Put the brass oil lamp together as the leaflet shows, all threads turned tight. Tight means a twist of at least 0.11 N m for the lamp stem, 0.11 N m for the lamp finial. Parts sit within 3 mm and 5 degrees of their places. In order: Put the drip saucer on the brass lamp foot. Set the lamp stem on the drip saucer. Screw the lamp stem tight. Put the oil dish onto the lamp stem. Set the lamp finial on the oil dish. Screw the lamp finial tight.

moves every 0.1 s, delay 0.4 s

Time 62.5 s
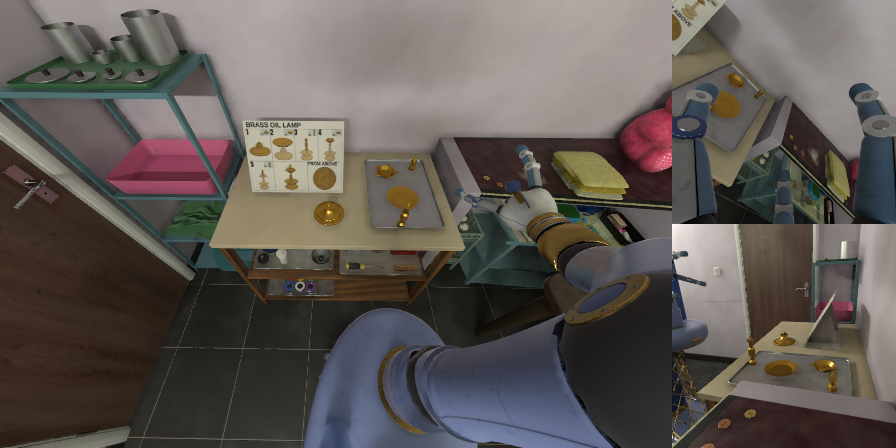C554 R593594346498524597596472509142t500418647i571541647m429541647e540531248

hold
B502499501
B507496504
B515491507
B523486511
B530482514
B535479517
B540476520
B545474522
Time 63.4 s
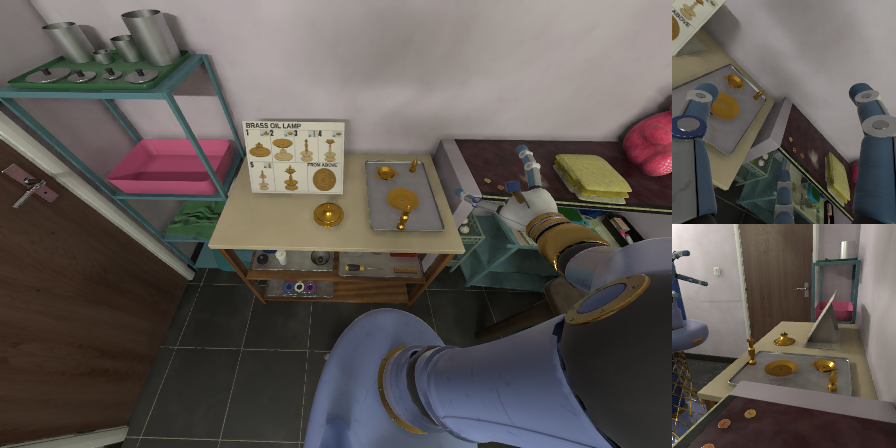C554 R593594346498524597596472509142t500418647i571541647m429541647e540531248

B548472523
B550471524
B550470524
B550471523
B547472522
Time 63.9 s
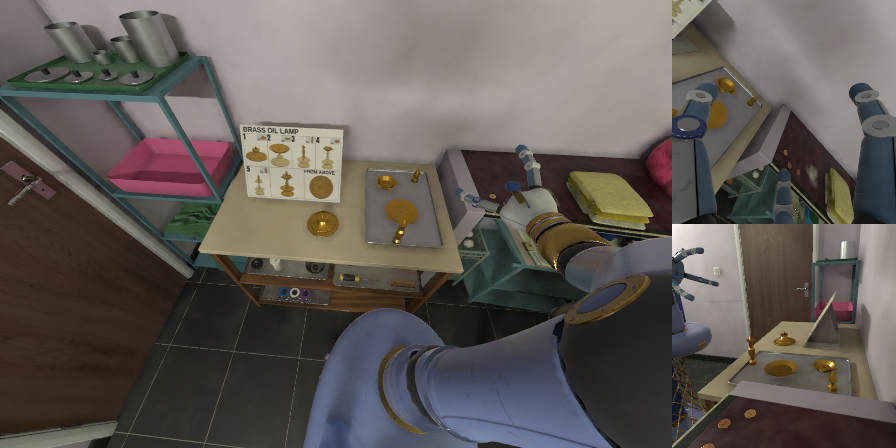C554 R593594346498524597596472509142t500418647i571541647m429541647e538531246

B543475521
B539477519
B533480516
B526484513
B519489509
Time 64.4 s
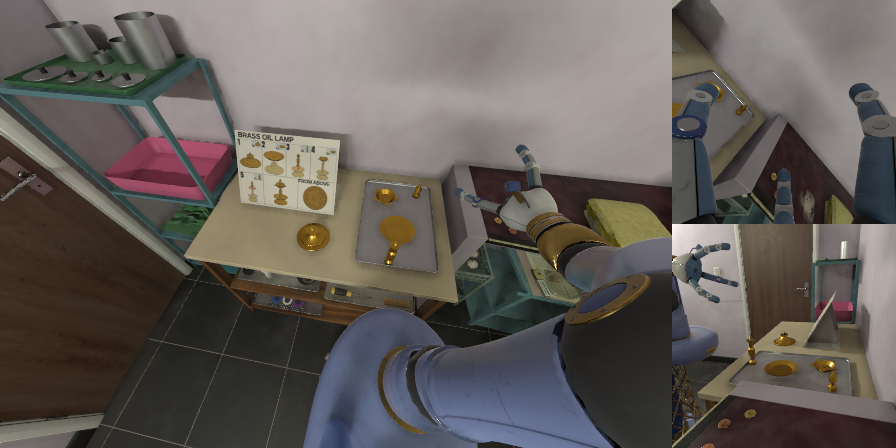C554 R593594346498524597596472509142t500418647i571541647m429541647e540531248

B512493505
hold
hold
hold
hold
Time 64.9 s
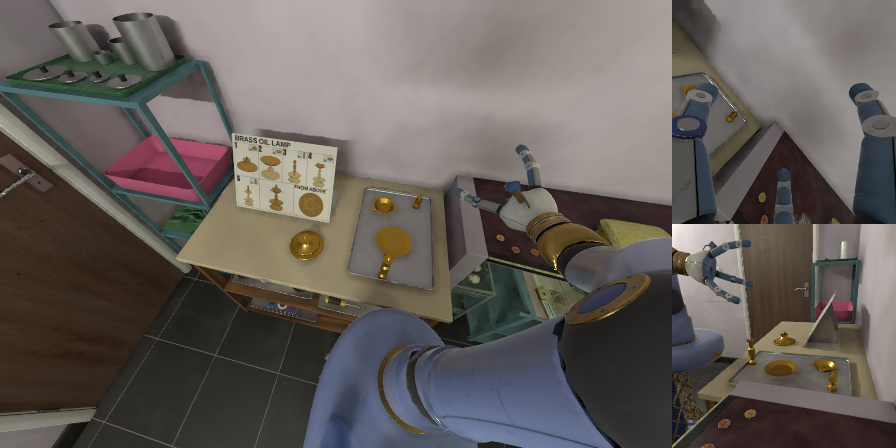C554 R593594346498524597596472509142t500418647i571541647m429541647e540531248

hold
hold
hold
hold
R496501501497499495500
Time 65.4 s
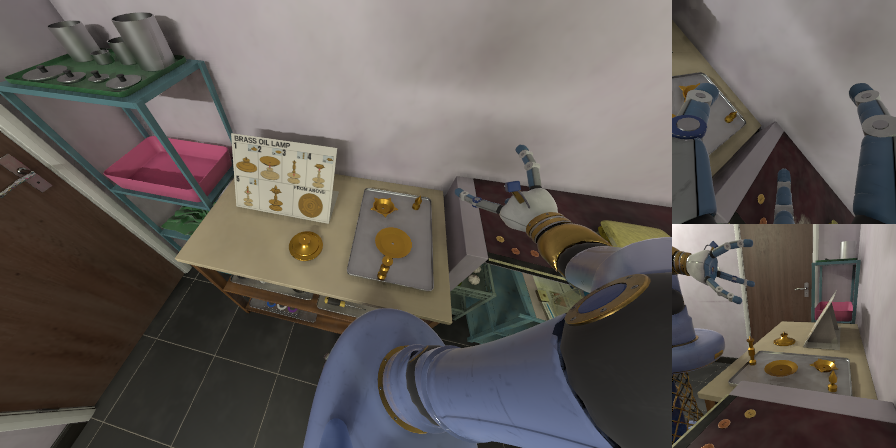C554 R593594346498524597596472509142t500418647i571541647m429541647e540531248

R490505502494497488500
R482514504490493479500
R476524506486490472500
R473532507483487468500
R472537507482485467500
R473541507481482468500
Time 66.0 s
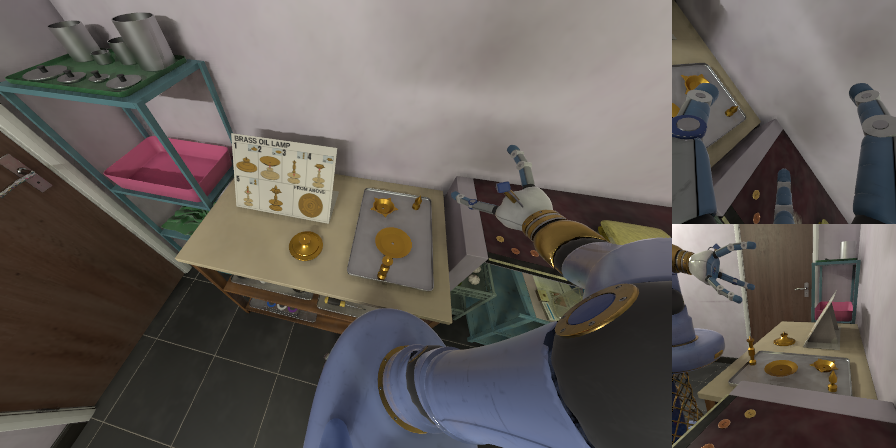C554 R590596346498530595591462514142t500418647i571541647m429541647e538531247

R474542507481480469500
R475542506481478471500
R474542506480476473500
R476540506481476476500
R478538506482476479500
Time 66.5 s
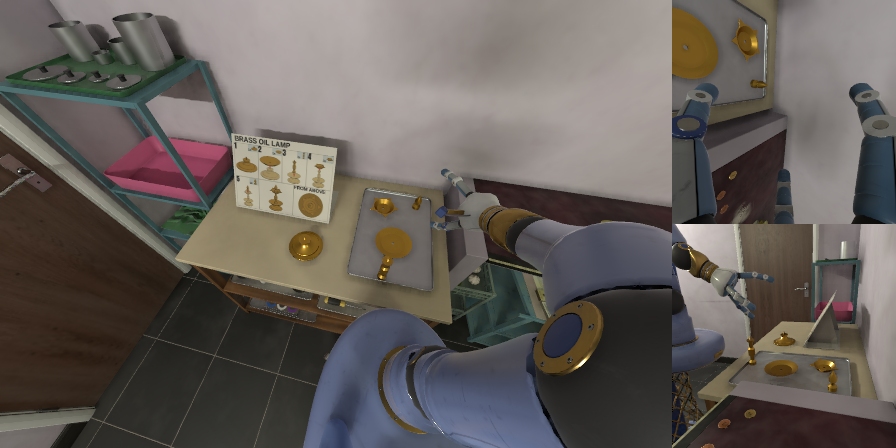C554 R575618349499561579543429555142t500418647i571541647m429541647e537531248

R480536505484477482500
R481534505485477484500
R482533505485477485500
R482536504484474485500
R481537505483473486500
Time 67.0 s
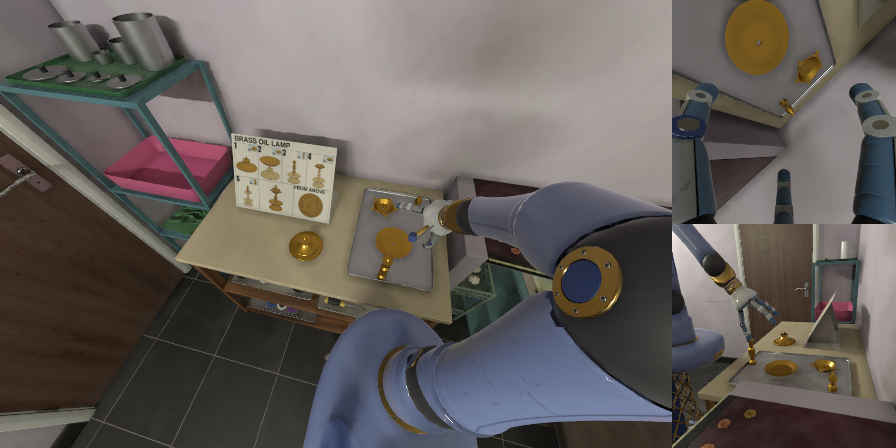C554 R563639352500583556484445582142t500418647i571541647m429541647e546531260

R484531504486477489500
R489521503490483493500
R495510500495491497500
R499503500498497499500
hold
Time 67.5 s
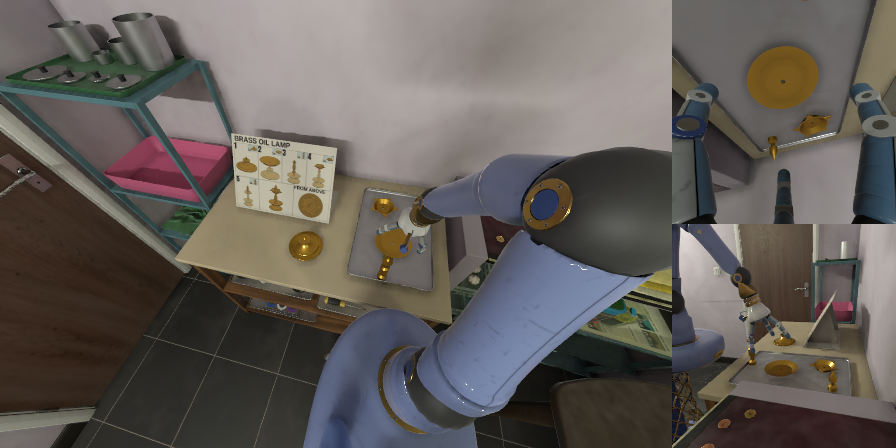C554 R554655353501594534441474576142t500418647i571541647m429541647e551535276

hold
R501505503498500500500e497503508
R501512506495500500500
R502523512490500501500
R504531515487500501500
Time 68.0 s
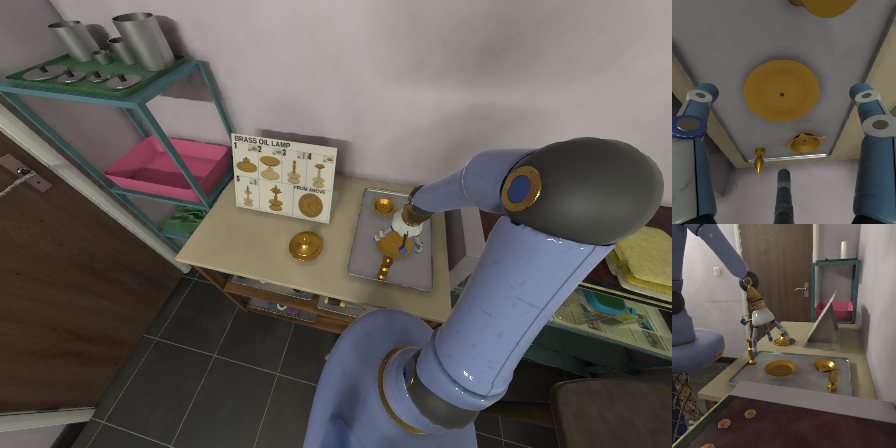C554 R552659354502596527431482570142t500418647i571541647m429541647e551538283

R504537517485500501500
R503538515487500501500
R502533510491500501500
R501526505495500501500
R500517502498500500500
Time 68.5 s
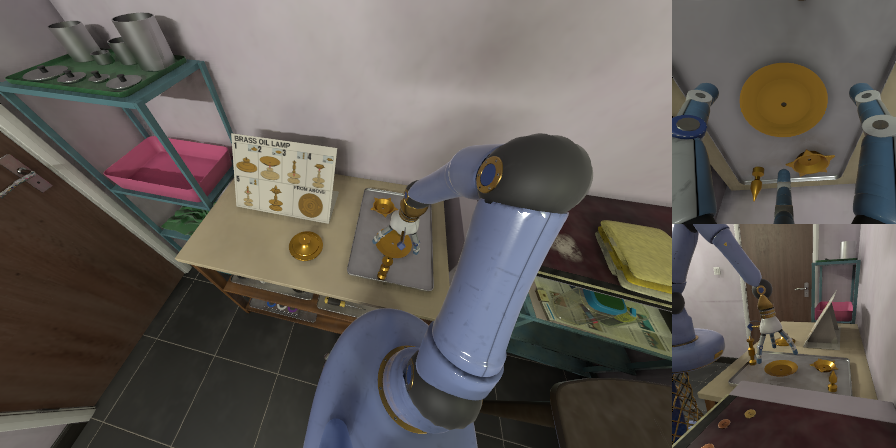C554 R553672359501600509431494572142t500418647i571541647m429541647e554548300

R500510501
hold
hold
hold
Rt500503500i498499500m502499500
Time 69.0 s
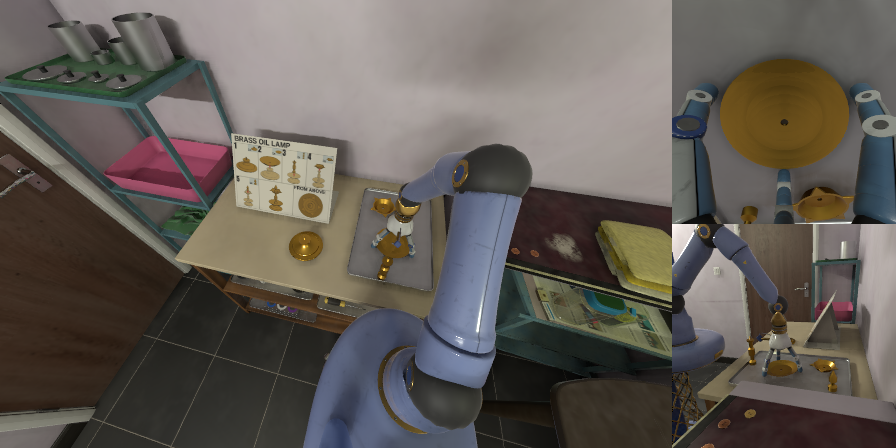C554 R554684362500600499431501573142t500418647i571541647m429541647e556558311

Rt500508500i493496500m507496500
Rt500508501i496497501m504497501
Rt500504501i494497502m506497502
Rt500507503i487493504m511494504
Rt500513503i480489504m518490504
Rt500513503
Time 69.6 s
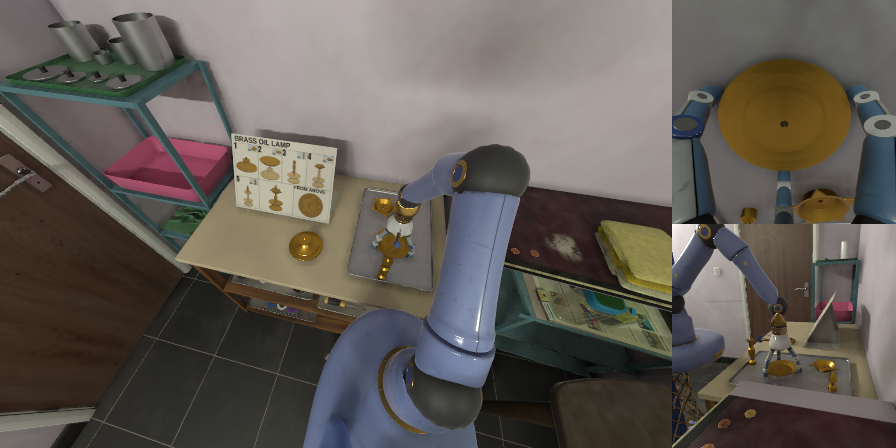C554 R554684362500600499431500573138t500424647i567539647m434538647e556558312

Ri483489504
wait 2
R501497499
R500492500
R496480501
R489470501
R477462503500499500500
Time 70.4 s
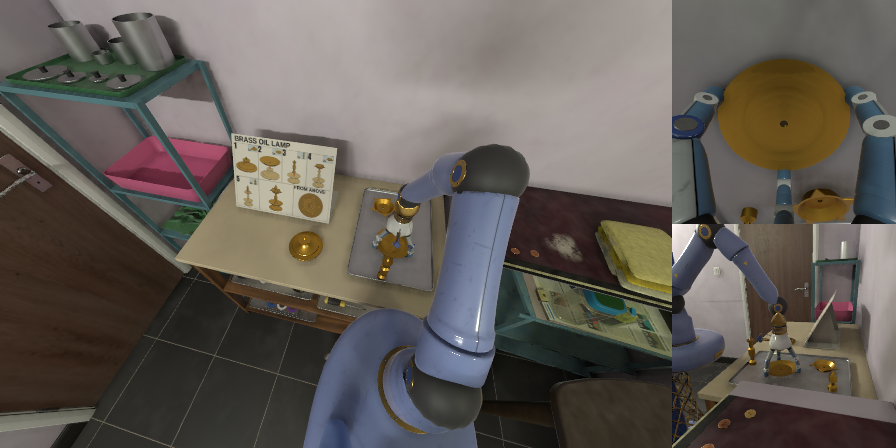C554 R554684362500600499431501573134t500425648i565538648m436537648e556558312

R465462505500498500500
R453467507499496500500
R445474508499494500500
R441480508500493500500
R440484508500494500500i483489504m515490503
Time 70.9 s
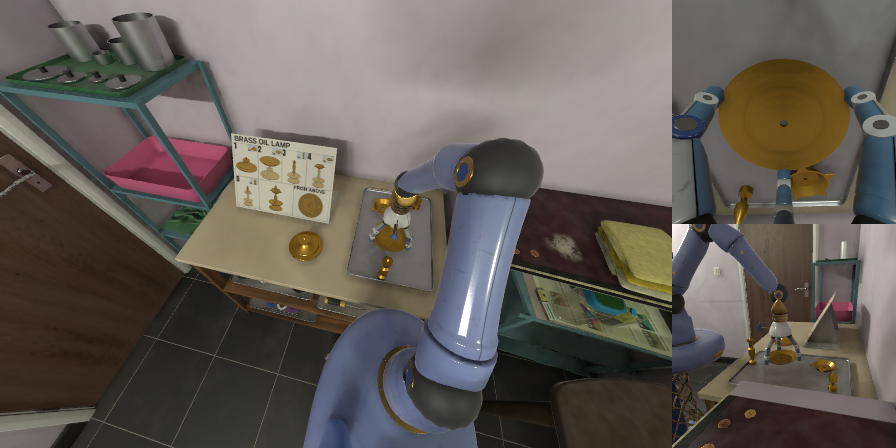C554 R547671363500600500431500572134t500425648i565537648m436537648e553553306

R440486508500494501500
R440489508500495501500
R443491508500495500500
R447492507500496500500
R460494505501497501500
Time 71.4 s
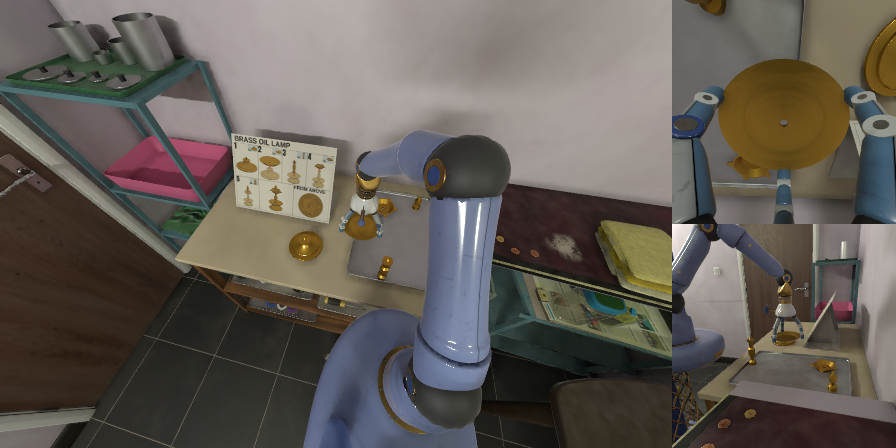C554 R518660367501600499424501565134t500424648i565537648m436536648e541550304

R474496503501498501500
R488498502
hold
hold
hold
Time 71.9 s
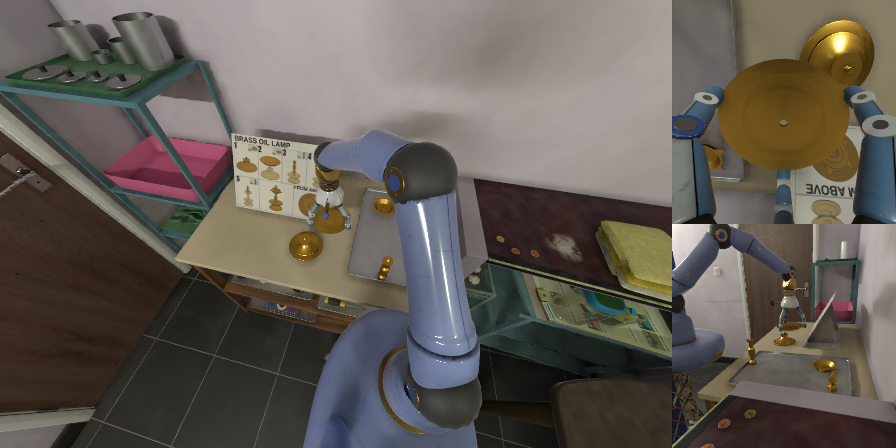C554 R493657370501600499419501559134t500424648i565537648m436536648e529556308

hold
R496499497
R491500494i484488504
R482502491
R475503488500499500500
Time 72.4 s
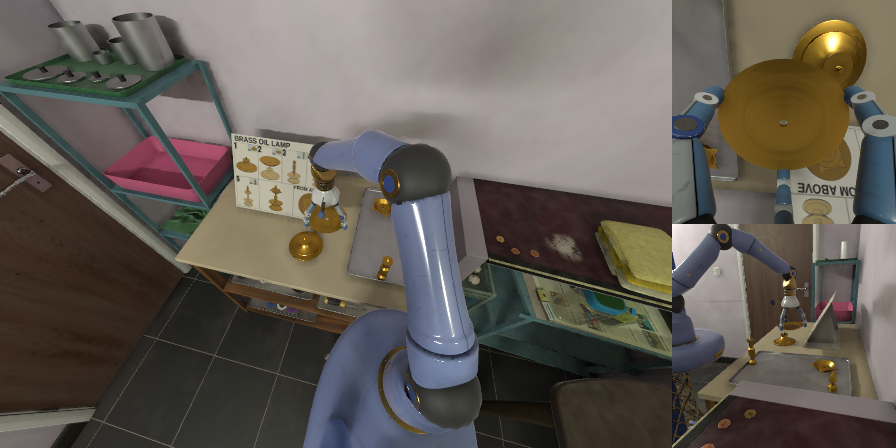C554 R491656371500600499419501558134t500424648i565537648m436536648e527557309

R470506485
R469508484
R472512485
R476515488
R483516492
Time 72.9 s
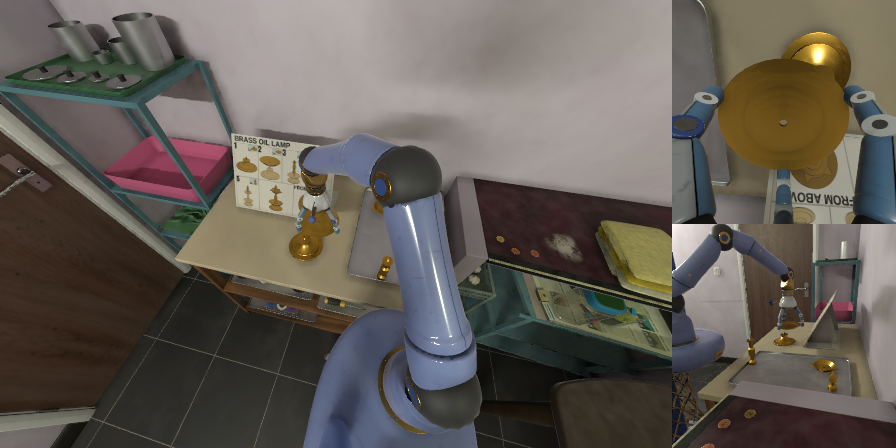C554 R483658366500600499418501558134t500424648i565537648m436536648e524557308

R490515495
R496511497
R499508499
R501504500
R501502500
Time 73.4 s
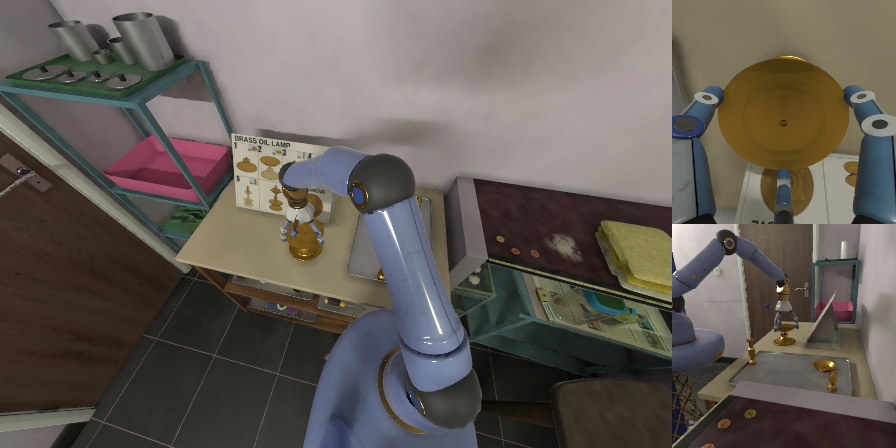C554 R470666360501600499418501558134t500424648i566537648m436536648e516560309

hold
R500499500500501500500
hold
hold
R500503499
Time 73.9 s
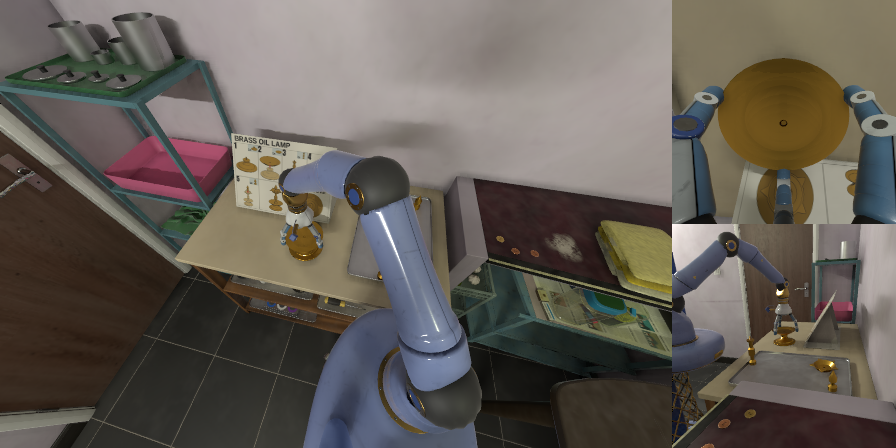C554 R470670360500600499418501558134t500424648i566537648m436536648e515562310

R500506499
R500507500t501514503m514490503
R500506500t501510502i488491503m510493503
Rt500503501i496497501m503498501
Rt500499500i501500500m500501500
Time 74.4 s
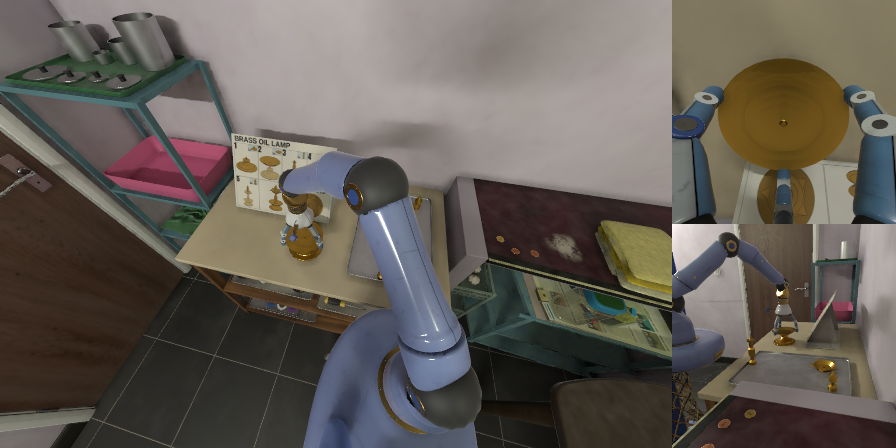C554 R470671360500600499419501559134t500424648i566537648m436536648e515563310

Rt500499500i501501500m499501500
Rt500499500i502501500m499501500
Rt500498501m499501501
hold
Rt500498500m499500500
Rt500498499i501501500m498501499
Ri502502500m497502499
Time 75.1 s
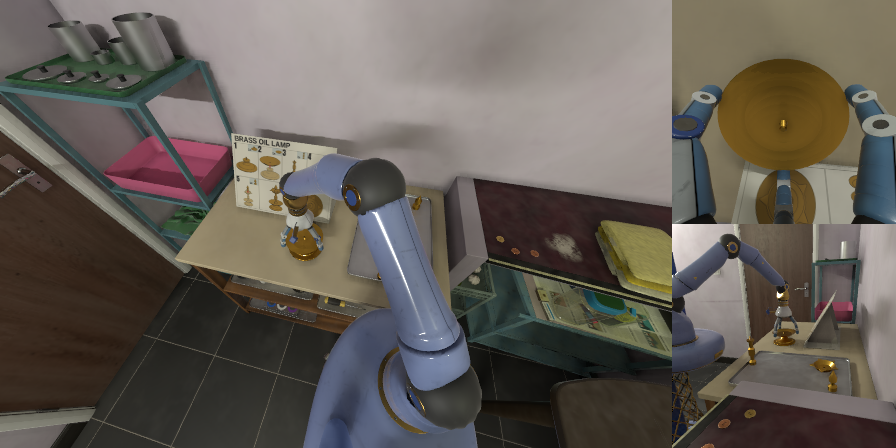C554 R470673360500600499419501559139t500422647i568538648m434538648e514564311

Rt500499499i502502499m497502498
Rm498502499
hold
R501499500
R501496500
R501490499502499501500
R504480497506495504500
R510471494512491506500t500503500i497499500m502499500
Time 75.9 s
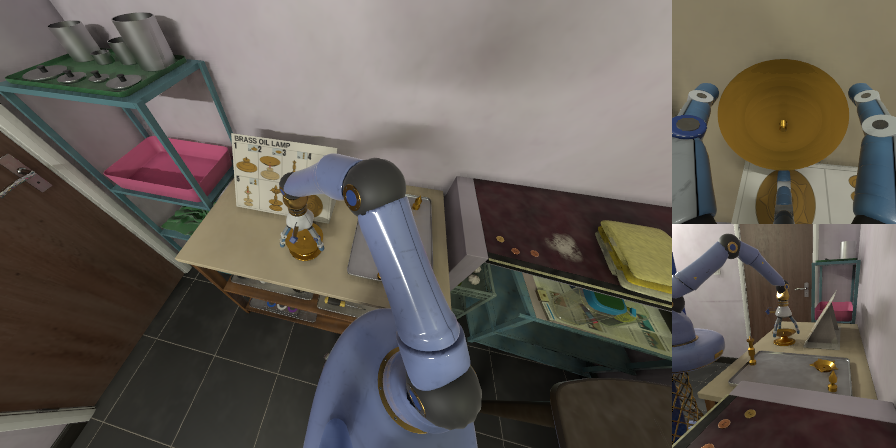C554 R470673360500600499419501559142t500418647i570540647m430541647e514564311

R522466488519485508500t500508500i493496500m507496500
R533465481525480509500t500512500i490494500m509494500
R544468474526476506500t500510500i490494500m509495500
R550472470523476500500t500508499i491495499m509495499
R553478470514477493500t500506500i490495500m509495500
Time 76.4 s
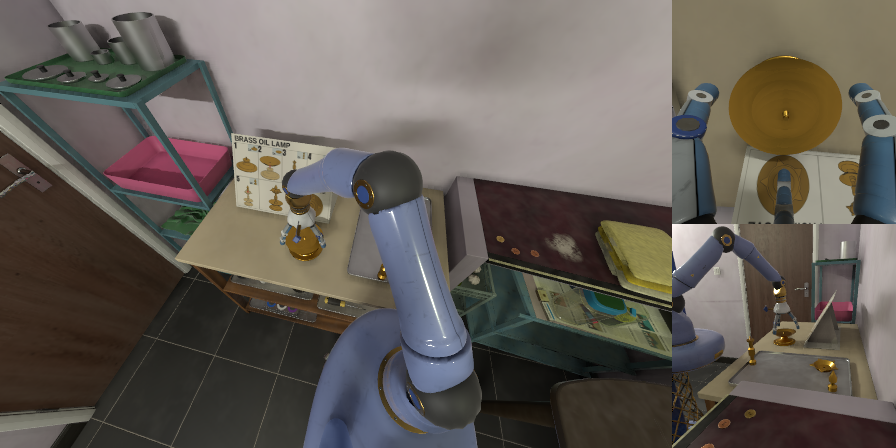C554 R472665359495600508415492553142t500419647i570540647m430541647e519555305

R556481470505478487500t500505500i490494500m509495500
R557484471494480483500t500506500i491495500m510494500
R555487471485481481500t500507500i496498500m503498500
R554489471480481483500t500508500i497498500m503498500
R556492471479481486500t500503500i499499500
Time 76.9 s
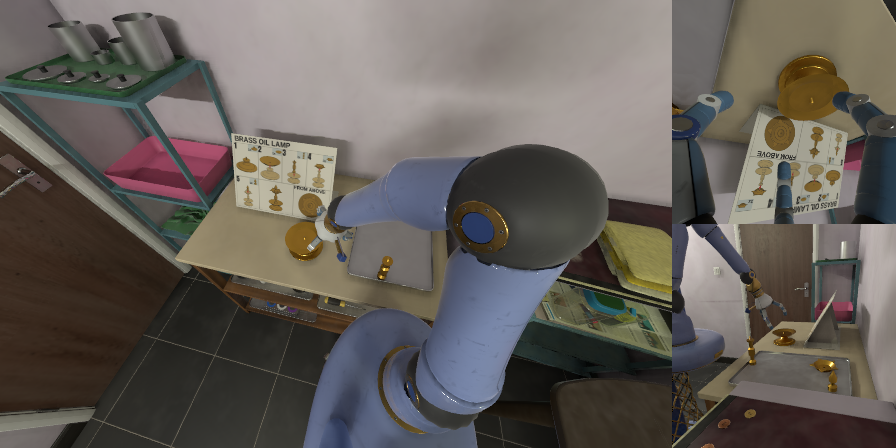C554 R496649346480589541403476503110t500435647i553531647m446532647e540533270

R555499472482483490500t500499500i493496500m507496500
R551505474486485494500t500498500i499500500m501500500
R538509480491488497500t500504500m501500500
R524510486495492498500t500507500i496497500m505497500
R511507493498496499500t500502500i501500500m500500499
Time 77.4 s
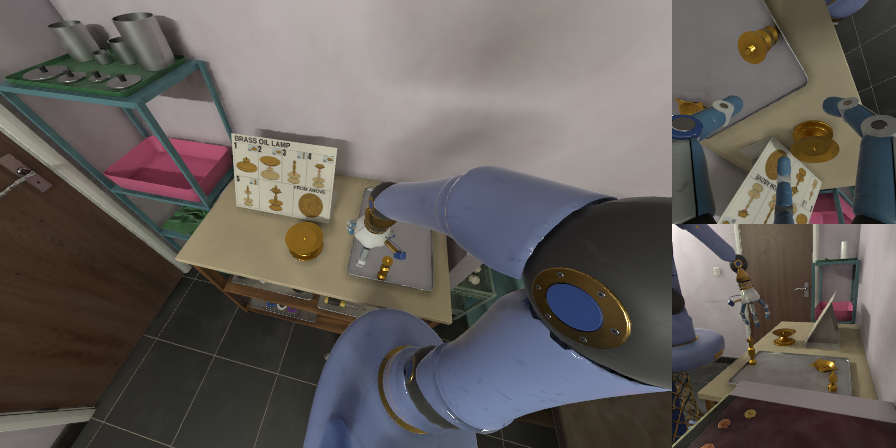C554 R526643330497599513404501471094t500444647i546527647m452527647e541531259

Rt500501500i499499500m502499500
Ri503502500m497501500
R500500500m498501500
hold
R499504504499500500500
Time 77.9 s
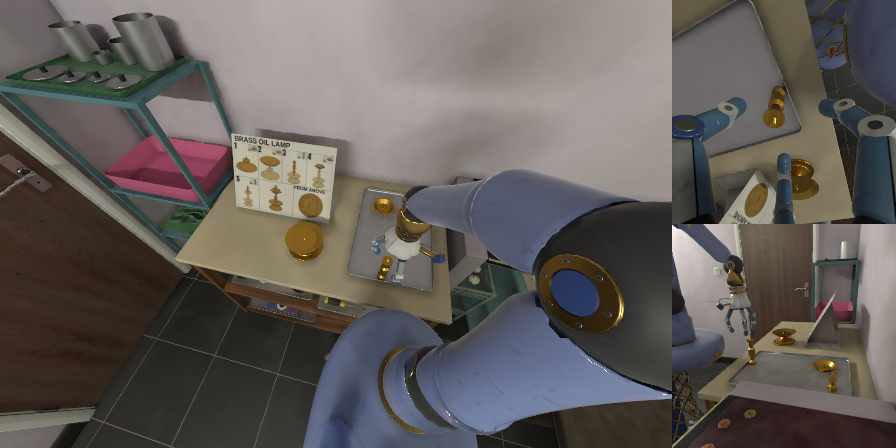C554 R541647322499600503410501457085t500447647i543524647m457525647e543531259

R498510509t500502500i498499500m502499500
R497520513498500499500t500508500i493496500m507496500
R497528515498500499500t500512500i490494500m510494500
R497534511498500500500t500512500i490494500m510494500
R498537507499500500500t500512500i489494500m510494500
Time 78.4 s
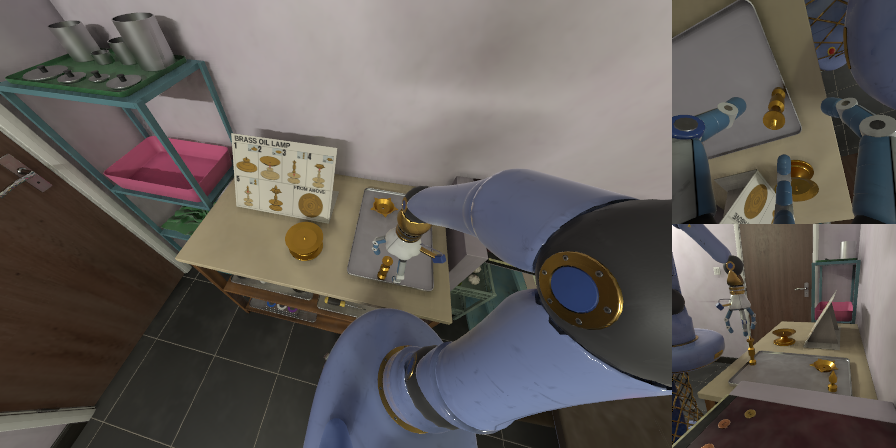C554 R541648323500600503410501457089t500447647i545526647m455526647e543531261

R499534502t500503499i496498499m504498499
R500528500t500508498i490494497m510494497
R500518499t500504500i497498500m503498500
R500510500t500510501i493496501m507496501
R500504500t500510501i492495502m508496502
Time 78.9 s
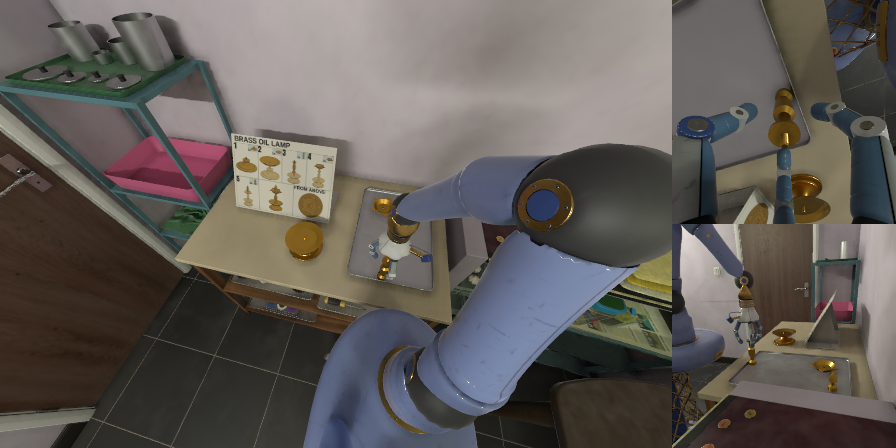C554 R539665328500600498410499456059t500463647i532519647m467519647e552538283

Rt500512500i490494500m510495500
Rt500503499i497498499m503498499
Rt500508497i490494496m510494496
Rt500512495i485491493m515491493
Rt500516494i481489490m519489491
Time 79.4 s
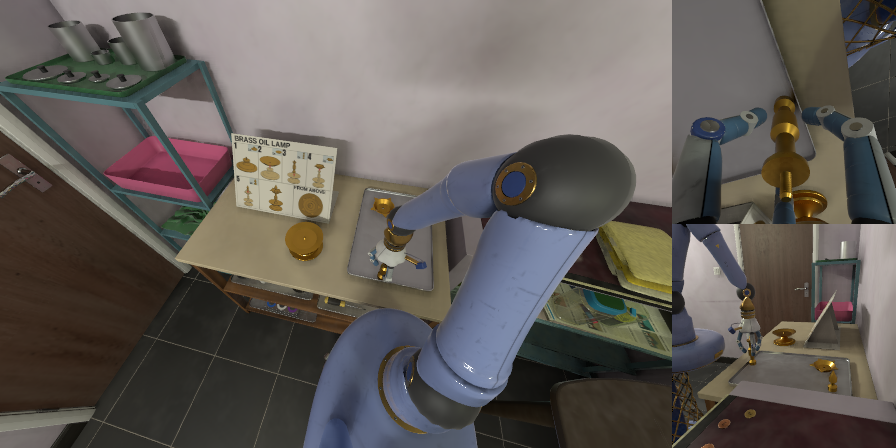C554 R539672328500600499410500456037t500474647i523513647m477514647e552540288

Rt500510496i486493493m512493494
hold
hold
R500496500
R499491500500499500500
R496480501500495500500t500510496i486491493m513493494
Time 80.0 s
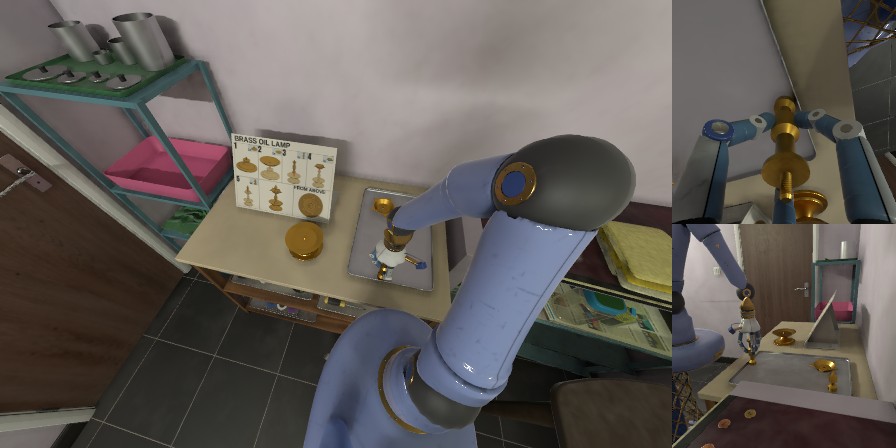C554 R539672328500600499410500456025t500481646i518510646m483510645e552540288

R490471503500488500500t500512495i484490491m515492492
R478465507500479500500t500513494i482489490m517491491
R467466511500471500500t500514493i481489489m518490490
R457473514500465500500
R452480515500462501500
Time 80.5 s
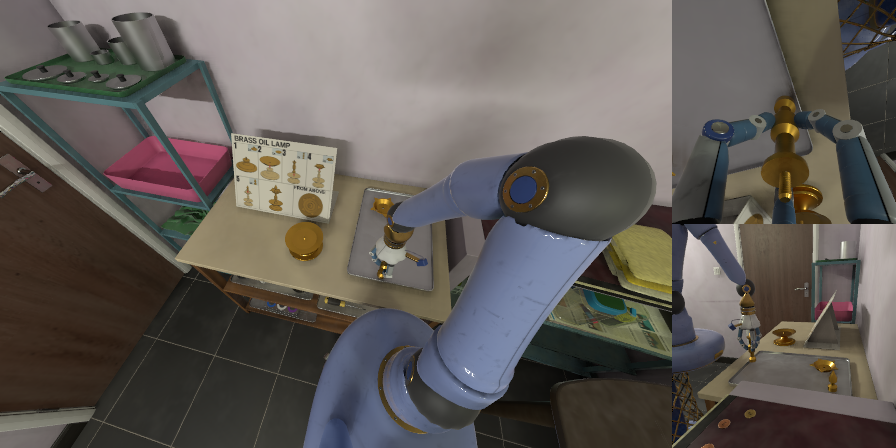C554 R537665329501600499414500449025t500480646i518510646m482510645e551537282

R448486516500461501500
R446489517500461501500
R444492518500462500500
R443493518500462500500
R442494518500462501500
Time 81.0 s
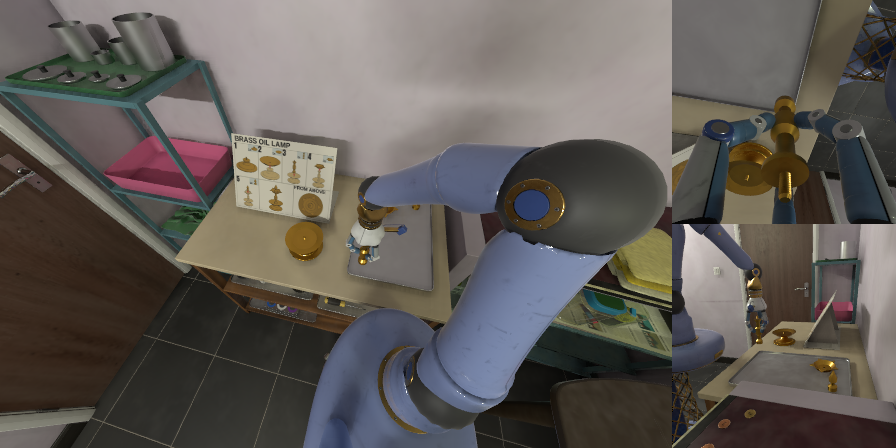C554 R518653335501600500453500412024t500481646i518510646m483510645e548537281

R442495518500463501500
R444497518500465501500
R448498516501469501500
R461498512501476501500
R474498508501484501500
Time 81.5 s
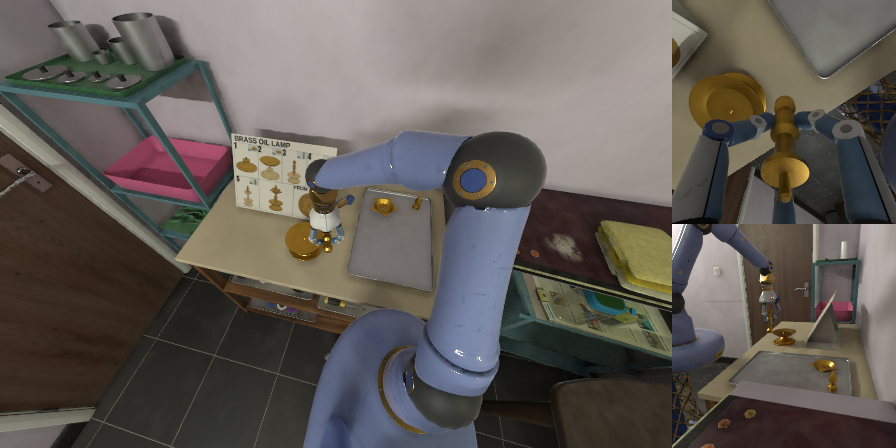C554 R486649345501600499528499404024t500481646i518510646m483510645e541548301

R488499504m518491490
R497499501501498501500
hold
hold
hold
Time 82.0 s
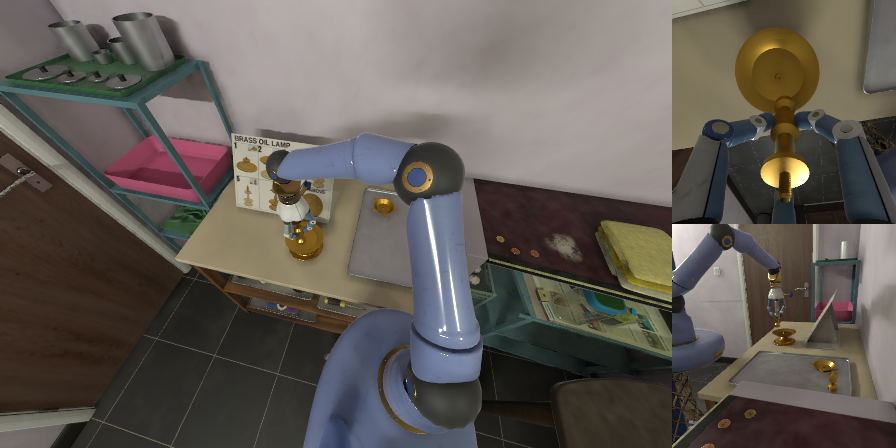C554 R468649351501600500561499421024t500481646i518510646m483510645e532558311

hold
R501500505
R502502510
R504506516499500500500
R505509518
R504511516
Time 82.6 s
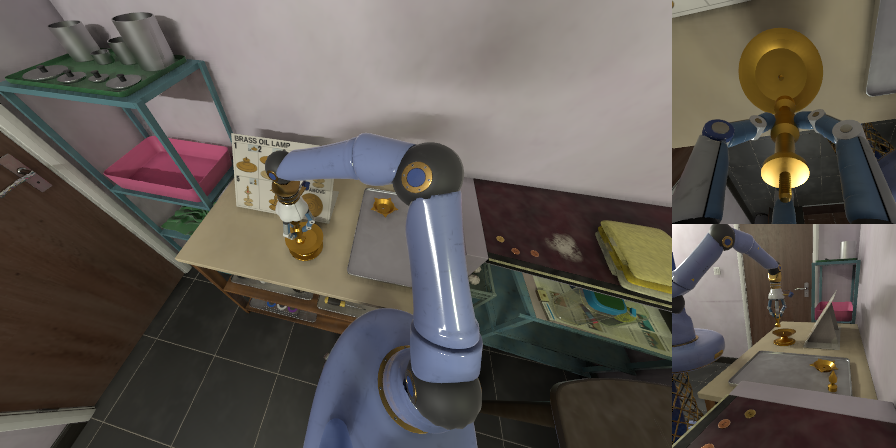C554 R468649351500600500561500421024t500481645i518510646m483510645e533558311

R502511511
R501509506
R501507502
R501504500m519492490
R500502499
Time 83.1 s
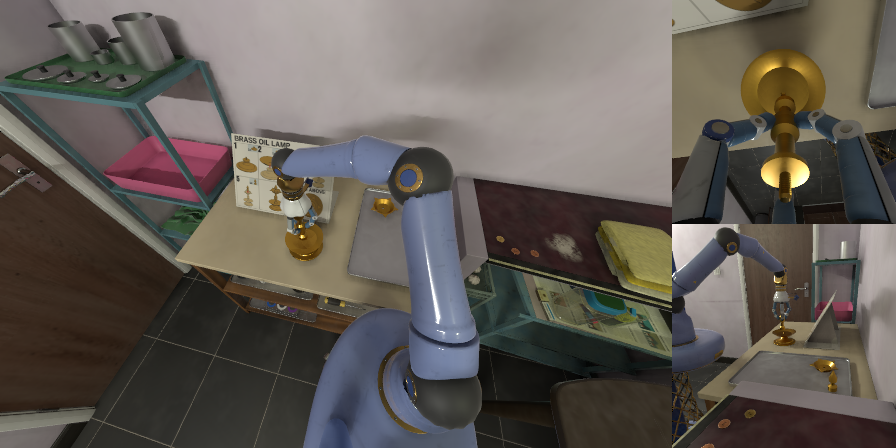C554 R469653358500600499561499421024t500481645i518510646m483510645e532563315

hold
hold
hold
hold
R501500499
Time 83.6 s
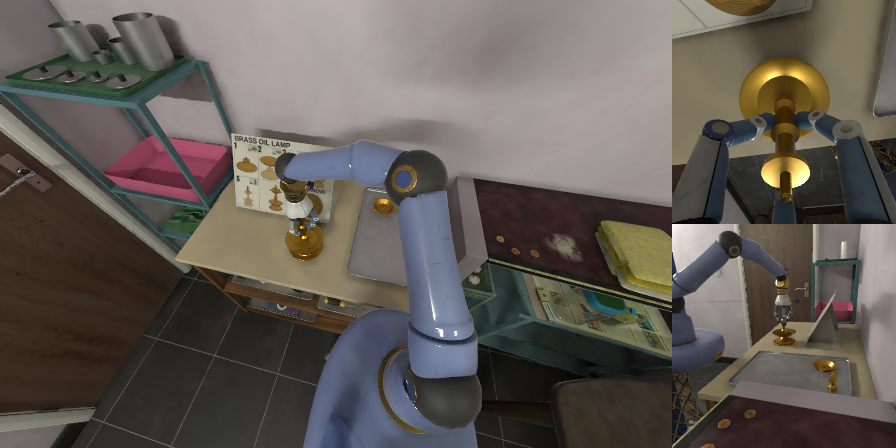C554 R469657360500600499561499421024t500481645i518510646m483511645e532565317

R501502499500504500500
R500501500500525500500
R500501500500547500500
R500501500500559500500
R501501500500562500500
R501500500500562500500
R500500500500562500500m517490491
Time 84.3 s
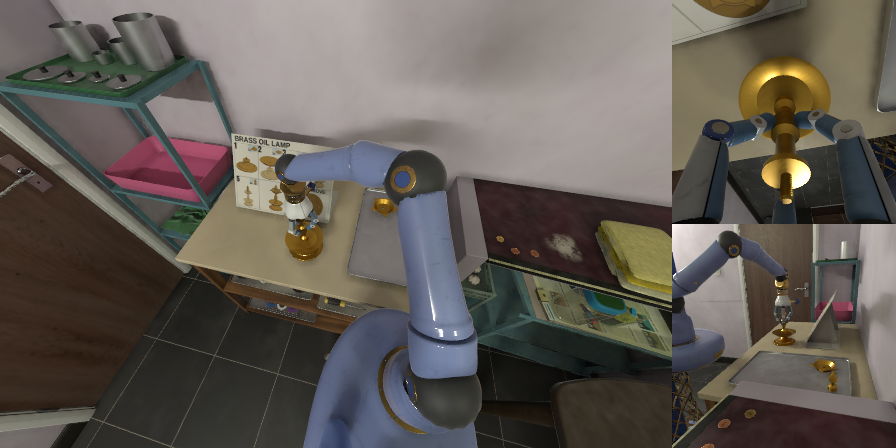C554 R469658360500600500550500413024t500481645i518510646m483511645e531564317

R500500500500562500500
R500500499500562500500
R500500499500562500500
R500500499500562500500
R500500499500562500500i480491490
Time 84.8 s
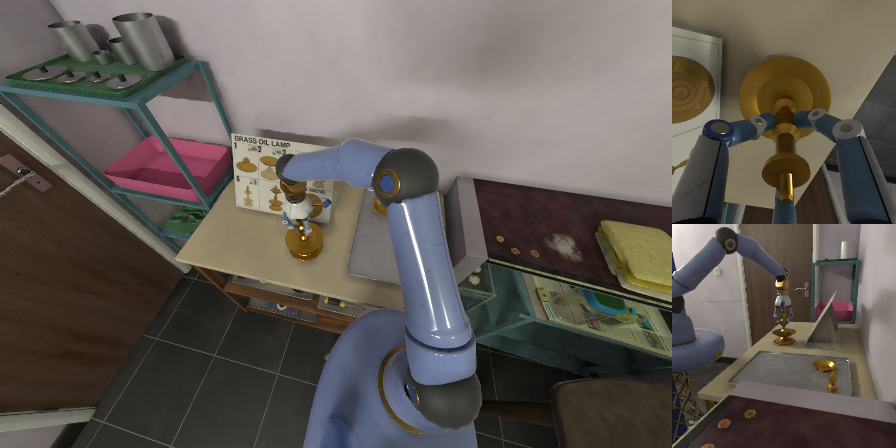C554 R470658360500600500446499416024t500481645i519510646m484511645e525560312

R499500499500562500500
R499500499500562500500
R499500500500562500500
R499500500500561500500
R499500500500562500500e482500489
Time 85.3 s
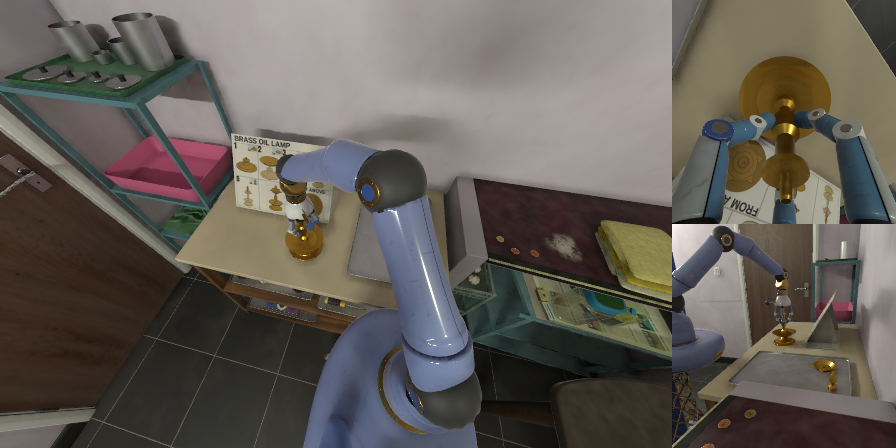C554 R470658360500600500401500513024t500481645i518510646m483511645e518557307

R499500499501562500500
R498500499501562500500
R499500500500562500500
R499500500500562500500m518490490
R499500500500561500500
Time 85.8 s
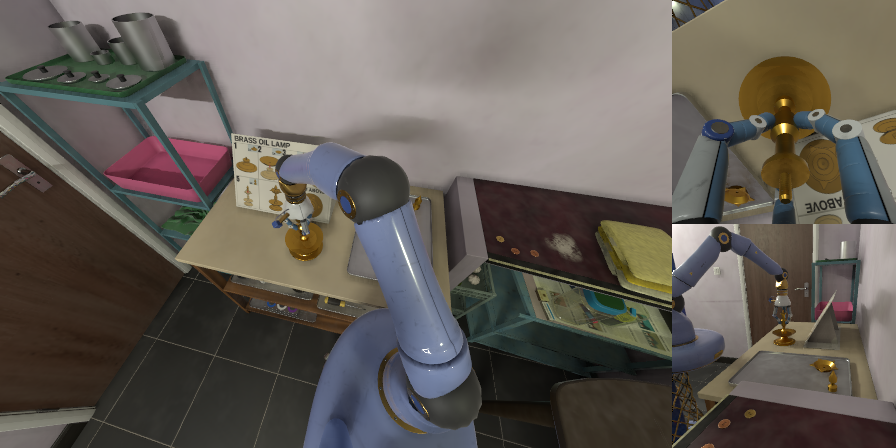C554 R470658359500600499479501598024t500481645i518510646m483510645e509556300

R499500500500561500500
R499500500500562499500
R499500499500562499500
R499500499501562500500
R499500499501562500500
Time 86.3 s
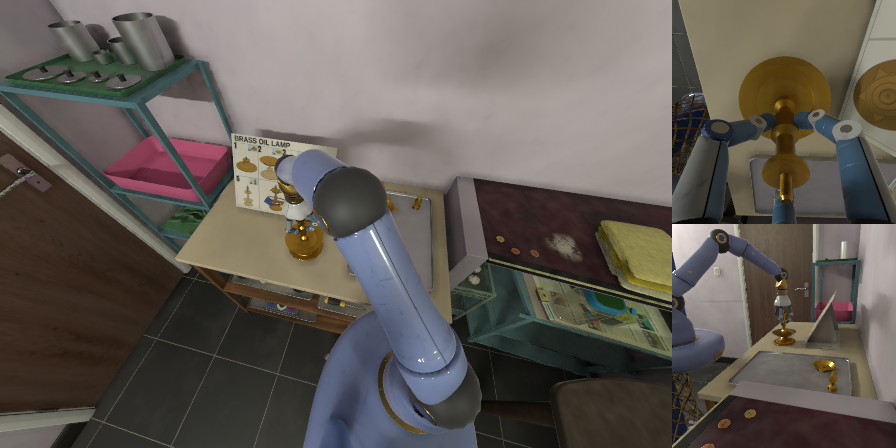C554 R470658359500600499572500569024t500481645i518511646m483510646e503557297

R499500499500562500500
R499502499500558500500t500510496i485492493m514492493
R499501499500538500500t500503499i495497498m505497498
Rt500499500i500501500m499500500
Rt500499500i500501500m498501500
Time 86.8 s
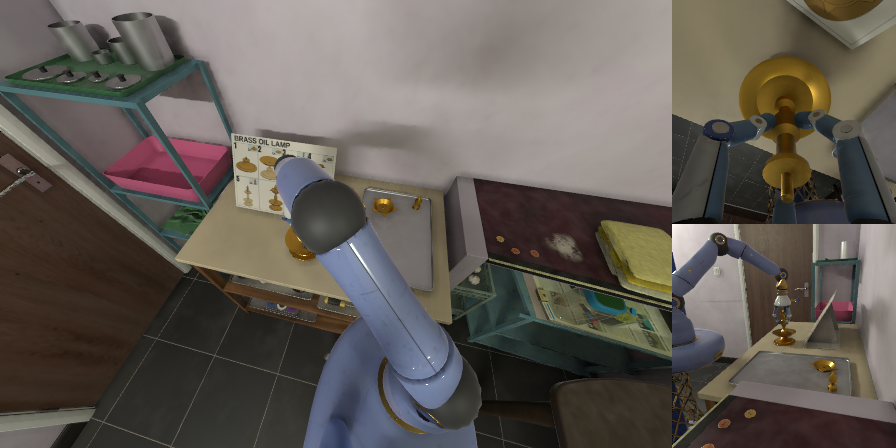C554 R470658360500600500594500466024t500481645i518511646m483511645e496559293

Rt500498500i500501500m497501500
Rt500498500i500501500m497501500
R500501499500500500500t500496499i501502499m497502500
Rt500497500i501502499
Ri501502499
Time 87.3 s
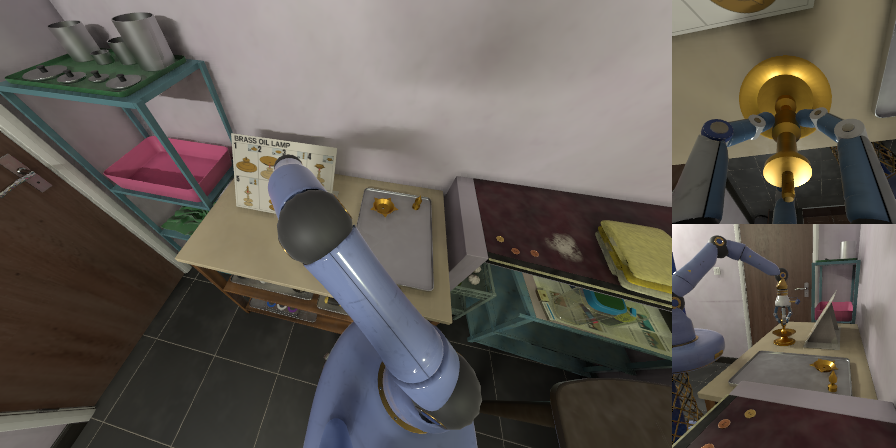C554 R469658360500600500561500421028t500479646i522512647m482512646e493561291

R501500500500496500500m499500500
R501500500500475500500
R501499500499453500500t500499500m498500500
R501499500500440500500t500498501i500500501m498500501
R500499500500439500500t500497501
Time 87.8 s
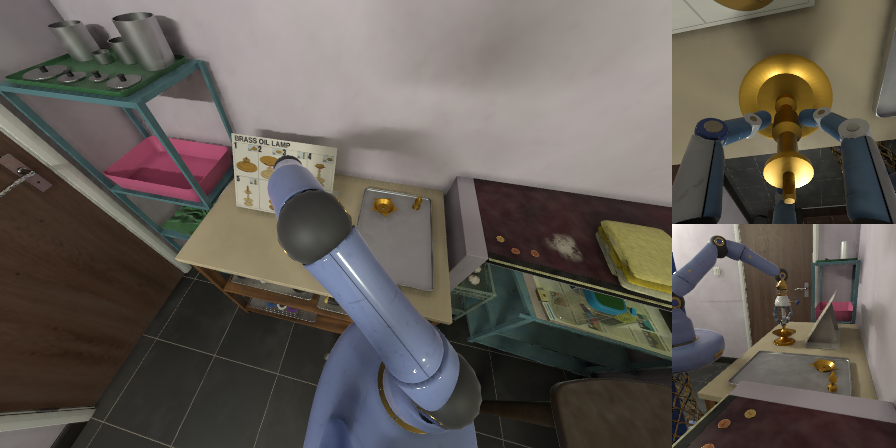C554 R469659359500600500561500421035t500476645i523514646m479514646e493561291

R500499500500438500500
R501499500500438500500m499500500
R501499500500438500500
R501499500499438500500i501500500
R501500501499438500500
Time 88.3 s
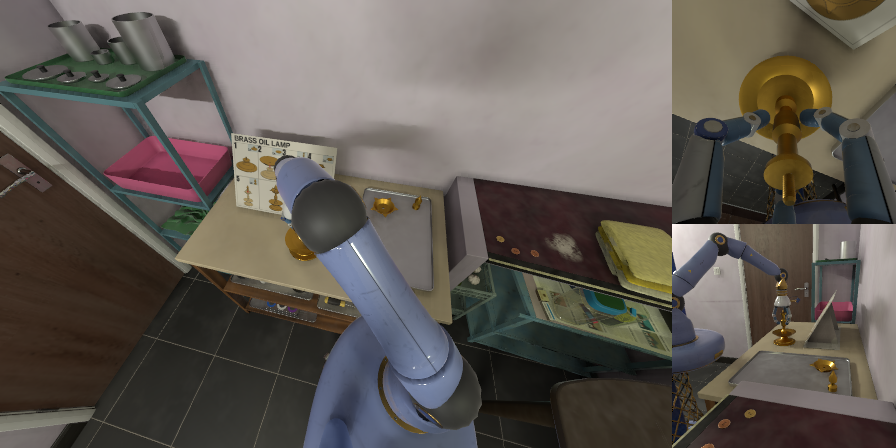C554 R469658359501600499600499499038t500473646i524514647m477514646e499558295

R501500501499439500500
R501500500500439500500
R501499500500438500500
R501499500499438500500
R500499501499438500500
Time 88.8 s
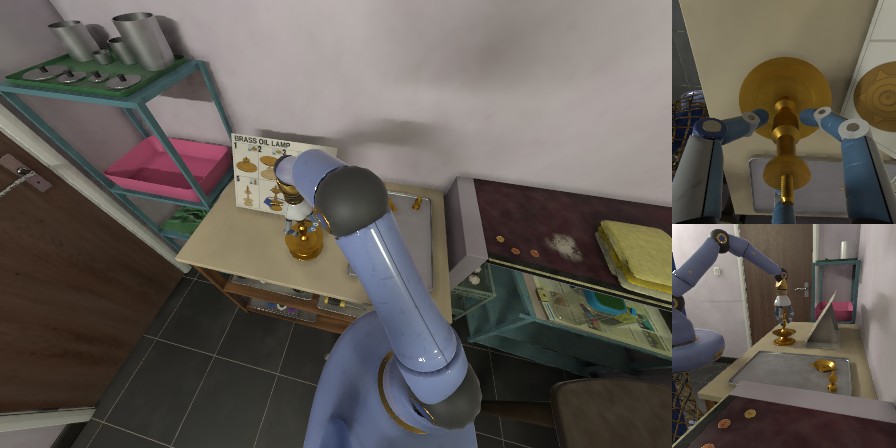C554 R470658359501600500554500584039t500473647i524514647m476514646e505557298

R500500501499438500500
R500500501499438501500
R501499500500439501500
R501499500500439500500e510502507
R500500500500439500500
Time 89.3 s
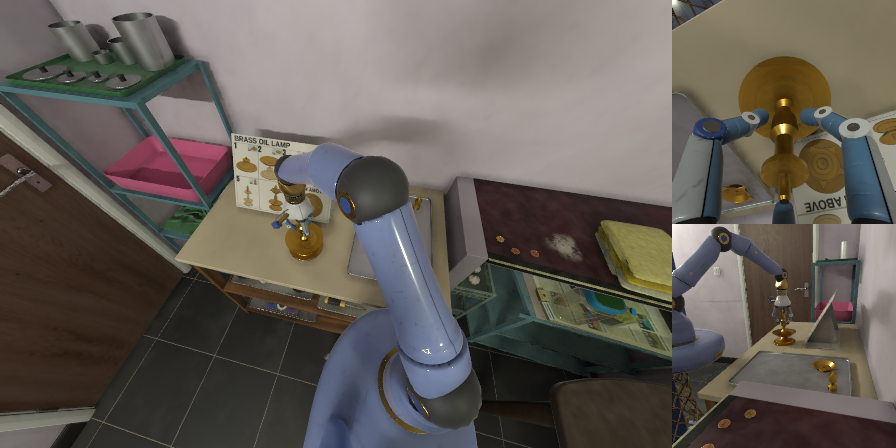C554 R470658359501600500448500585040t500473647i524514647m476514646e512556303

R499500500500438500500
R500500501500438500500
R500499500500438500500t500503500i497498500m502499500
R500500500499438500500t500508500i493496500m507496500
R500500500500442500500t500502500i498499500m502499500
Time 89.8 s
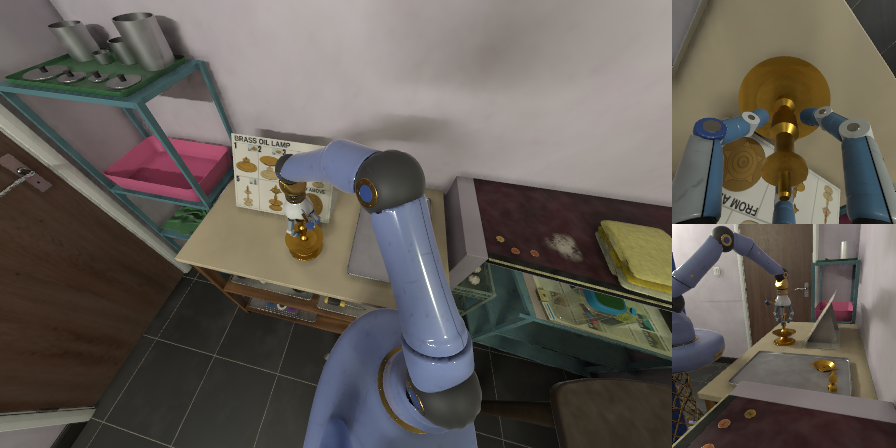C554 R470658360500600500400500490040t500473647i524514647m476514646e519558307

R500500500500463500500t500507498i491495497m509495497
R500499499500485500500t500504500i499499500m503499500
R500499500i501500500m503498500
R500499500500505500500t500502499i495497498m504498499
R500500500500526500500t500508495i486492493m512494494
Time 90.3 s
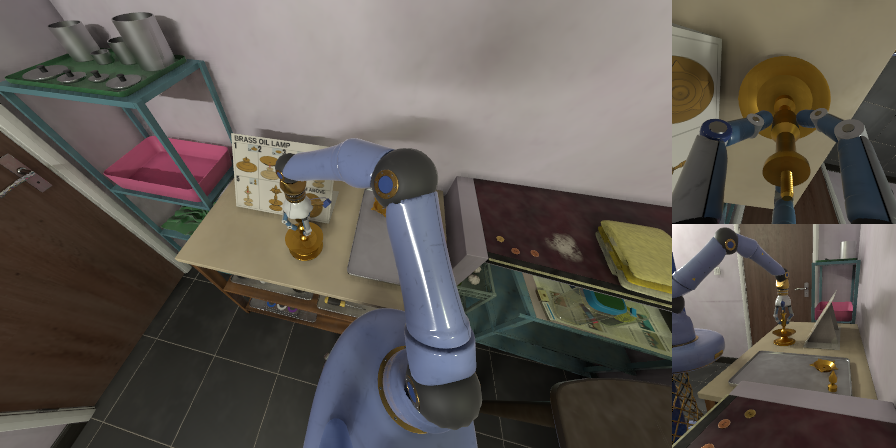C554 R470658360500600499464499407030t500478647i520512647m480511646e526561312

R500500500500548500500t500510495i484491493m513492493
R500500500500560500500t500510495i485492492m513492492
R500499500500562500500t500511495i483491491m515491492
R500499499501562500500t500513494i481490490m517491491
R500499499501562500500t500514493i480490489m517490490
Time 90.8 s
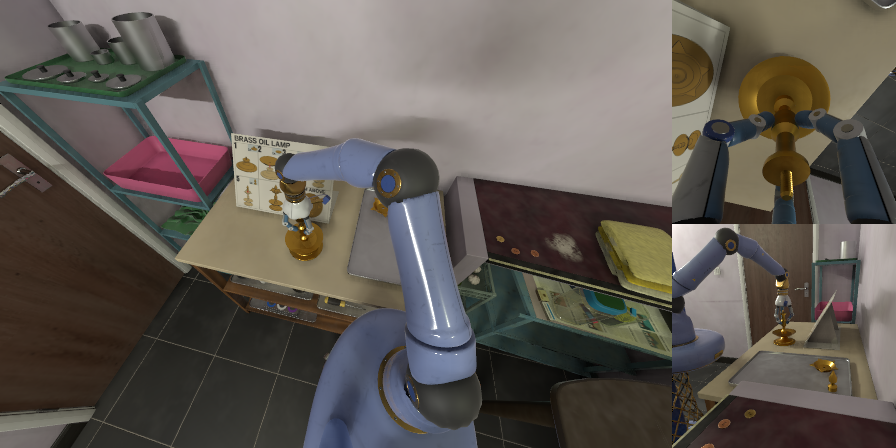C554 R470658360500600499454499411025t500480646i519511646m483510646e524560311

R500499499500562500500
R500499500500562500500i481490490
R500499500500562500500
R499499499500562500500
R499499499500562500500
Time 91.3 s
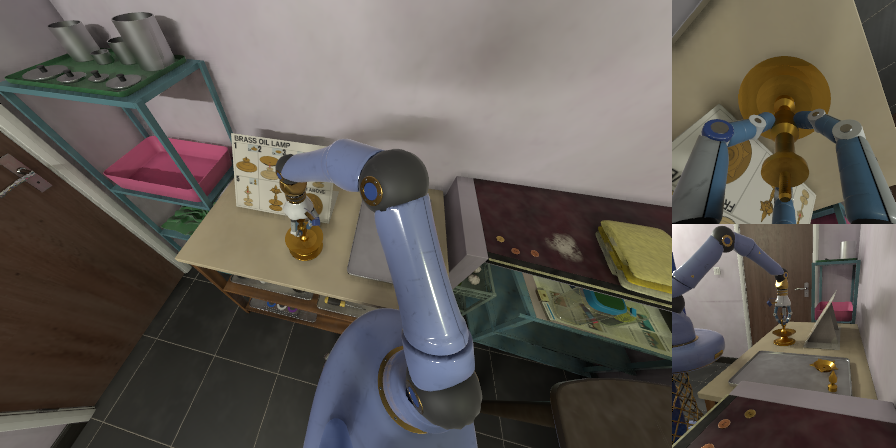C554 R470658360500600500400500502024t500480646i518510646m483509645e518557306

R499499499500562500500
R499499499500562500500
R499499499501562499500
R499499499501562499500m519491490
R499499499500562500500
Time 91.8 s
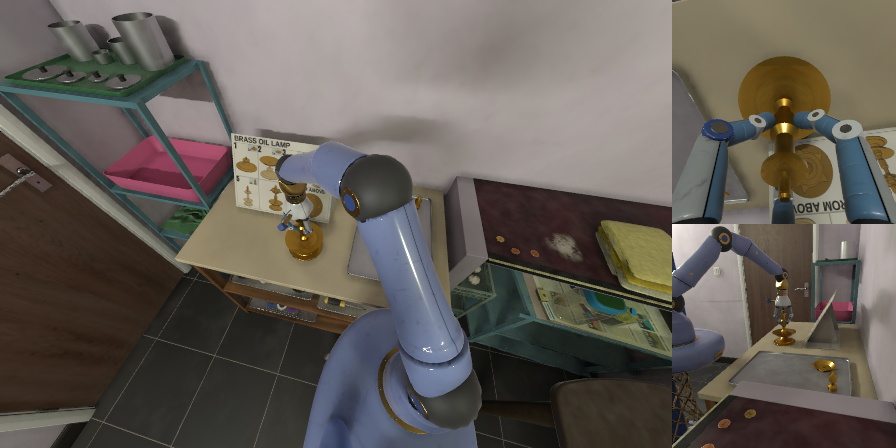C554 R470658359500600500449500586024t500480646i518510646m482509645e512556302

R499499499500562500500
R499499499500562500500
R499499499501561500500
R499499499501562500500e483504489
R499499499500562500500
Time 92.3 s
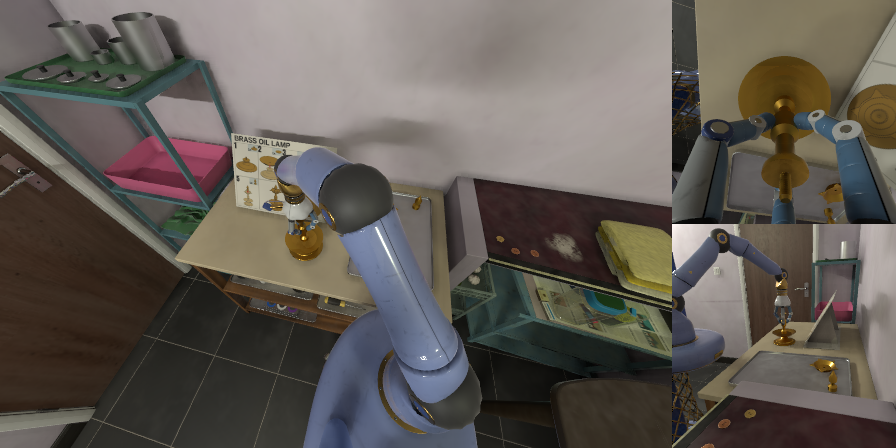C554 R470658359500600499564500577024t500481645i517511646m482510646e504557297

R499499499500562500500
R499499499500562500500
R499499499500558500500t500509496i485492493m514492493
R499499499500537500500t500503499i495497498m505497498
R499499499500515500500t500499500i500501500m499500500
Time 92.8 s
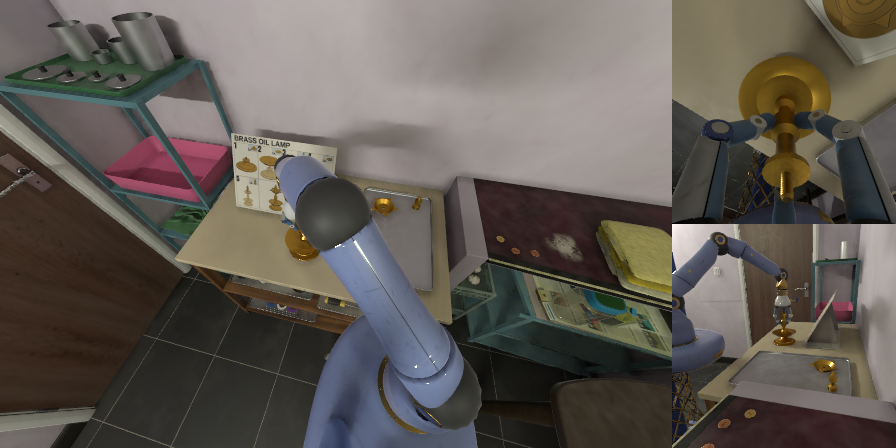C554 R470658360500600499599500487024t500481645i518511646m483510646e498558293

Ri500501500m498501500
Rt500498500i500501500
Rt500498500i500501499m497501500
Rt500496500i501502499m496502500
hold
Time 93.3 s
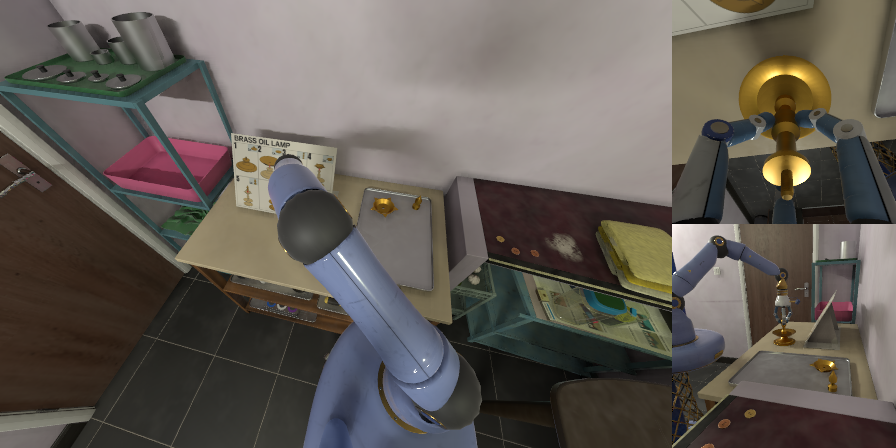C554 R469658360500600500560500420028t500480646i521512647m483511646e493560290

Rm498501500
hold
R501500500t500499500
Rt500498500i501500500m499501500
Rt500498501m498501501
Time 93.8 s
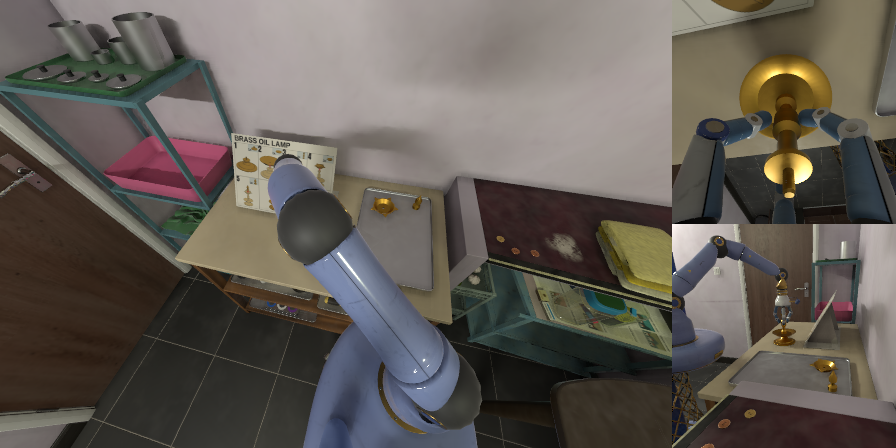C554 R469658360500600499561500420034t500476646i523513646m479513646e493560290

Rt500498501
hold
R501499500500487500500
R501499500500463500500
R501500500500445500500
R500500499500438500500
R500499499500438500500
R500499500500438500500
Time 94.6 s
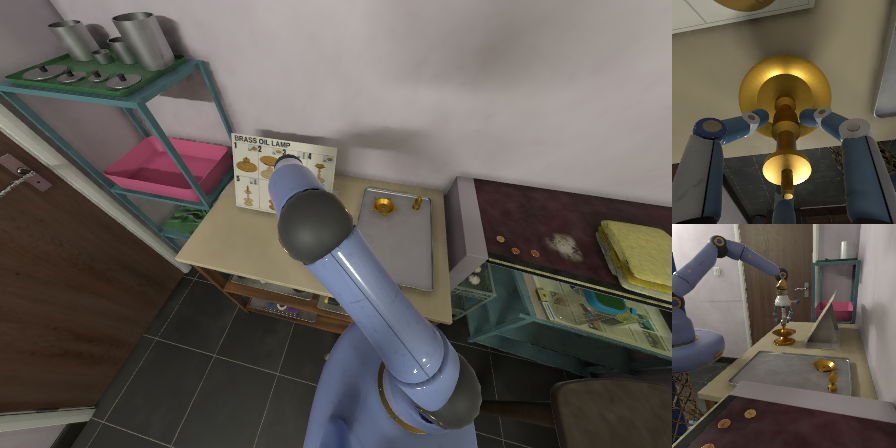C554 R470658360500600499571500429039t500473647i524514646m476514647e495560291

R501500501500438500500
R501500500499438500500
R501500499499438500500
R501499500500438500500
R501500501500439500500
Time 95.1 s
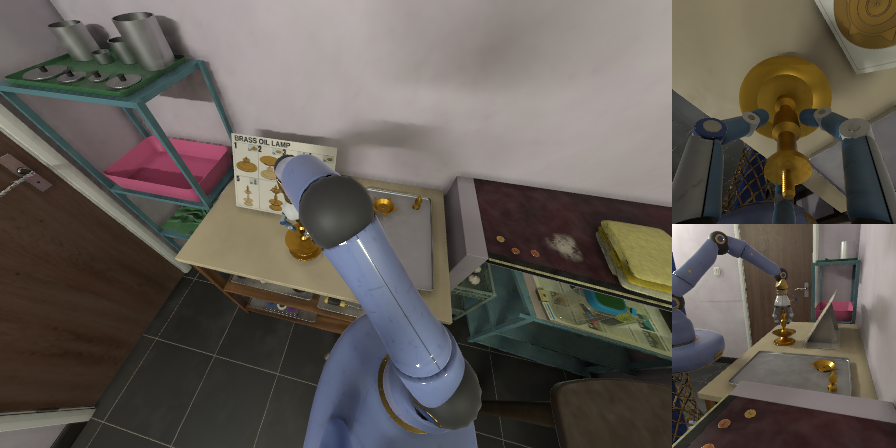C554 R470658359500600500598500521039t500473647i524514646m476514647e500557295

R500500501499439500500
R500500501499438500500
R501499500500438500500
R501499500500438500500
R500500500499438500500
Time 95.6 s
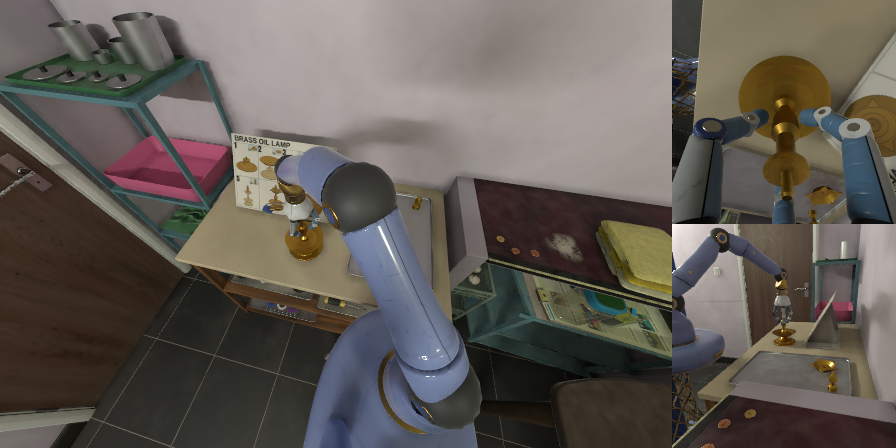C554 R470658359501600500524500597039t500473647i524514646m476514647e508556299

R500500501499439500500
R500500501499439500500
R501500500500439500500
R500501500500438500500
R500500500500438500500
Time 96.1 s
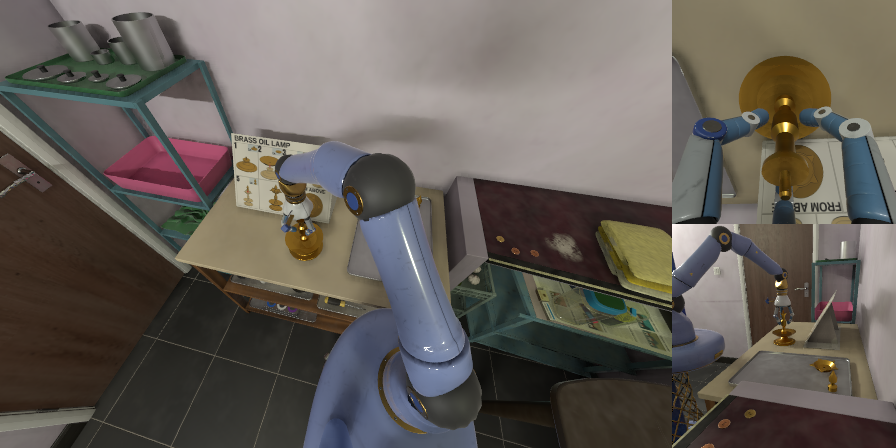C554 R470658359500600500422500563039t500473647i524514646m476514647e515556304

R500500501499438500500
R500500500499438500500t500505500i496498500m505497500e510505509
R499500500500438500500t500510500i491495500m509495500
R499500499500451500500t500503499i497498499m504498498
R501500500500475500500t500508497i490494496m510494495
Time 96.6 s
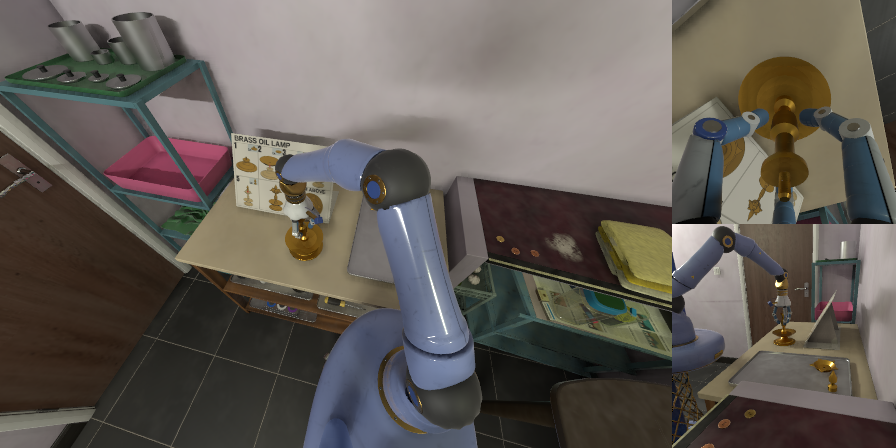C554 R470658360500600500409500458039t500473647i524514646m476514647e522558309

Rt500512494i485490492m516491491
Rt500513495i485490492m517491492
R501499500500514500500t500512495i485489492m517491492
R501499500500538500500
R501499500500555500500t500513494i483488490m518489490
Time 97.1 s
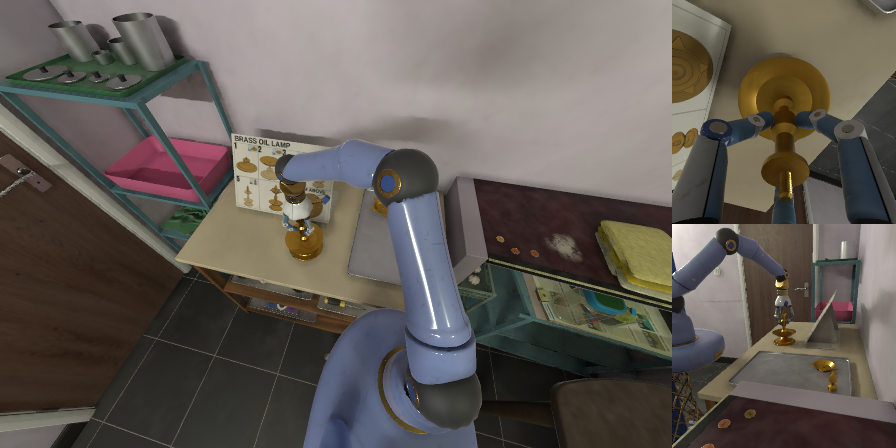C554 R470658360500600499476499403027t500479646i519512646m481510646e526561313

R501499500500562500500i482489490
R501499500500563500500
R501499499500562500500
R501499499500562500500
R500499499500562500500
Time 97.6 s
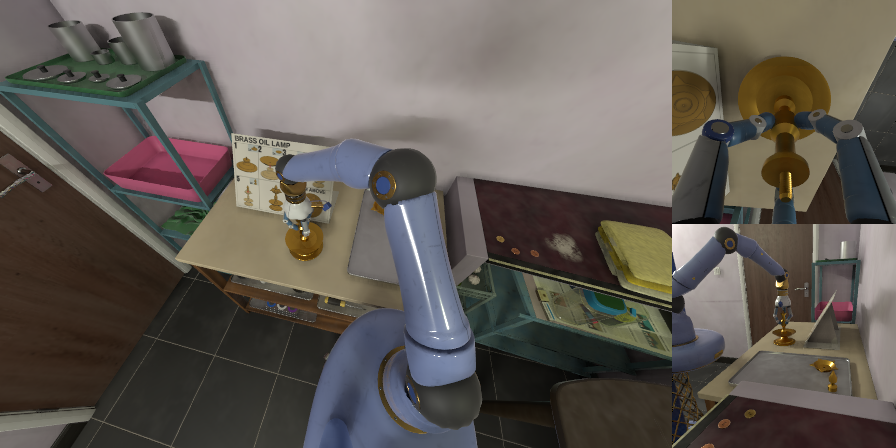C554 R470658360500600499428499431024t500481645i518511645m483510646e522559310

R500499499500562500500
R500499499500562499500
R500499499500562499500
R500499499501562500500
R500499499501562500500
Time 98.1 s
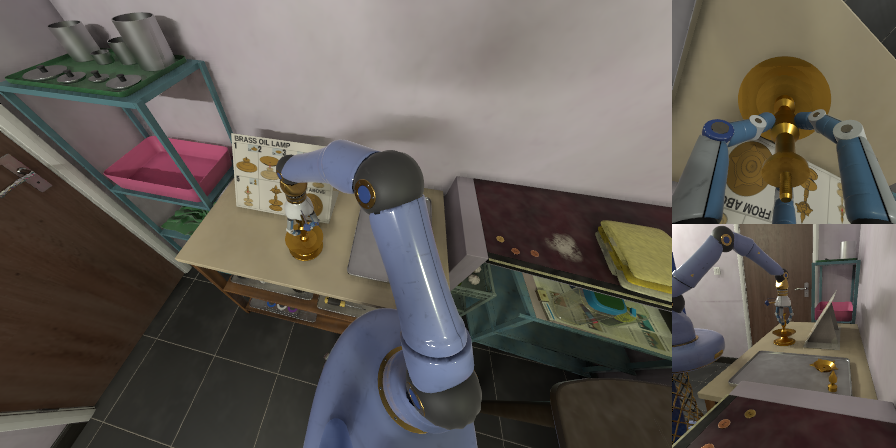C554 R470658360500600499403500525024t500481646i518511645m483510646e517557306

R500499499500562500500
R499499499500561500500
R499499499501562500500
R499499499501562500500
R499499499500562500500
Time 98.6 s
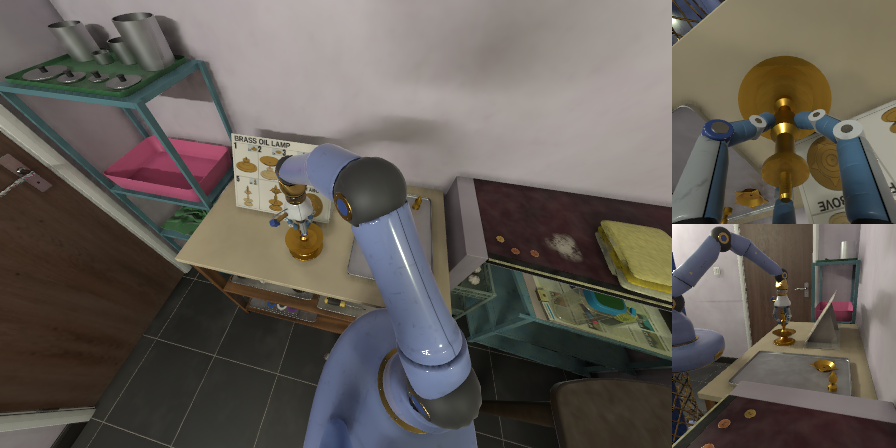C554 R470659359500600500481500598024t500481646i518511645m483510646e510556301

R499499500500562500500
R499499500500561499500
R499499499500562499500
R499499499501561500500
R499499499501562500500e483506489
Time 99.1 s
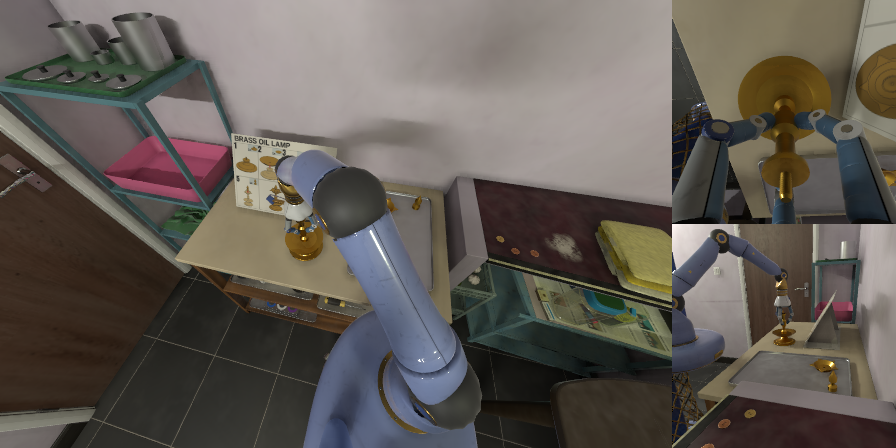C554 R470659359500600499586500551024t500481646i518511645m483510646e502557296

R499499499500562500500
R499499500500548500500t500507497i490494496m509494496
R499499500500525500500t500501500i499500500m499500500
R499499499500507499500t500499500i500501500m499500500
R500499499500501499500t500498500i500501500m498500500
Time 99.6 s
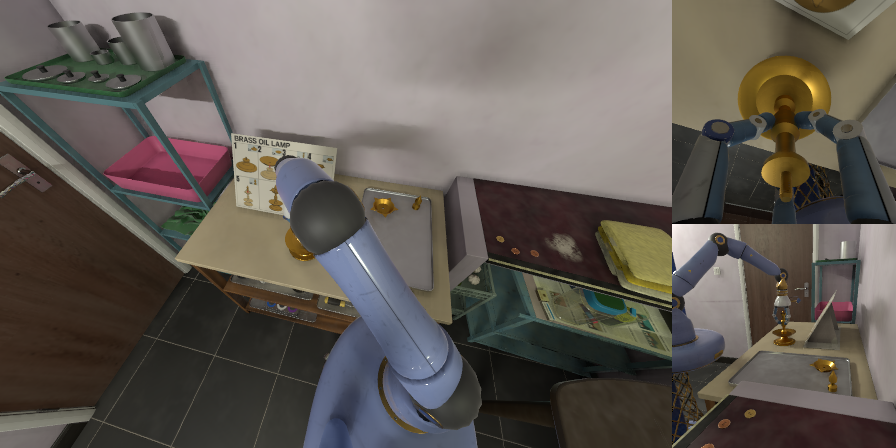C554 R470659359500600499589500454024t500481646i518511646m483510646e496559292

Rt500498499i500501499m498501499
Rt500497500i501501499m497501500
Rt500497500i502502499m497502500
R500500500500498500500
R500500500500480500500t500498500i501501500m498501500
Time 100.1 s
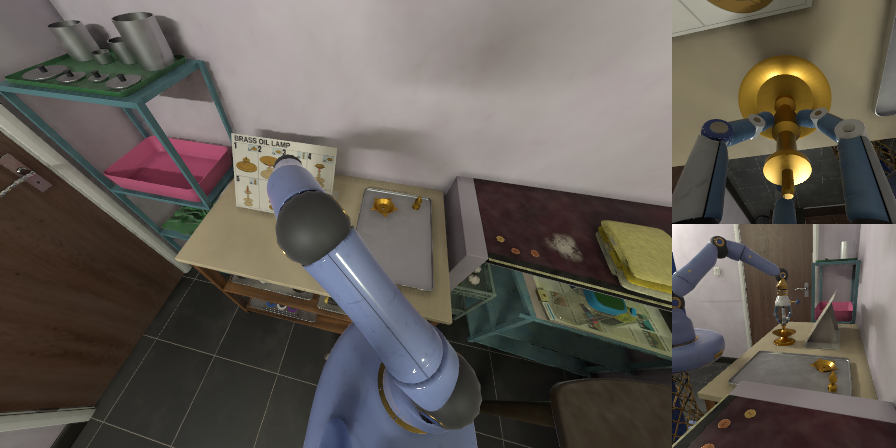C554 R470658360500600499560499420029t500479646i521512647m482511646e492561290

R501500500500456500500t500498500m498501500
R501500500499442500500i501500501m498501501
R501500500499438500500t500498501m498501501
R501499500500438501500
R501499500500438501500
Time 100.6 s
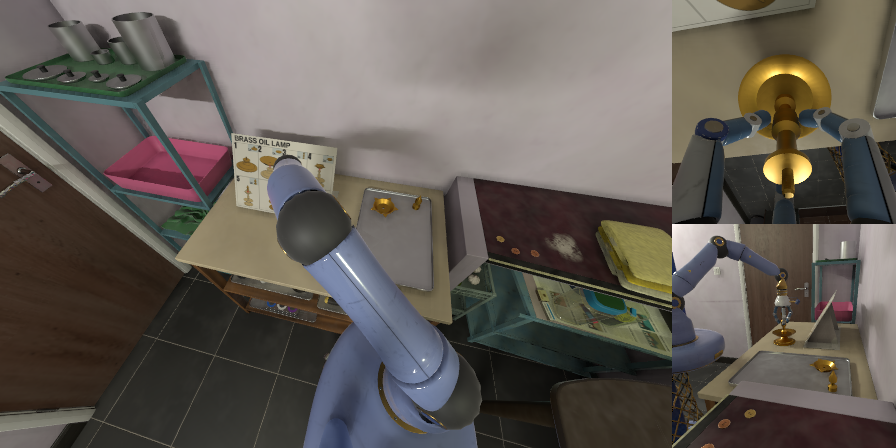C554 R470658359501600499568499427035t500475646i523514646m479513646e493560291

R501500500500438500500
R500500500500438500500
R501500500499439500500
R501499500499438500500
R501499501500438500500
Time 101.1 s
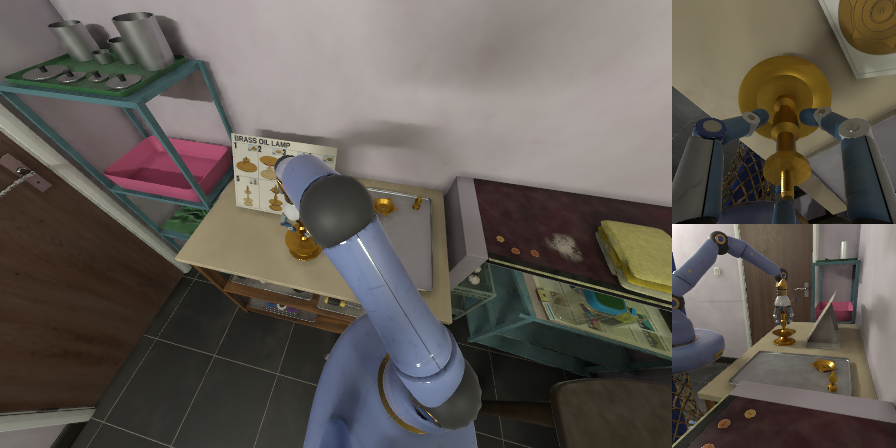C554 R470658359500600500593500538039t500472647i524514647m477514647e502557296

R501500500500438500500
R501500500499438500500
R500500501499438500500
R500500501499438500500
R500500500500439500500
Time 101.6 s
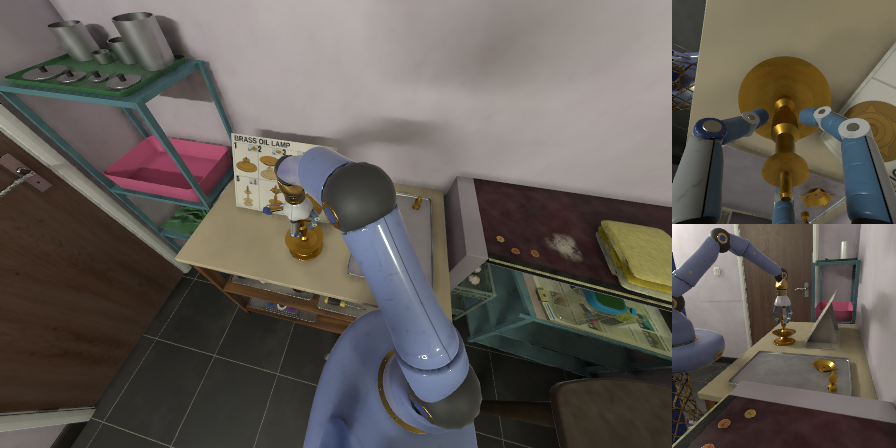C554 R470658359500600500518500598039t500472647i524514647m477514647e508556299

R501500500500438500500
R501500501499438500500
R500500501499438500500
R499500500500438500500t500502500i499499500m501499500
R500500500500438500500t500508500i494496500m506496500
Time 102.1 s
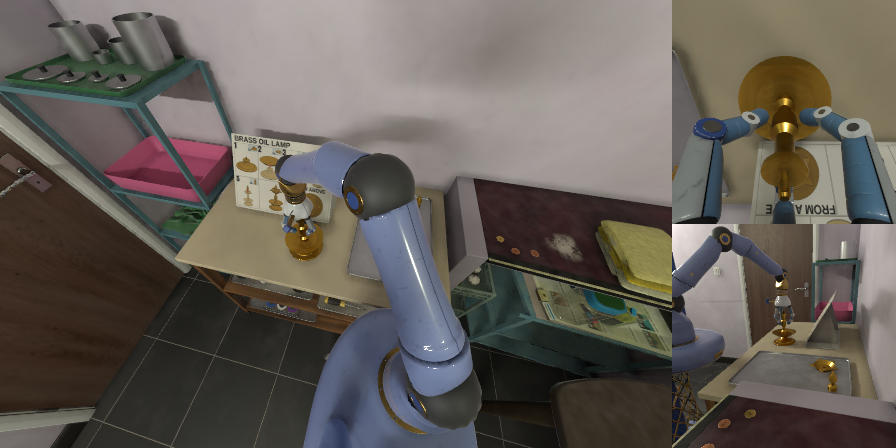C554 R470658360500600500419500559039t500472647i524514647m477514647e515557304

R500500500499441500500t500501500i497499500m502498500
R500500500499458500500t500506498i492496497m508495497
R500499500500481501500t500504500i497499500m503498500
Ri501500500m504498500
R500500500500502500500t500499500i499499500m502500500
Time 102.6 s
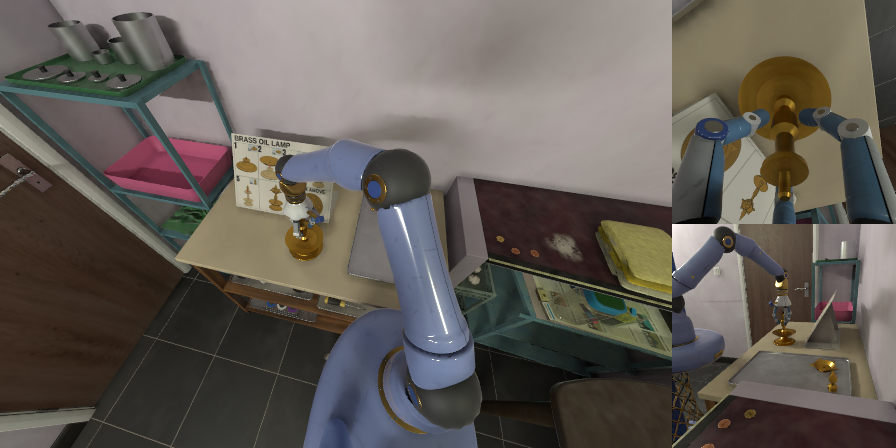C554 R470658360500600500412500453035t500475647i523513647m478513647e522559310

R500500500500521500500t500505497i490494495m510495495
R500500499500545500500t500510495i484491492m514492492
R501500499500559500500t500511495m514492492
R501499499500561500500t500512495i483492492m515491492
R501499500500561500500t500513494i482491490m518490490
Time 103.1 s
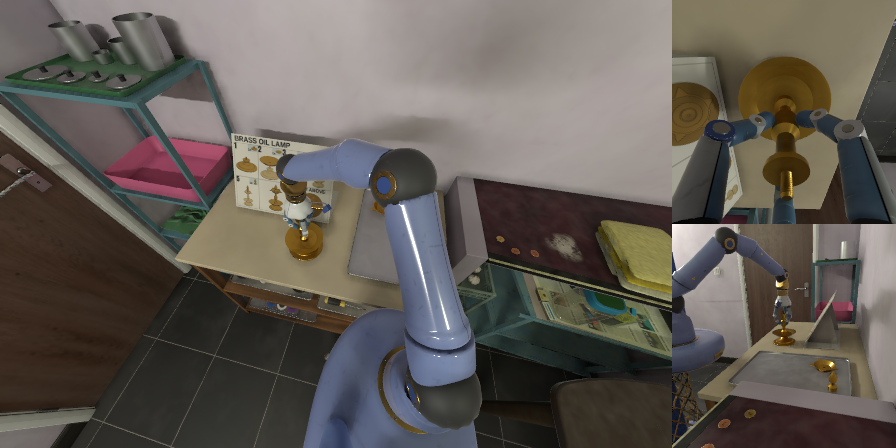C554 R470658360500600499435499424028t500479647i520512647m481510647e524560311

R500499500500562499500i481490490
R500499499500562499500
R500499499501562500500
R500499499501562500500e484497488
R500499499500562500500
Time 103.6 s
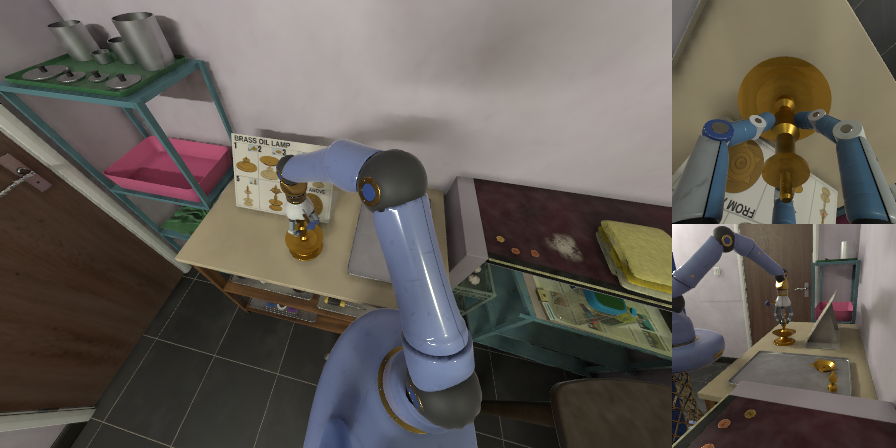C554 R470659360499600500400499510024t500481646i518511646m483509646e519557307

R499499499500562500500
R499499499501562500500
R499499499501562500500
R499499500500562500500
R500499500500562500500
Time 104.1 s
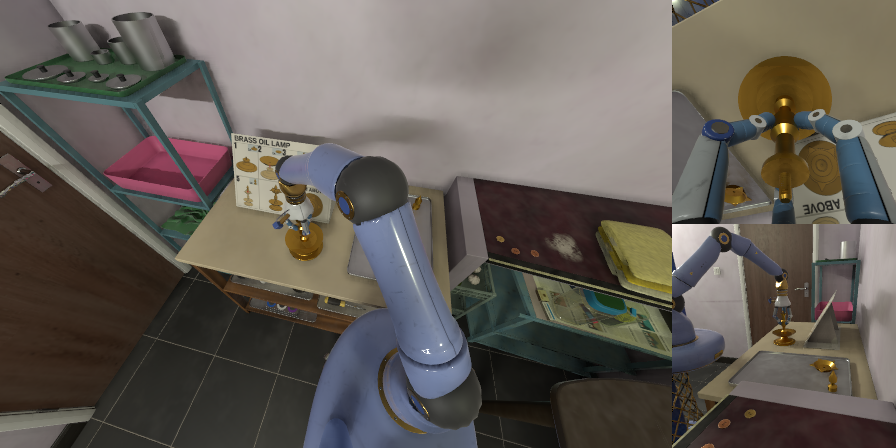C554 R470659359500600500466500594024t500481646i518511646m482509646e511556302

R499499499500561500500
R499499499500562500500
R499499500500562499500
R499499500501562499500
R499499499501561500500
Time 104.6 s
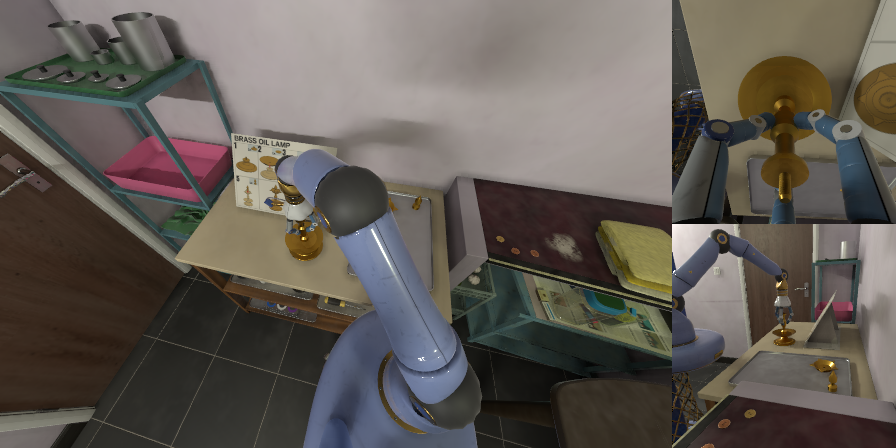C554 R470659359500600499570500572024t500481646i518511646m482509646e504557297

R500499499500562500500m519490489
R500499499500560500500t500511495i484491491m516492491
R499499499500543499500t500505498i493496497m507496497
R499499499500519500500t500499500i500501500m499500500
R500499499500504500500i500501500m498500500
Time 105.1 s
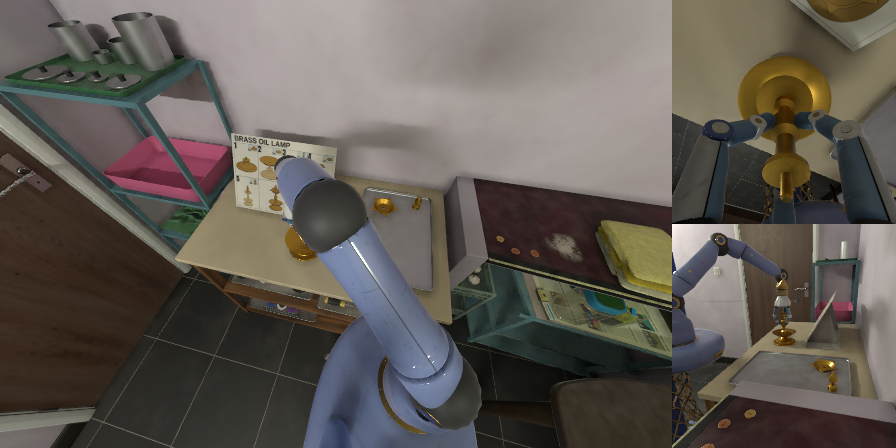C554 R470659360500600499591500458024t500481646i518511646m483509646e495560292

Rt500498500i500501500m498500500
Rt500498500i500501500m498501500
Rt500496500i502502500m496502500
Ri502503499m497502500
R500500500500494500500t500498500
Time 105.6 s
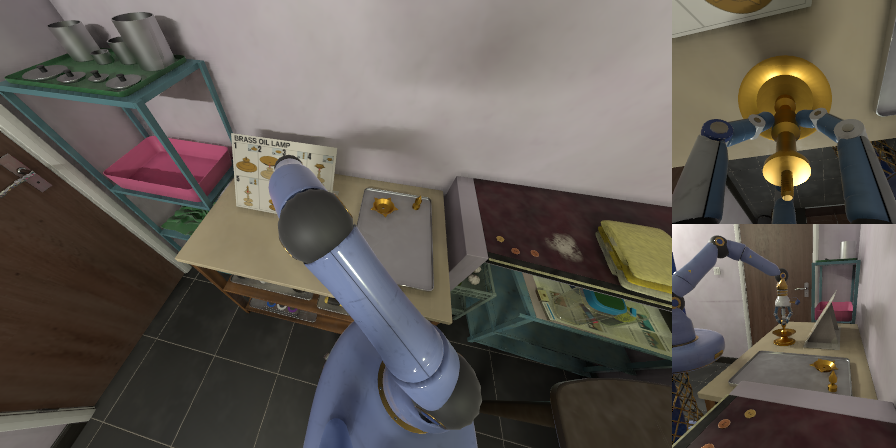C554 R470659360500600499559500420028t500479646i521512647m482510646e493561291

R500500500500473500500t500499500i501501500m498501500
R501500500500451500500t500498500m498501500
R501500500500440500500
R501499500500438500500i501499500m499501500
R500499500499438500500e511496506
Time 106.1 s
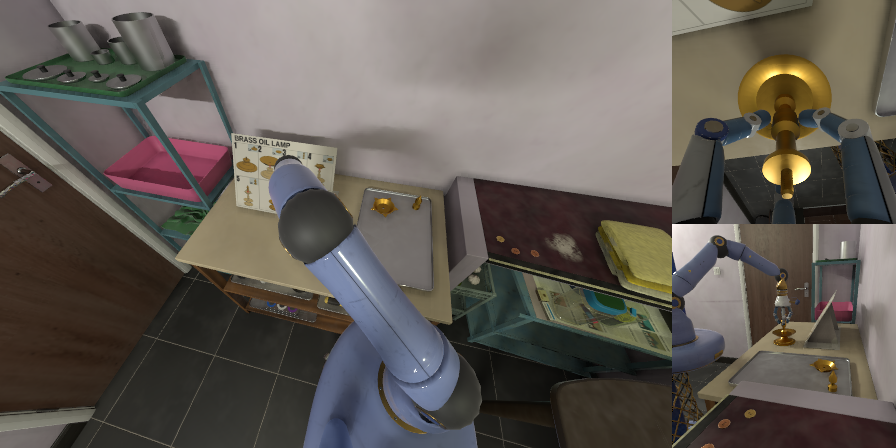C554 R470659359500600499562499422035t500475646i523514646m478512646e493560291

R500499500499439500500
R500500500500439500500
R502500500500438500500t500499501
R502500500499438500500m500500501
R501500500499438500500
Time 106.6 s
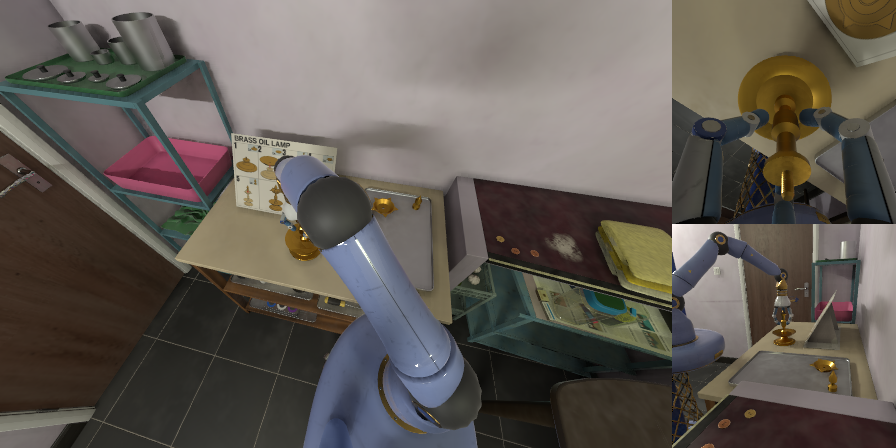C554 R470659359501600499599499511039t500473646i524514646m476513646e499558295

R500499500499438501500
R501499500500438501500
R501500501500438500500
R500500501500438500500
R500500501499438500500
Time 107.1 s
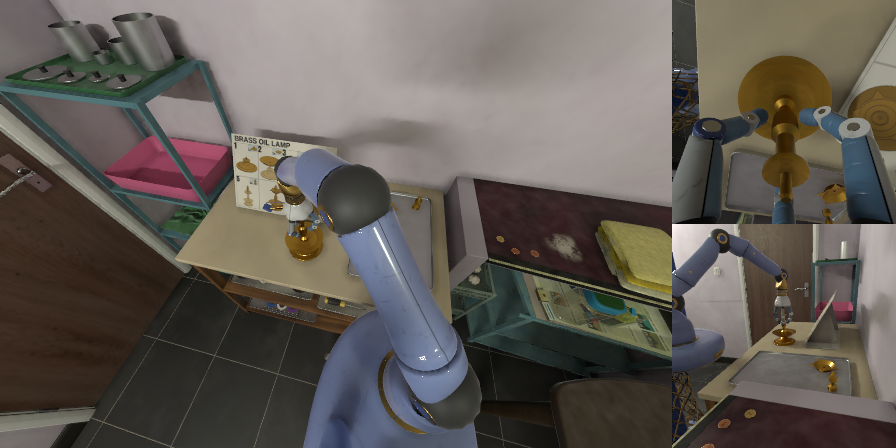C554 R470659359501600500523500597040t500472647i524513646m476514647e508556300

R501500501499438500500
R500500501500439500500
R500500500500439500500
R500500500500438500500
R500500500499438500500
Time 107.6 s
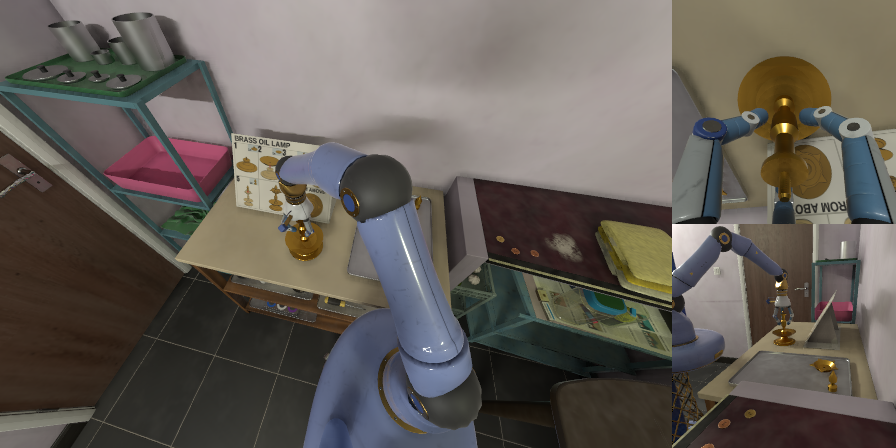C554 R470659360500600500429500571040t500472647i524513646m476513647e514557304

R500500500499438500500
R500500500500438500500t500504500i498499501m504498500
R500500500500438500500t500510500i493496501m505497500
R500500500500444500500t500506499i491495500m505497499
R500500500500466500500t500506500i494497500m505497500
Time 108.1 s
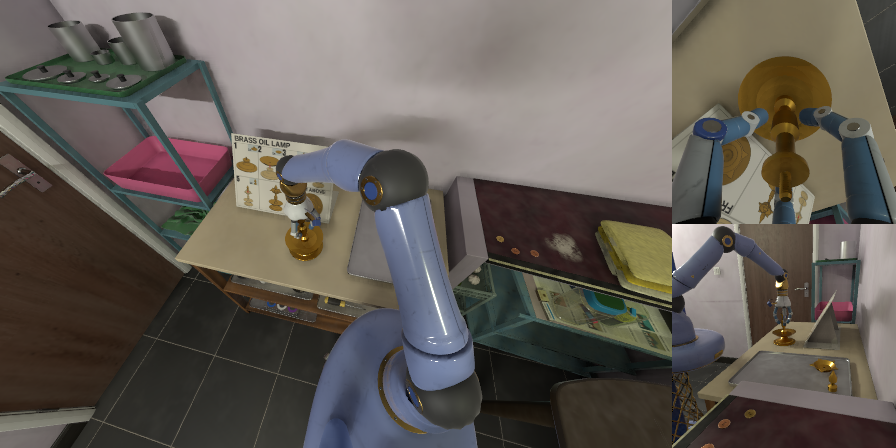C554 R470659360500600500405500467040t500472647i524513646m476513647e521559309

R500499500500487500500t500501500i498499499m502499500
Rt500508497i491494495m509495496
R500500500500506500500t500512494i485490491m515492492
R500500500500528500500t500511495i486491493m514493493
R500499500500550500500
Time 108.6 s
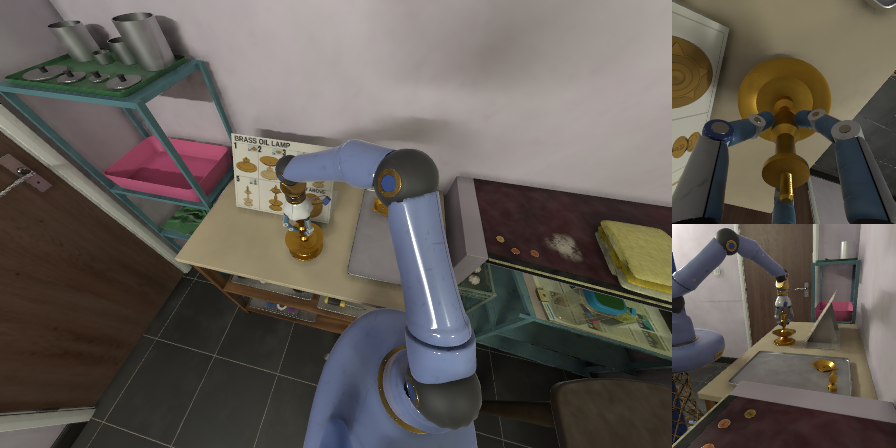C554 R470659360500600499474500403027t500479647i519511648m480511647e526561313

R500499500500560500500t500511495i484491492m515492492
R500499499501562500500t500513494i482490490m516490491
R500499499501562500500t500515493i480489489m518489490
R500499499500562500500i479489488m519488489
R500499500500562500500m519489489
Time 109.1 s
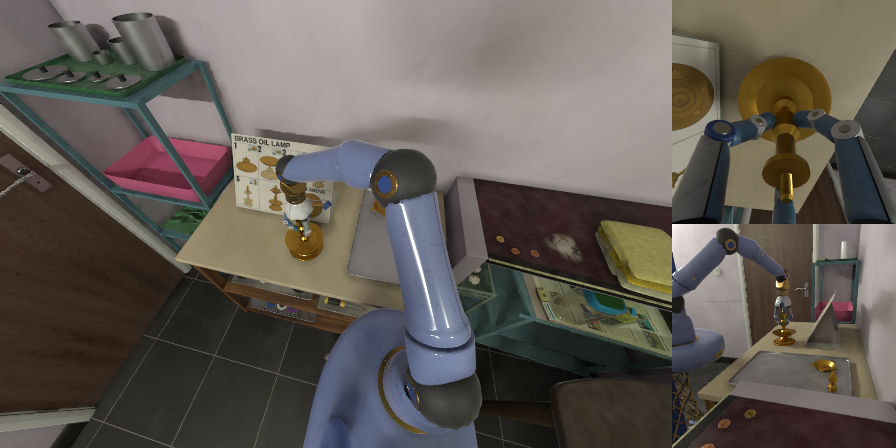C554 R470659360500600499433499426025t500481646i519510647m482511646e523560311

R500499500500562500500
R500499500501562500500t500516492
R500499500501562500500
R500499500500561500500
R500499500500561500500
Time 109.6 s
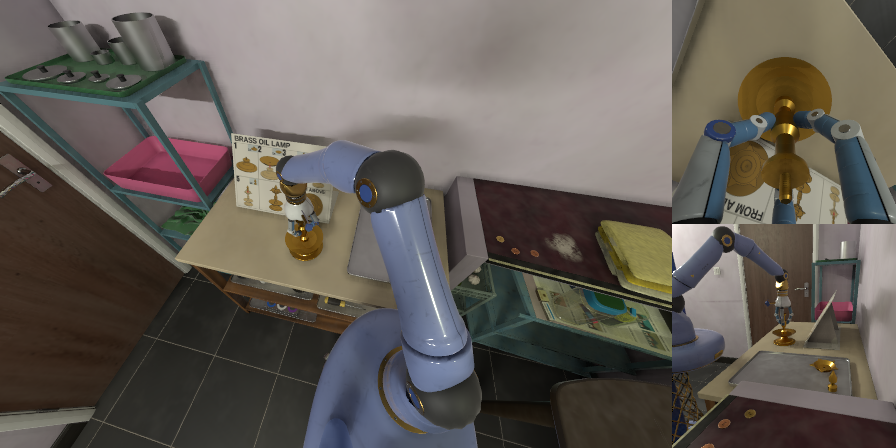C554 R470659360500600499404500528024t500481646i518510646m482510646e516557306

R500499500501562500500
R500499500501562500500e483500488
R499499500500562500500
R499499500500562500500
R500499499500562499500
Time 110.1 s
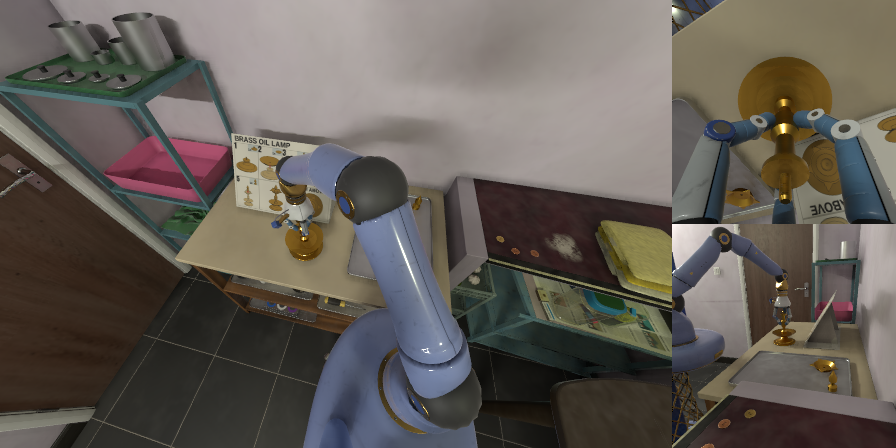C554 R470659359500600499473501596024t500481646i518510646m482510646e511557302

R500499499501560499500
R500499499501554499500
R500498499500546500500
R500498500500540500500t500510496i483495493m511489494
R500499500500536500500t500512495i481494491m512488492
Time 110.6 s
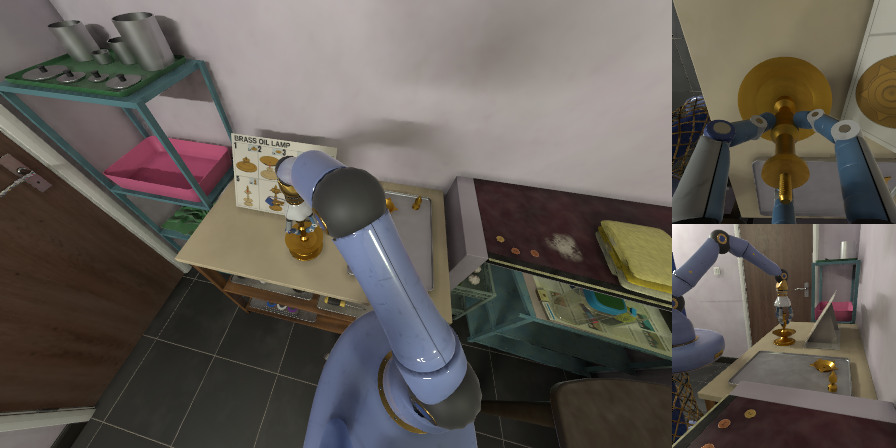C554 R470659359500600499575500566024t500481646i518510646m482510646e503557297

R500499500500533500500t500510495i482495492m511489493
R500499500500531500500t500511495i481495492m512488493
R500499500500529500500t500513494i478494490m513486491
R500499499500525500500t500514493i476494488m515484489
R500499499500515499500t500515493i474495488m514483489
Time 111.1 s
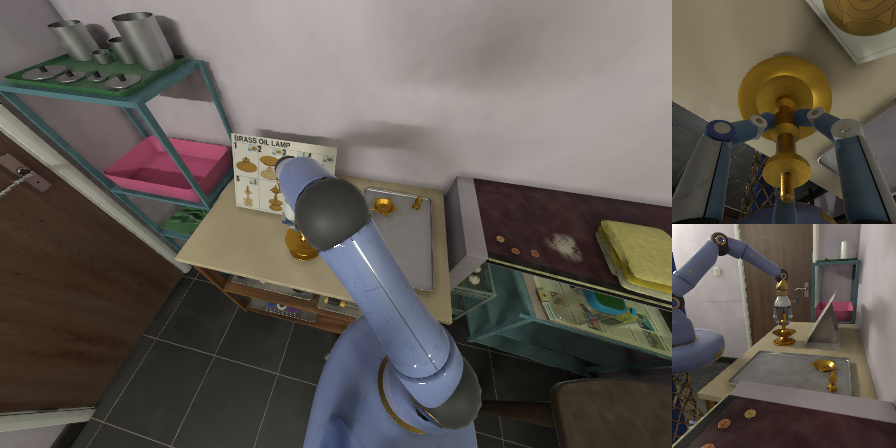C554 R470659359500600499599500484025t500481646i520508647m484511646e497559294

Ri473498488m513481489
Ri473499488m512480490
hold
Rt500511495i480499492m510486493
Rt500503499i494500499m503496499
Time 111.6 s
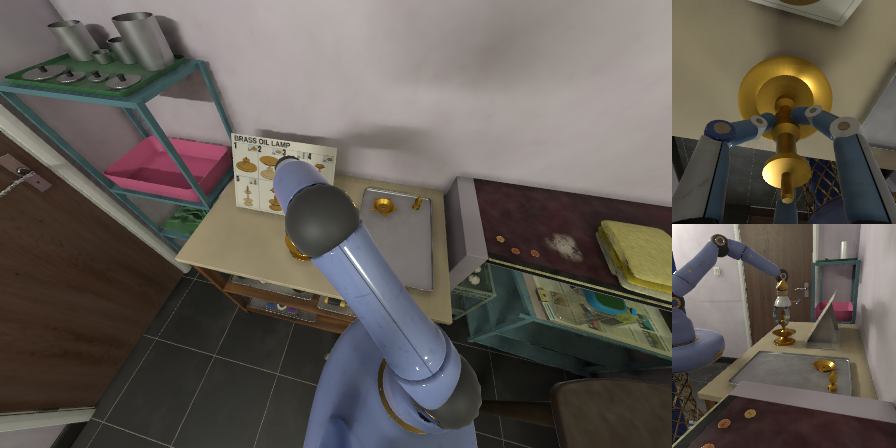C554 R470659359500600499585499448024t500482646i521505646m486514646e495560292

Rt500499500i501500500m499500500
Rt500499500i501501500m499500500
R500498500t500498499i501502499m498501499
R500495500t500498499i501502499m498501499
R501489500t500498500m498501500
R500479499t500492501i504505500m492502501
R501469500501500501500t500487501i508509501m487504501
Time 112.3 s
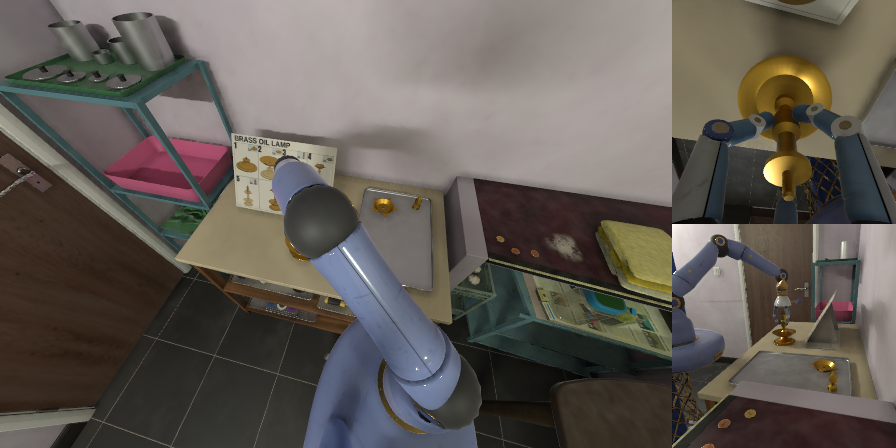C554 R470659359501600499585499447028t500479646i524505647m484514646e495560292

R505461502505500503500t500483501i512512501m483506501
R513461505510499505500t500482500i514512500m482508500
R526471510518498508500t500482500i515512500m482508500
R538485515525497510500t500482500i516511500m483509500
R549500520527497509500t500482500i516510500m483509500
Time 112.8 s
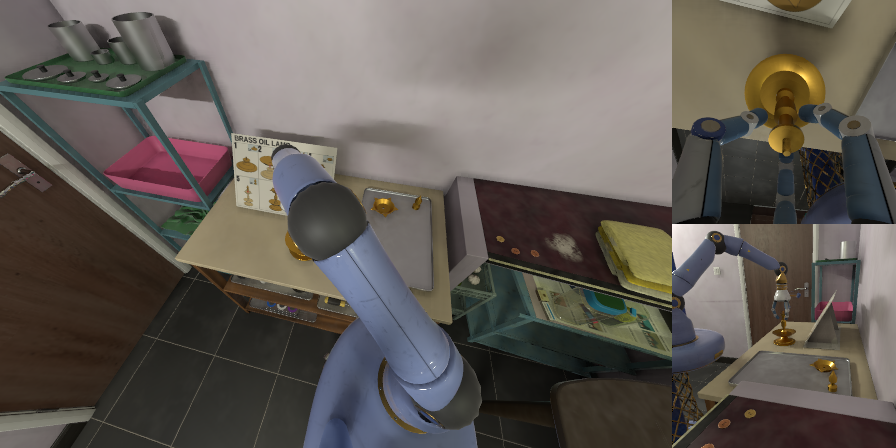C554 R470649360499600500585501447047t500469647i529513647m475517646e497557290

R554511523525498506500t500484500i514508500m486508500
R556519525521499502500i509505499
R556522525517499499500
R556524525511499495500
R557525526506499493500
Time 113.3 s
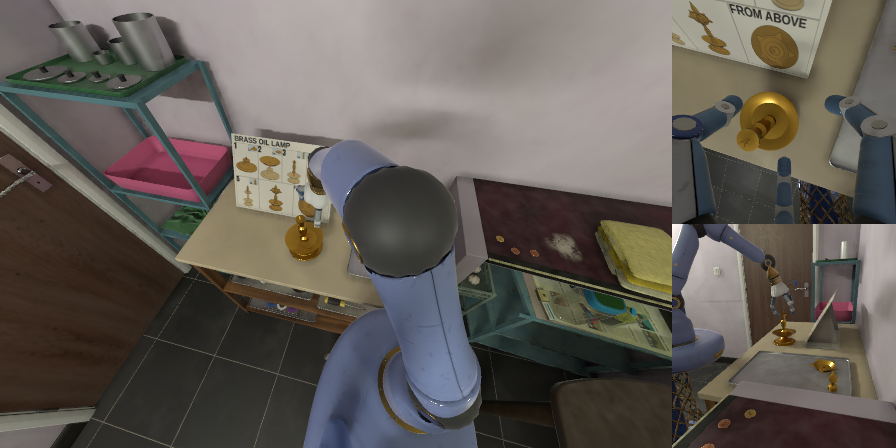C554 R490641369483590540584534458109t500437647i554531647m446531647e517540279

R554526526501499491500
R553527525498499490500
R552527525495498490500
R553527525494498491500
R550526524493497492500
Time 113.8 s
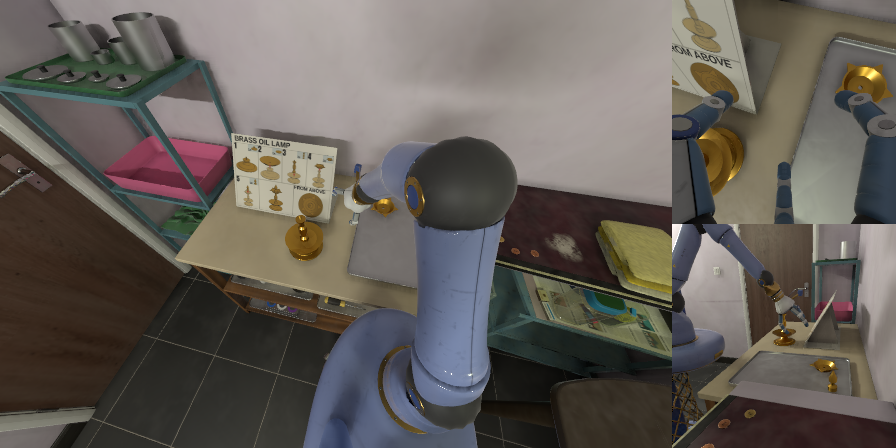C554 R516652382488583554587535466118t500433647i558533646m442534647e529541289

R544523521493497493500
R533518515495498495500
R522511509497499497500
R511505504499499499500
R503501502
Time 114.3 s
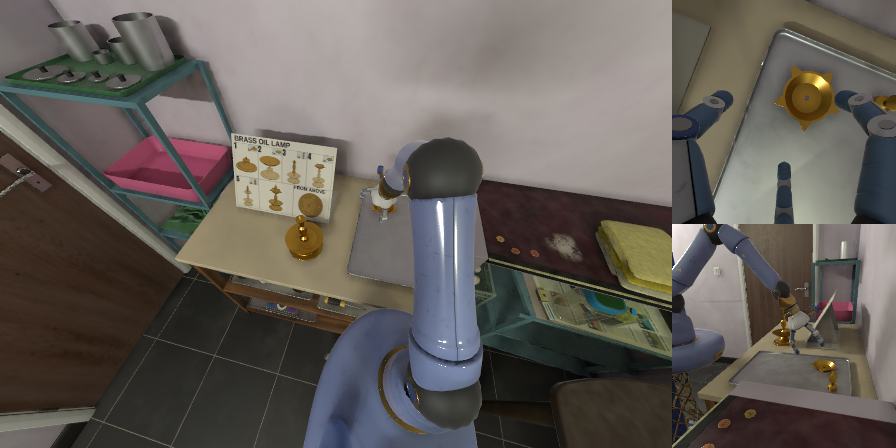C554 R544667395500590544594515468118t500433647i558533646m442534647e535555309

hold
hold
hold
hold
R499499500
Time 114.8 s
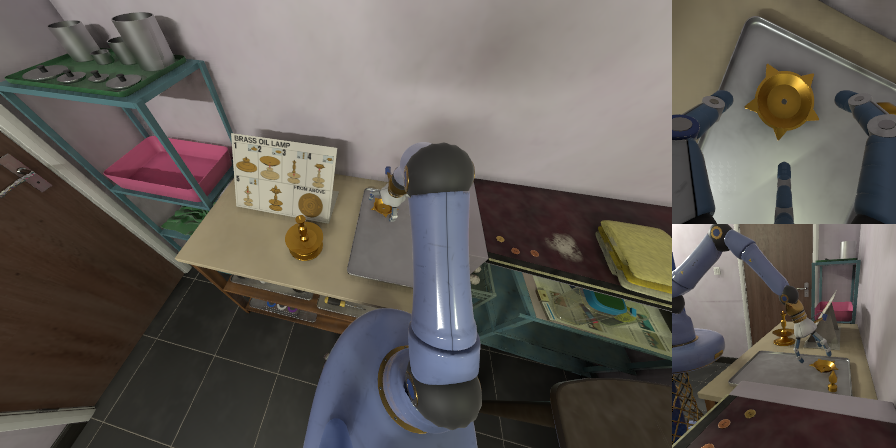C554 R550670398502591541594512469118t500433647i558533646m442534647e537559313

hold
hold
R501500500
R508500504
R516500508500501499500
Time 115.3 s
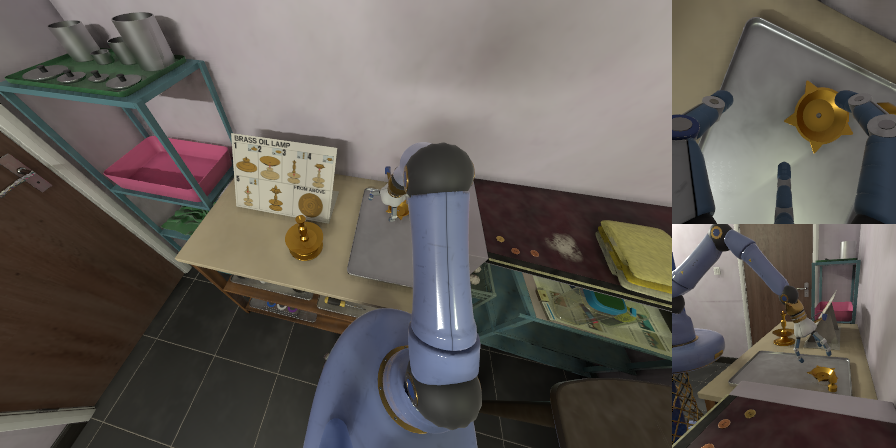C554 R550670398502591542594512469118t500433647i558533646m442534647e537559313

R528501514500501498500
R535501518500501498500
R533500517500502498500
R524500512
R511499506
R504499502
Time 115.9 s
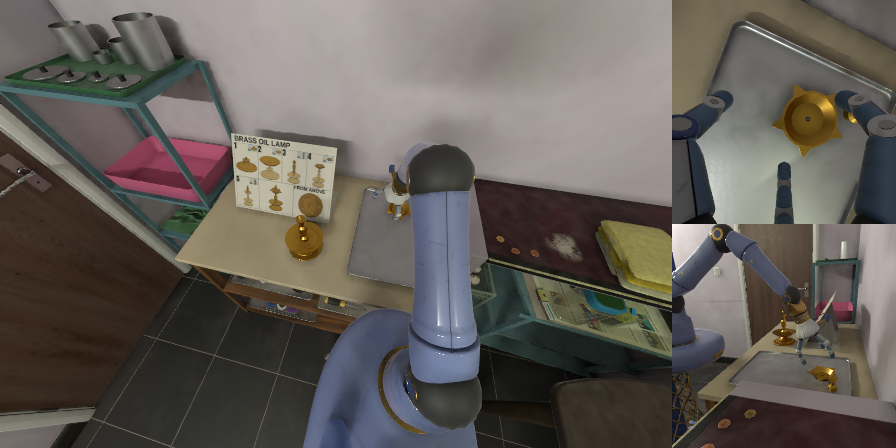C554 R556670401503591541594511468118t500433647i558533646m442534647e540561315

hold
hold
R500504499494500500500
R499509497487500501500
R499516496478500503500
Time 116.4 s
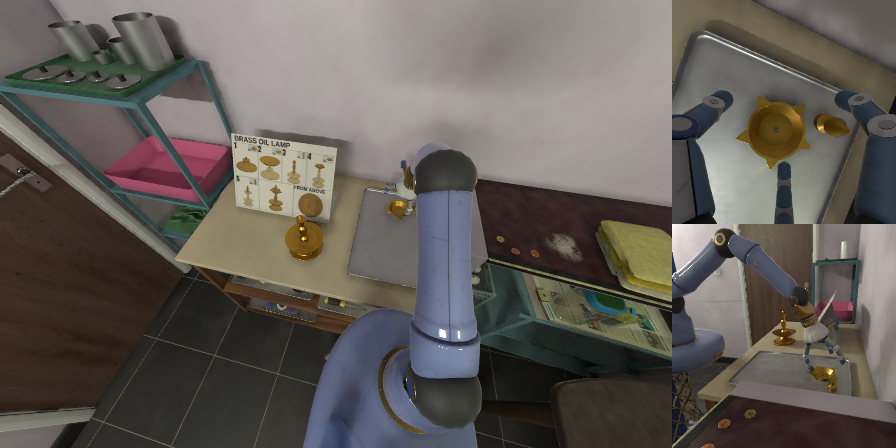C554 R567670407506591541594509467118t500433647i558533646m442534647e544565318

R499522495473500504500
R500525495476500503500
R499524496484500502500
R499518498492500501500
R500512499t500504499i497499500m501499499
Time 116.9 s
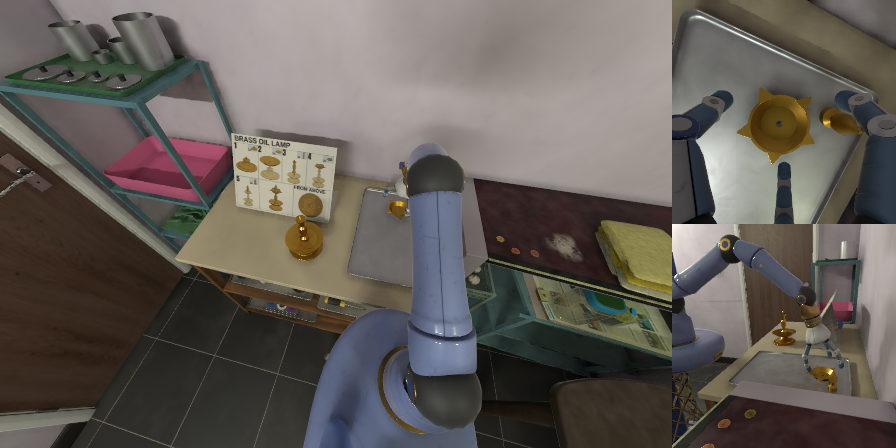C554 R566674406504597525594505466118t500433647i558533646m442534647e542572323

Rt500509499i492496500m506496499
Rt500512500i489494500m510494500
Rt500509500i489494500m511494500
Rt500506500i489494500m511493500
Rt500503500i501500500m511494500
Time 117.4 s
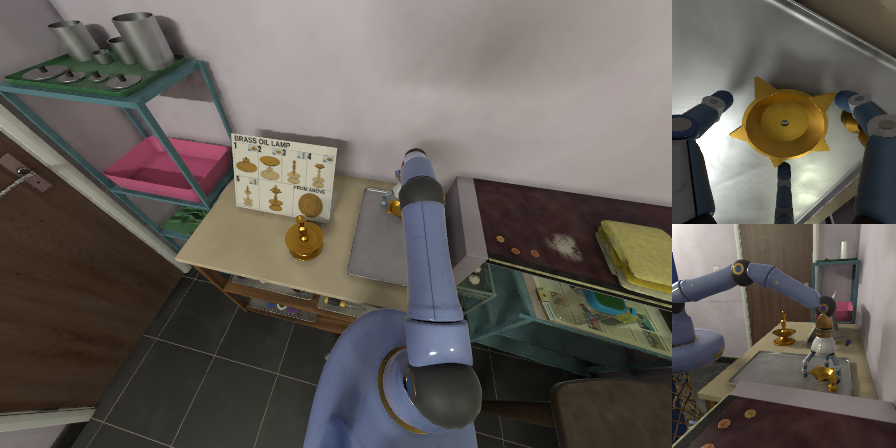C554 R566684403501600499594499465115t500435647i557533646m443533647e545591331

Rt500504500m498501500
Rt500497500i496497500m501499500
Rt500501500i489494499m506496499
R500500500t500504500i485491499m512492499
Rt500507500i491494499m510493499
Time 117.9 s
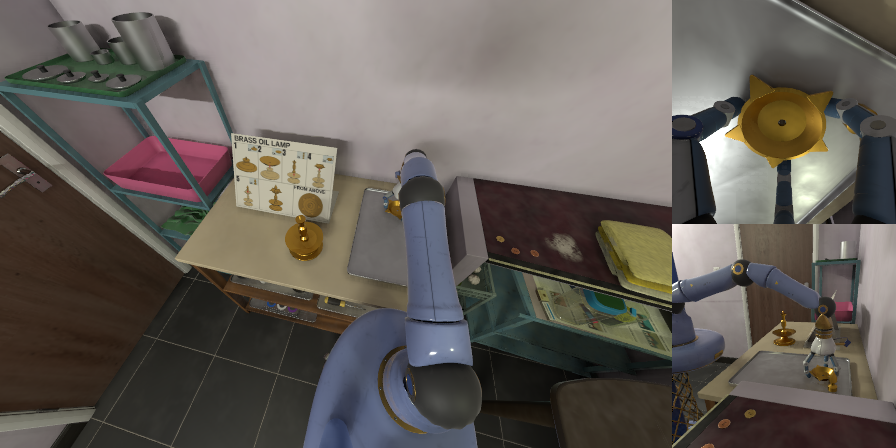C554 R566684403501600500594499465089t500446646i545526646m456526646e545591331

Rt500513499i491492499m510492499
Ri492492499m508493499
Rt500511500i493491499m507492499
Rt500510500i493490499m506491499
R500498500
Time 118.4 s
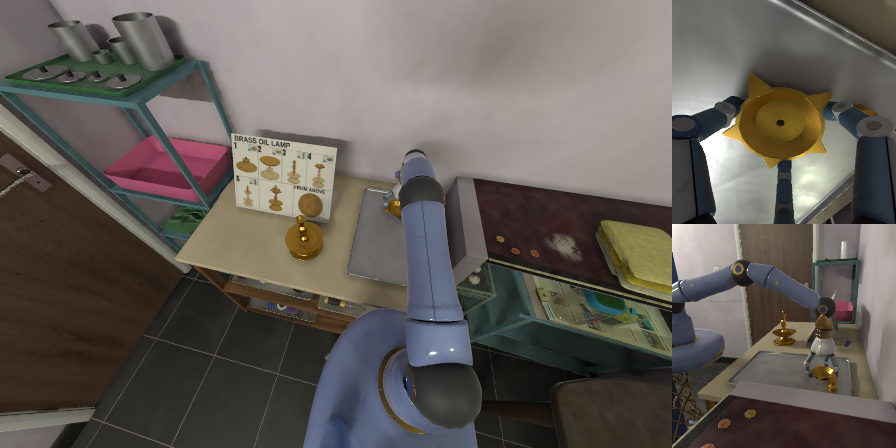C554 R566685403500600500594499465082t500444647i540524646m461523646e545591331

R500495500i494490499m505491499
R499489499500499500500
R495477496500495500500i495490499m504491499
R489466492500489500500
R479458485500481500500
R470456479500474500500
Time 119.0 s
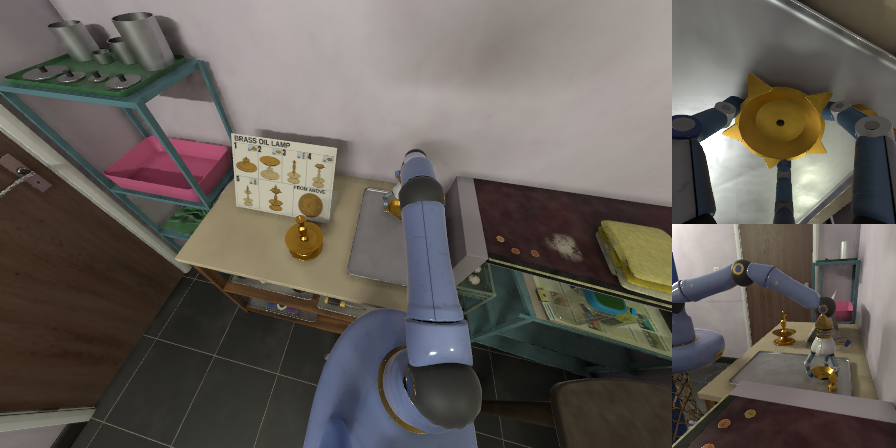C554 R566684403501600500594499465081t500444647i539523646m462522646e545590331

R461459472499470500500
R455464469499467500500
R452467467499466500500
R451469465499465500500
R451471465499464500500
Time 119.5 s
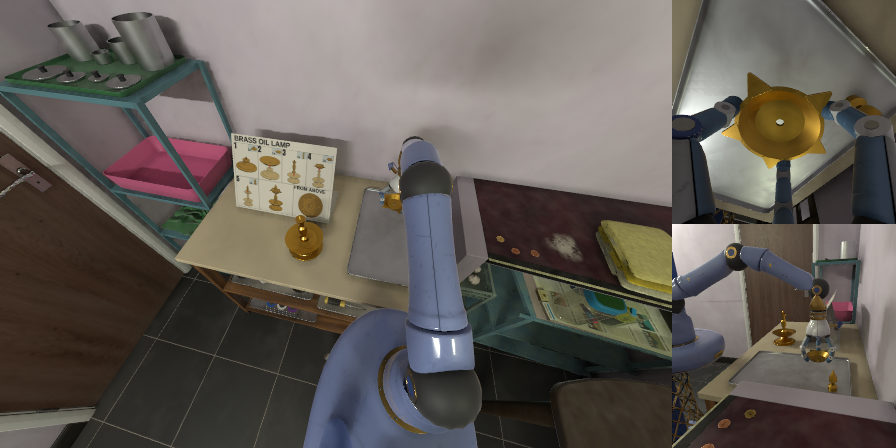C554 R556665396501600501600499496081t500444647i539522646m462521646e538569321

R450473465499463500500
R449474465498463500500
R449475464498462501500
R449476464498461501500
R449476464499461500500
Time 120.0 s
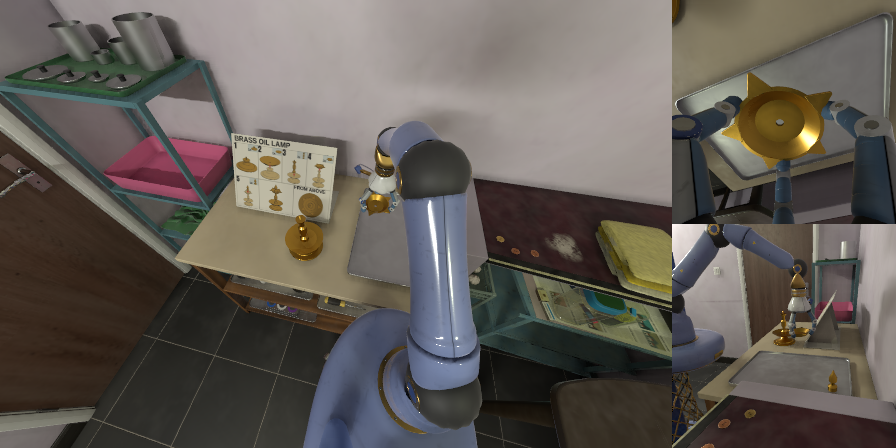C554 R531650379501600502583499556081t500444647i539522646m462521646e531550303

R450478466499462500500
R454480468499465500500
R465485476499473500500
R477490484499482500500
R489495492499491501500
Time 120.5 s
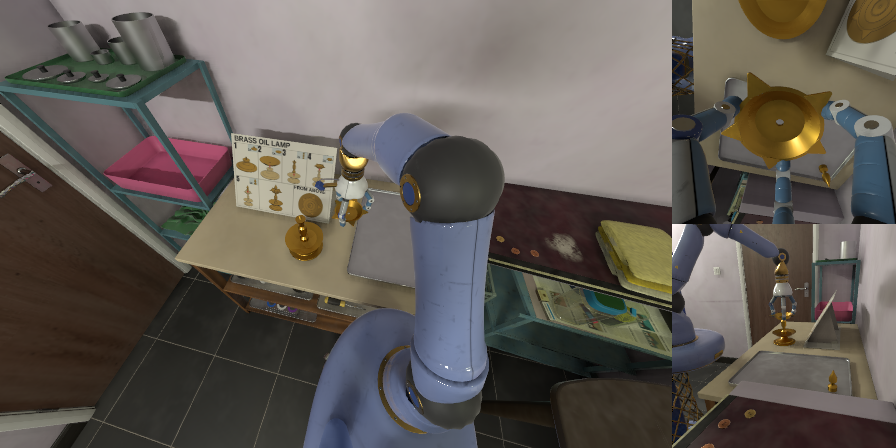C554 R505637360500600501528499596081t500444647i539522646m462521646e528541288

hold
hold
R500499500
R499499501
R495499502
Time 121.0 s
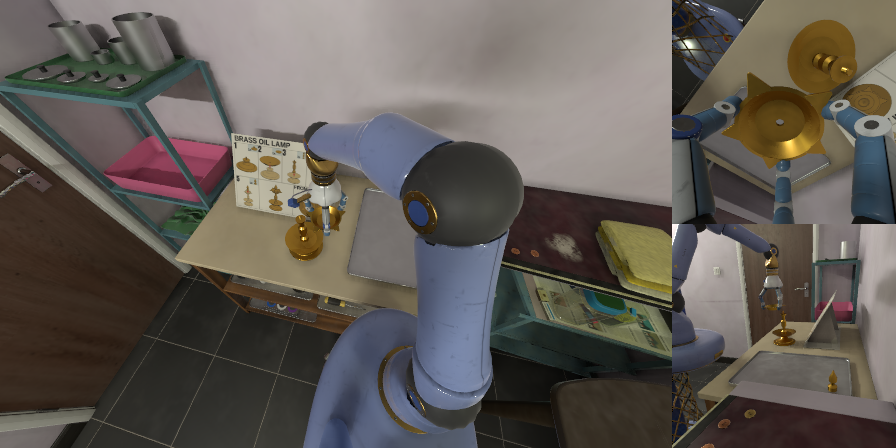C554 R492632351500600500493500600081t500444647i539522646m462521646e527539284

R490499504
R483498508
R476498512500499500500
R471499515
R469502516
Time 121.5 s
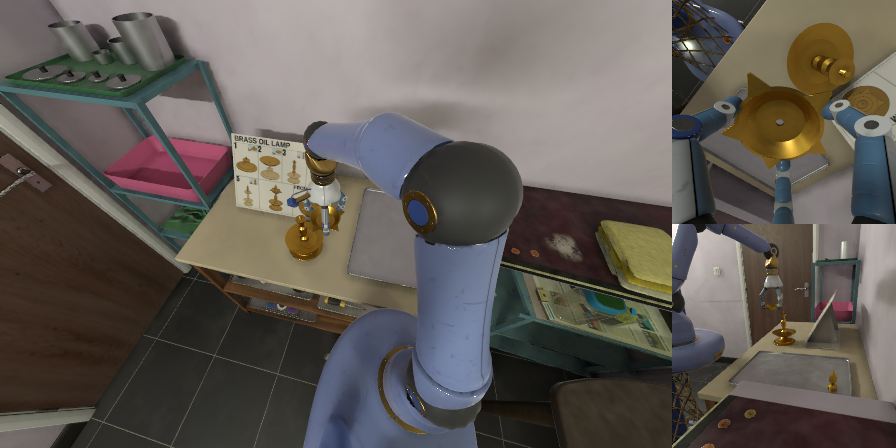C554 R491632351499600500493500600081t500444647i539522646m462521646e527540285

R471506514500500500500
R475511512
R483513508i496491499
R490513505
R496511502
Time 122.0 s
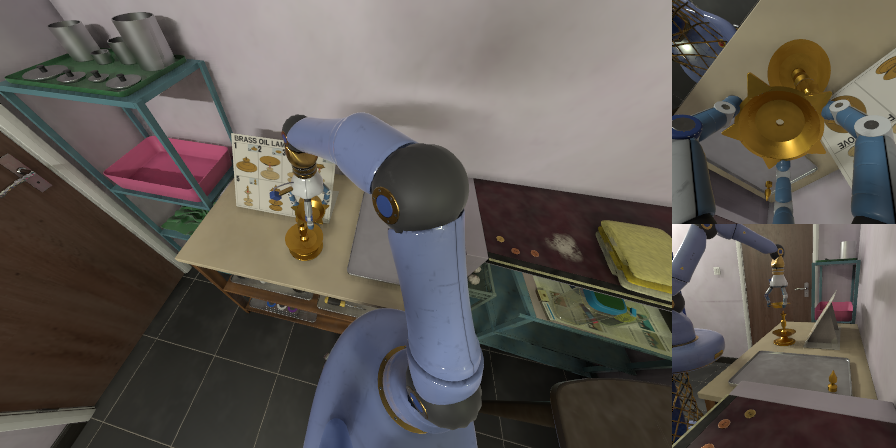C554 R478632357500600499492501600081t500444647i539522646m462521646e520546292

R499508501
R500505500500501500500
R501502500
hold
hold
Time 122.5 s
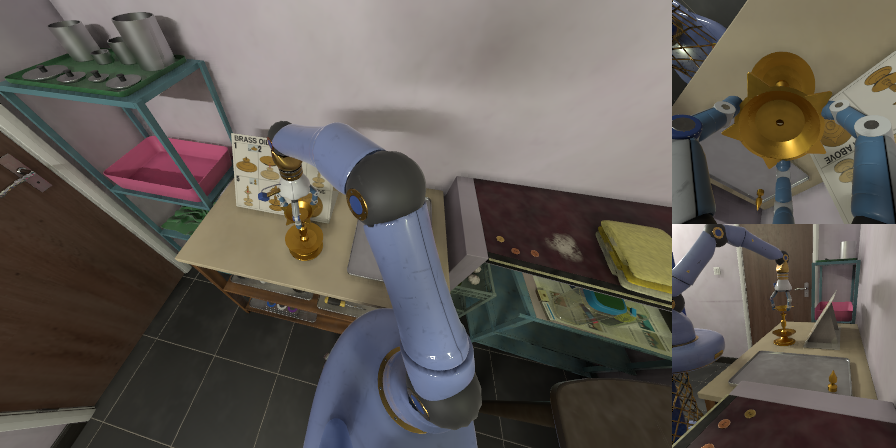C554 R470639361500600499492501600081t500444647i539522646m462521646e514552298

hold
R500503500
R500507500
R500508500
R500506499t499509500i497494499m504494499
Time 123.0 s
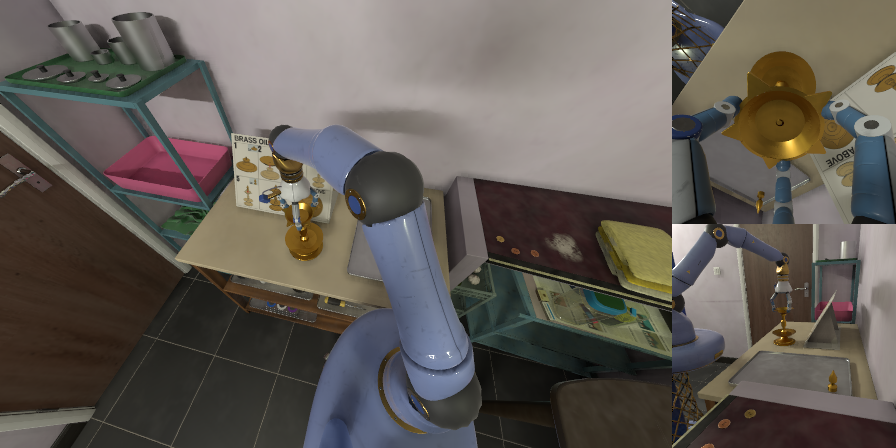C554 R470640361500600499493501600081t500444647i539522646m462521646e514552299

Rt500503500i499498500m501498500
Rt500499500i501500500m499500500
Rt500498500i502501500m498501500
R500500500t500498500i502501500m498501500
Rt500498500i503501500m497501500
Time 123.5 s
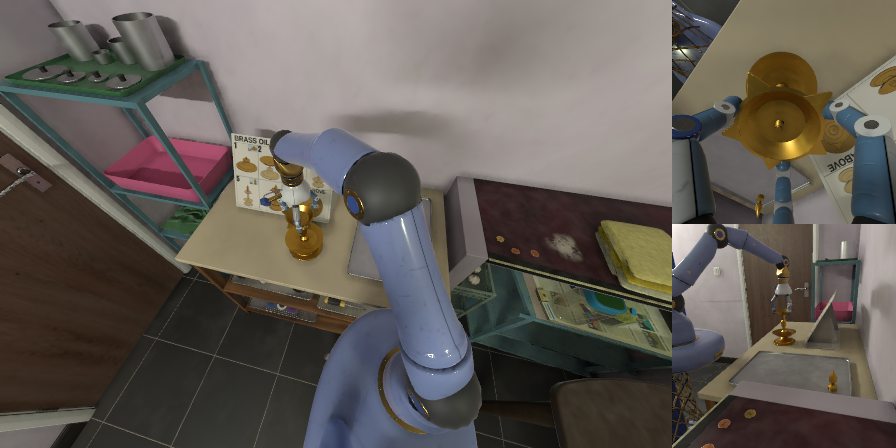C554 R470643361500600499493501600080t500443647i539522646m463521646e514553299

Rt500495500i507504500m493504500
Rt500491500i515509500m482510500
Rt500489500i515509500m483510500
Rt500493500i510506500m489507500
Rt500499500
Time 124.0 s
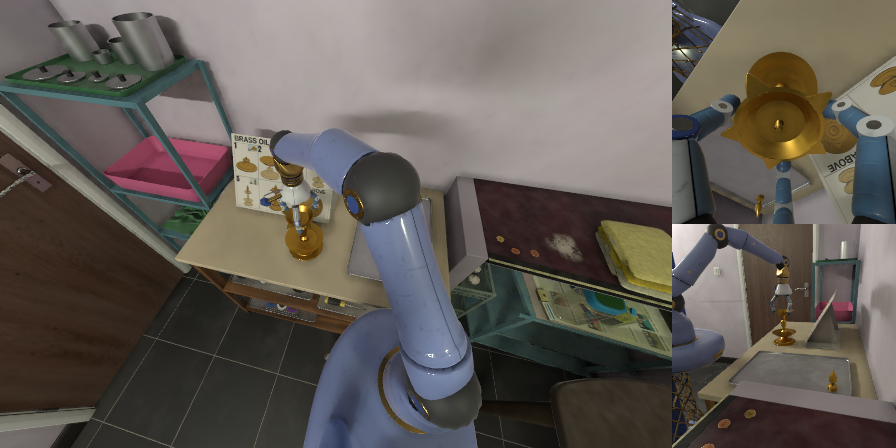C554 R470643361500600499493501600087t500440646i542524647m460522646e514553299

Rt500503500
Rt500504500
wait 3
R501496500
R502491500502499501500
R508483502506497503500
R518477505511494504500t500502500i498499500m502499500
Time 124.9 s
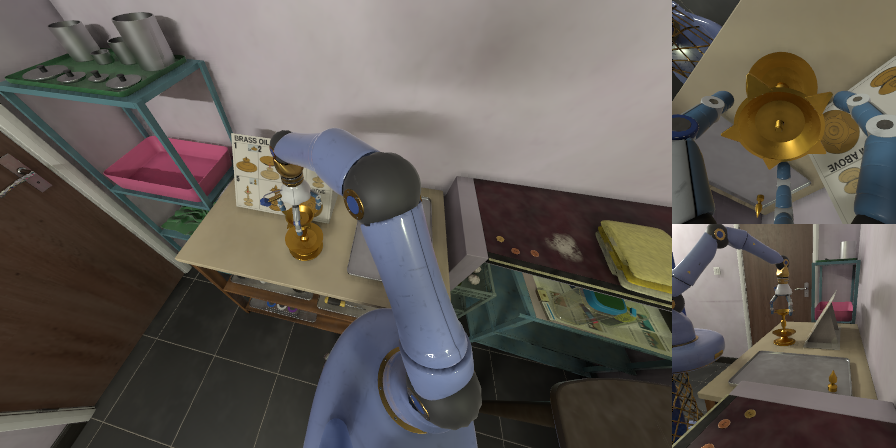C554 R470643361500600499493501600116t500434647i557533647m443533647e514553299

R533477509517491505500t500508500i493496500m507497500
R546483513523489506500t500511500i490495500m510495500
R556491516525488504500t500510500i490495500m510494500
R561499518523489501500t500507500i490494500m510494500
R561504519520490497500t500504500i490494500m510494500
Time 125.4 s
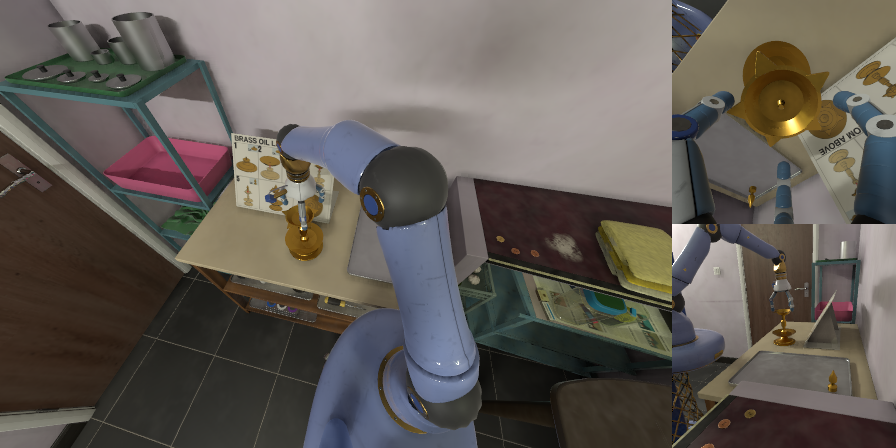C554 R475636363495599510487489599114t500435647i556532647m444532647e518548294

R561507519518490494500t500504500i490494500m510494500
R561509519514490491500t500506500i490494500m510494500
R561511520510491488500t500508500i489494500m511494500
R560513521507492486500t500512500i490494500m510494500
R559513520504492485500t500512500i495497500m505497500
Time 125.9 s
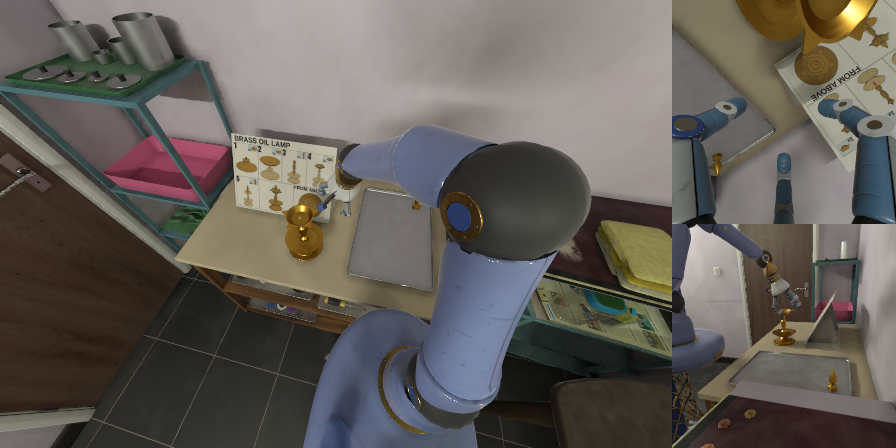C554 R507634374487586549467450580080t500448647i540523647m460523647e536536279

R560514520500491484500t500512500i496498500m504498500
R560515521497491484500t500502500i495497499m505497499
R559516521495490484500t500504498i491495497m509495497
R559518520494490485500t500501500i499500500m501500500
R558520520492489486500t500505499i498499499m502499499
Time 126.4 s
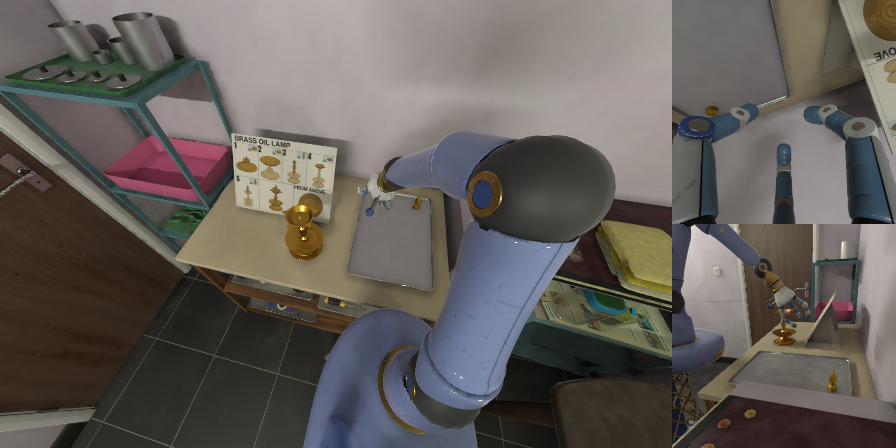C554 R535640384497582557445451567053t500462647i528516647m472516647e543538284

R557522520491488487500t500500501i505502501m496502501
R553524518492488489500t500501501
R546525516493488491500
R533522511494490494500t500501500
R521517507496493496500
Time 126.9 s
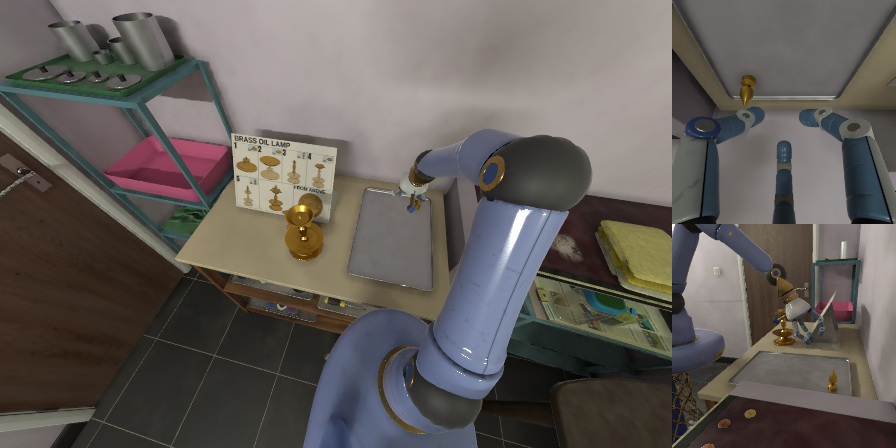C554 R566649395508587548422476558041t500468646i523514646m477514646e555546297

R509508503
R502502501500499499500
R500500500
hold
R500501501
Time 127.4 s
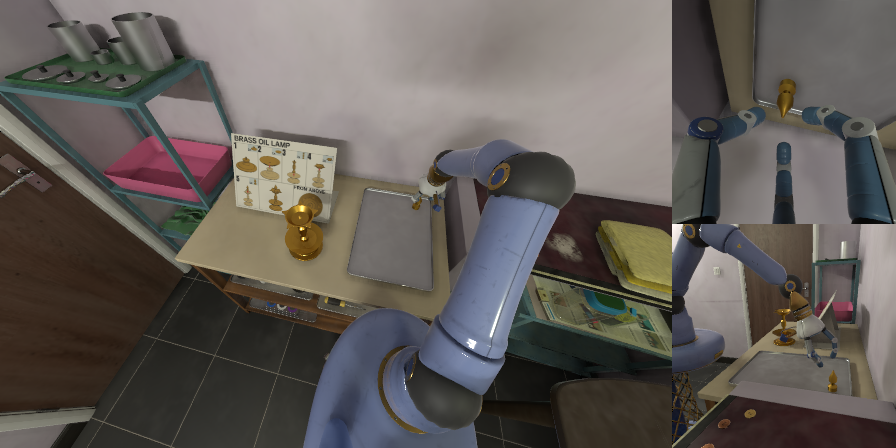C554 R584660401511591540411491545046t500469647i527515646m474515646e569559308

R501504505496500501500
R502510511491500503500
R503520518485500504500
R503528521482500505500
R501531515485500504500
R501528508491500503500t500503500i498500500m502499500
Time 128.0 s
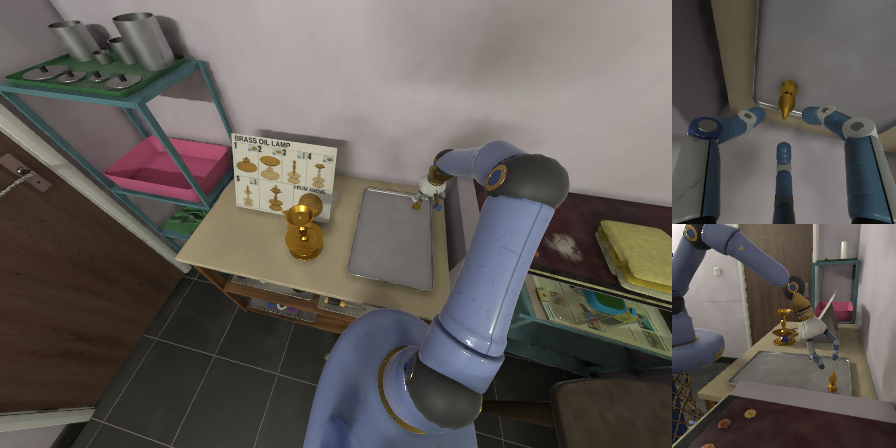C554 R585662403509593535411492545046t500469647i527515646m474515646e571564311

R501518503t500508500i493497500m507496500
R501511501t500512500i490495500m510494500
Rt500512500i490494500m510494500
Rt500502500i499499500m502499500
Rt500505497i494496497m507496496
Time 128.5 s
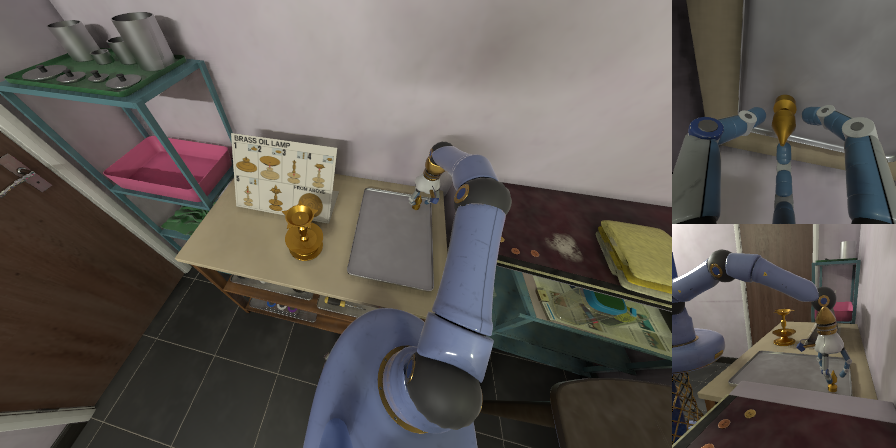C554 R585675409503599514411497546044t500470647i526515646m475515646e572585324

Rt500509495i489493494m512493493
Rt500510495i487493493m513492493
R500499500
Ri489494494
hold
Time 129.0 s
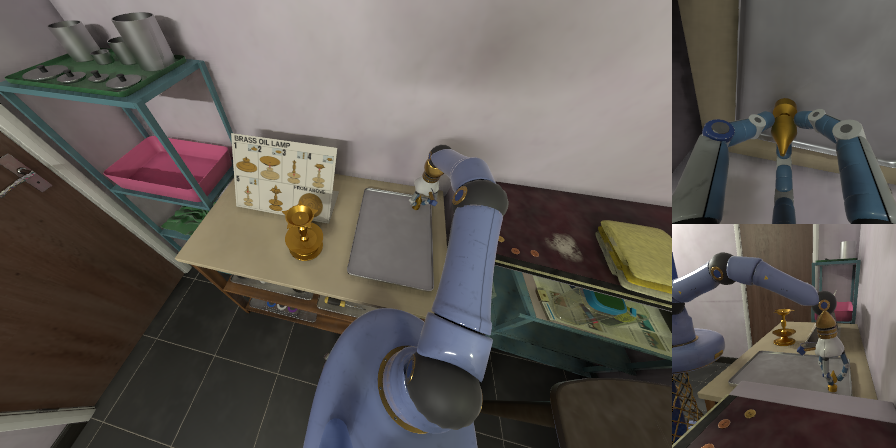C554 R585677409503599514411497546024t500480646i518510646m483510646e572587325

hold
hold
hold
R500498500
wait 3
R500495500
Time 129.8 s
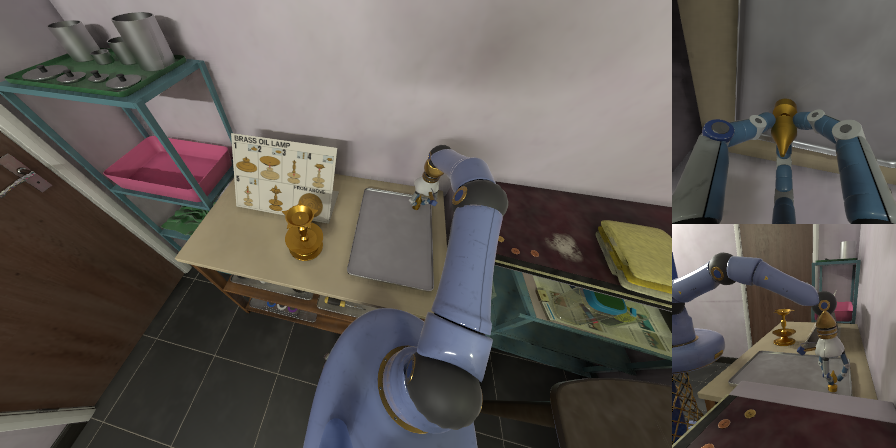C554 R585677409504599514411497546023t500481646i517510645m483510646e572587325

R499489499499499500500
R494477497499496500500
R487467494499491499500t500510495i488493494m512492493
R475461488498483499500t500511495i486492493m514491492
R464460483496477499500t500513494i484491492m516490491
R455462478496472499500t500514494i483491491m517489491
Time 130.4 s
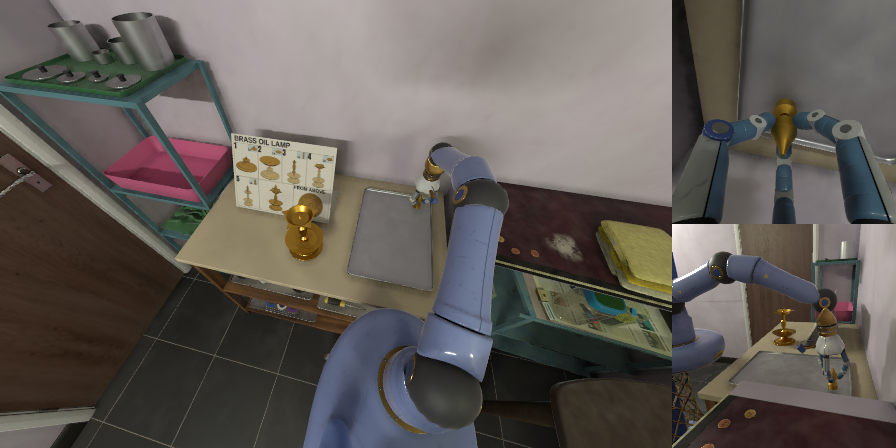C554 R585674409503599513411497545023t500481646i517510645m483510646e572587324

R450466476496470499500m517490490
R447469475496468499500
R446472475496468500500
R445474474496467500500
R444475473496466501500
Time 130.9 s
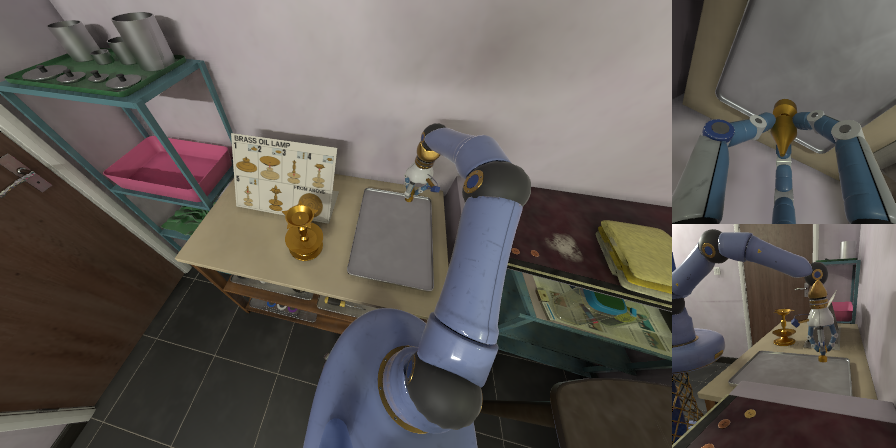C554 R568655401501599511400500509023t500481646i517510645m483509645e568571318

R443476473496466501500
R444477473497466501500
R443478473497465502500
R443478473497464502500
R443479474498464502500
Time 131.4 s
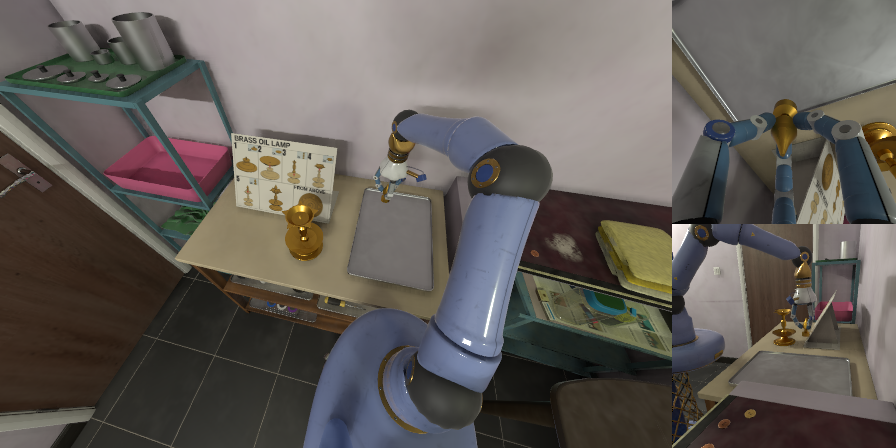C554 R540642387498600505412501452022t500481646i517510645m483509645e561557309

R442481473498464503500
R442482473498464504500t500514493i484490491m517489490
R443483473498463504500
R442484473499463504500
R443487473499464504500
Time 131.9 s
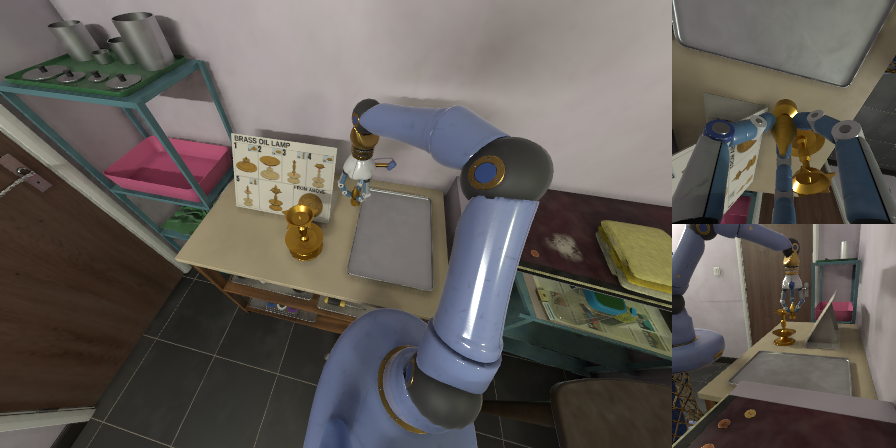C554 R508630371495600498464496407022t500481646i517510645m483509645e553551304

R445492474499466505500
R451497476500469505500
R463501482500476504500
R476503488500484503500
R489502495500492502500
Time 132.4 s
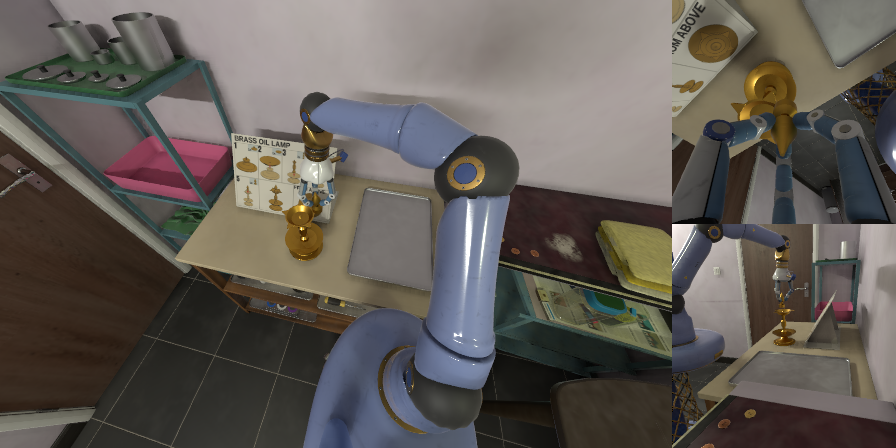C554 R478623357491599492529494404022t500481646i517510645m483509645e543553307

R497500498
hold
hold
hold
hold
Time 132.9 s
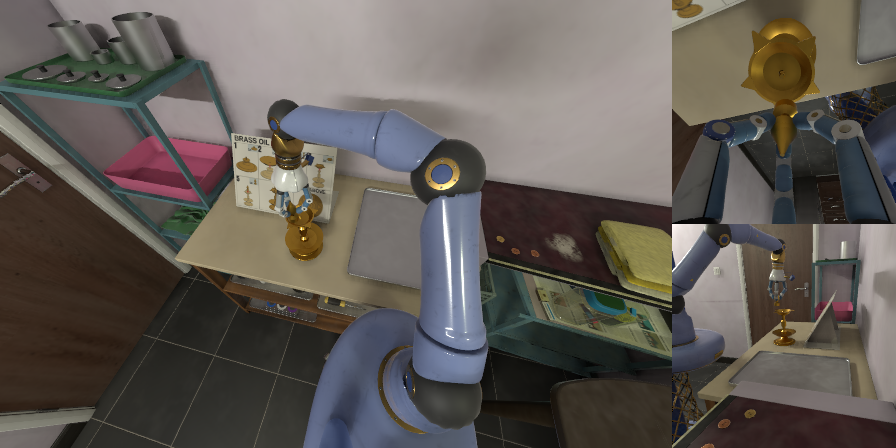C554 R467624351490599489553496415022t500481646i517510645m483509645e539556310

hold
R501500501
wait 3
R502500504
R503502509
R505506515
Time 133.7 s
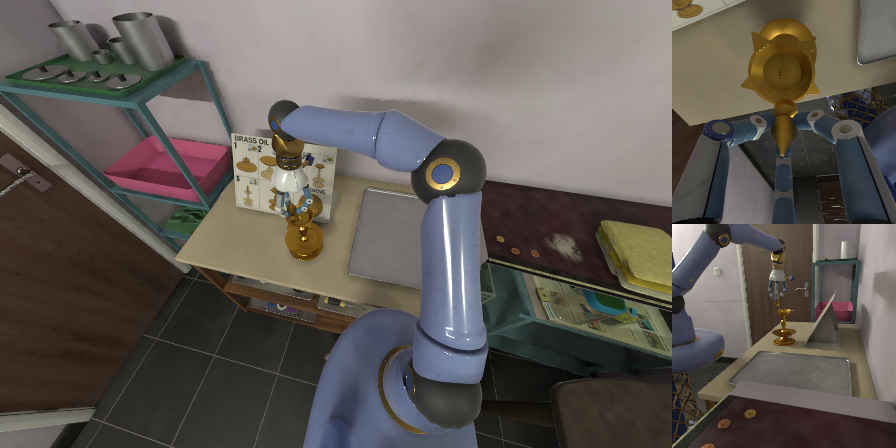C554 R467624351490599489553496415022t500481646i517510645m483509645e539556310

R507509517
R506511515
R504512510
R502510505
R501508501
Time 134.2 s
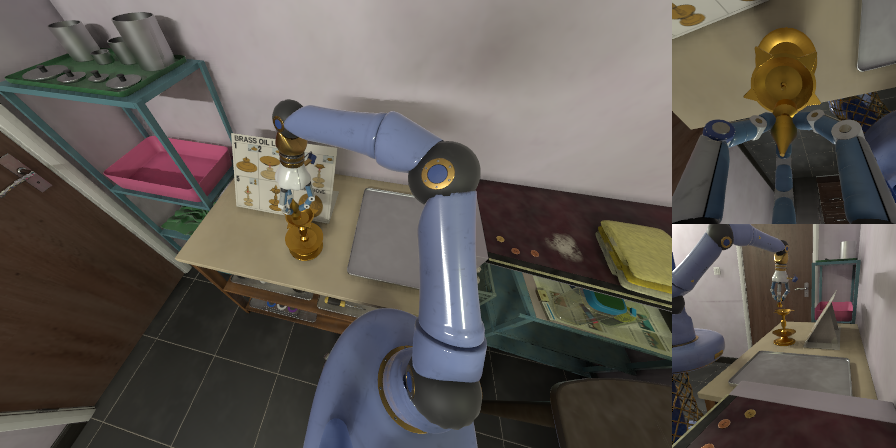C554 R468626356490599489553496415022t500481646i517510645m483509645e539558312

R500504500
R500502500
hold
hold
hold
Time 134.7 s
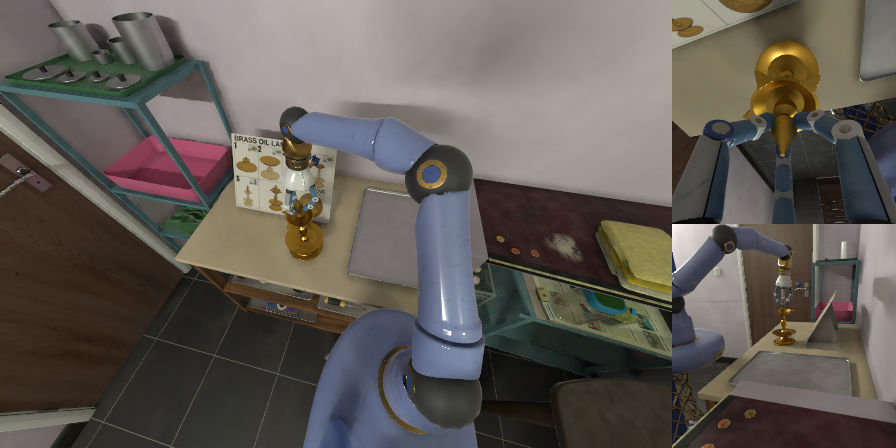C554 R470632360490599489553496415022t500481646i517510645m483509645e539561315

R500500499
R500501500t500511495i488492494m512492494
Rt500504498i496497498m504497498
Rt500499500i501500500m499500500
R501499500t500498500i501500500m499500500
Rt500498500i502501500m499500499
Rt500498500i502501500m499501499
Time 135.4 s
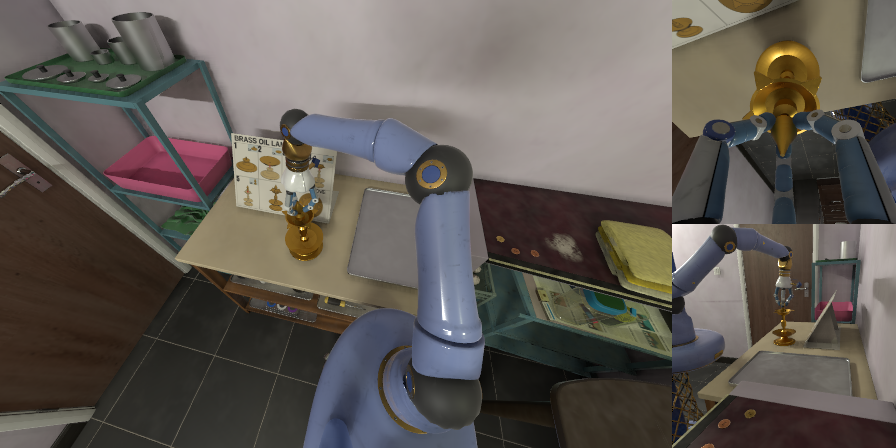C554 R470633360489599489553497415023t500481646i517510645m483509645e539561315

Rt500494500i505503500m496503499
Rt500494500m494504500
Ri504502501m495503501
Rt500497501
Ri502501501
hold
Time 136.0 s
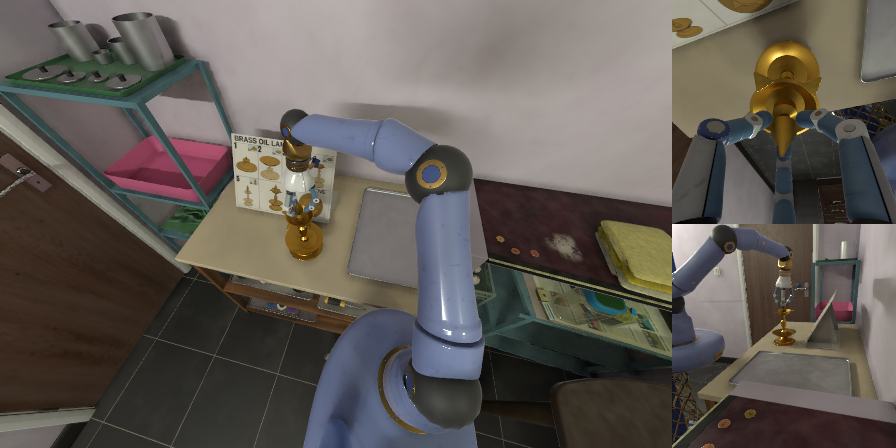C554 R470633360489599489553497415036t500474646i522513646m478513645e539561315

hold
R499499499503500497500t500502499i498499499m501499500
R499499499506500494500t500506498i493496498m506497498
R498499498507500493500t500506500i495497500m504498500
R499500498506500493500t500509501i492496501m507496501
R499499499504500495500t500501500i499499500m501499500
R500499500502500498500t500508497i489494495m510494496
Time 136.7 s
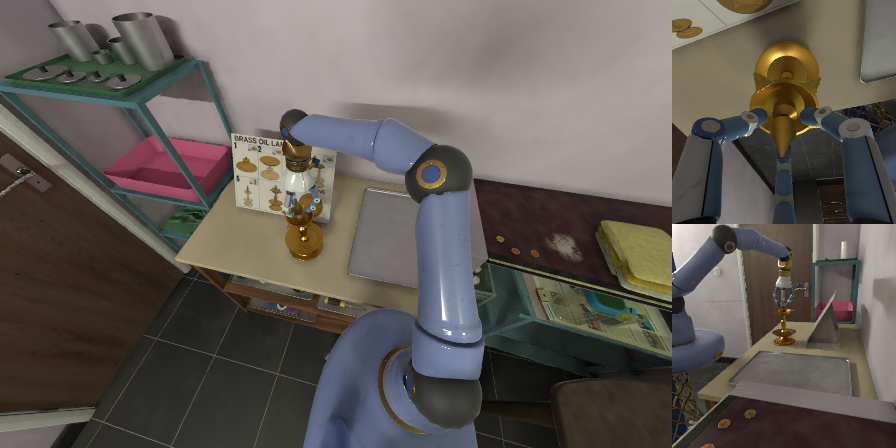C554 R470633360492599492553497415040t500472646i524514646m475514646e537560314

R500500500t500511495i485491492m514492493
R500500500500504500500t500506498i491495496m508496497
R500501500500525500500t500506497i490494495m509495496
R500502500500548500500t500508496i488493494m511494495
R500502500500559500500t500510496i486492493m513492494
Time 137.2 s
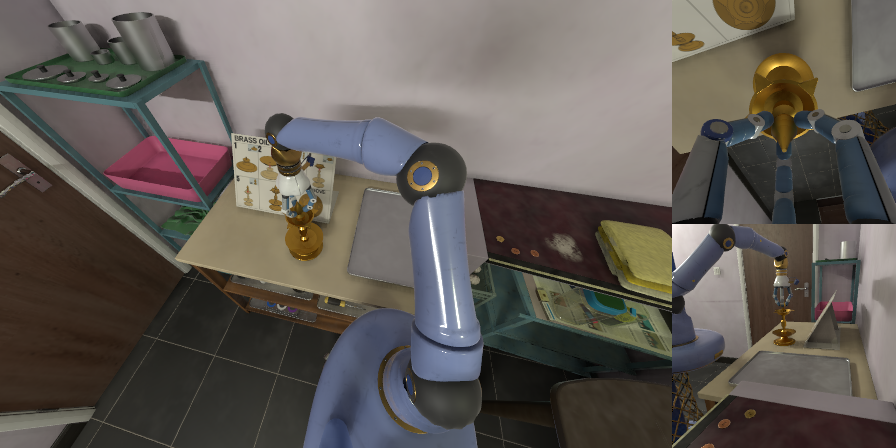C554 R470633359500600499552499415026t500479646i518510646m482510645e535558312

R500501500500562500500t500511495i484491491m514491492
R500501500500562500500t500513494i482490490m516491491
R500501500500562500500i481489490m517490491
R500501500500562500500
R500501499500562500500t500513494
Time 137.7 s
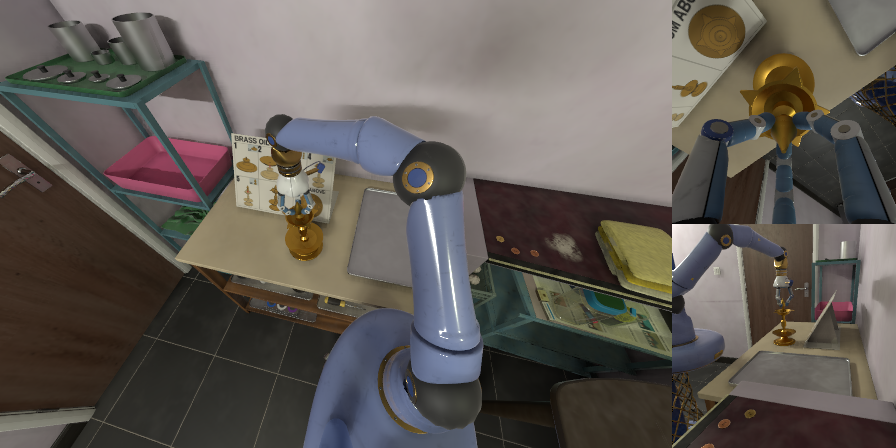C554 R470633360500600500499500400023t500480645i517509646m483510645e532556310

R500501500500562500500
R500501500500562500500
R500501500500562500500
R500501499500562500500
R500501499500562500500
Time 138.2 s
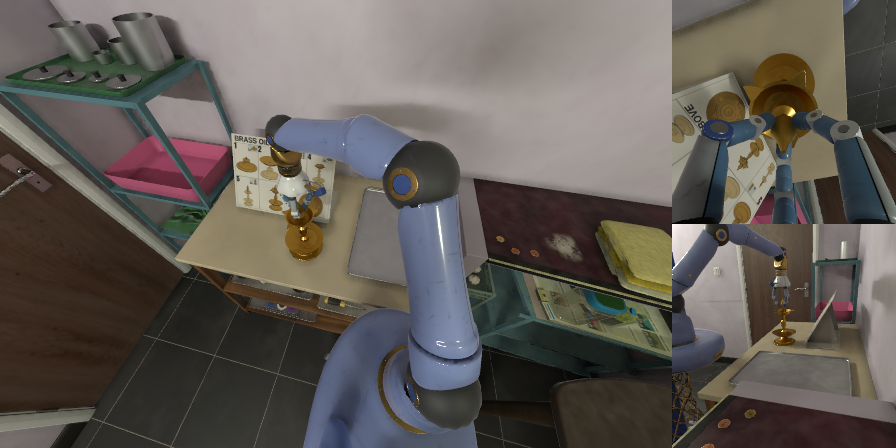C554 R470633359500600500405500468022t500481645i516509646m483509645e526552303

R500501499500562500500
R500501499500562500500
R500501499500562500500
R499501499500562501500
R499501499500562501500
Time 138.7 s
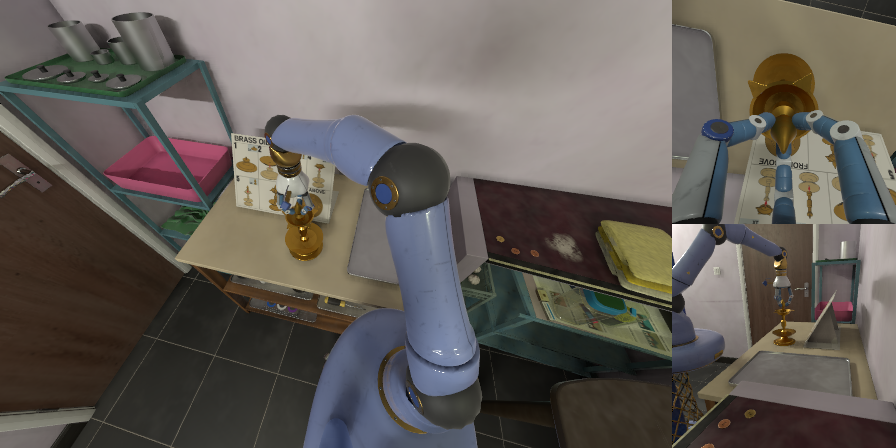C554 R470633360500600500423500564022t500481645i516509646m483509645e521550300

R499501499500562500500
R499501499500562500500
R499501499500562500500
R499501499500562500500
R499501499500561500500
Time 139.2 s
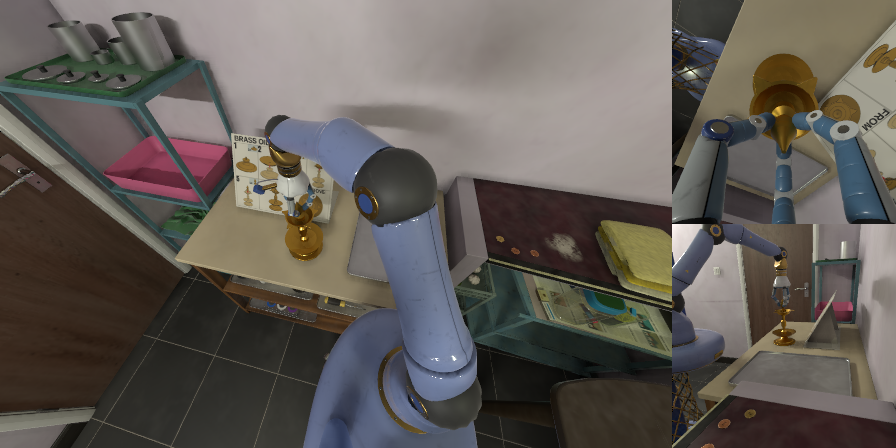C554 R470633360500600500534500594022t500481645i516510646m483510645e515550296

R499501499500562500500
R499501499500562500500
R498501499500558500500t500510496i486492492m513492493
R499501499500537500500t500503499i495497498m504497498
R499501499500515500500t500499500i500501500m499500500
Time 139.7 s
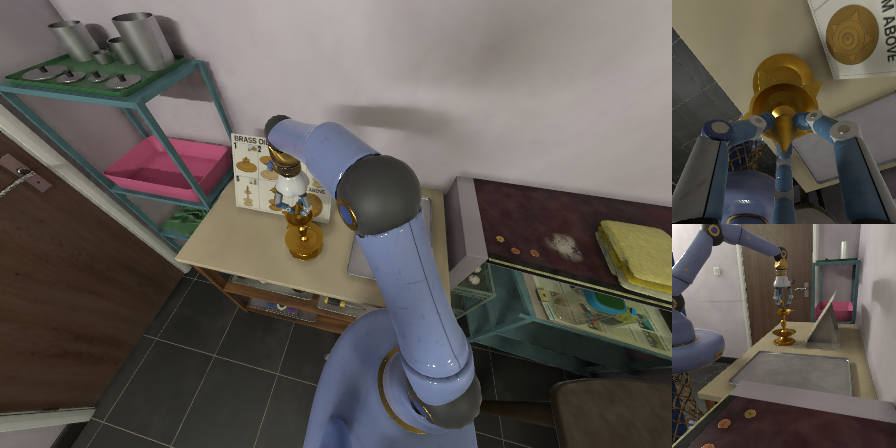C554 R470633360500600500598500521022t500481645i516510646m484510645e511550293

R499501499t500499500i500501500m499500500
Rt500498500i501501500m498501500
Rt500498500i501501500m498501500
Rt500497500i502501500m497502500
Ri502501499m498501500
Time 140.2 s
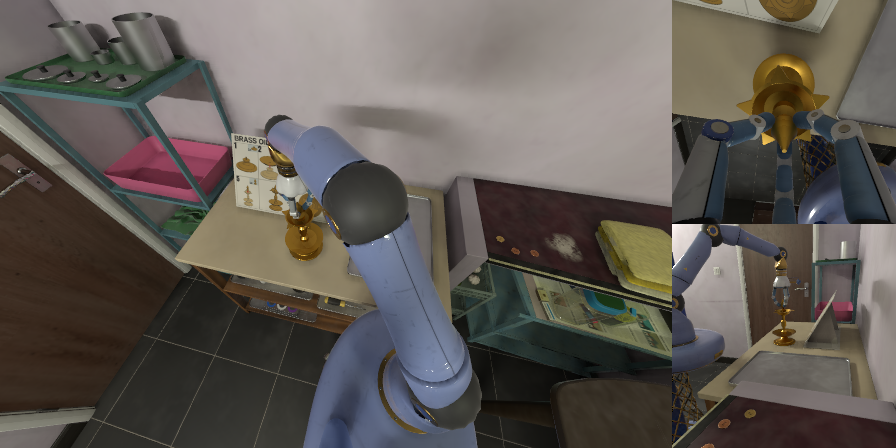C554 R470633360500600500584500446024t500480646i518510646m483510645e508550291

hold
R500500500500487500500
R500499500500463500500t500499500i502501500m498501500
R501499501500445500500t500498501m498501501
R501499500500438500500i501501501m498501501
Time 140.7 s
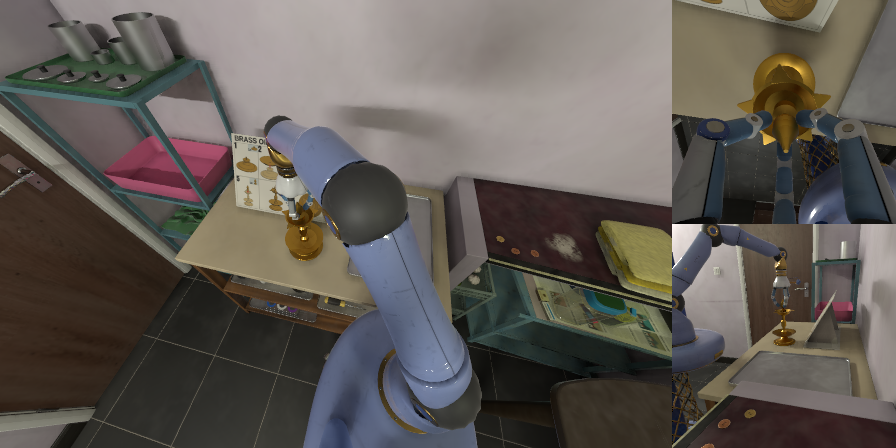C554 R470634359500600500584500446032t500476646i521512646m480512645e508550291

R500500500500438500500m498501501
R500500500500438500500t500499500
R501500501500438500500
R501499500500438500500t500499500
R500499500500438500500
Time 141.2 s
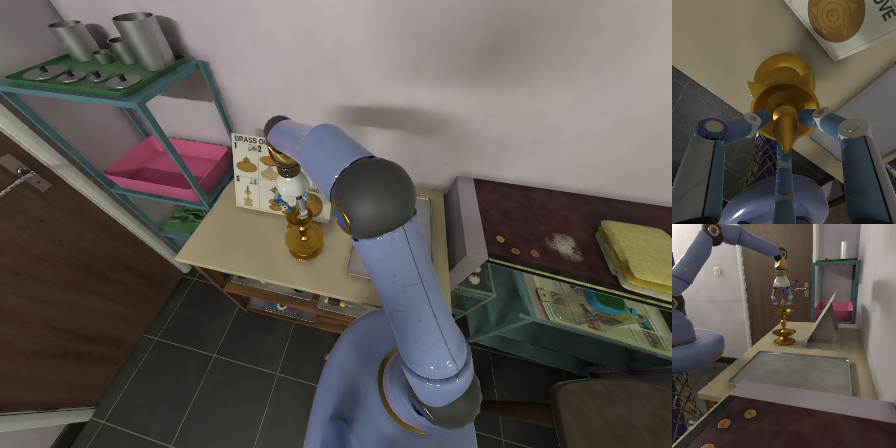C554 R470634359500600500599500510036t500474646i523513646m478513646e511550293

R500499500499438500500
R501500500499438500500
R501500500500438500500
R500500500500438500500
R500500500500438500500
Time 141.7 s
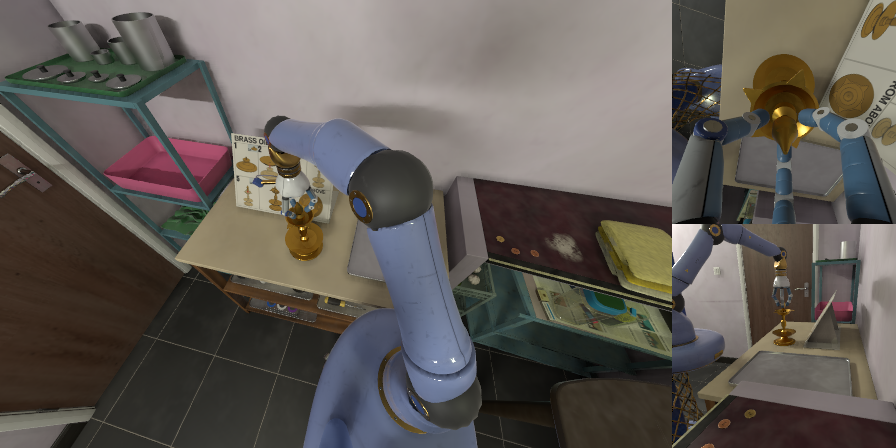C554 R469633359500600501534500594037t500473647i523513647m477514646e516549296

R500500501500438500500
R501499500500439500500
R500499500500438500500
R500500500500438499500
R500500500500438499500
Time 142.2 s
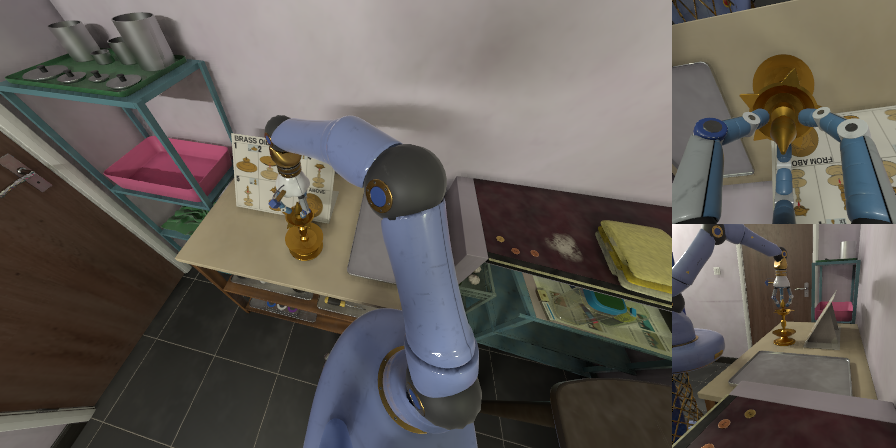C554 R470633359500600500430500571037t500473647i523513647m477514646e521550300

R500500500500438500500
R501499500500438500500
R501500500500438500500
R500500500500438500500t500505500i495497500m504497500
R500500500500439500500t500511500i491495500m509494500
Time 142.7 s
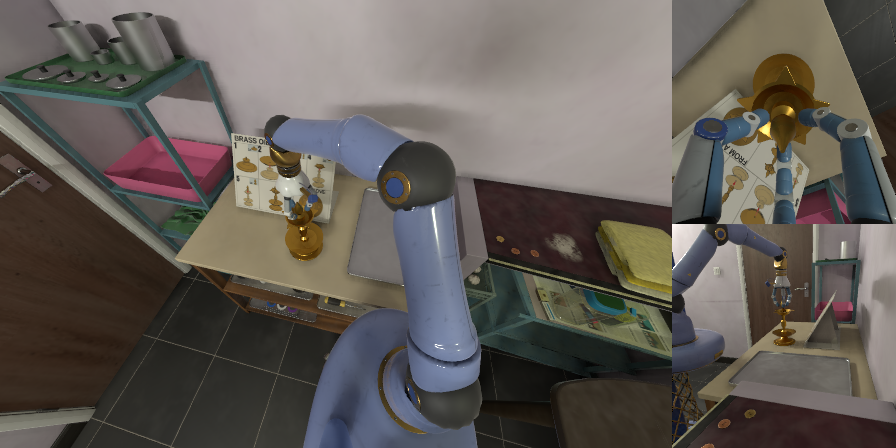C554 R470633359500600500405500468037t500473647i523513647m477514646e526552304

R500500500500452500500t500504499i495497498m505497498e510507510
R501500500500474500500t500501500i499499500m501500500
R500500500t500504499i496497499m503499499
Rt500511497i488492495m512494496
R500499500500514500500t500516493i481489489m519489490
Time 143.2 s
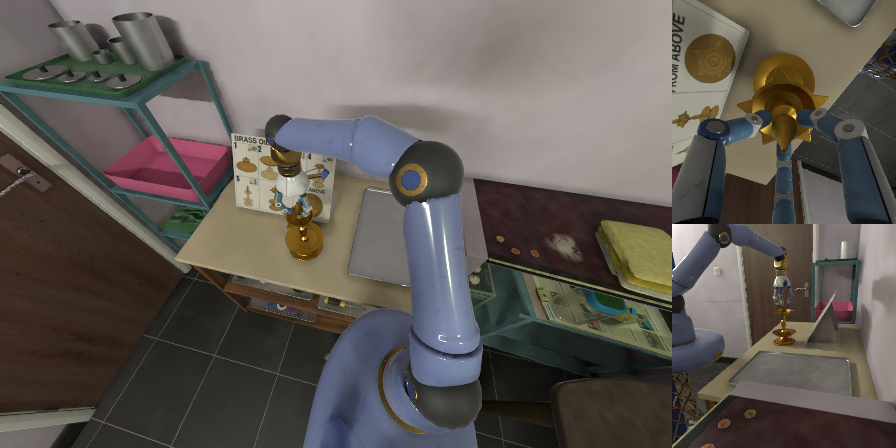C554 R470633359500600500487500401029t500478647i519511647m480511647e531555308

R500500499500538500500t500517491i479487487m520488488
R500499499500556500500t500516492
R500499499500561500500
R500499500500562500500i480489488m519489489
R500499499500562500500
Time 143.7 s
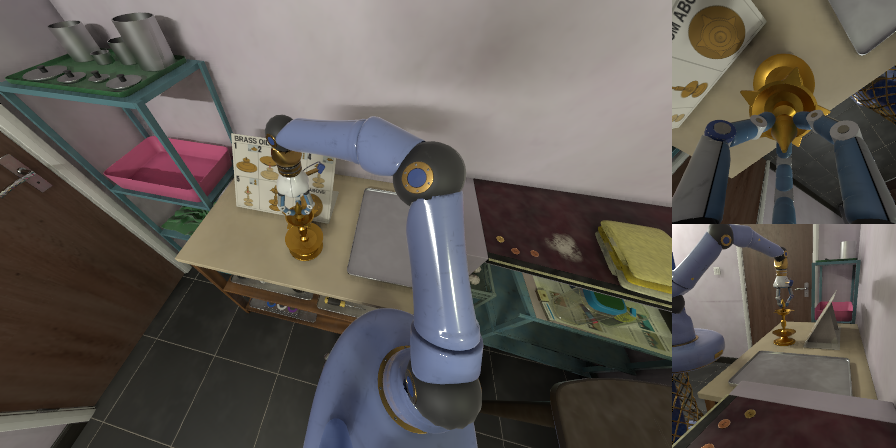C554 R470633359500600500497500400022t500481646i517510646m484510646e531555309

R500499499500562500500
R500499499500562500500
R499499499500562500500
R499499499500562500500
R499499499500562500500
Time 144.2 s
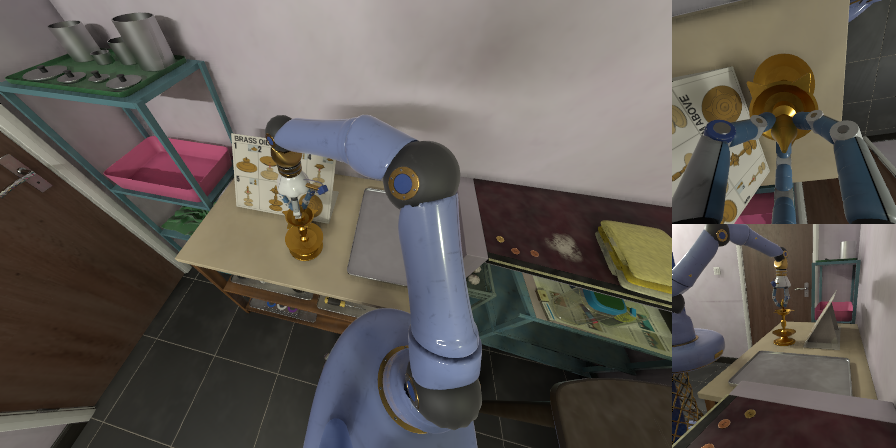C554 R470634359500600500414500449022t500481646i516510646m483509646e527553305

R499499499500562500500
R499499499500562500500
R499499499501562500500
R499499499501562500500
R499499499500561501500
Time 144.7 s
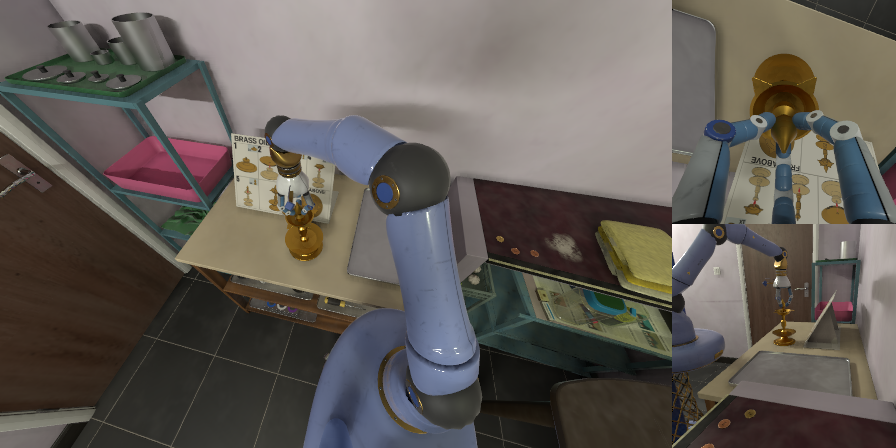C554 R470634359500600500416500555022t500481646i516510646m483509646e522551301

R499499499500561501500
R499499499500562500500
R499499499500562500500
R499499499501562500500
R499499499501562500500
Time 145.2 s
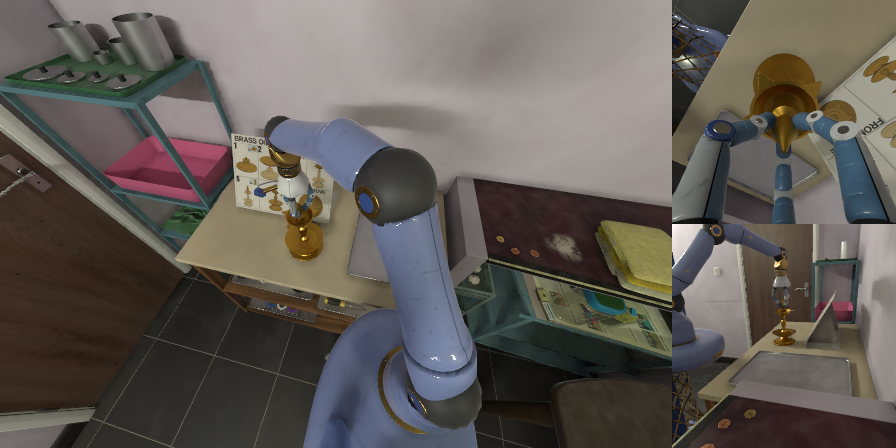C554 R470634359500600500513500599022t500481646i516510646m483509646e517550297

R499499499500562500500
R499499499500561500500
R499499499500562500500
R499499499500549500500t500508497i489493495m510494495
R499499499500525500500t500501500i499500500m500500501
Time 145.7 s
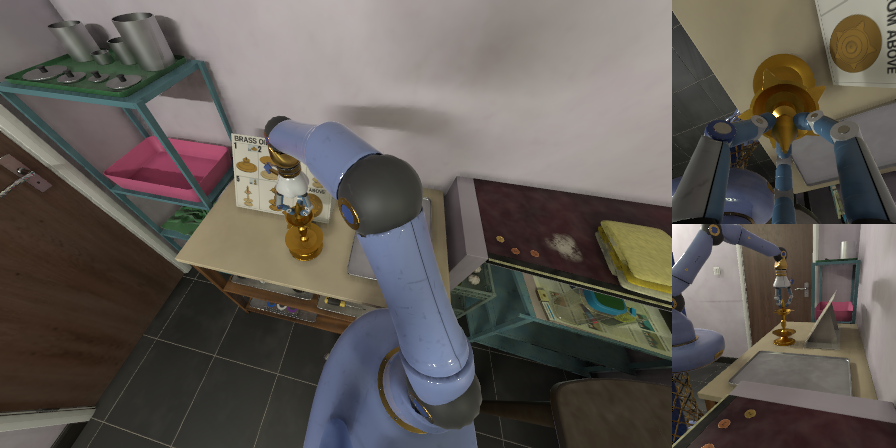C554 R470634359500600500595500531022t500482646i516511646m484510646e512550293

R500499499500507500500t500499500i500501500m499500500
R500499499t500499500i500501500m498500500
Rt500498499i500501499m498500499
Rt500498499i501501499m497501499
Rt500494500i504503499m495503500
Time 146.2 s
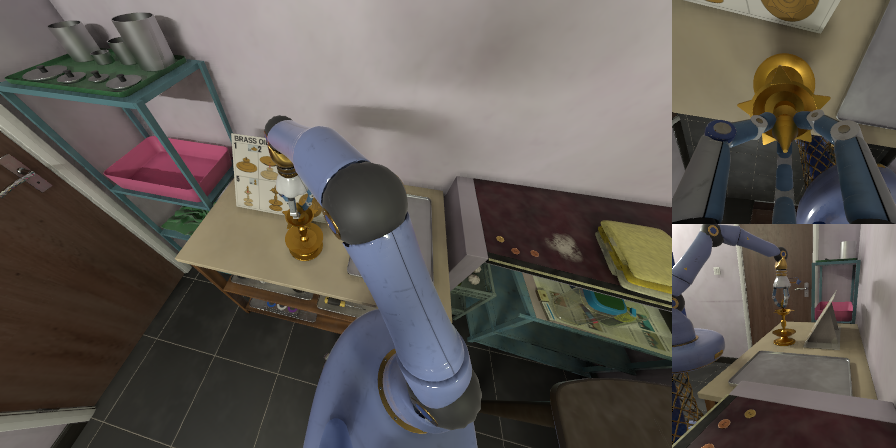C554 R470634360500600500584500445025t500481647i518511647m483511647e507550291

R500500500500499500500i504503499
R500500500500480500500i503501500
R500500500500456500500
R501500500500442500500
R501500500500439500500
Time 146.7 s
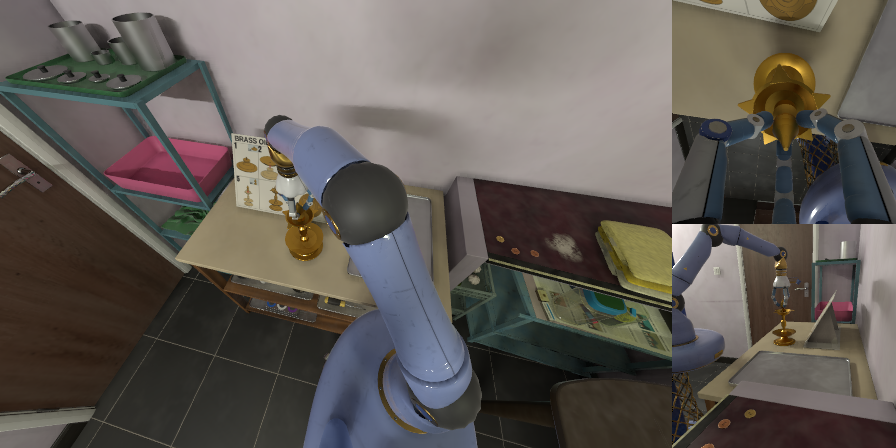C554 R470634359500600499584500445031t500477646i521513646m480512646e508550291

R500500500500438500500
R500499500500438500500
R500499500500438500500
R501500500500438500500
R501500500500438500500
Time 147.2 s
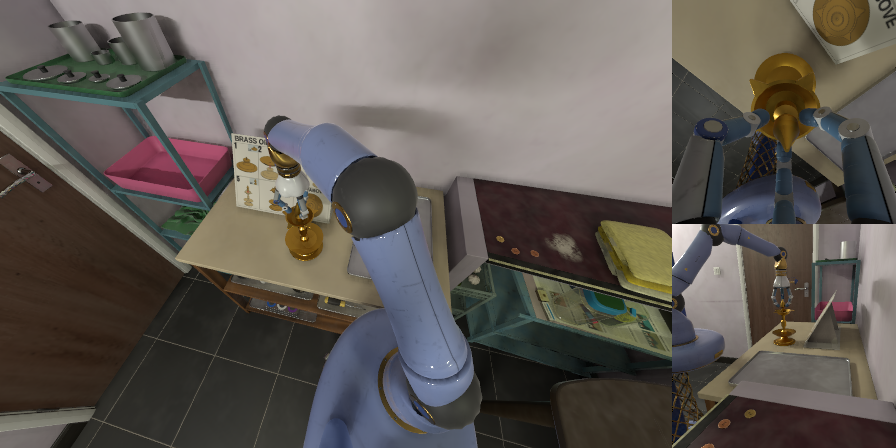C554 R470634359500600500599500516038t500473647i524514646m477513646e511550293

R500500501500438500500
R500500500499438500500
R500500500499438500500
R500500500500438500500
R501500500500438500500
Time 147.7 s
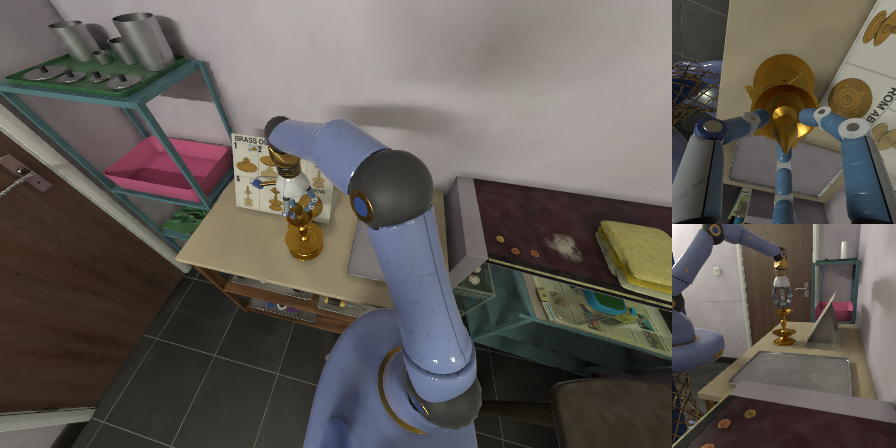C554 R470634359500600500528500596038t500473647i524514646m477513646e516550296

R501500500500438500500
R500499501500438500500
R500499500500438500500
R500500500500439500500
R501500500500438500500
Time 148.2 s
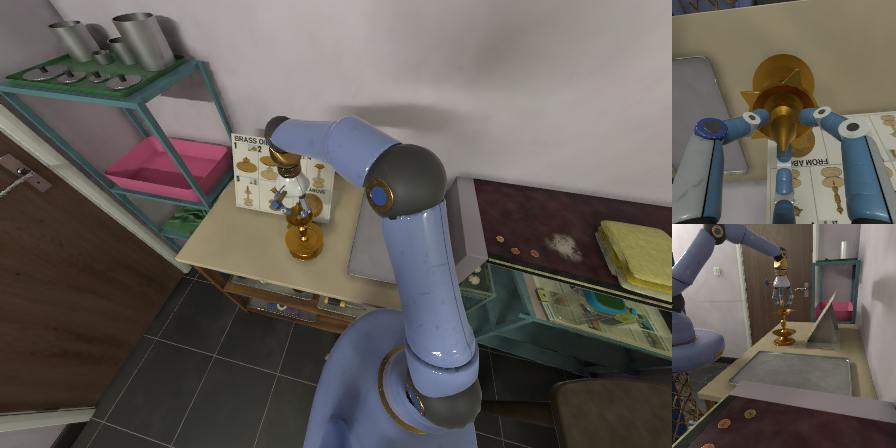C554 R470634359500600500425500567038t500473647i524514646m477513646e521550300

R500500500500438500500
R500500500500438500500
R500500500500439500500t500502500i499499500m501499500
R501500500500438500500t500507500i494497500m505497500
R500500499500440500500t500508500i492496500m507496500
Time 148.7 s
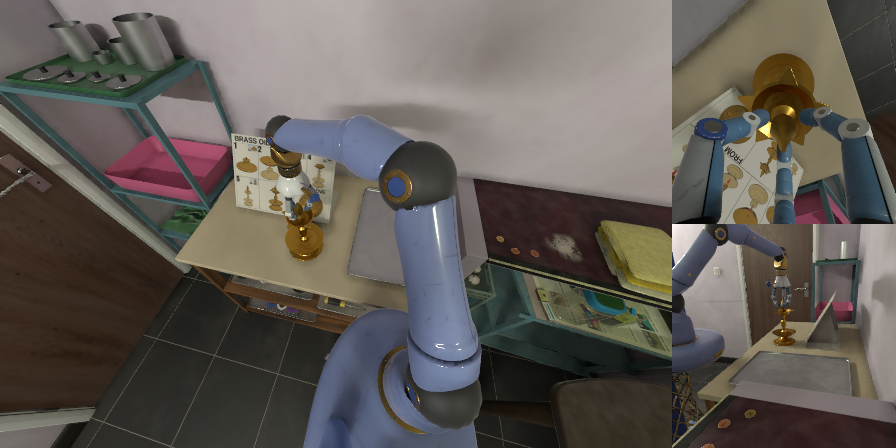C554 R470634359499600500407499462038t500473647i524514646m477513646e526552304

R500500500500458500500t500504498i494497498m505497498e509507508
R500500500500481500500t500509496i489493495m511493495
Rt500513493i485490491m516491491
R500499500500502500500t500510496i489493494m512493494
R500499500500521500500
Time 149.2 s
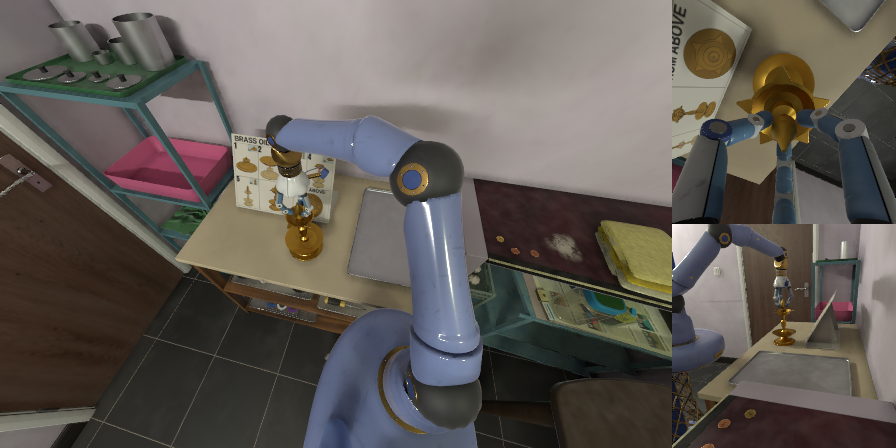C554 R470633359500600499501499400026t500479647i519511647m482511646e532556310

R500499500500545500500
R500499499500559500500t500510496i488493494m512492494
R500499499500562500500t500512495i485492492m514491492
R500499499500561500500t500513494i484491491m516490491
R500499499500562500500t500514493i483491490
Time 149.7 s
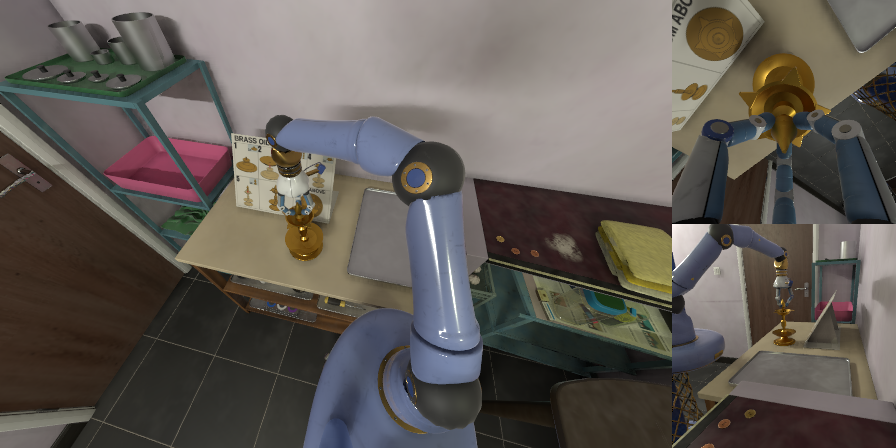C554 R470634359500600499499499400023t500481645i517510645m484510645e532556310

R500499499500562500500i483491491
R500499499500562500500
R500499499500562500500
R500499499500562500500
R500499499500562500500
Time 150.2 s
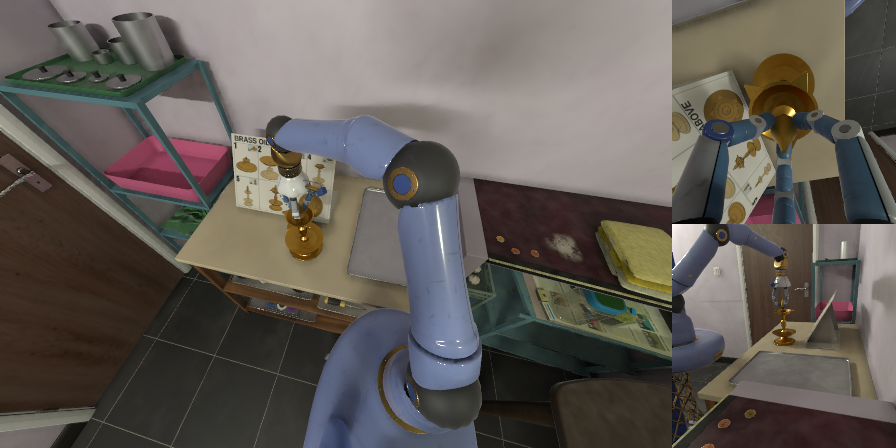C554 R470634359500600500406499465022t500481645i517509645m484510645e526552303

R499499499500562500500m517489490
R499499499500562500500
R499499499500562500500
R499499499500562500500
R499499499500562500500
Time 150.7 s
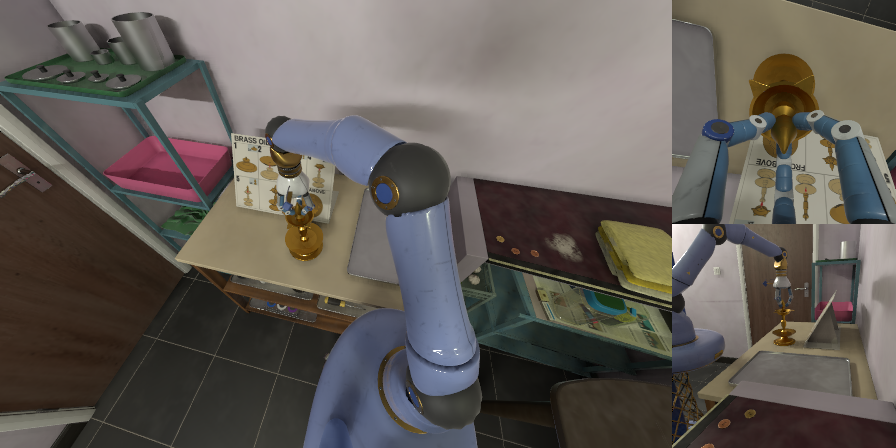C554 R470634359500600500428500569022t500481645i516510645m483510645e520550299

R499499499501562500500
R499499499501561500500
R499499499500561501500
R499499499500562501500
R499499499500562500500
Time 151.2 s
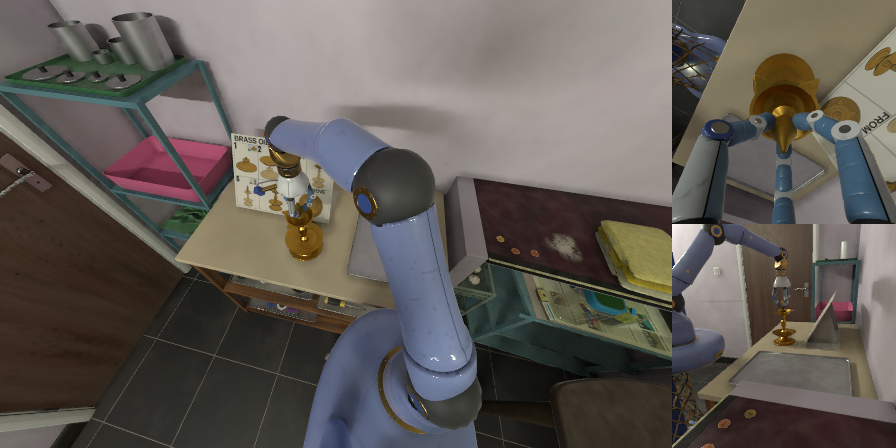C554 R470634359500600500531500595022t500481645i516510645m483510645e515550296

R499499499500562500500
R499499499500562500500
R499499499501560500500t500511495i486491492m514490492
R499499499500542500500t500505498i494496497m506496497
R499498499500518500500t500499500i500501500m499500500
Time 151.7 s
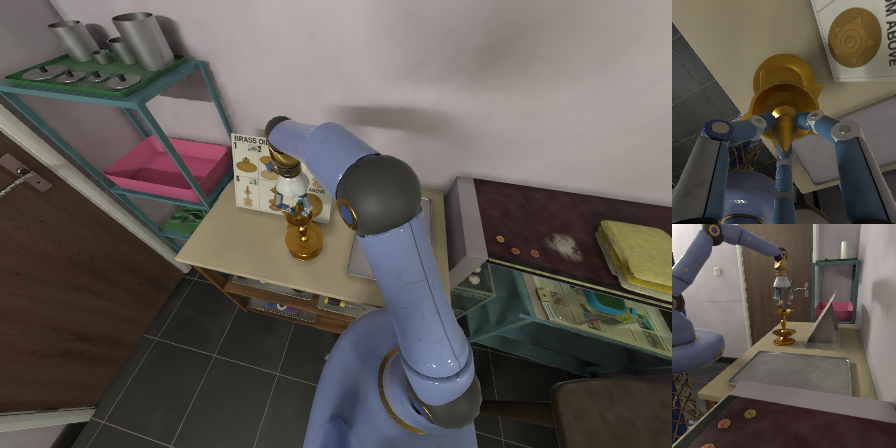C554 R470634360500600500597500524022t500481645i517510645m484510645e511550293

Ri500501500m499500500
R499499499t500499500i500501500m498500500
R500500499500500500500t500498500i501501500m498501500
Rt500497500i501501499m497502500
Ri501501499
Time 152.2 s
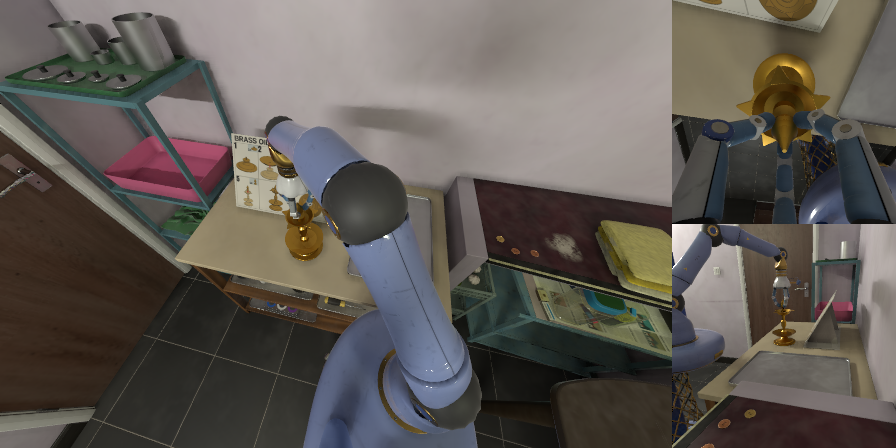C554 R470634359500600500583500445025t500480646i519511646m483511645e507550291

R500500500500494500500
R500500500500473500500m499500500
R500499500500451500500
R501499501500440499500
R501500501500438500500t500499500m499500500
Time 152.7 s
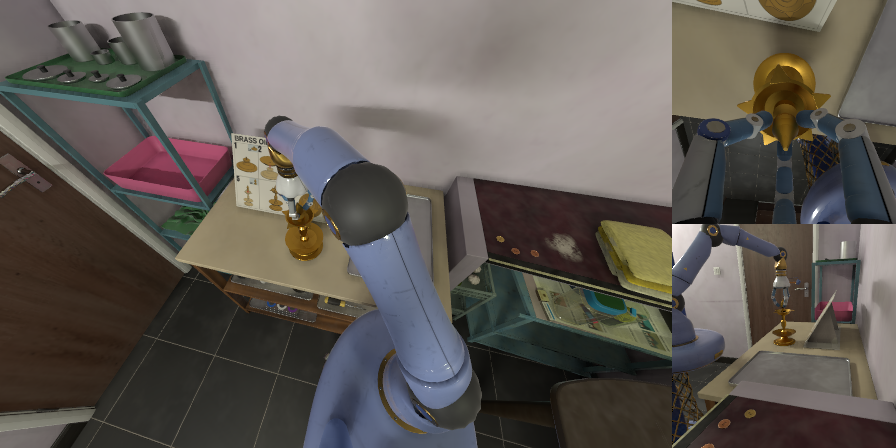C554 R470634359500600500583500445031t500477646i521512646m480512646e507550291

R500500500500438500500t500498501i501501501m498501501
R500500500500439500500t500498501i502501501
R500500500500438500500t500498501m498501501
R501500500499438500500
R501499500499438500500t500499500
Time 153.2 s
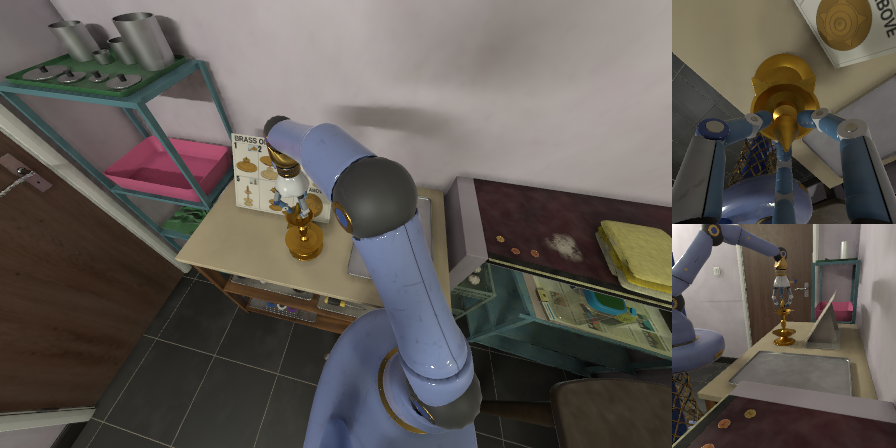C554 R470634359500600500594500534033t500476646i521512645m479512646e512550294

R500500500500438500500t500499500
R500500500500438500500
R500500500500438500500
R500500500500438500500
R500500500500438500500
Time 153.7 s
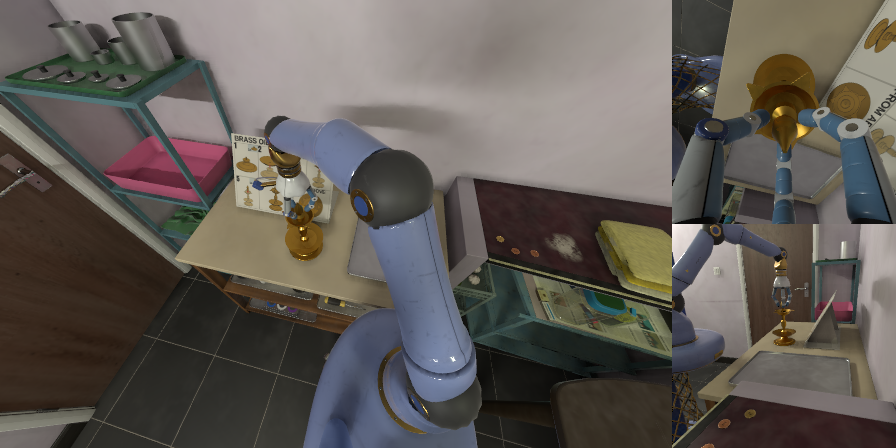C554 R470634359500600500522500598037t500474647i523513646m477513647e516550297

R500500500500438500500
R501500500500438500500
R501500500500438499500
R500500500500438499500
R500500500500438500500
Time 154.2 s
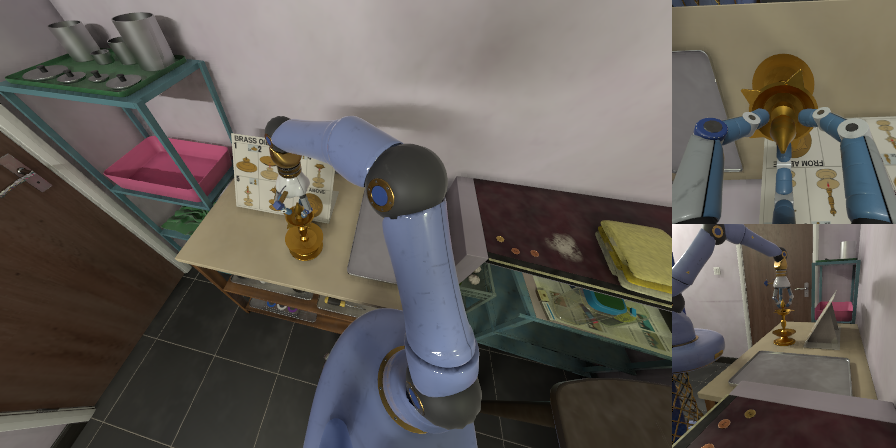C554 R470634359500600500422500562037t500473647i523513646m477513647e521550300

R501499500500439500500
R501499500500439500500
R500500500500438500500t500504500i498499500m503498500
R500500500500438500500t500509500i493496500m508495500
R500500500500444500500t500502499i498499499m503498499e511509512
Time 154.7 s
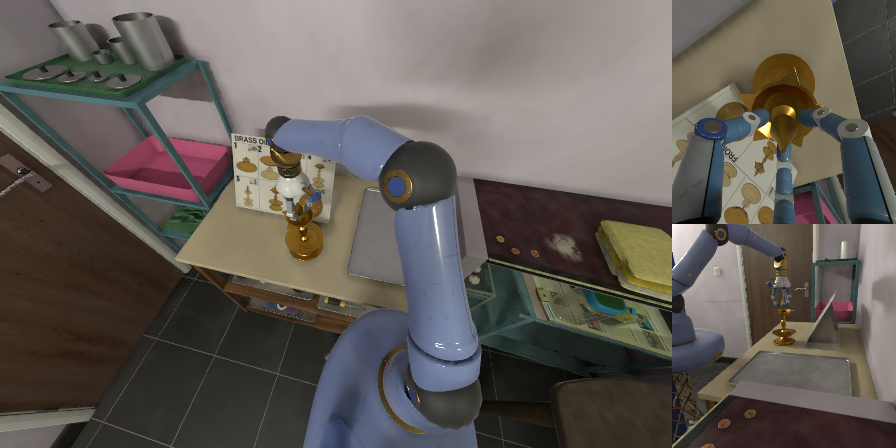C554 R470634359500600500410500456037t500473647i523513646m477513647e526552304

R500500500500465500500t500507497i490494496m510495496
Rt500501500i497498500m504498500
Rt500499500i501500500m501500500
R500500500500506500500t500505498i494496497m508496496
R500500500500528500500t500512494i486492492m515492491
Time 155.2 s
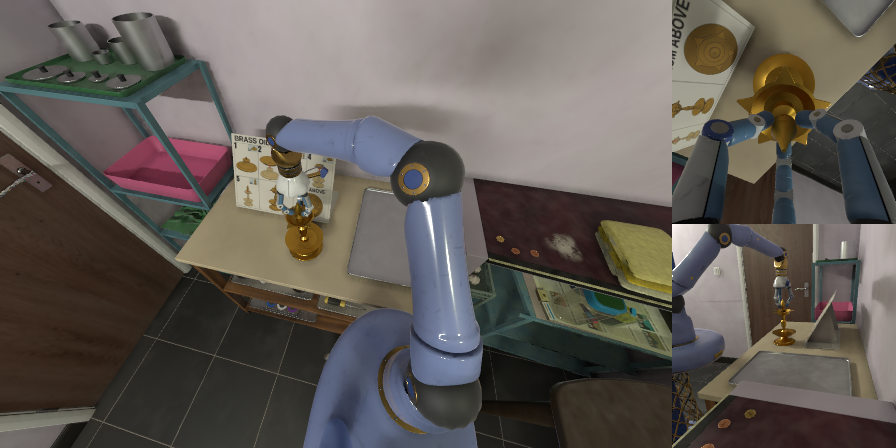C554 R470634360500600500504500400027t500478646i519511646m482510646e532556310

R500500500500550500500t500512495i485492492m516491491
R500499500500560500500t500509496i487493494m513492493
R500499500500562500500t500511495i485493493m514491492
R500499499500562500500t500512495i484492492m516490491
R500499499500562500500t500513494i482491490m517489490
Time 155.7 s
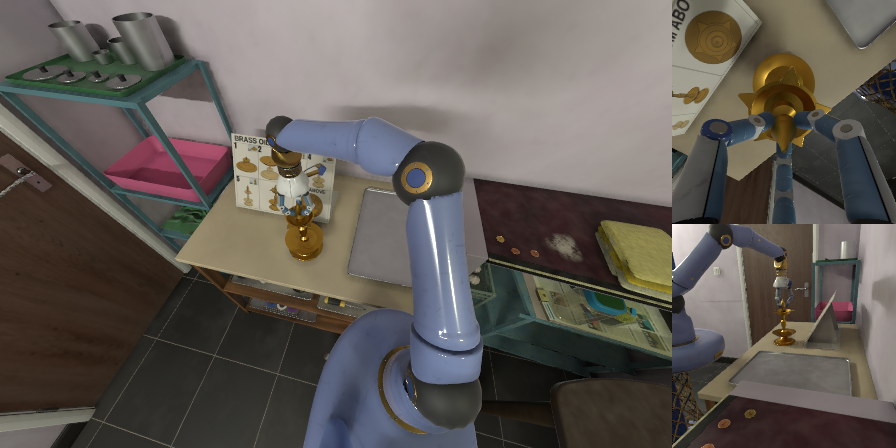C554 R470634359500600500493500400023t500480645i518510645m484510646e532556309

R500499499500562500500i483491491
R500499499500562500500
R500499499500562500500
R500499499500561500500
R500499499500562500500
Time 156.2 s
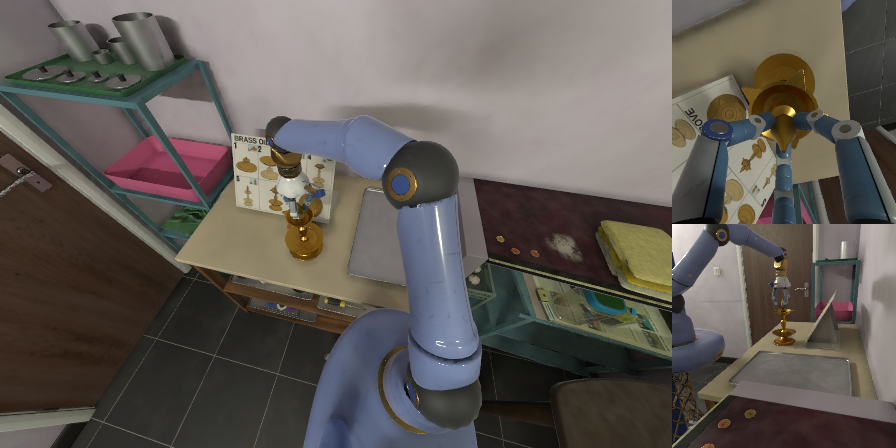C554 R470634359500600500404500472022t500480645i517509645m484509645e525552303

R500499499500562500500
R500499499500562500500
R499499499500562500500
R499499499501562500500
R499499499501562500500
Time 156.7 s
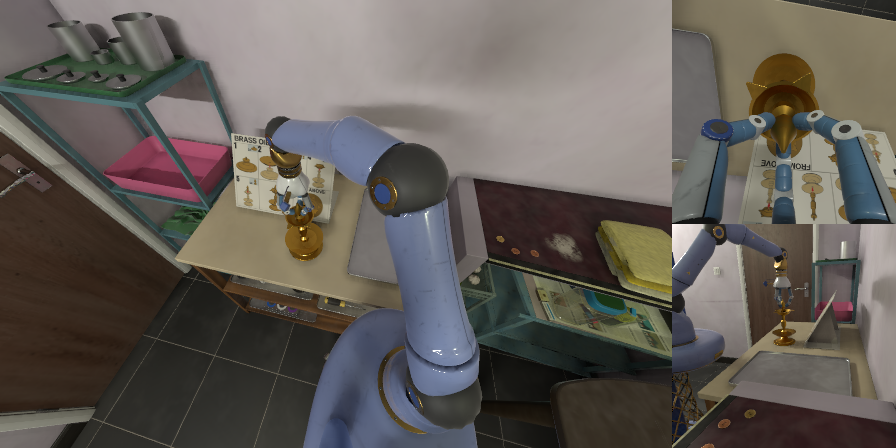C554 R470634359500600500425500566022t500481645i516510645m483509645e521551300

R499499499500562501500
R499499499500562501500
R499499499500562500500
R499499499500561500500
R499499499501562500500
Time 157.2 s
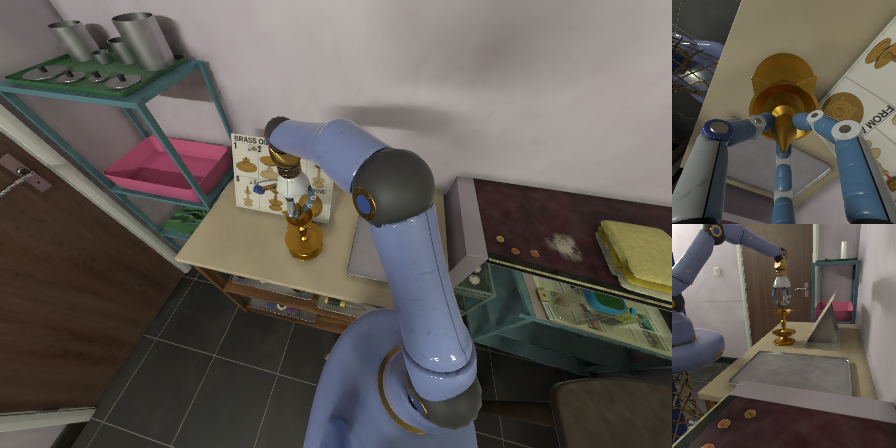C554 R470634360500600500538500593022t500481645i516510645m483509646e515550296

R499499499501562500500
R499499499500562500500
R499499499500556500500t500509496i488493493m512492493
R499499499500535500500t500503499i496498498m504498498
R499499499500513500500t500499500i500501500m499500500
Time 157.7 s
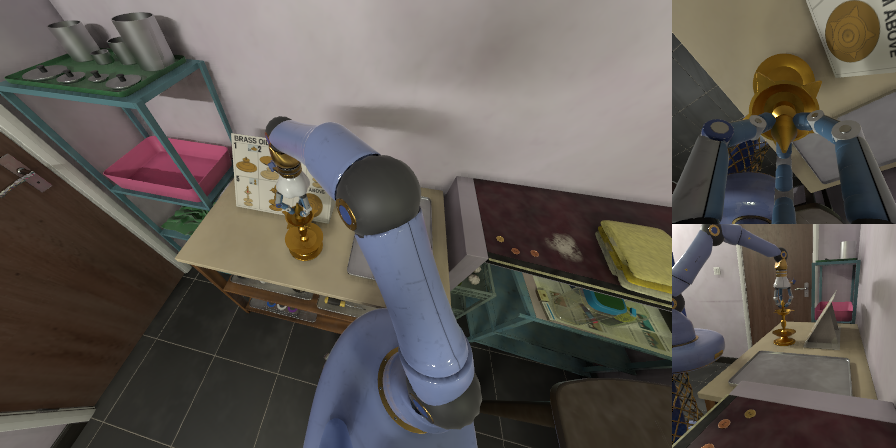C554 R470634360500600500599500517022t500481645i517510645m484510645e511550293

R499499499500502500500t500499500i500501500m498500500
Rt500498500i501501500m498500500
Rt500498500i501501500m498501500
Rt500497500i501501500m497502500
Rt500498500i501501499
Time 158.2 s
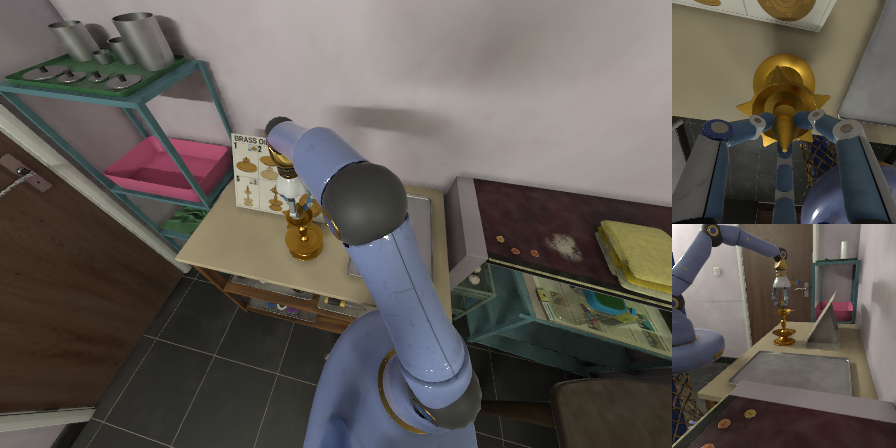C554 R470634359500600500583500444025t500480646i518510646m484511646e507550291

R500500500500489500500
R500500500500465500500
R501500501500446500500
R501500501500440500500
R501499500500438500500t500499500i501500501m498501500
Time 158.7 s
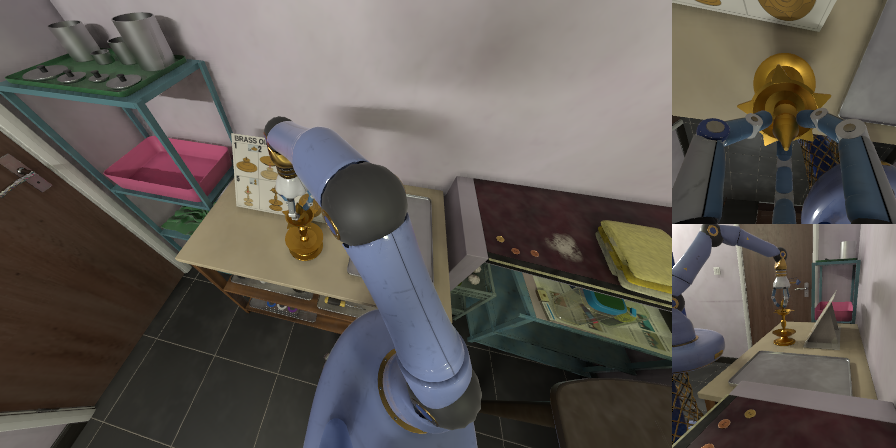C554 R470634359500600500583500444031t500477646i521512646m480512646e507550291

R501499500500438500500t500498501m498501501
R501500500500438499500t500497501i502501501m498501501
R500500500500439499500
R500500500499439500500m499500500
R501500500499438500500
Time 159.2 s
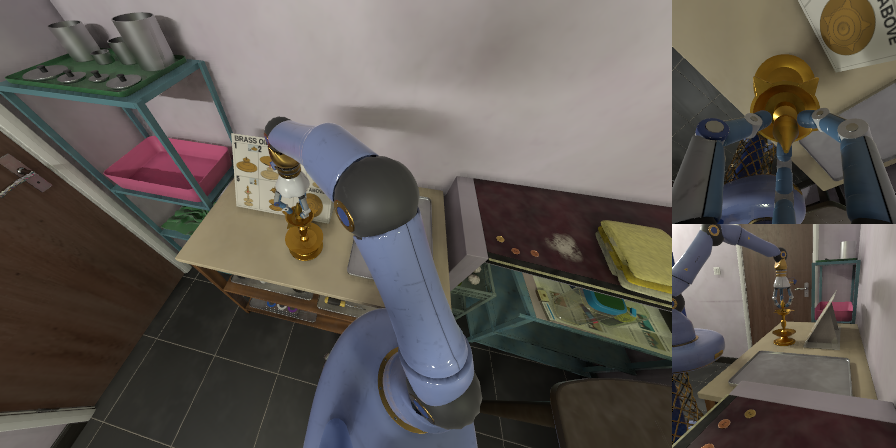C554 R470634359500600500592500539034t500476646i522513646m479513646e513550294

R501500500500438500500
R500500500500438500500
R500499500499438500500
R500500501499438500500
R500500500500438500500
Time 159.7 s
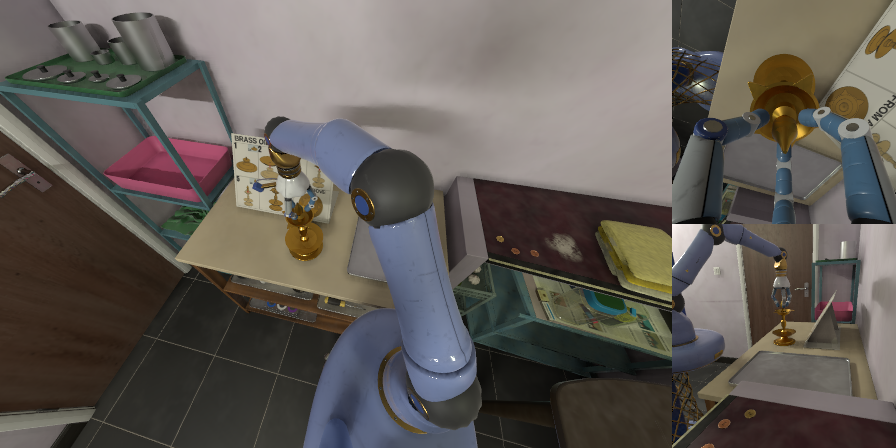C554 R470634359500600500505500600038t500473647i523513646m477513647e518550297

R500500500500438500500
R500500500500439500500
R501500500500438500500
R501500500500438500500
R500499500500438500500
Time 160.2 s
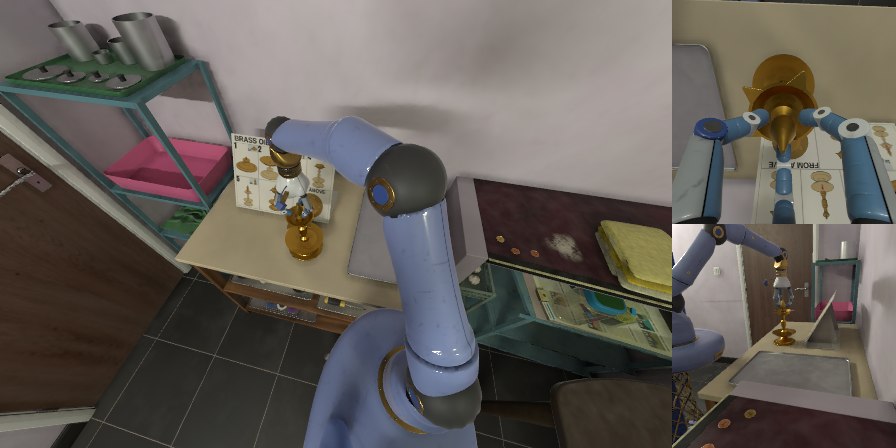C554 R470634359500600500418500557038t500473647i523513646m477513646e522551300

R500500500500438500500
R500500500500439500500
R500500500500439500500t500505500i497498500m504498500
R501500500500438500500t500510500i492495500m509495500
R501500500500449500500t500502499i497498499m503498499
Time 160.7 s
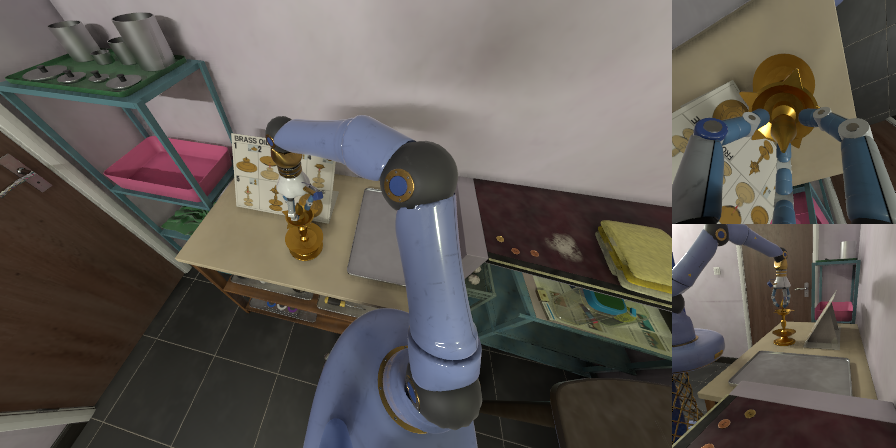C554 R470634359500600500419500441038t500473647i523513646m477513646e528553306

R500500500500473500500t500507497i490494496m510494496
R500500500500491500500t500512494i486492492m515492491
R500499500500499500500t500513495i484491492m517491491
R500499500500512500500t500509496i488493494m512494494
R500499499500536500500
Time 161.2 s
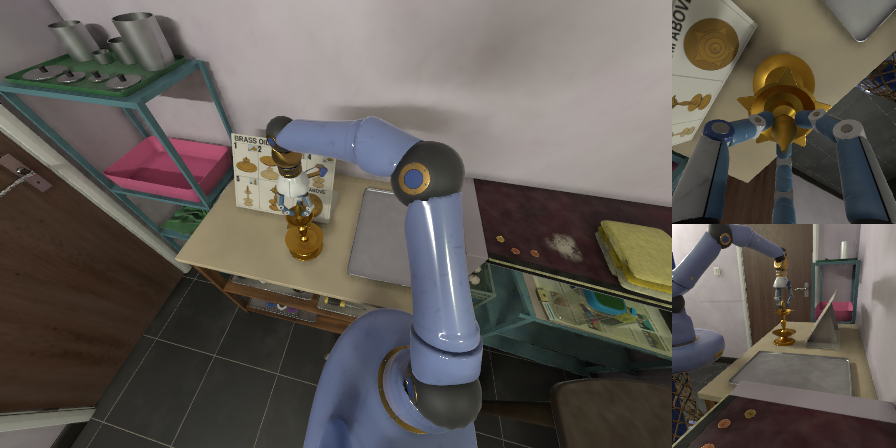C554 R470634359500600499505499400027t500479646i518511646m481510646e532556310

R500499499500554500500t500509496i488492494m513493494
R500499499500561500500t500511495i485492492m515491492
R500499500500562500500t500513494i483491491m516491491
R500499499500562500500m517490490
R500499499500562500500
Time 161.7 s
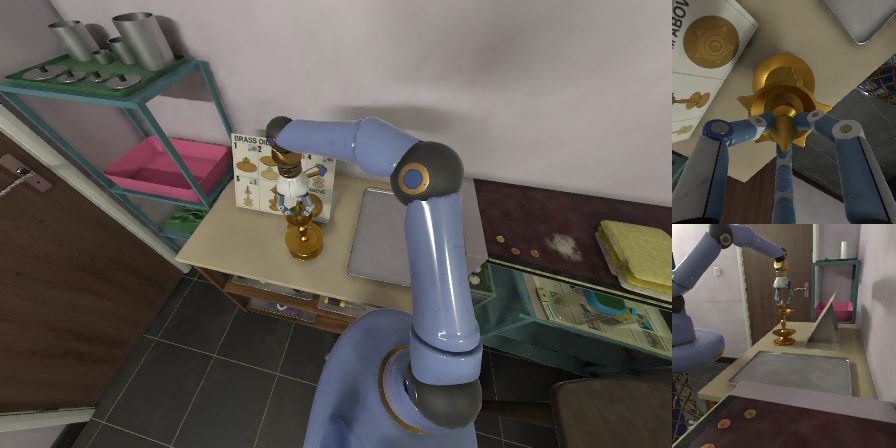C554 R470634359500600499487499401023t500481645i517510645m483510645e531555309

R500499499500562500500
R500499500500562500500
R500499499500562500500
R500499499500563500500
R499499499500562500500
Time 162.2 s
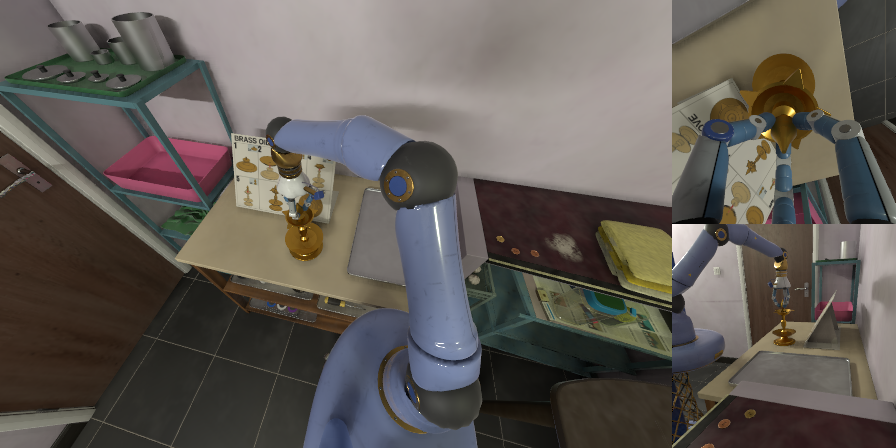C554 R470634359499600500402499479022t500481645i516509645m483509645e524552303

R499499499500562500500
R499499499500562500500
R499499499500562500500
R499499499500562500500
R499499499501562500500
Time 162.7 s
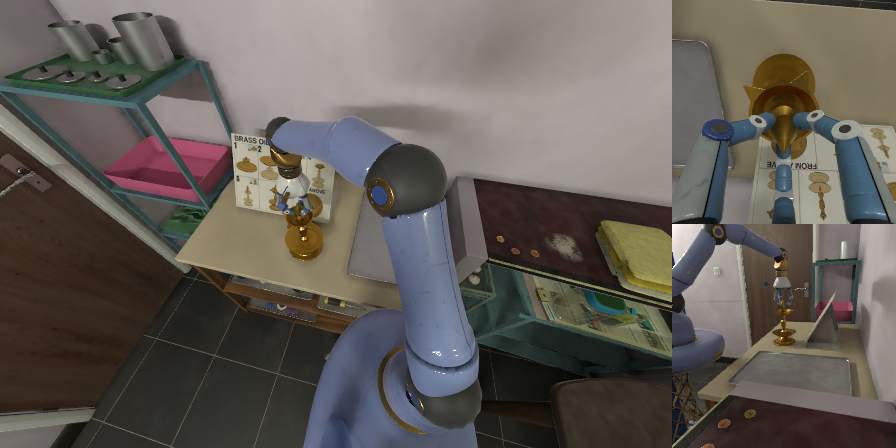C554 R470634359500600500430500572022t500481645i516510645m483509645e520551299

R499499499501561500500
R499499499500557500500
R499499499500549500500
R499499499500541500500i483490490
R499499499501536500500
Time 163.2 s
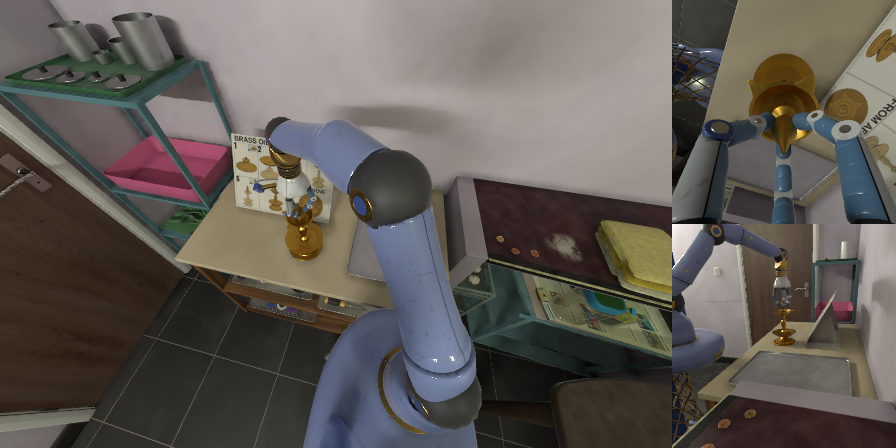C554 R470635359500600500545500589022t500481645i516510645m483509645e514550295

R499499500501532500500
R499498500500529500500i481491490m515487490
R499499500500527500500
R499499500500526500500i479494489m513485490
R500498499500520500500i479496490m513483491
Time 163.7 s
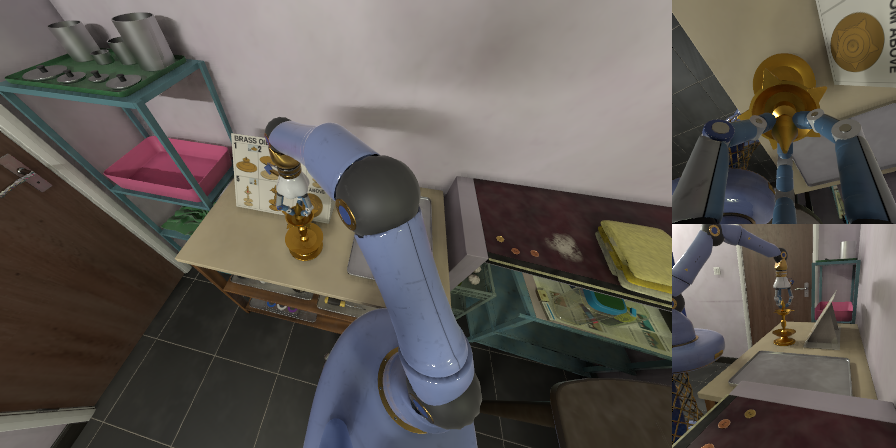C554 R470635359500600500594500535022t500482645i518509645m484511645e511550293

R500499499500511500500i478497490m512482491
Ri477498489m511481490
hold
Ri476500489m510480490
Rt500507497i487498495m507489495
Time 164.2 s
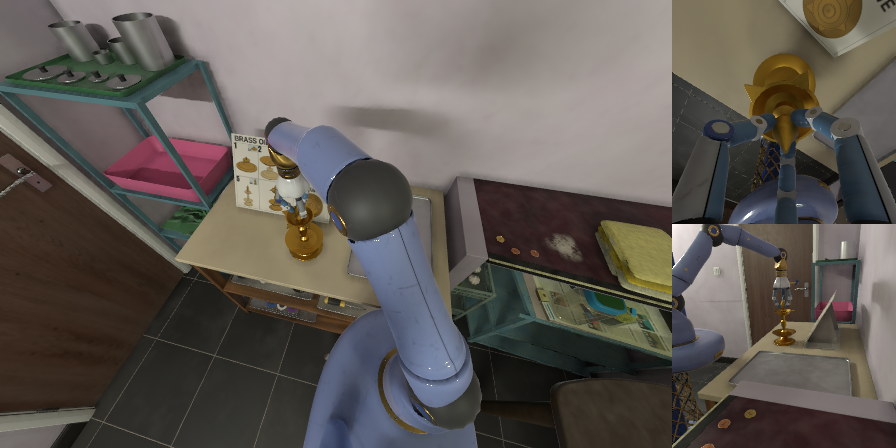C554 R470635359500600500599500488022t500482645i519506645m487513645e509550292

R500499500500500500500t500501500i499500500m501499500
Rt500499500i501500500m499500500
R500499500t500498500i501501500m499500500
R500499500500489500500t500498499i501501499m498500499
R500499500500466500500t500497500i501502500m498500500
R500500500500447500500i502502500m497501500
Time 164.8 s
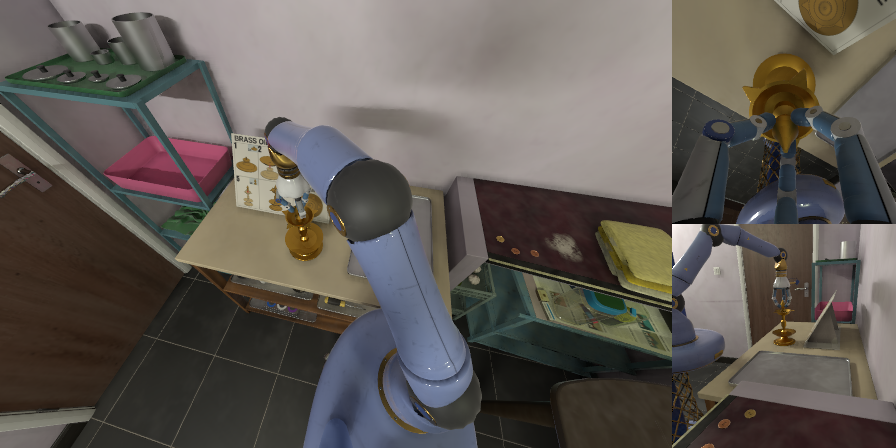C554 R470634360500600500599500487024t500481646i520506646m486515646e509550292

R500500500500439500500
R501500500500438500500t500499500i501500500
R501500500500438500500t500499500i500501500m498500500
R500500500500439500500t500502501i495502501m500494501
R500500500500438500500t500505501i490500501
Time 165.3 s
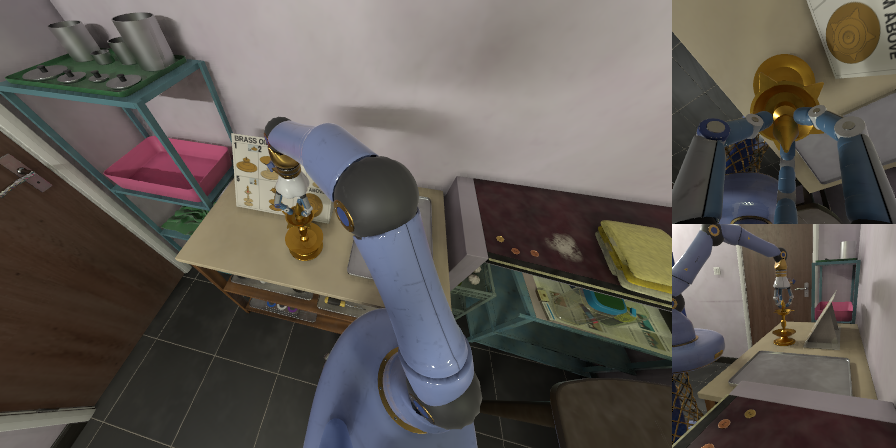C554 R469634359500600500592500540031t500477645i523508646m483515646e511550293

R500500500500449499500t500503501i495501501m502495501
R500500500499472500500t500504500i495499500m499500500
R500500500499491500500t500503499i496497498m505498498
Rt500508496i489492494m513494494
R500499500500509500500t500511495i486490492m517492492
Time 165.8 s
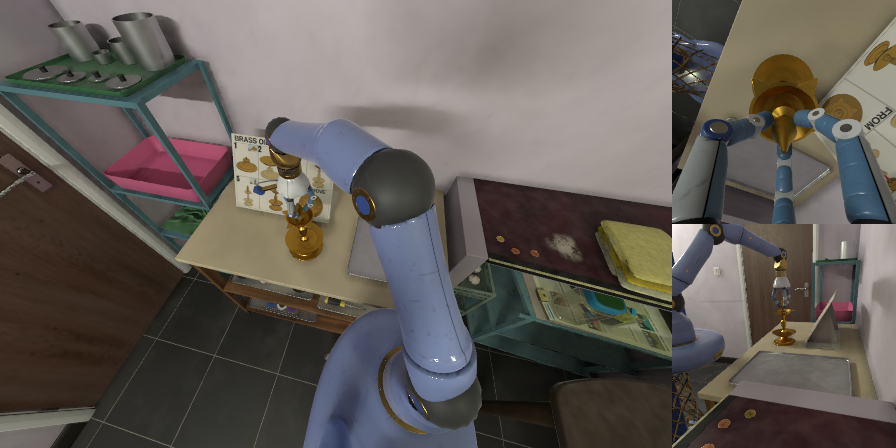C554 R470634360500600501499499600026t500480647i518510647m481511647e517550297

R500499500500525500500
R500499499500536500500i486492493m514492493
R500499499501536500500i485494492
R500499500501531500500t500512494i481496491m512486492
R500499500500526500500t500512494i480497491m512483491
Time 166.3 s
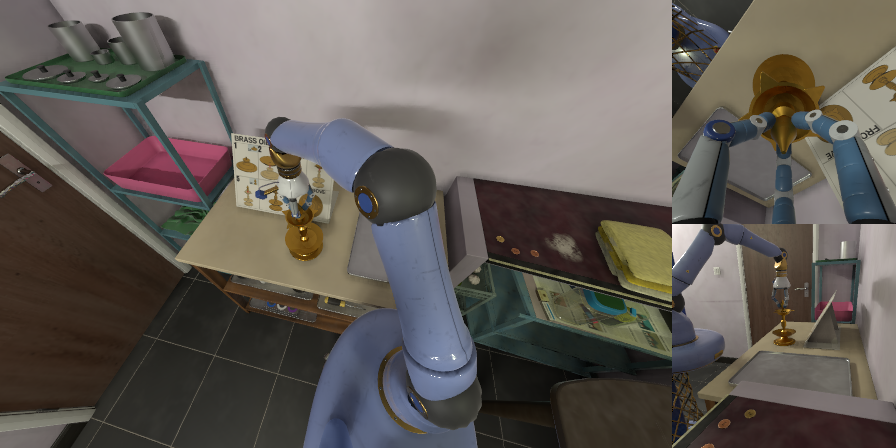C554 R470634359500600500506500600023t500481646i517507646m484511646e516550297

R500499500500519500500t500514493i478498489m513480489
R500499499500510500500i477499489m513478489
R501498499i477501489m512476488
R501498499500501500500i477502489m511475488
Ri476503490m511474488
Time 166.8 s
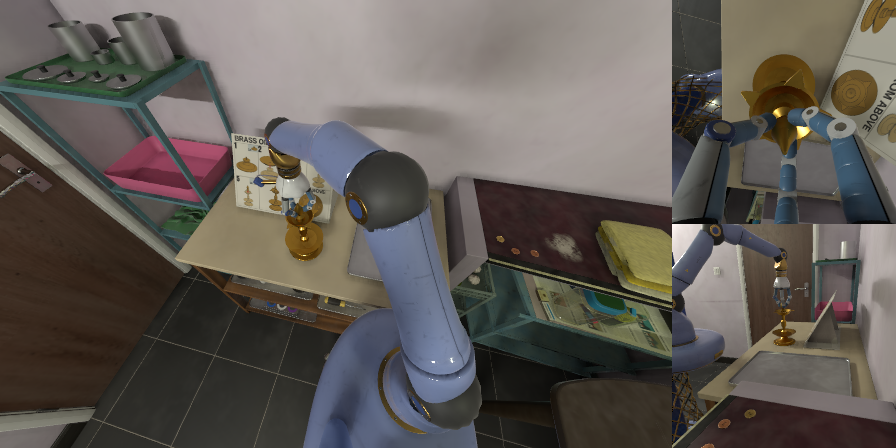C554 R470635360500600500553500585022t500482646i517503646m486516646e514550295

Rt500508496i486501495m509488494
R501498499500500500500t500501500i499500500m501499500
Rt500499500i501500500m499500500
Rt500498500i501501500m498500500
R501498500t500498499i501502499m498500499
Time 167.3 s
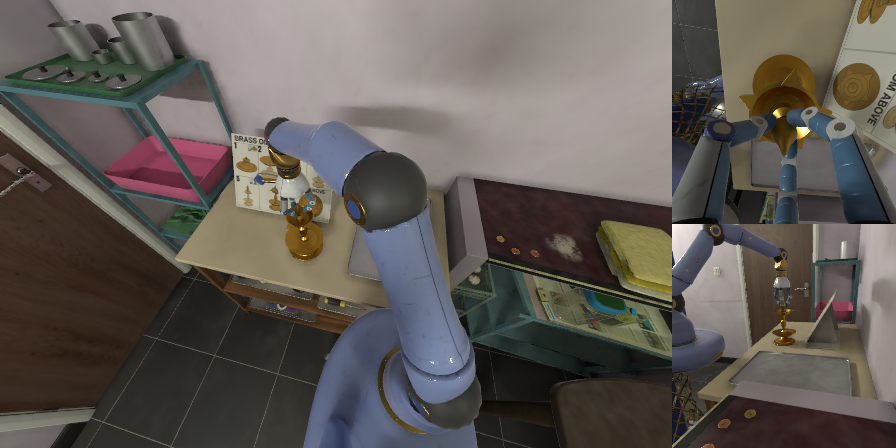C554 R470635359500600500557500582022t500482645i518503646m487517646e514550295

R501495500t500498500m497500500
R501488499501500501500t500492500i506508499m492501500
R502477497504500503500t500491501i509510501m490500501
R505467492509500506500t500495501i504509501m494498501
R509459486516500511500t500493500i505507501m492500500
R513457480522500515500t500489500i507507500m490503500
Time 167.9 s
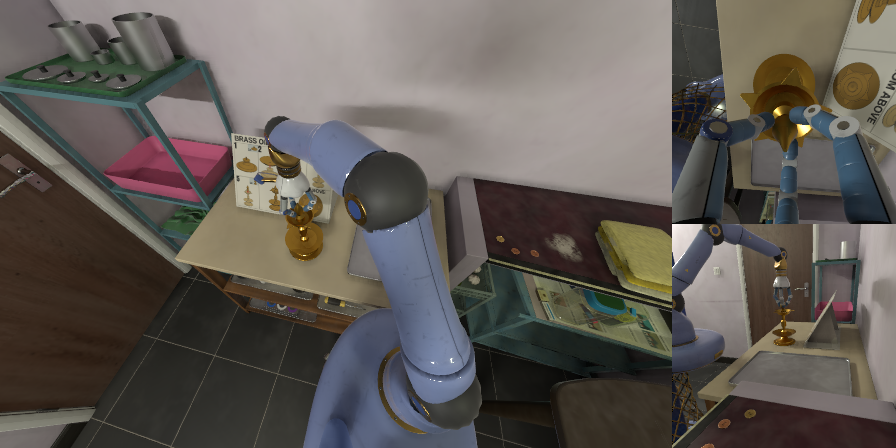C554 R470633359500600500557500582029t500479646i521504645m484518646e515549294

R517459475525500517500t500484500i512508500m486506500
R516466476523500515500i511507500m488505500
R512476482517500511500i507504500
R506487490510500506500
R503495496504500503500t500499500
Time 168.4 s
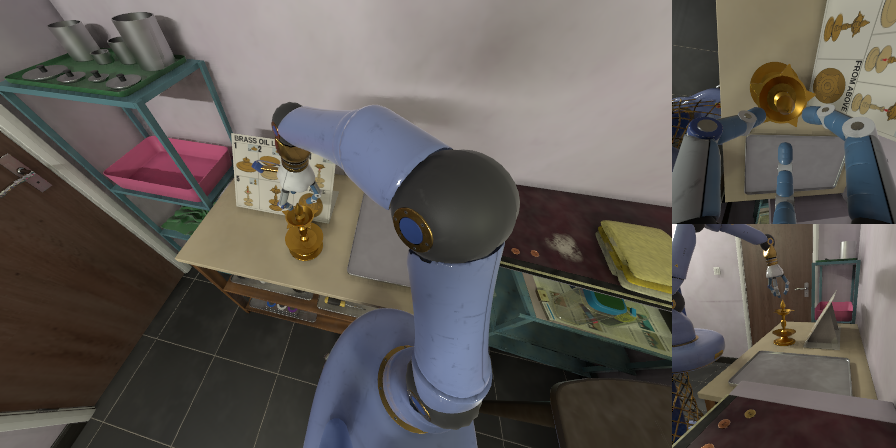C554 R473617355485597522558491581050t500467646i529516646m472518647e526537276

hold
hold
hold
hold
hold
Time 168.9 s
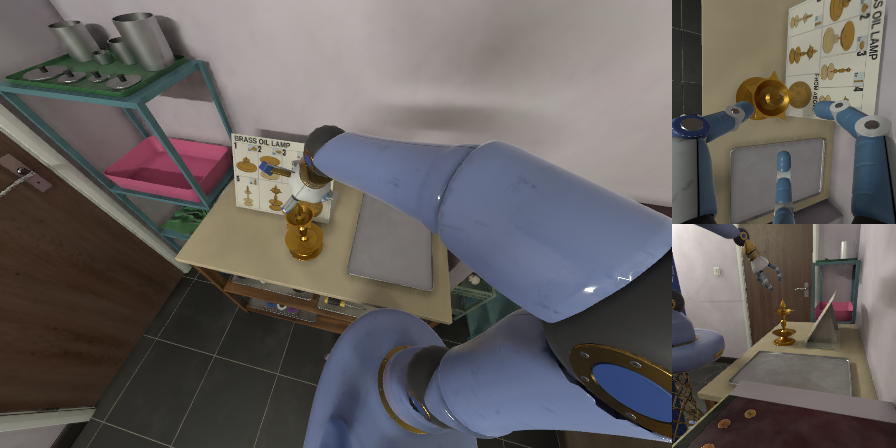C554 R478605348469583546561480577074t500455646i539522646m461522646e540531254

hold
hold
hold
hold
hold
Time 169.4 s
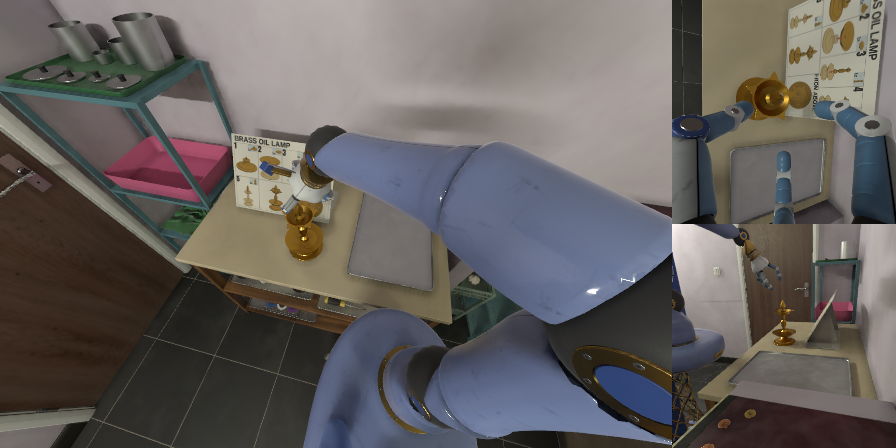C554 R478606348469583546561480577075t500455646i539522646m461522646e540531254

hold
hold
hold
hold
hold
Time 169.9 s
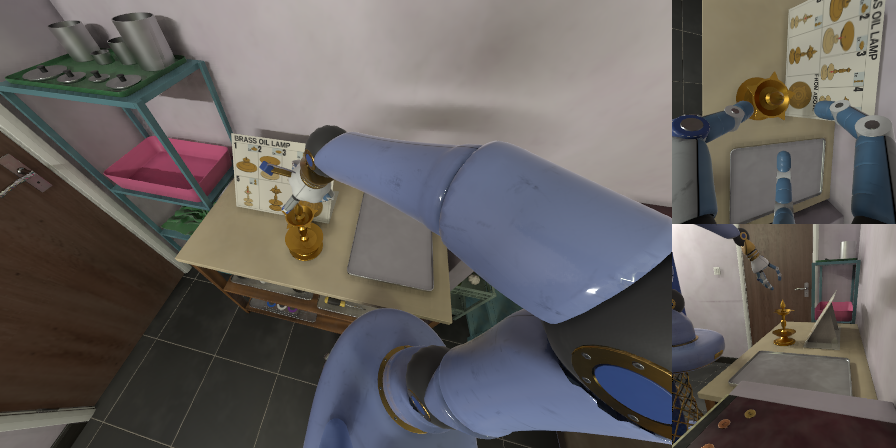C554 R478606348469583546561480577075t500455646i539522646m461522646e540531254

done
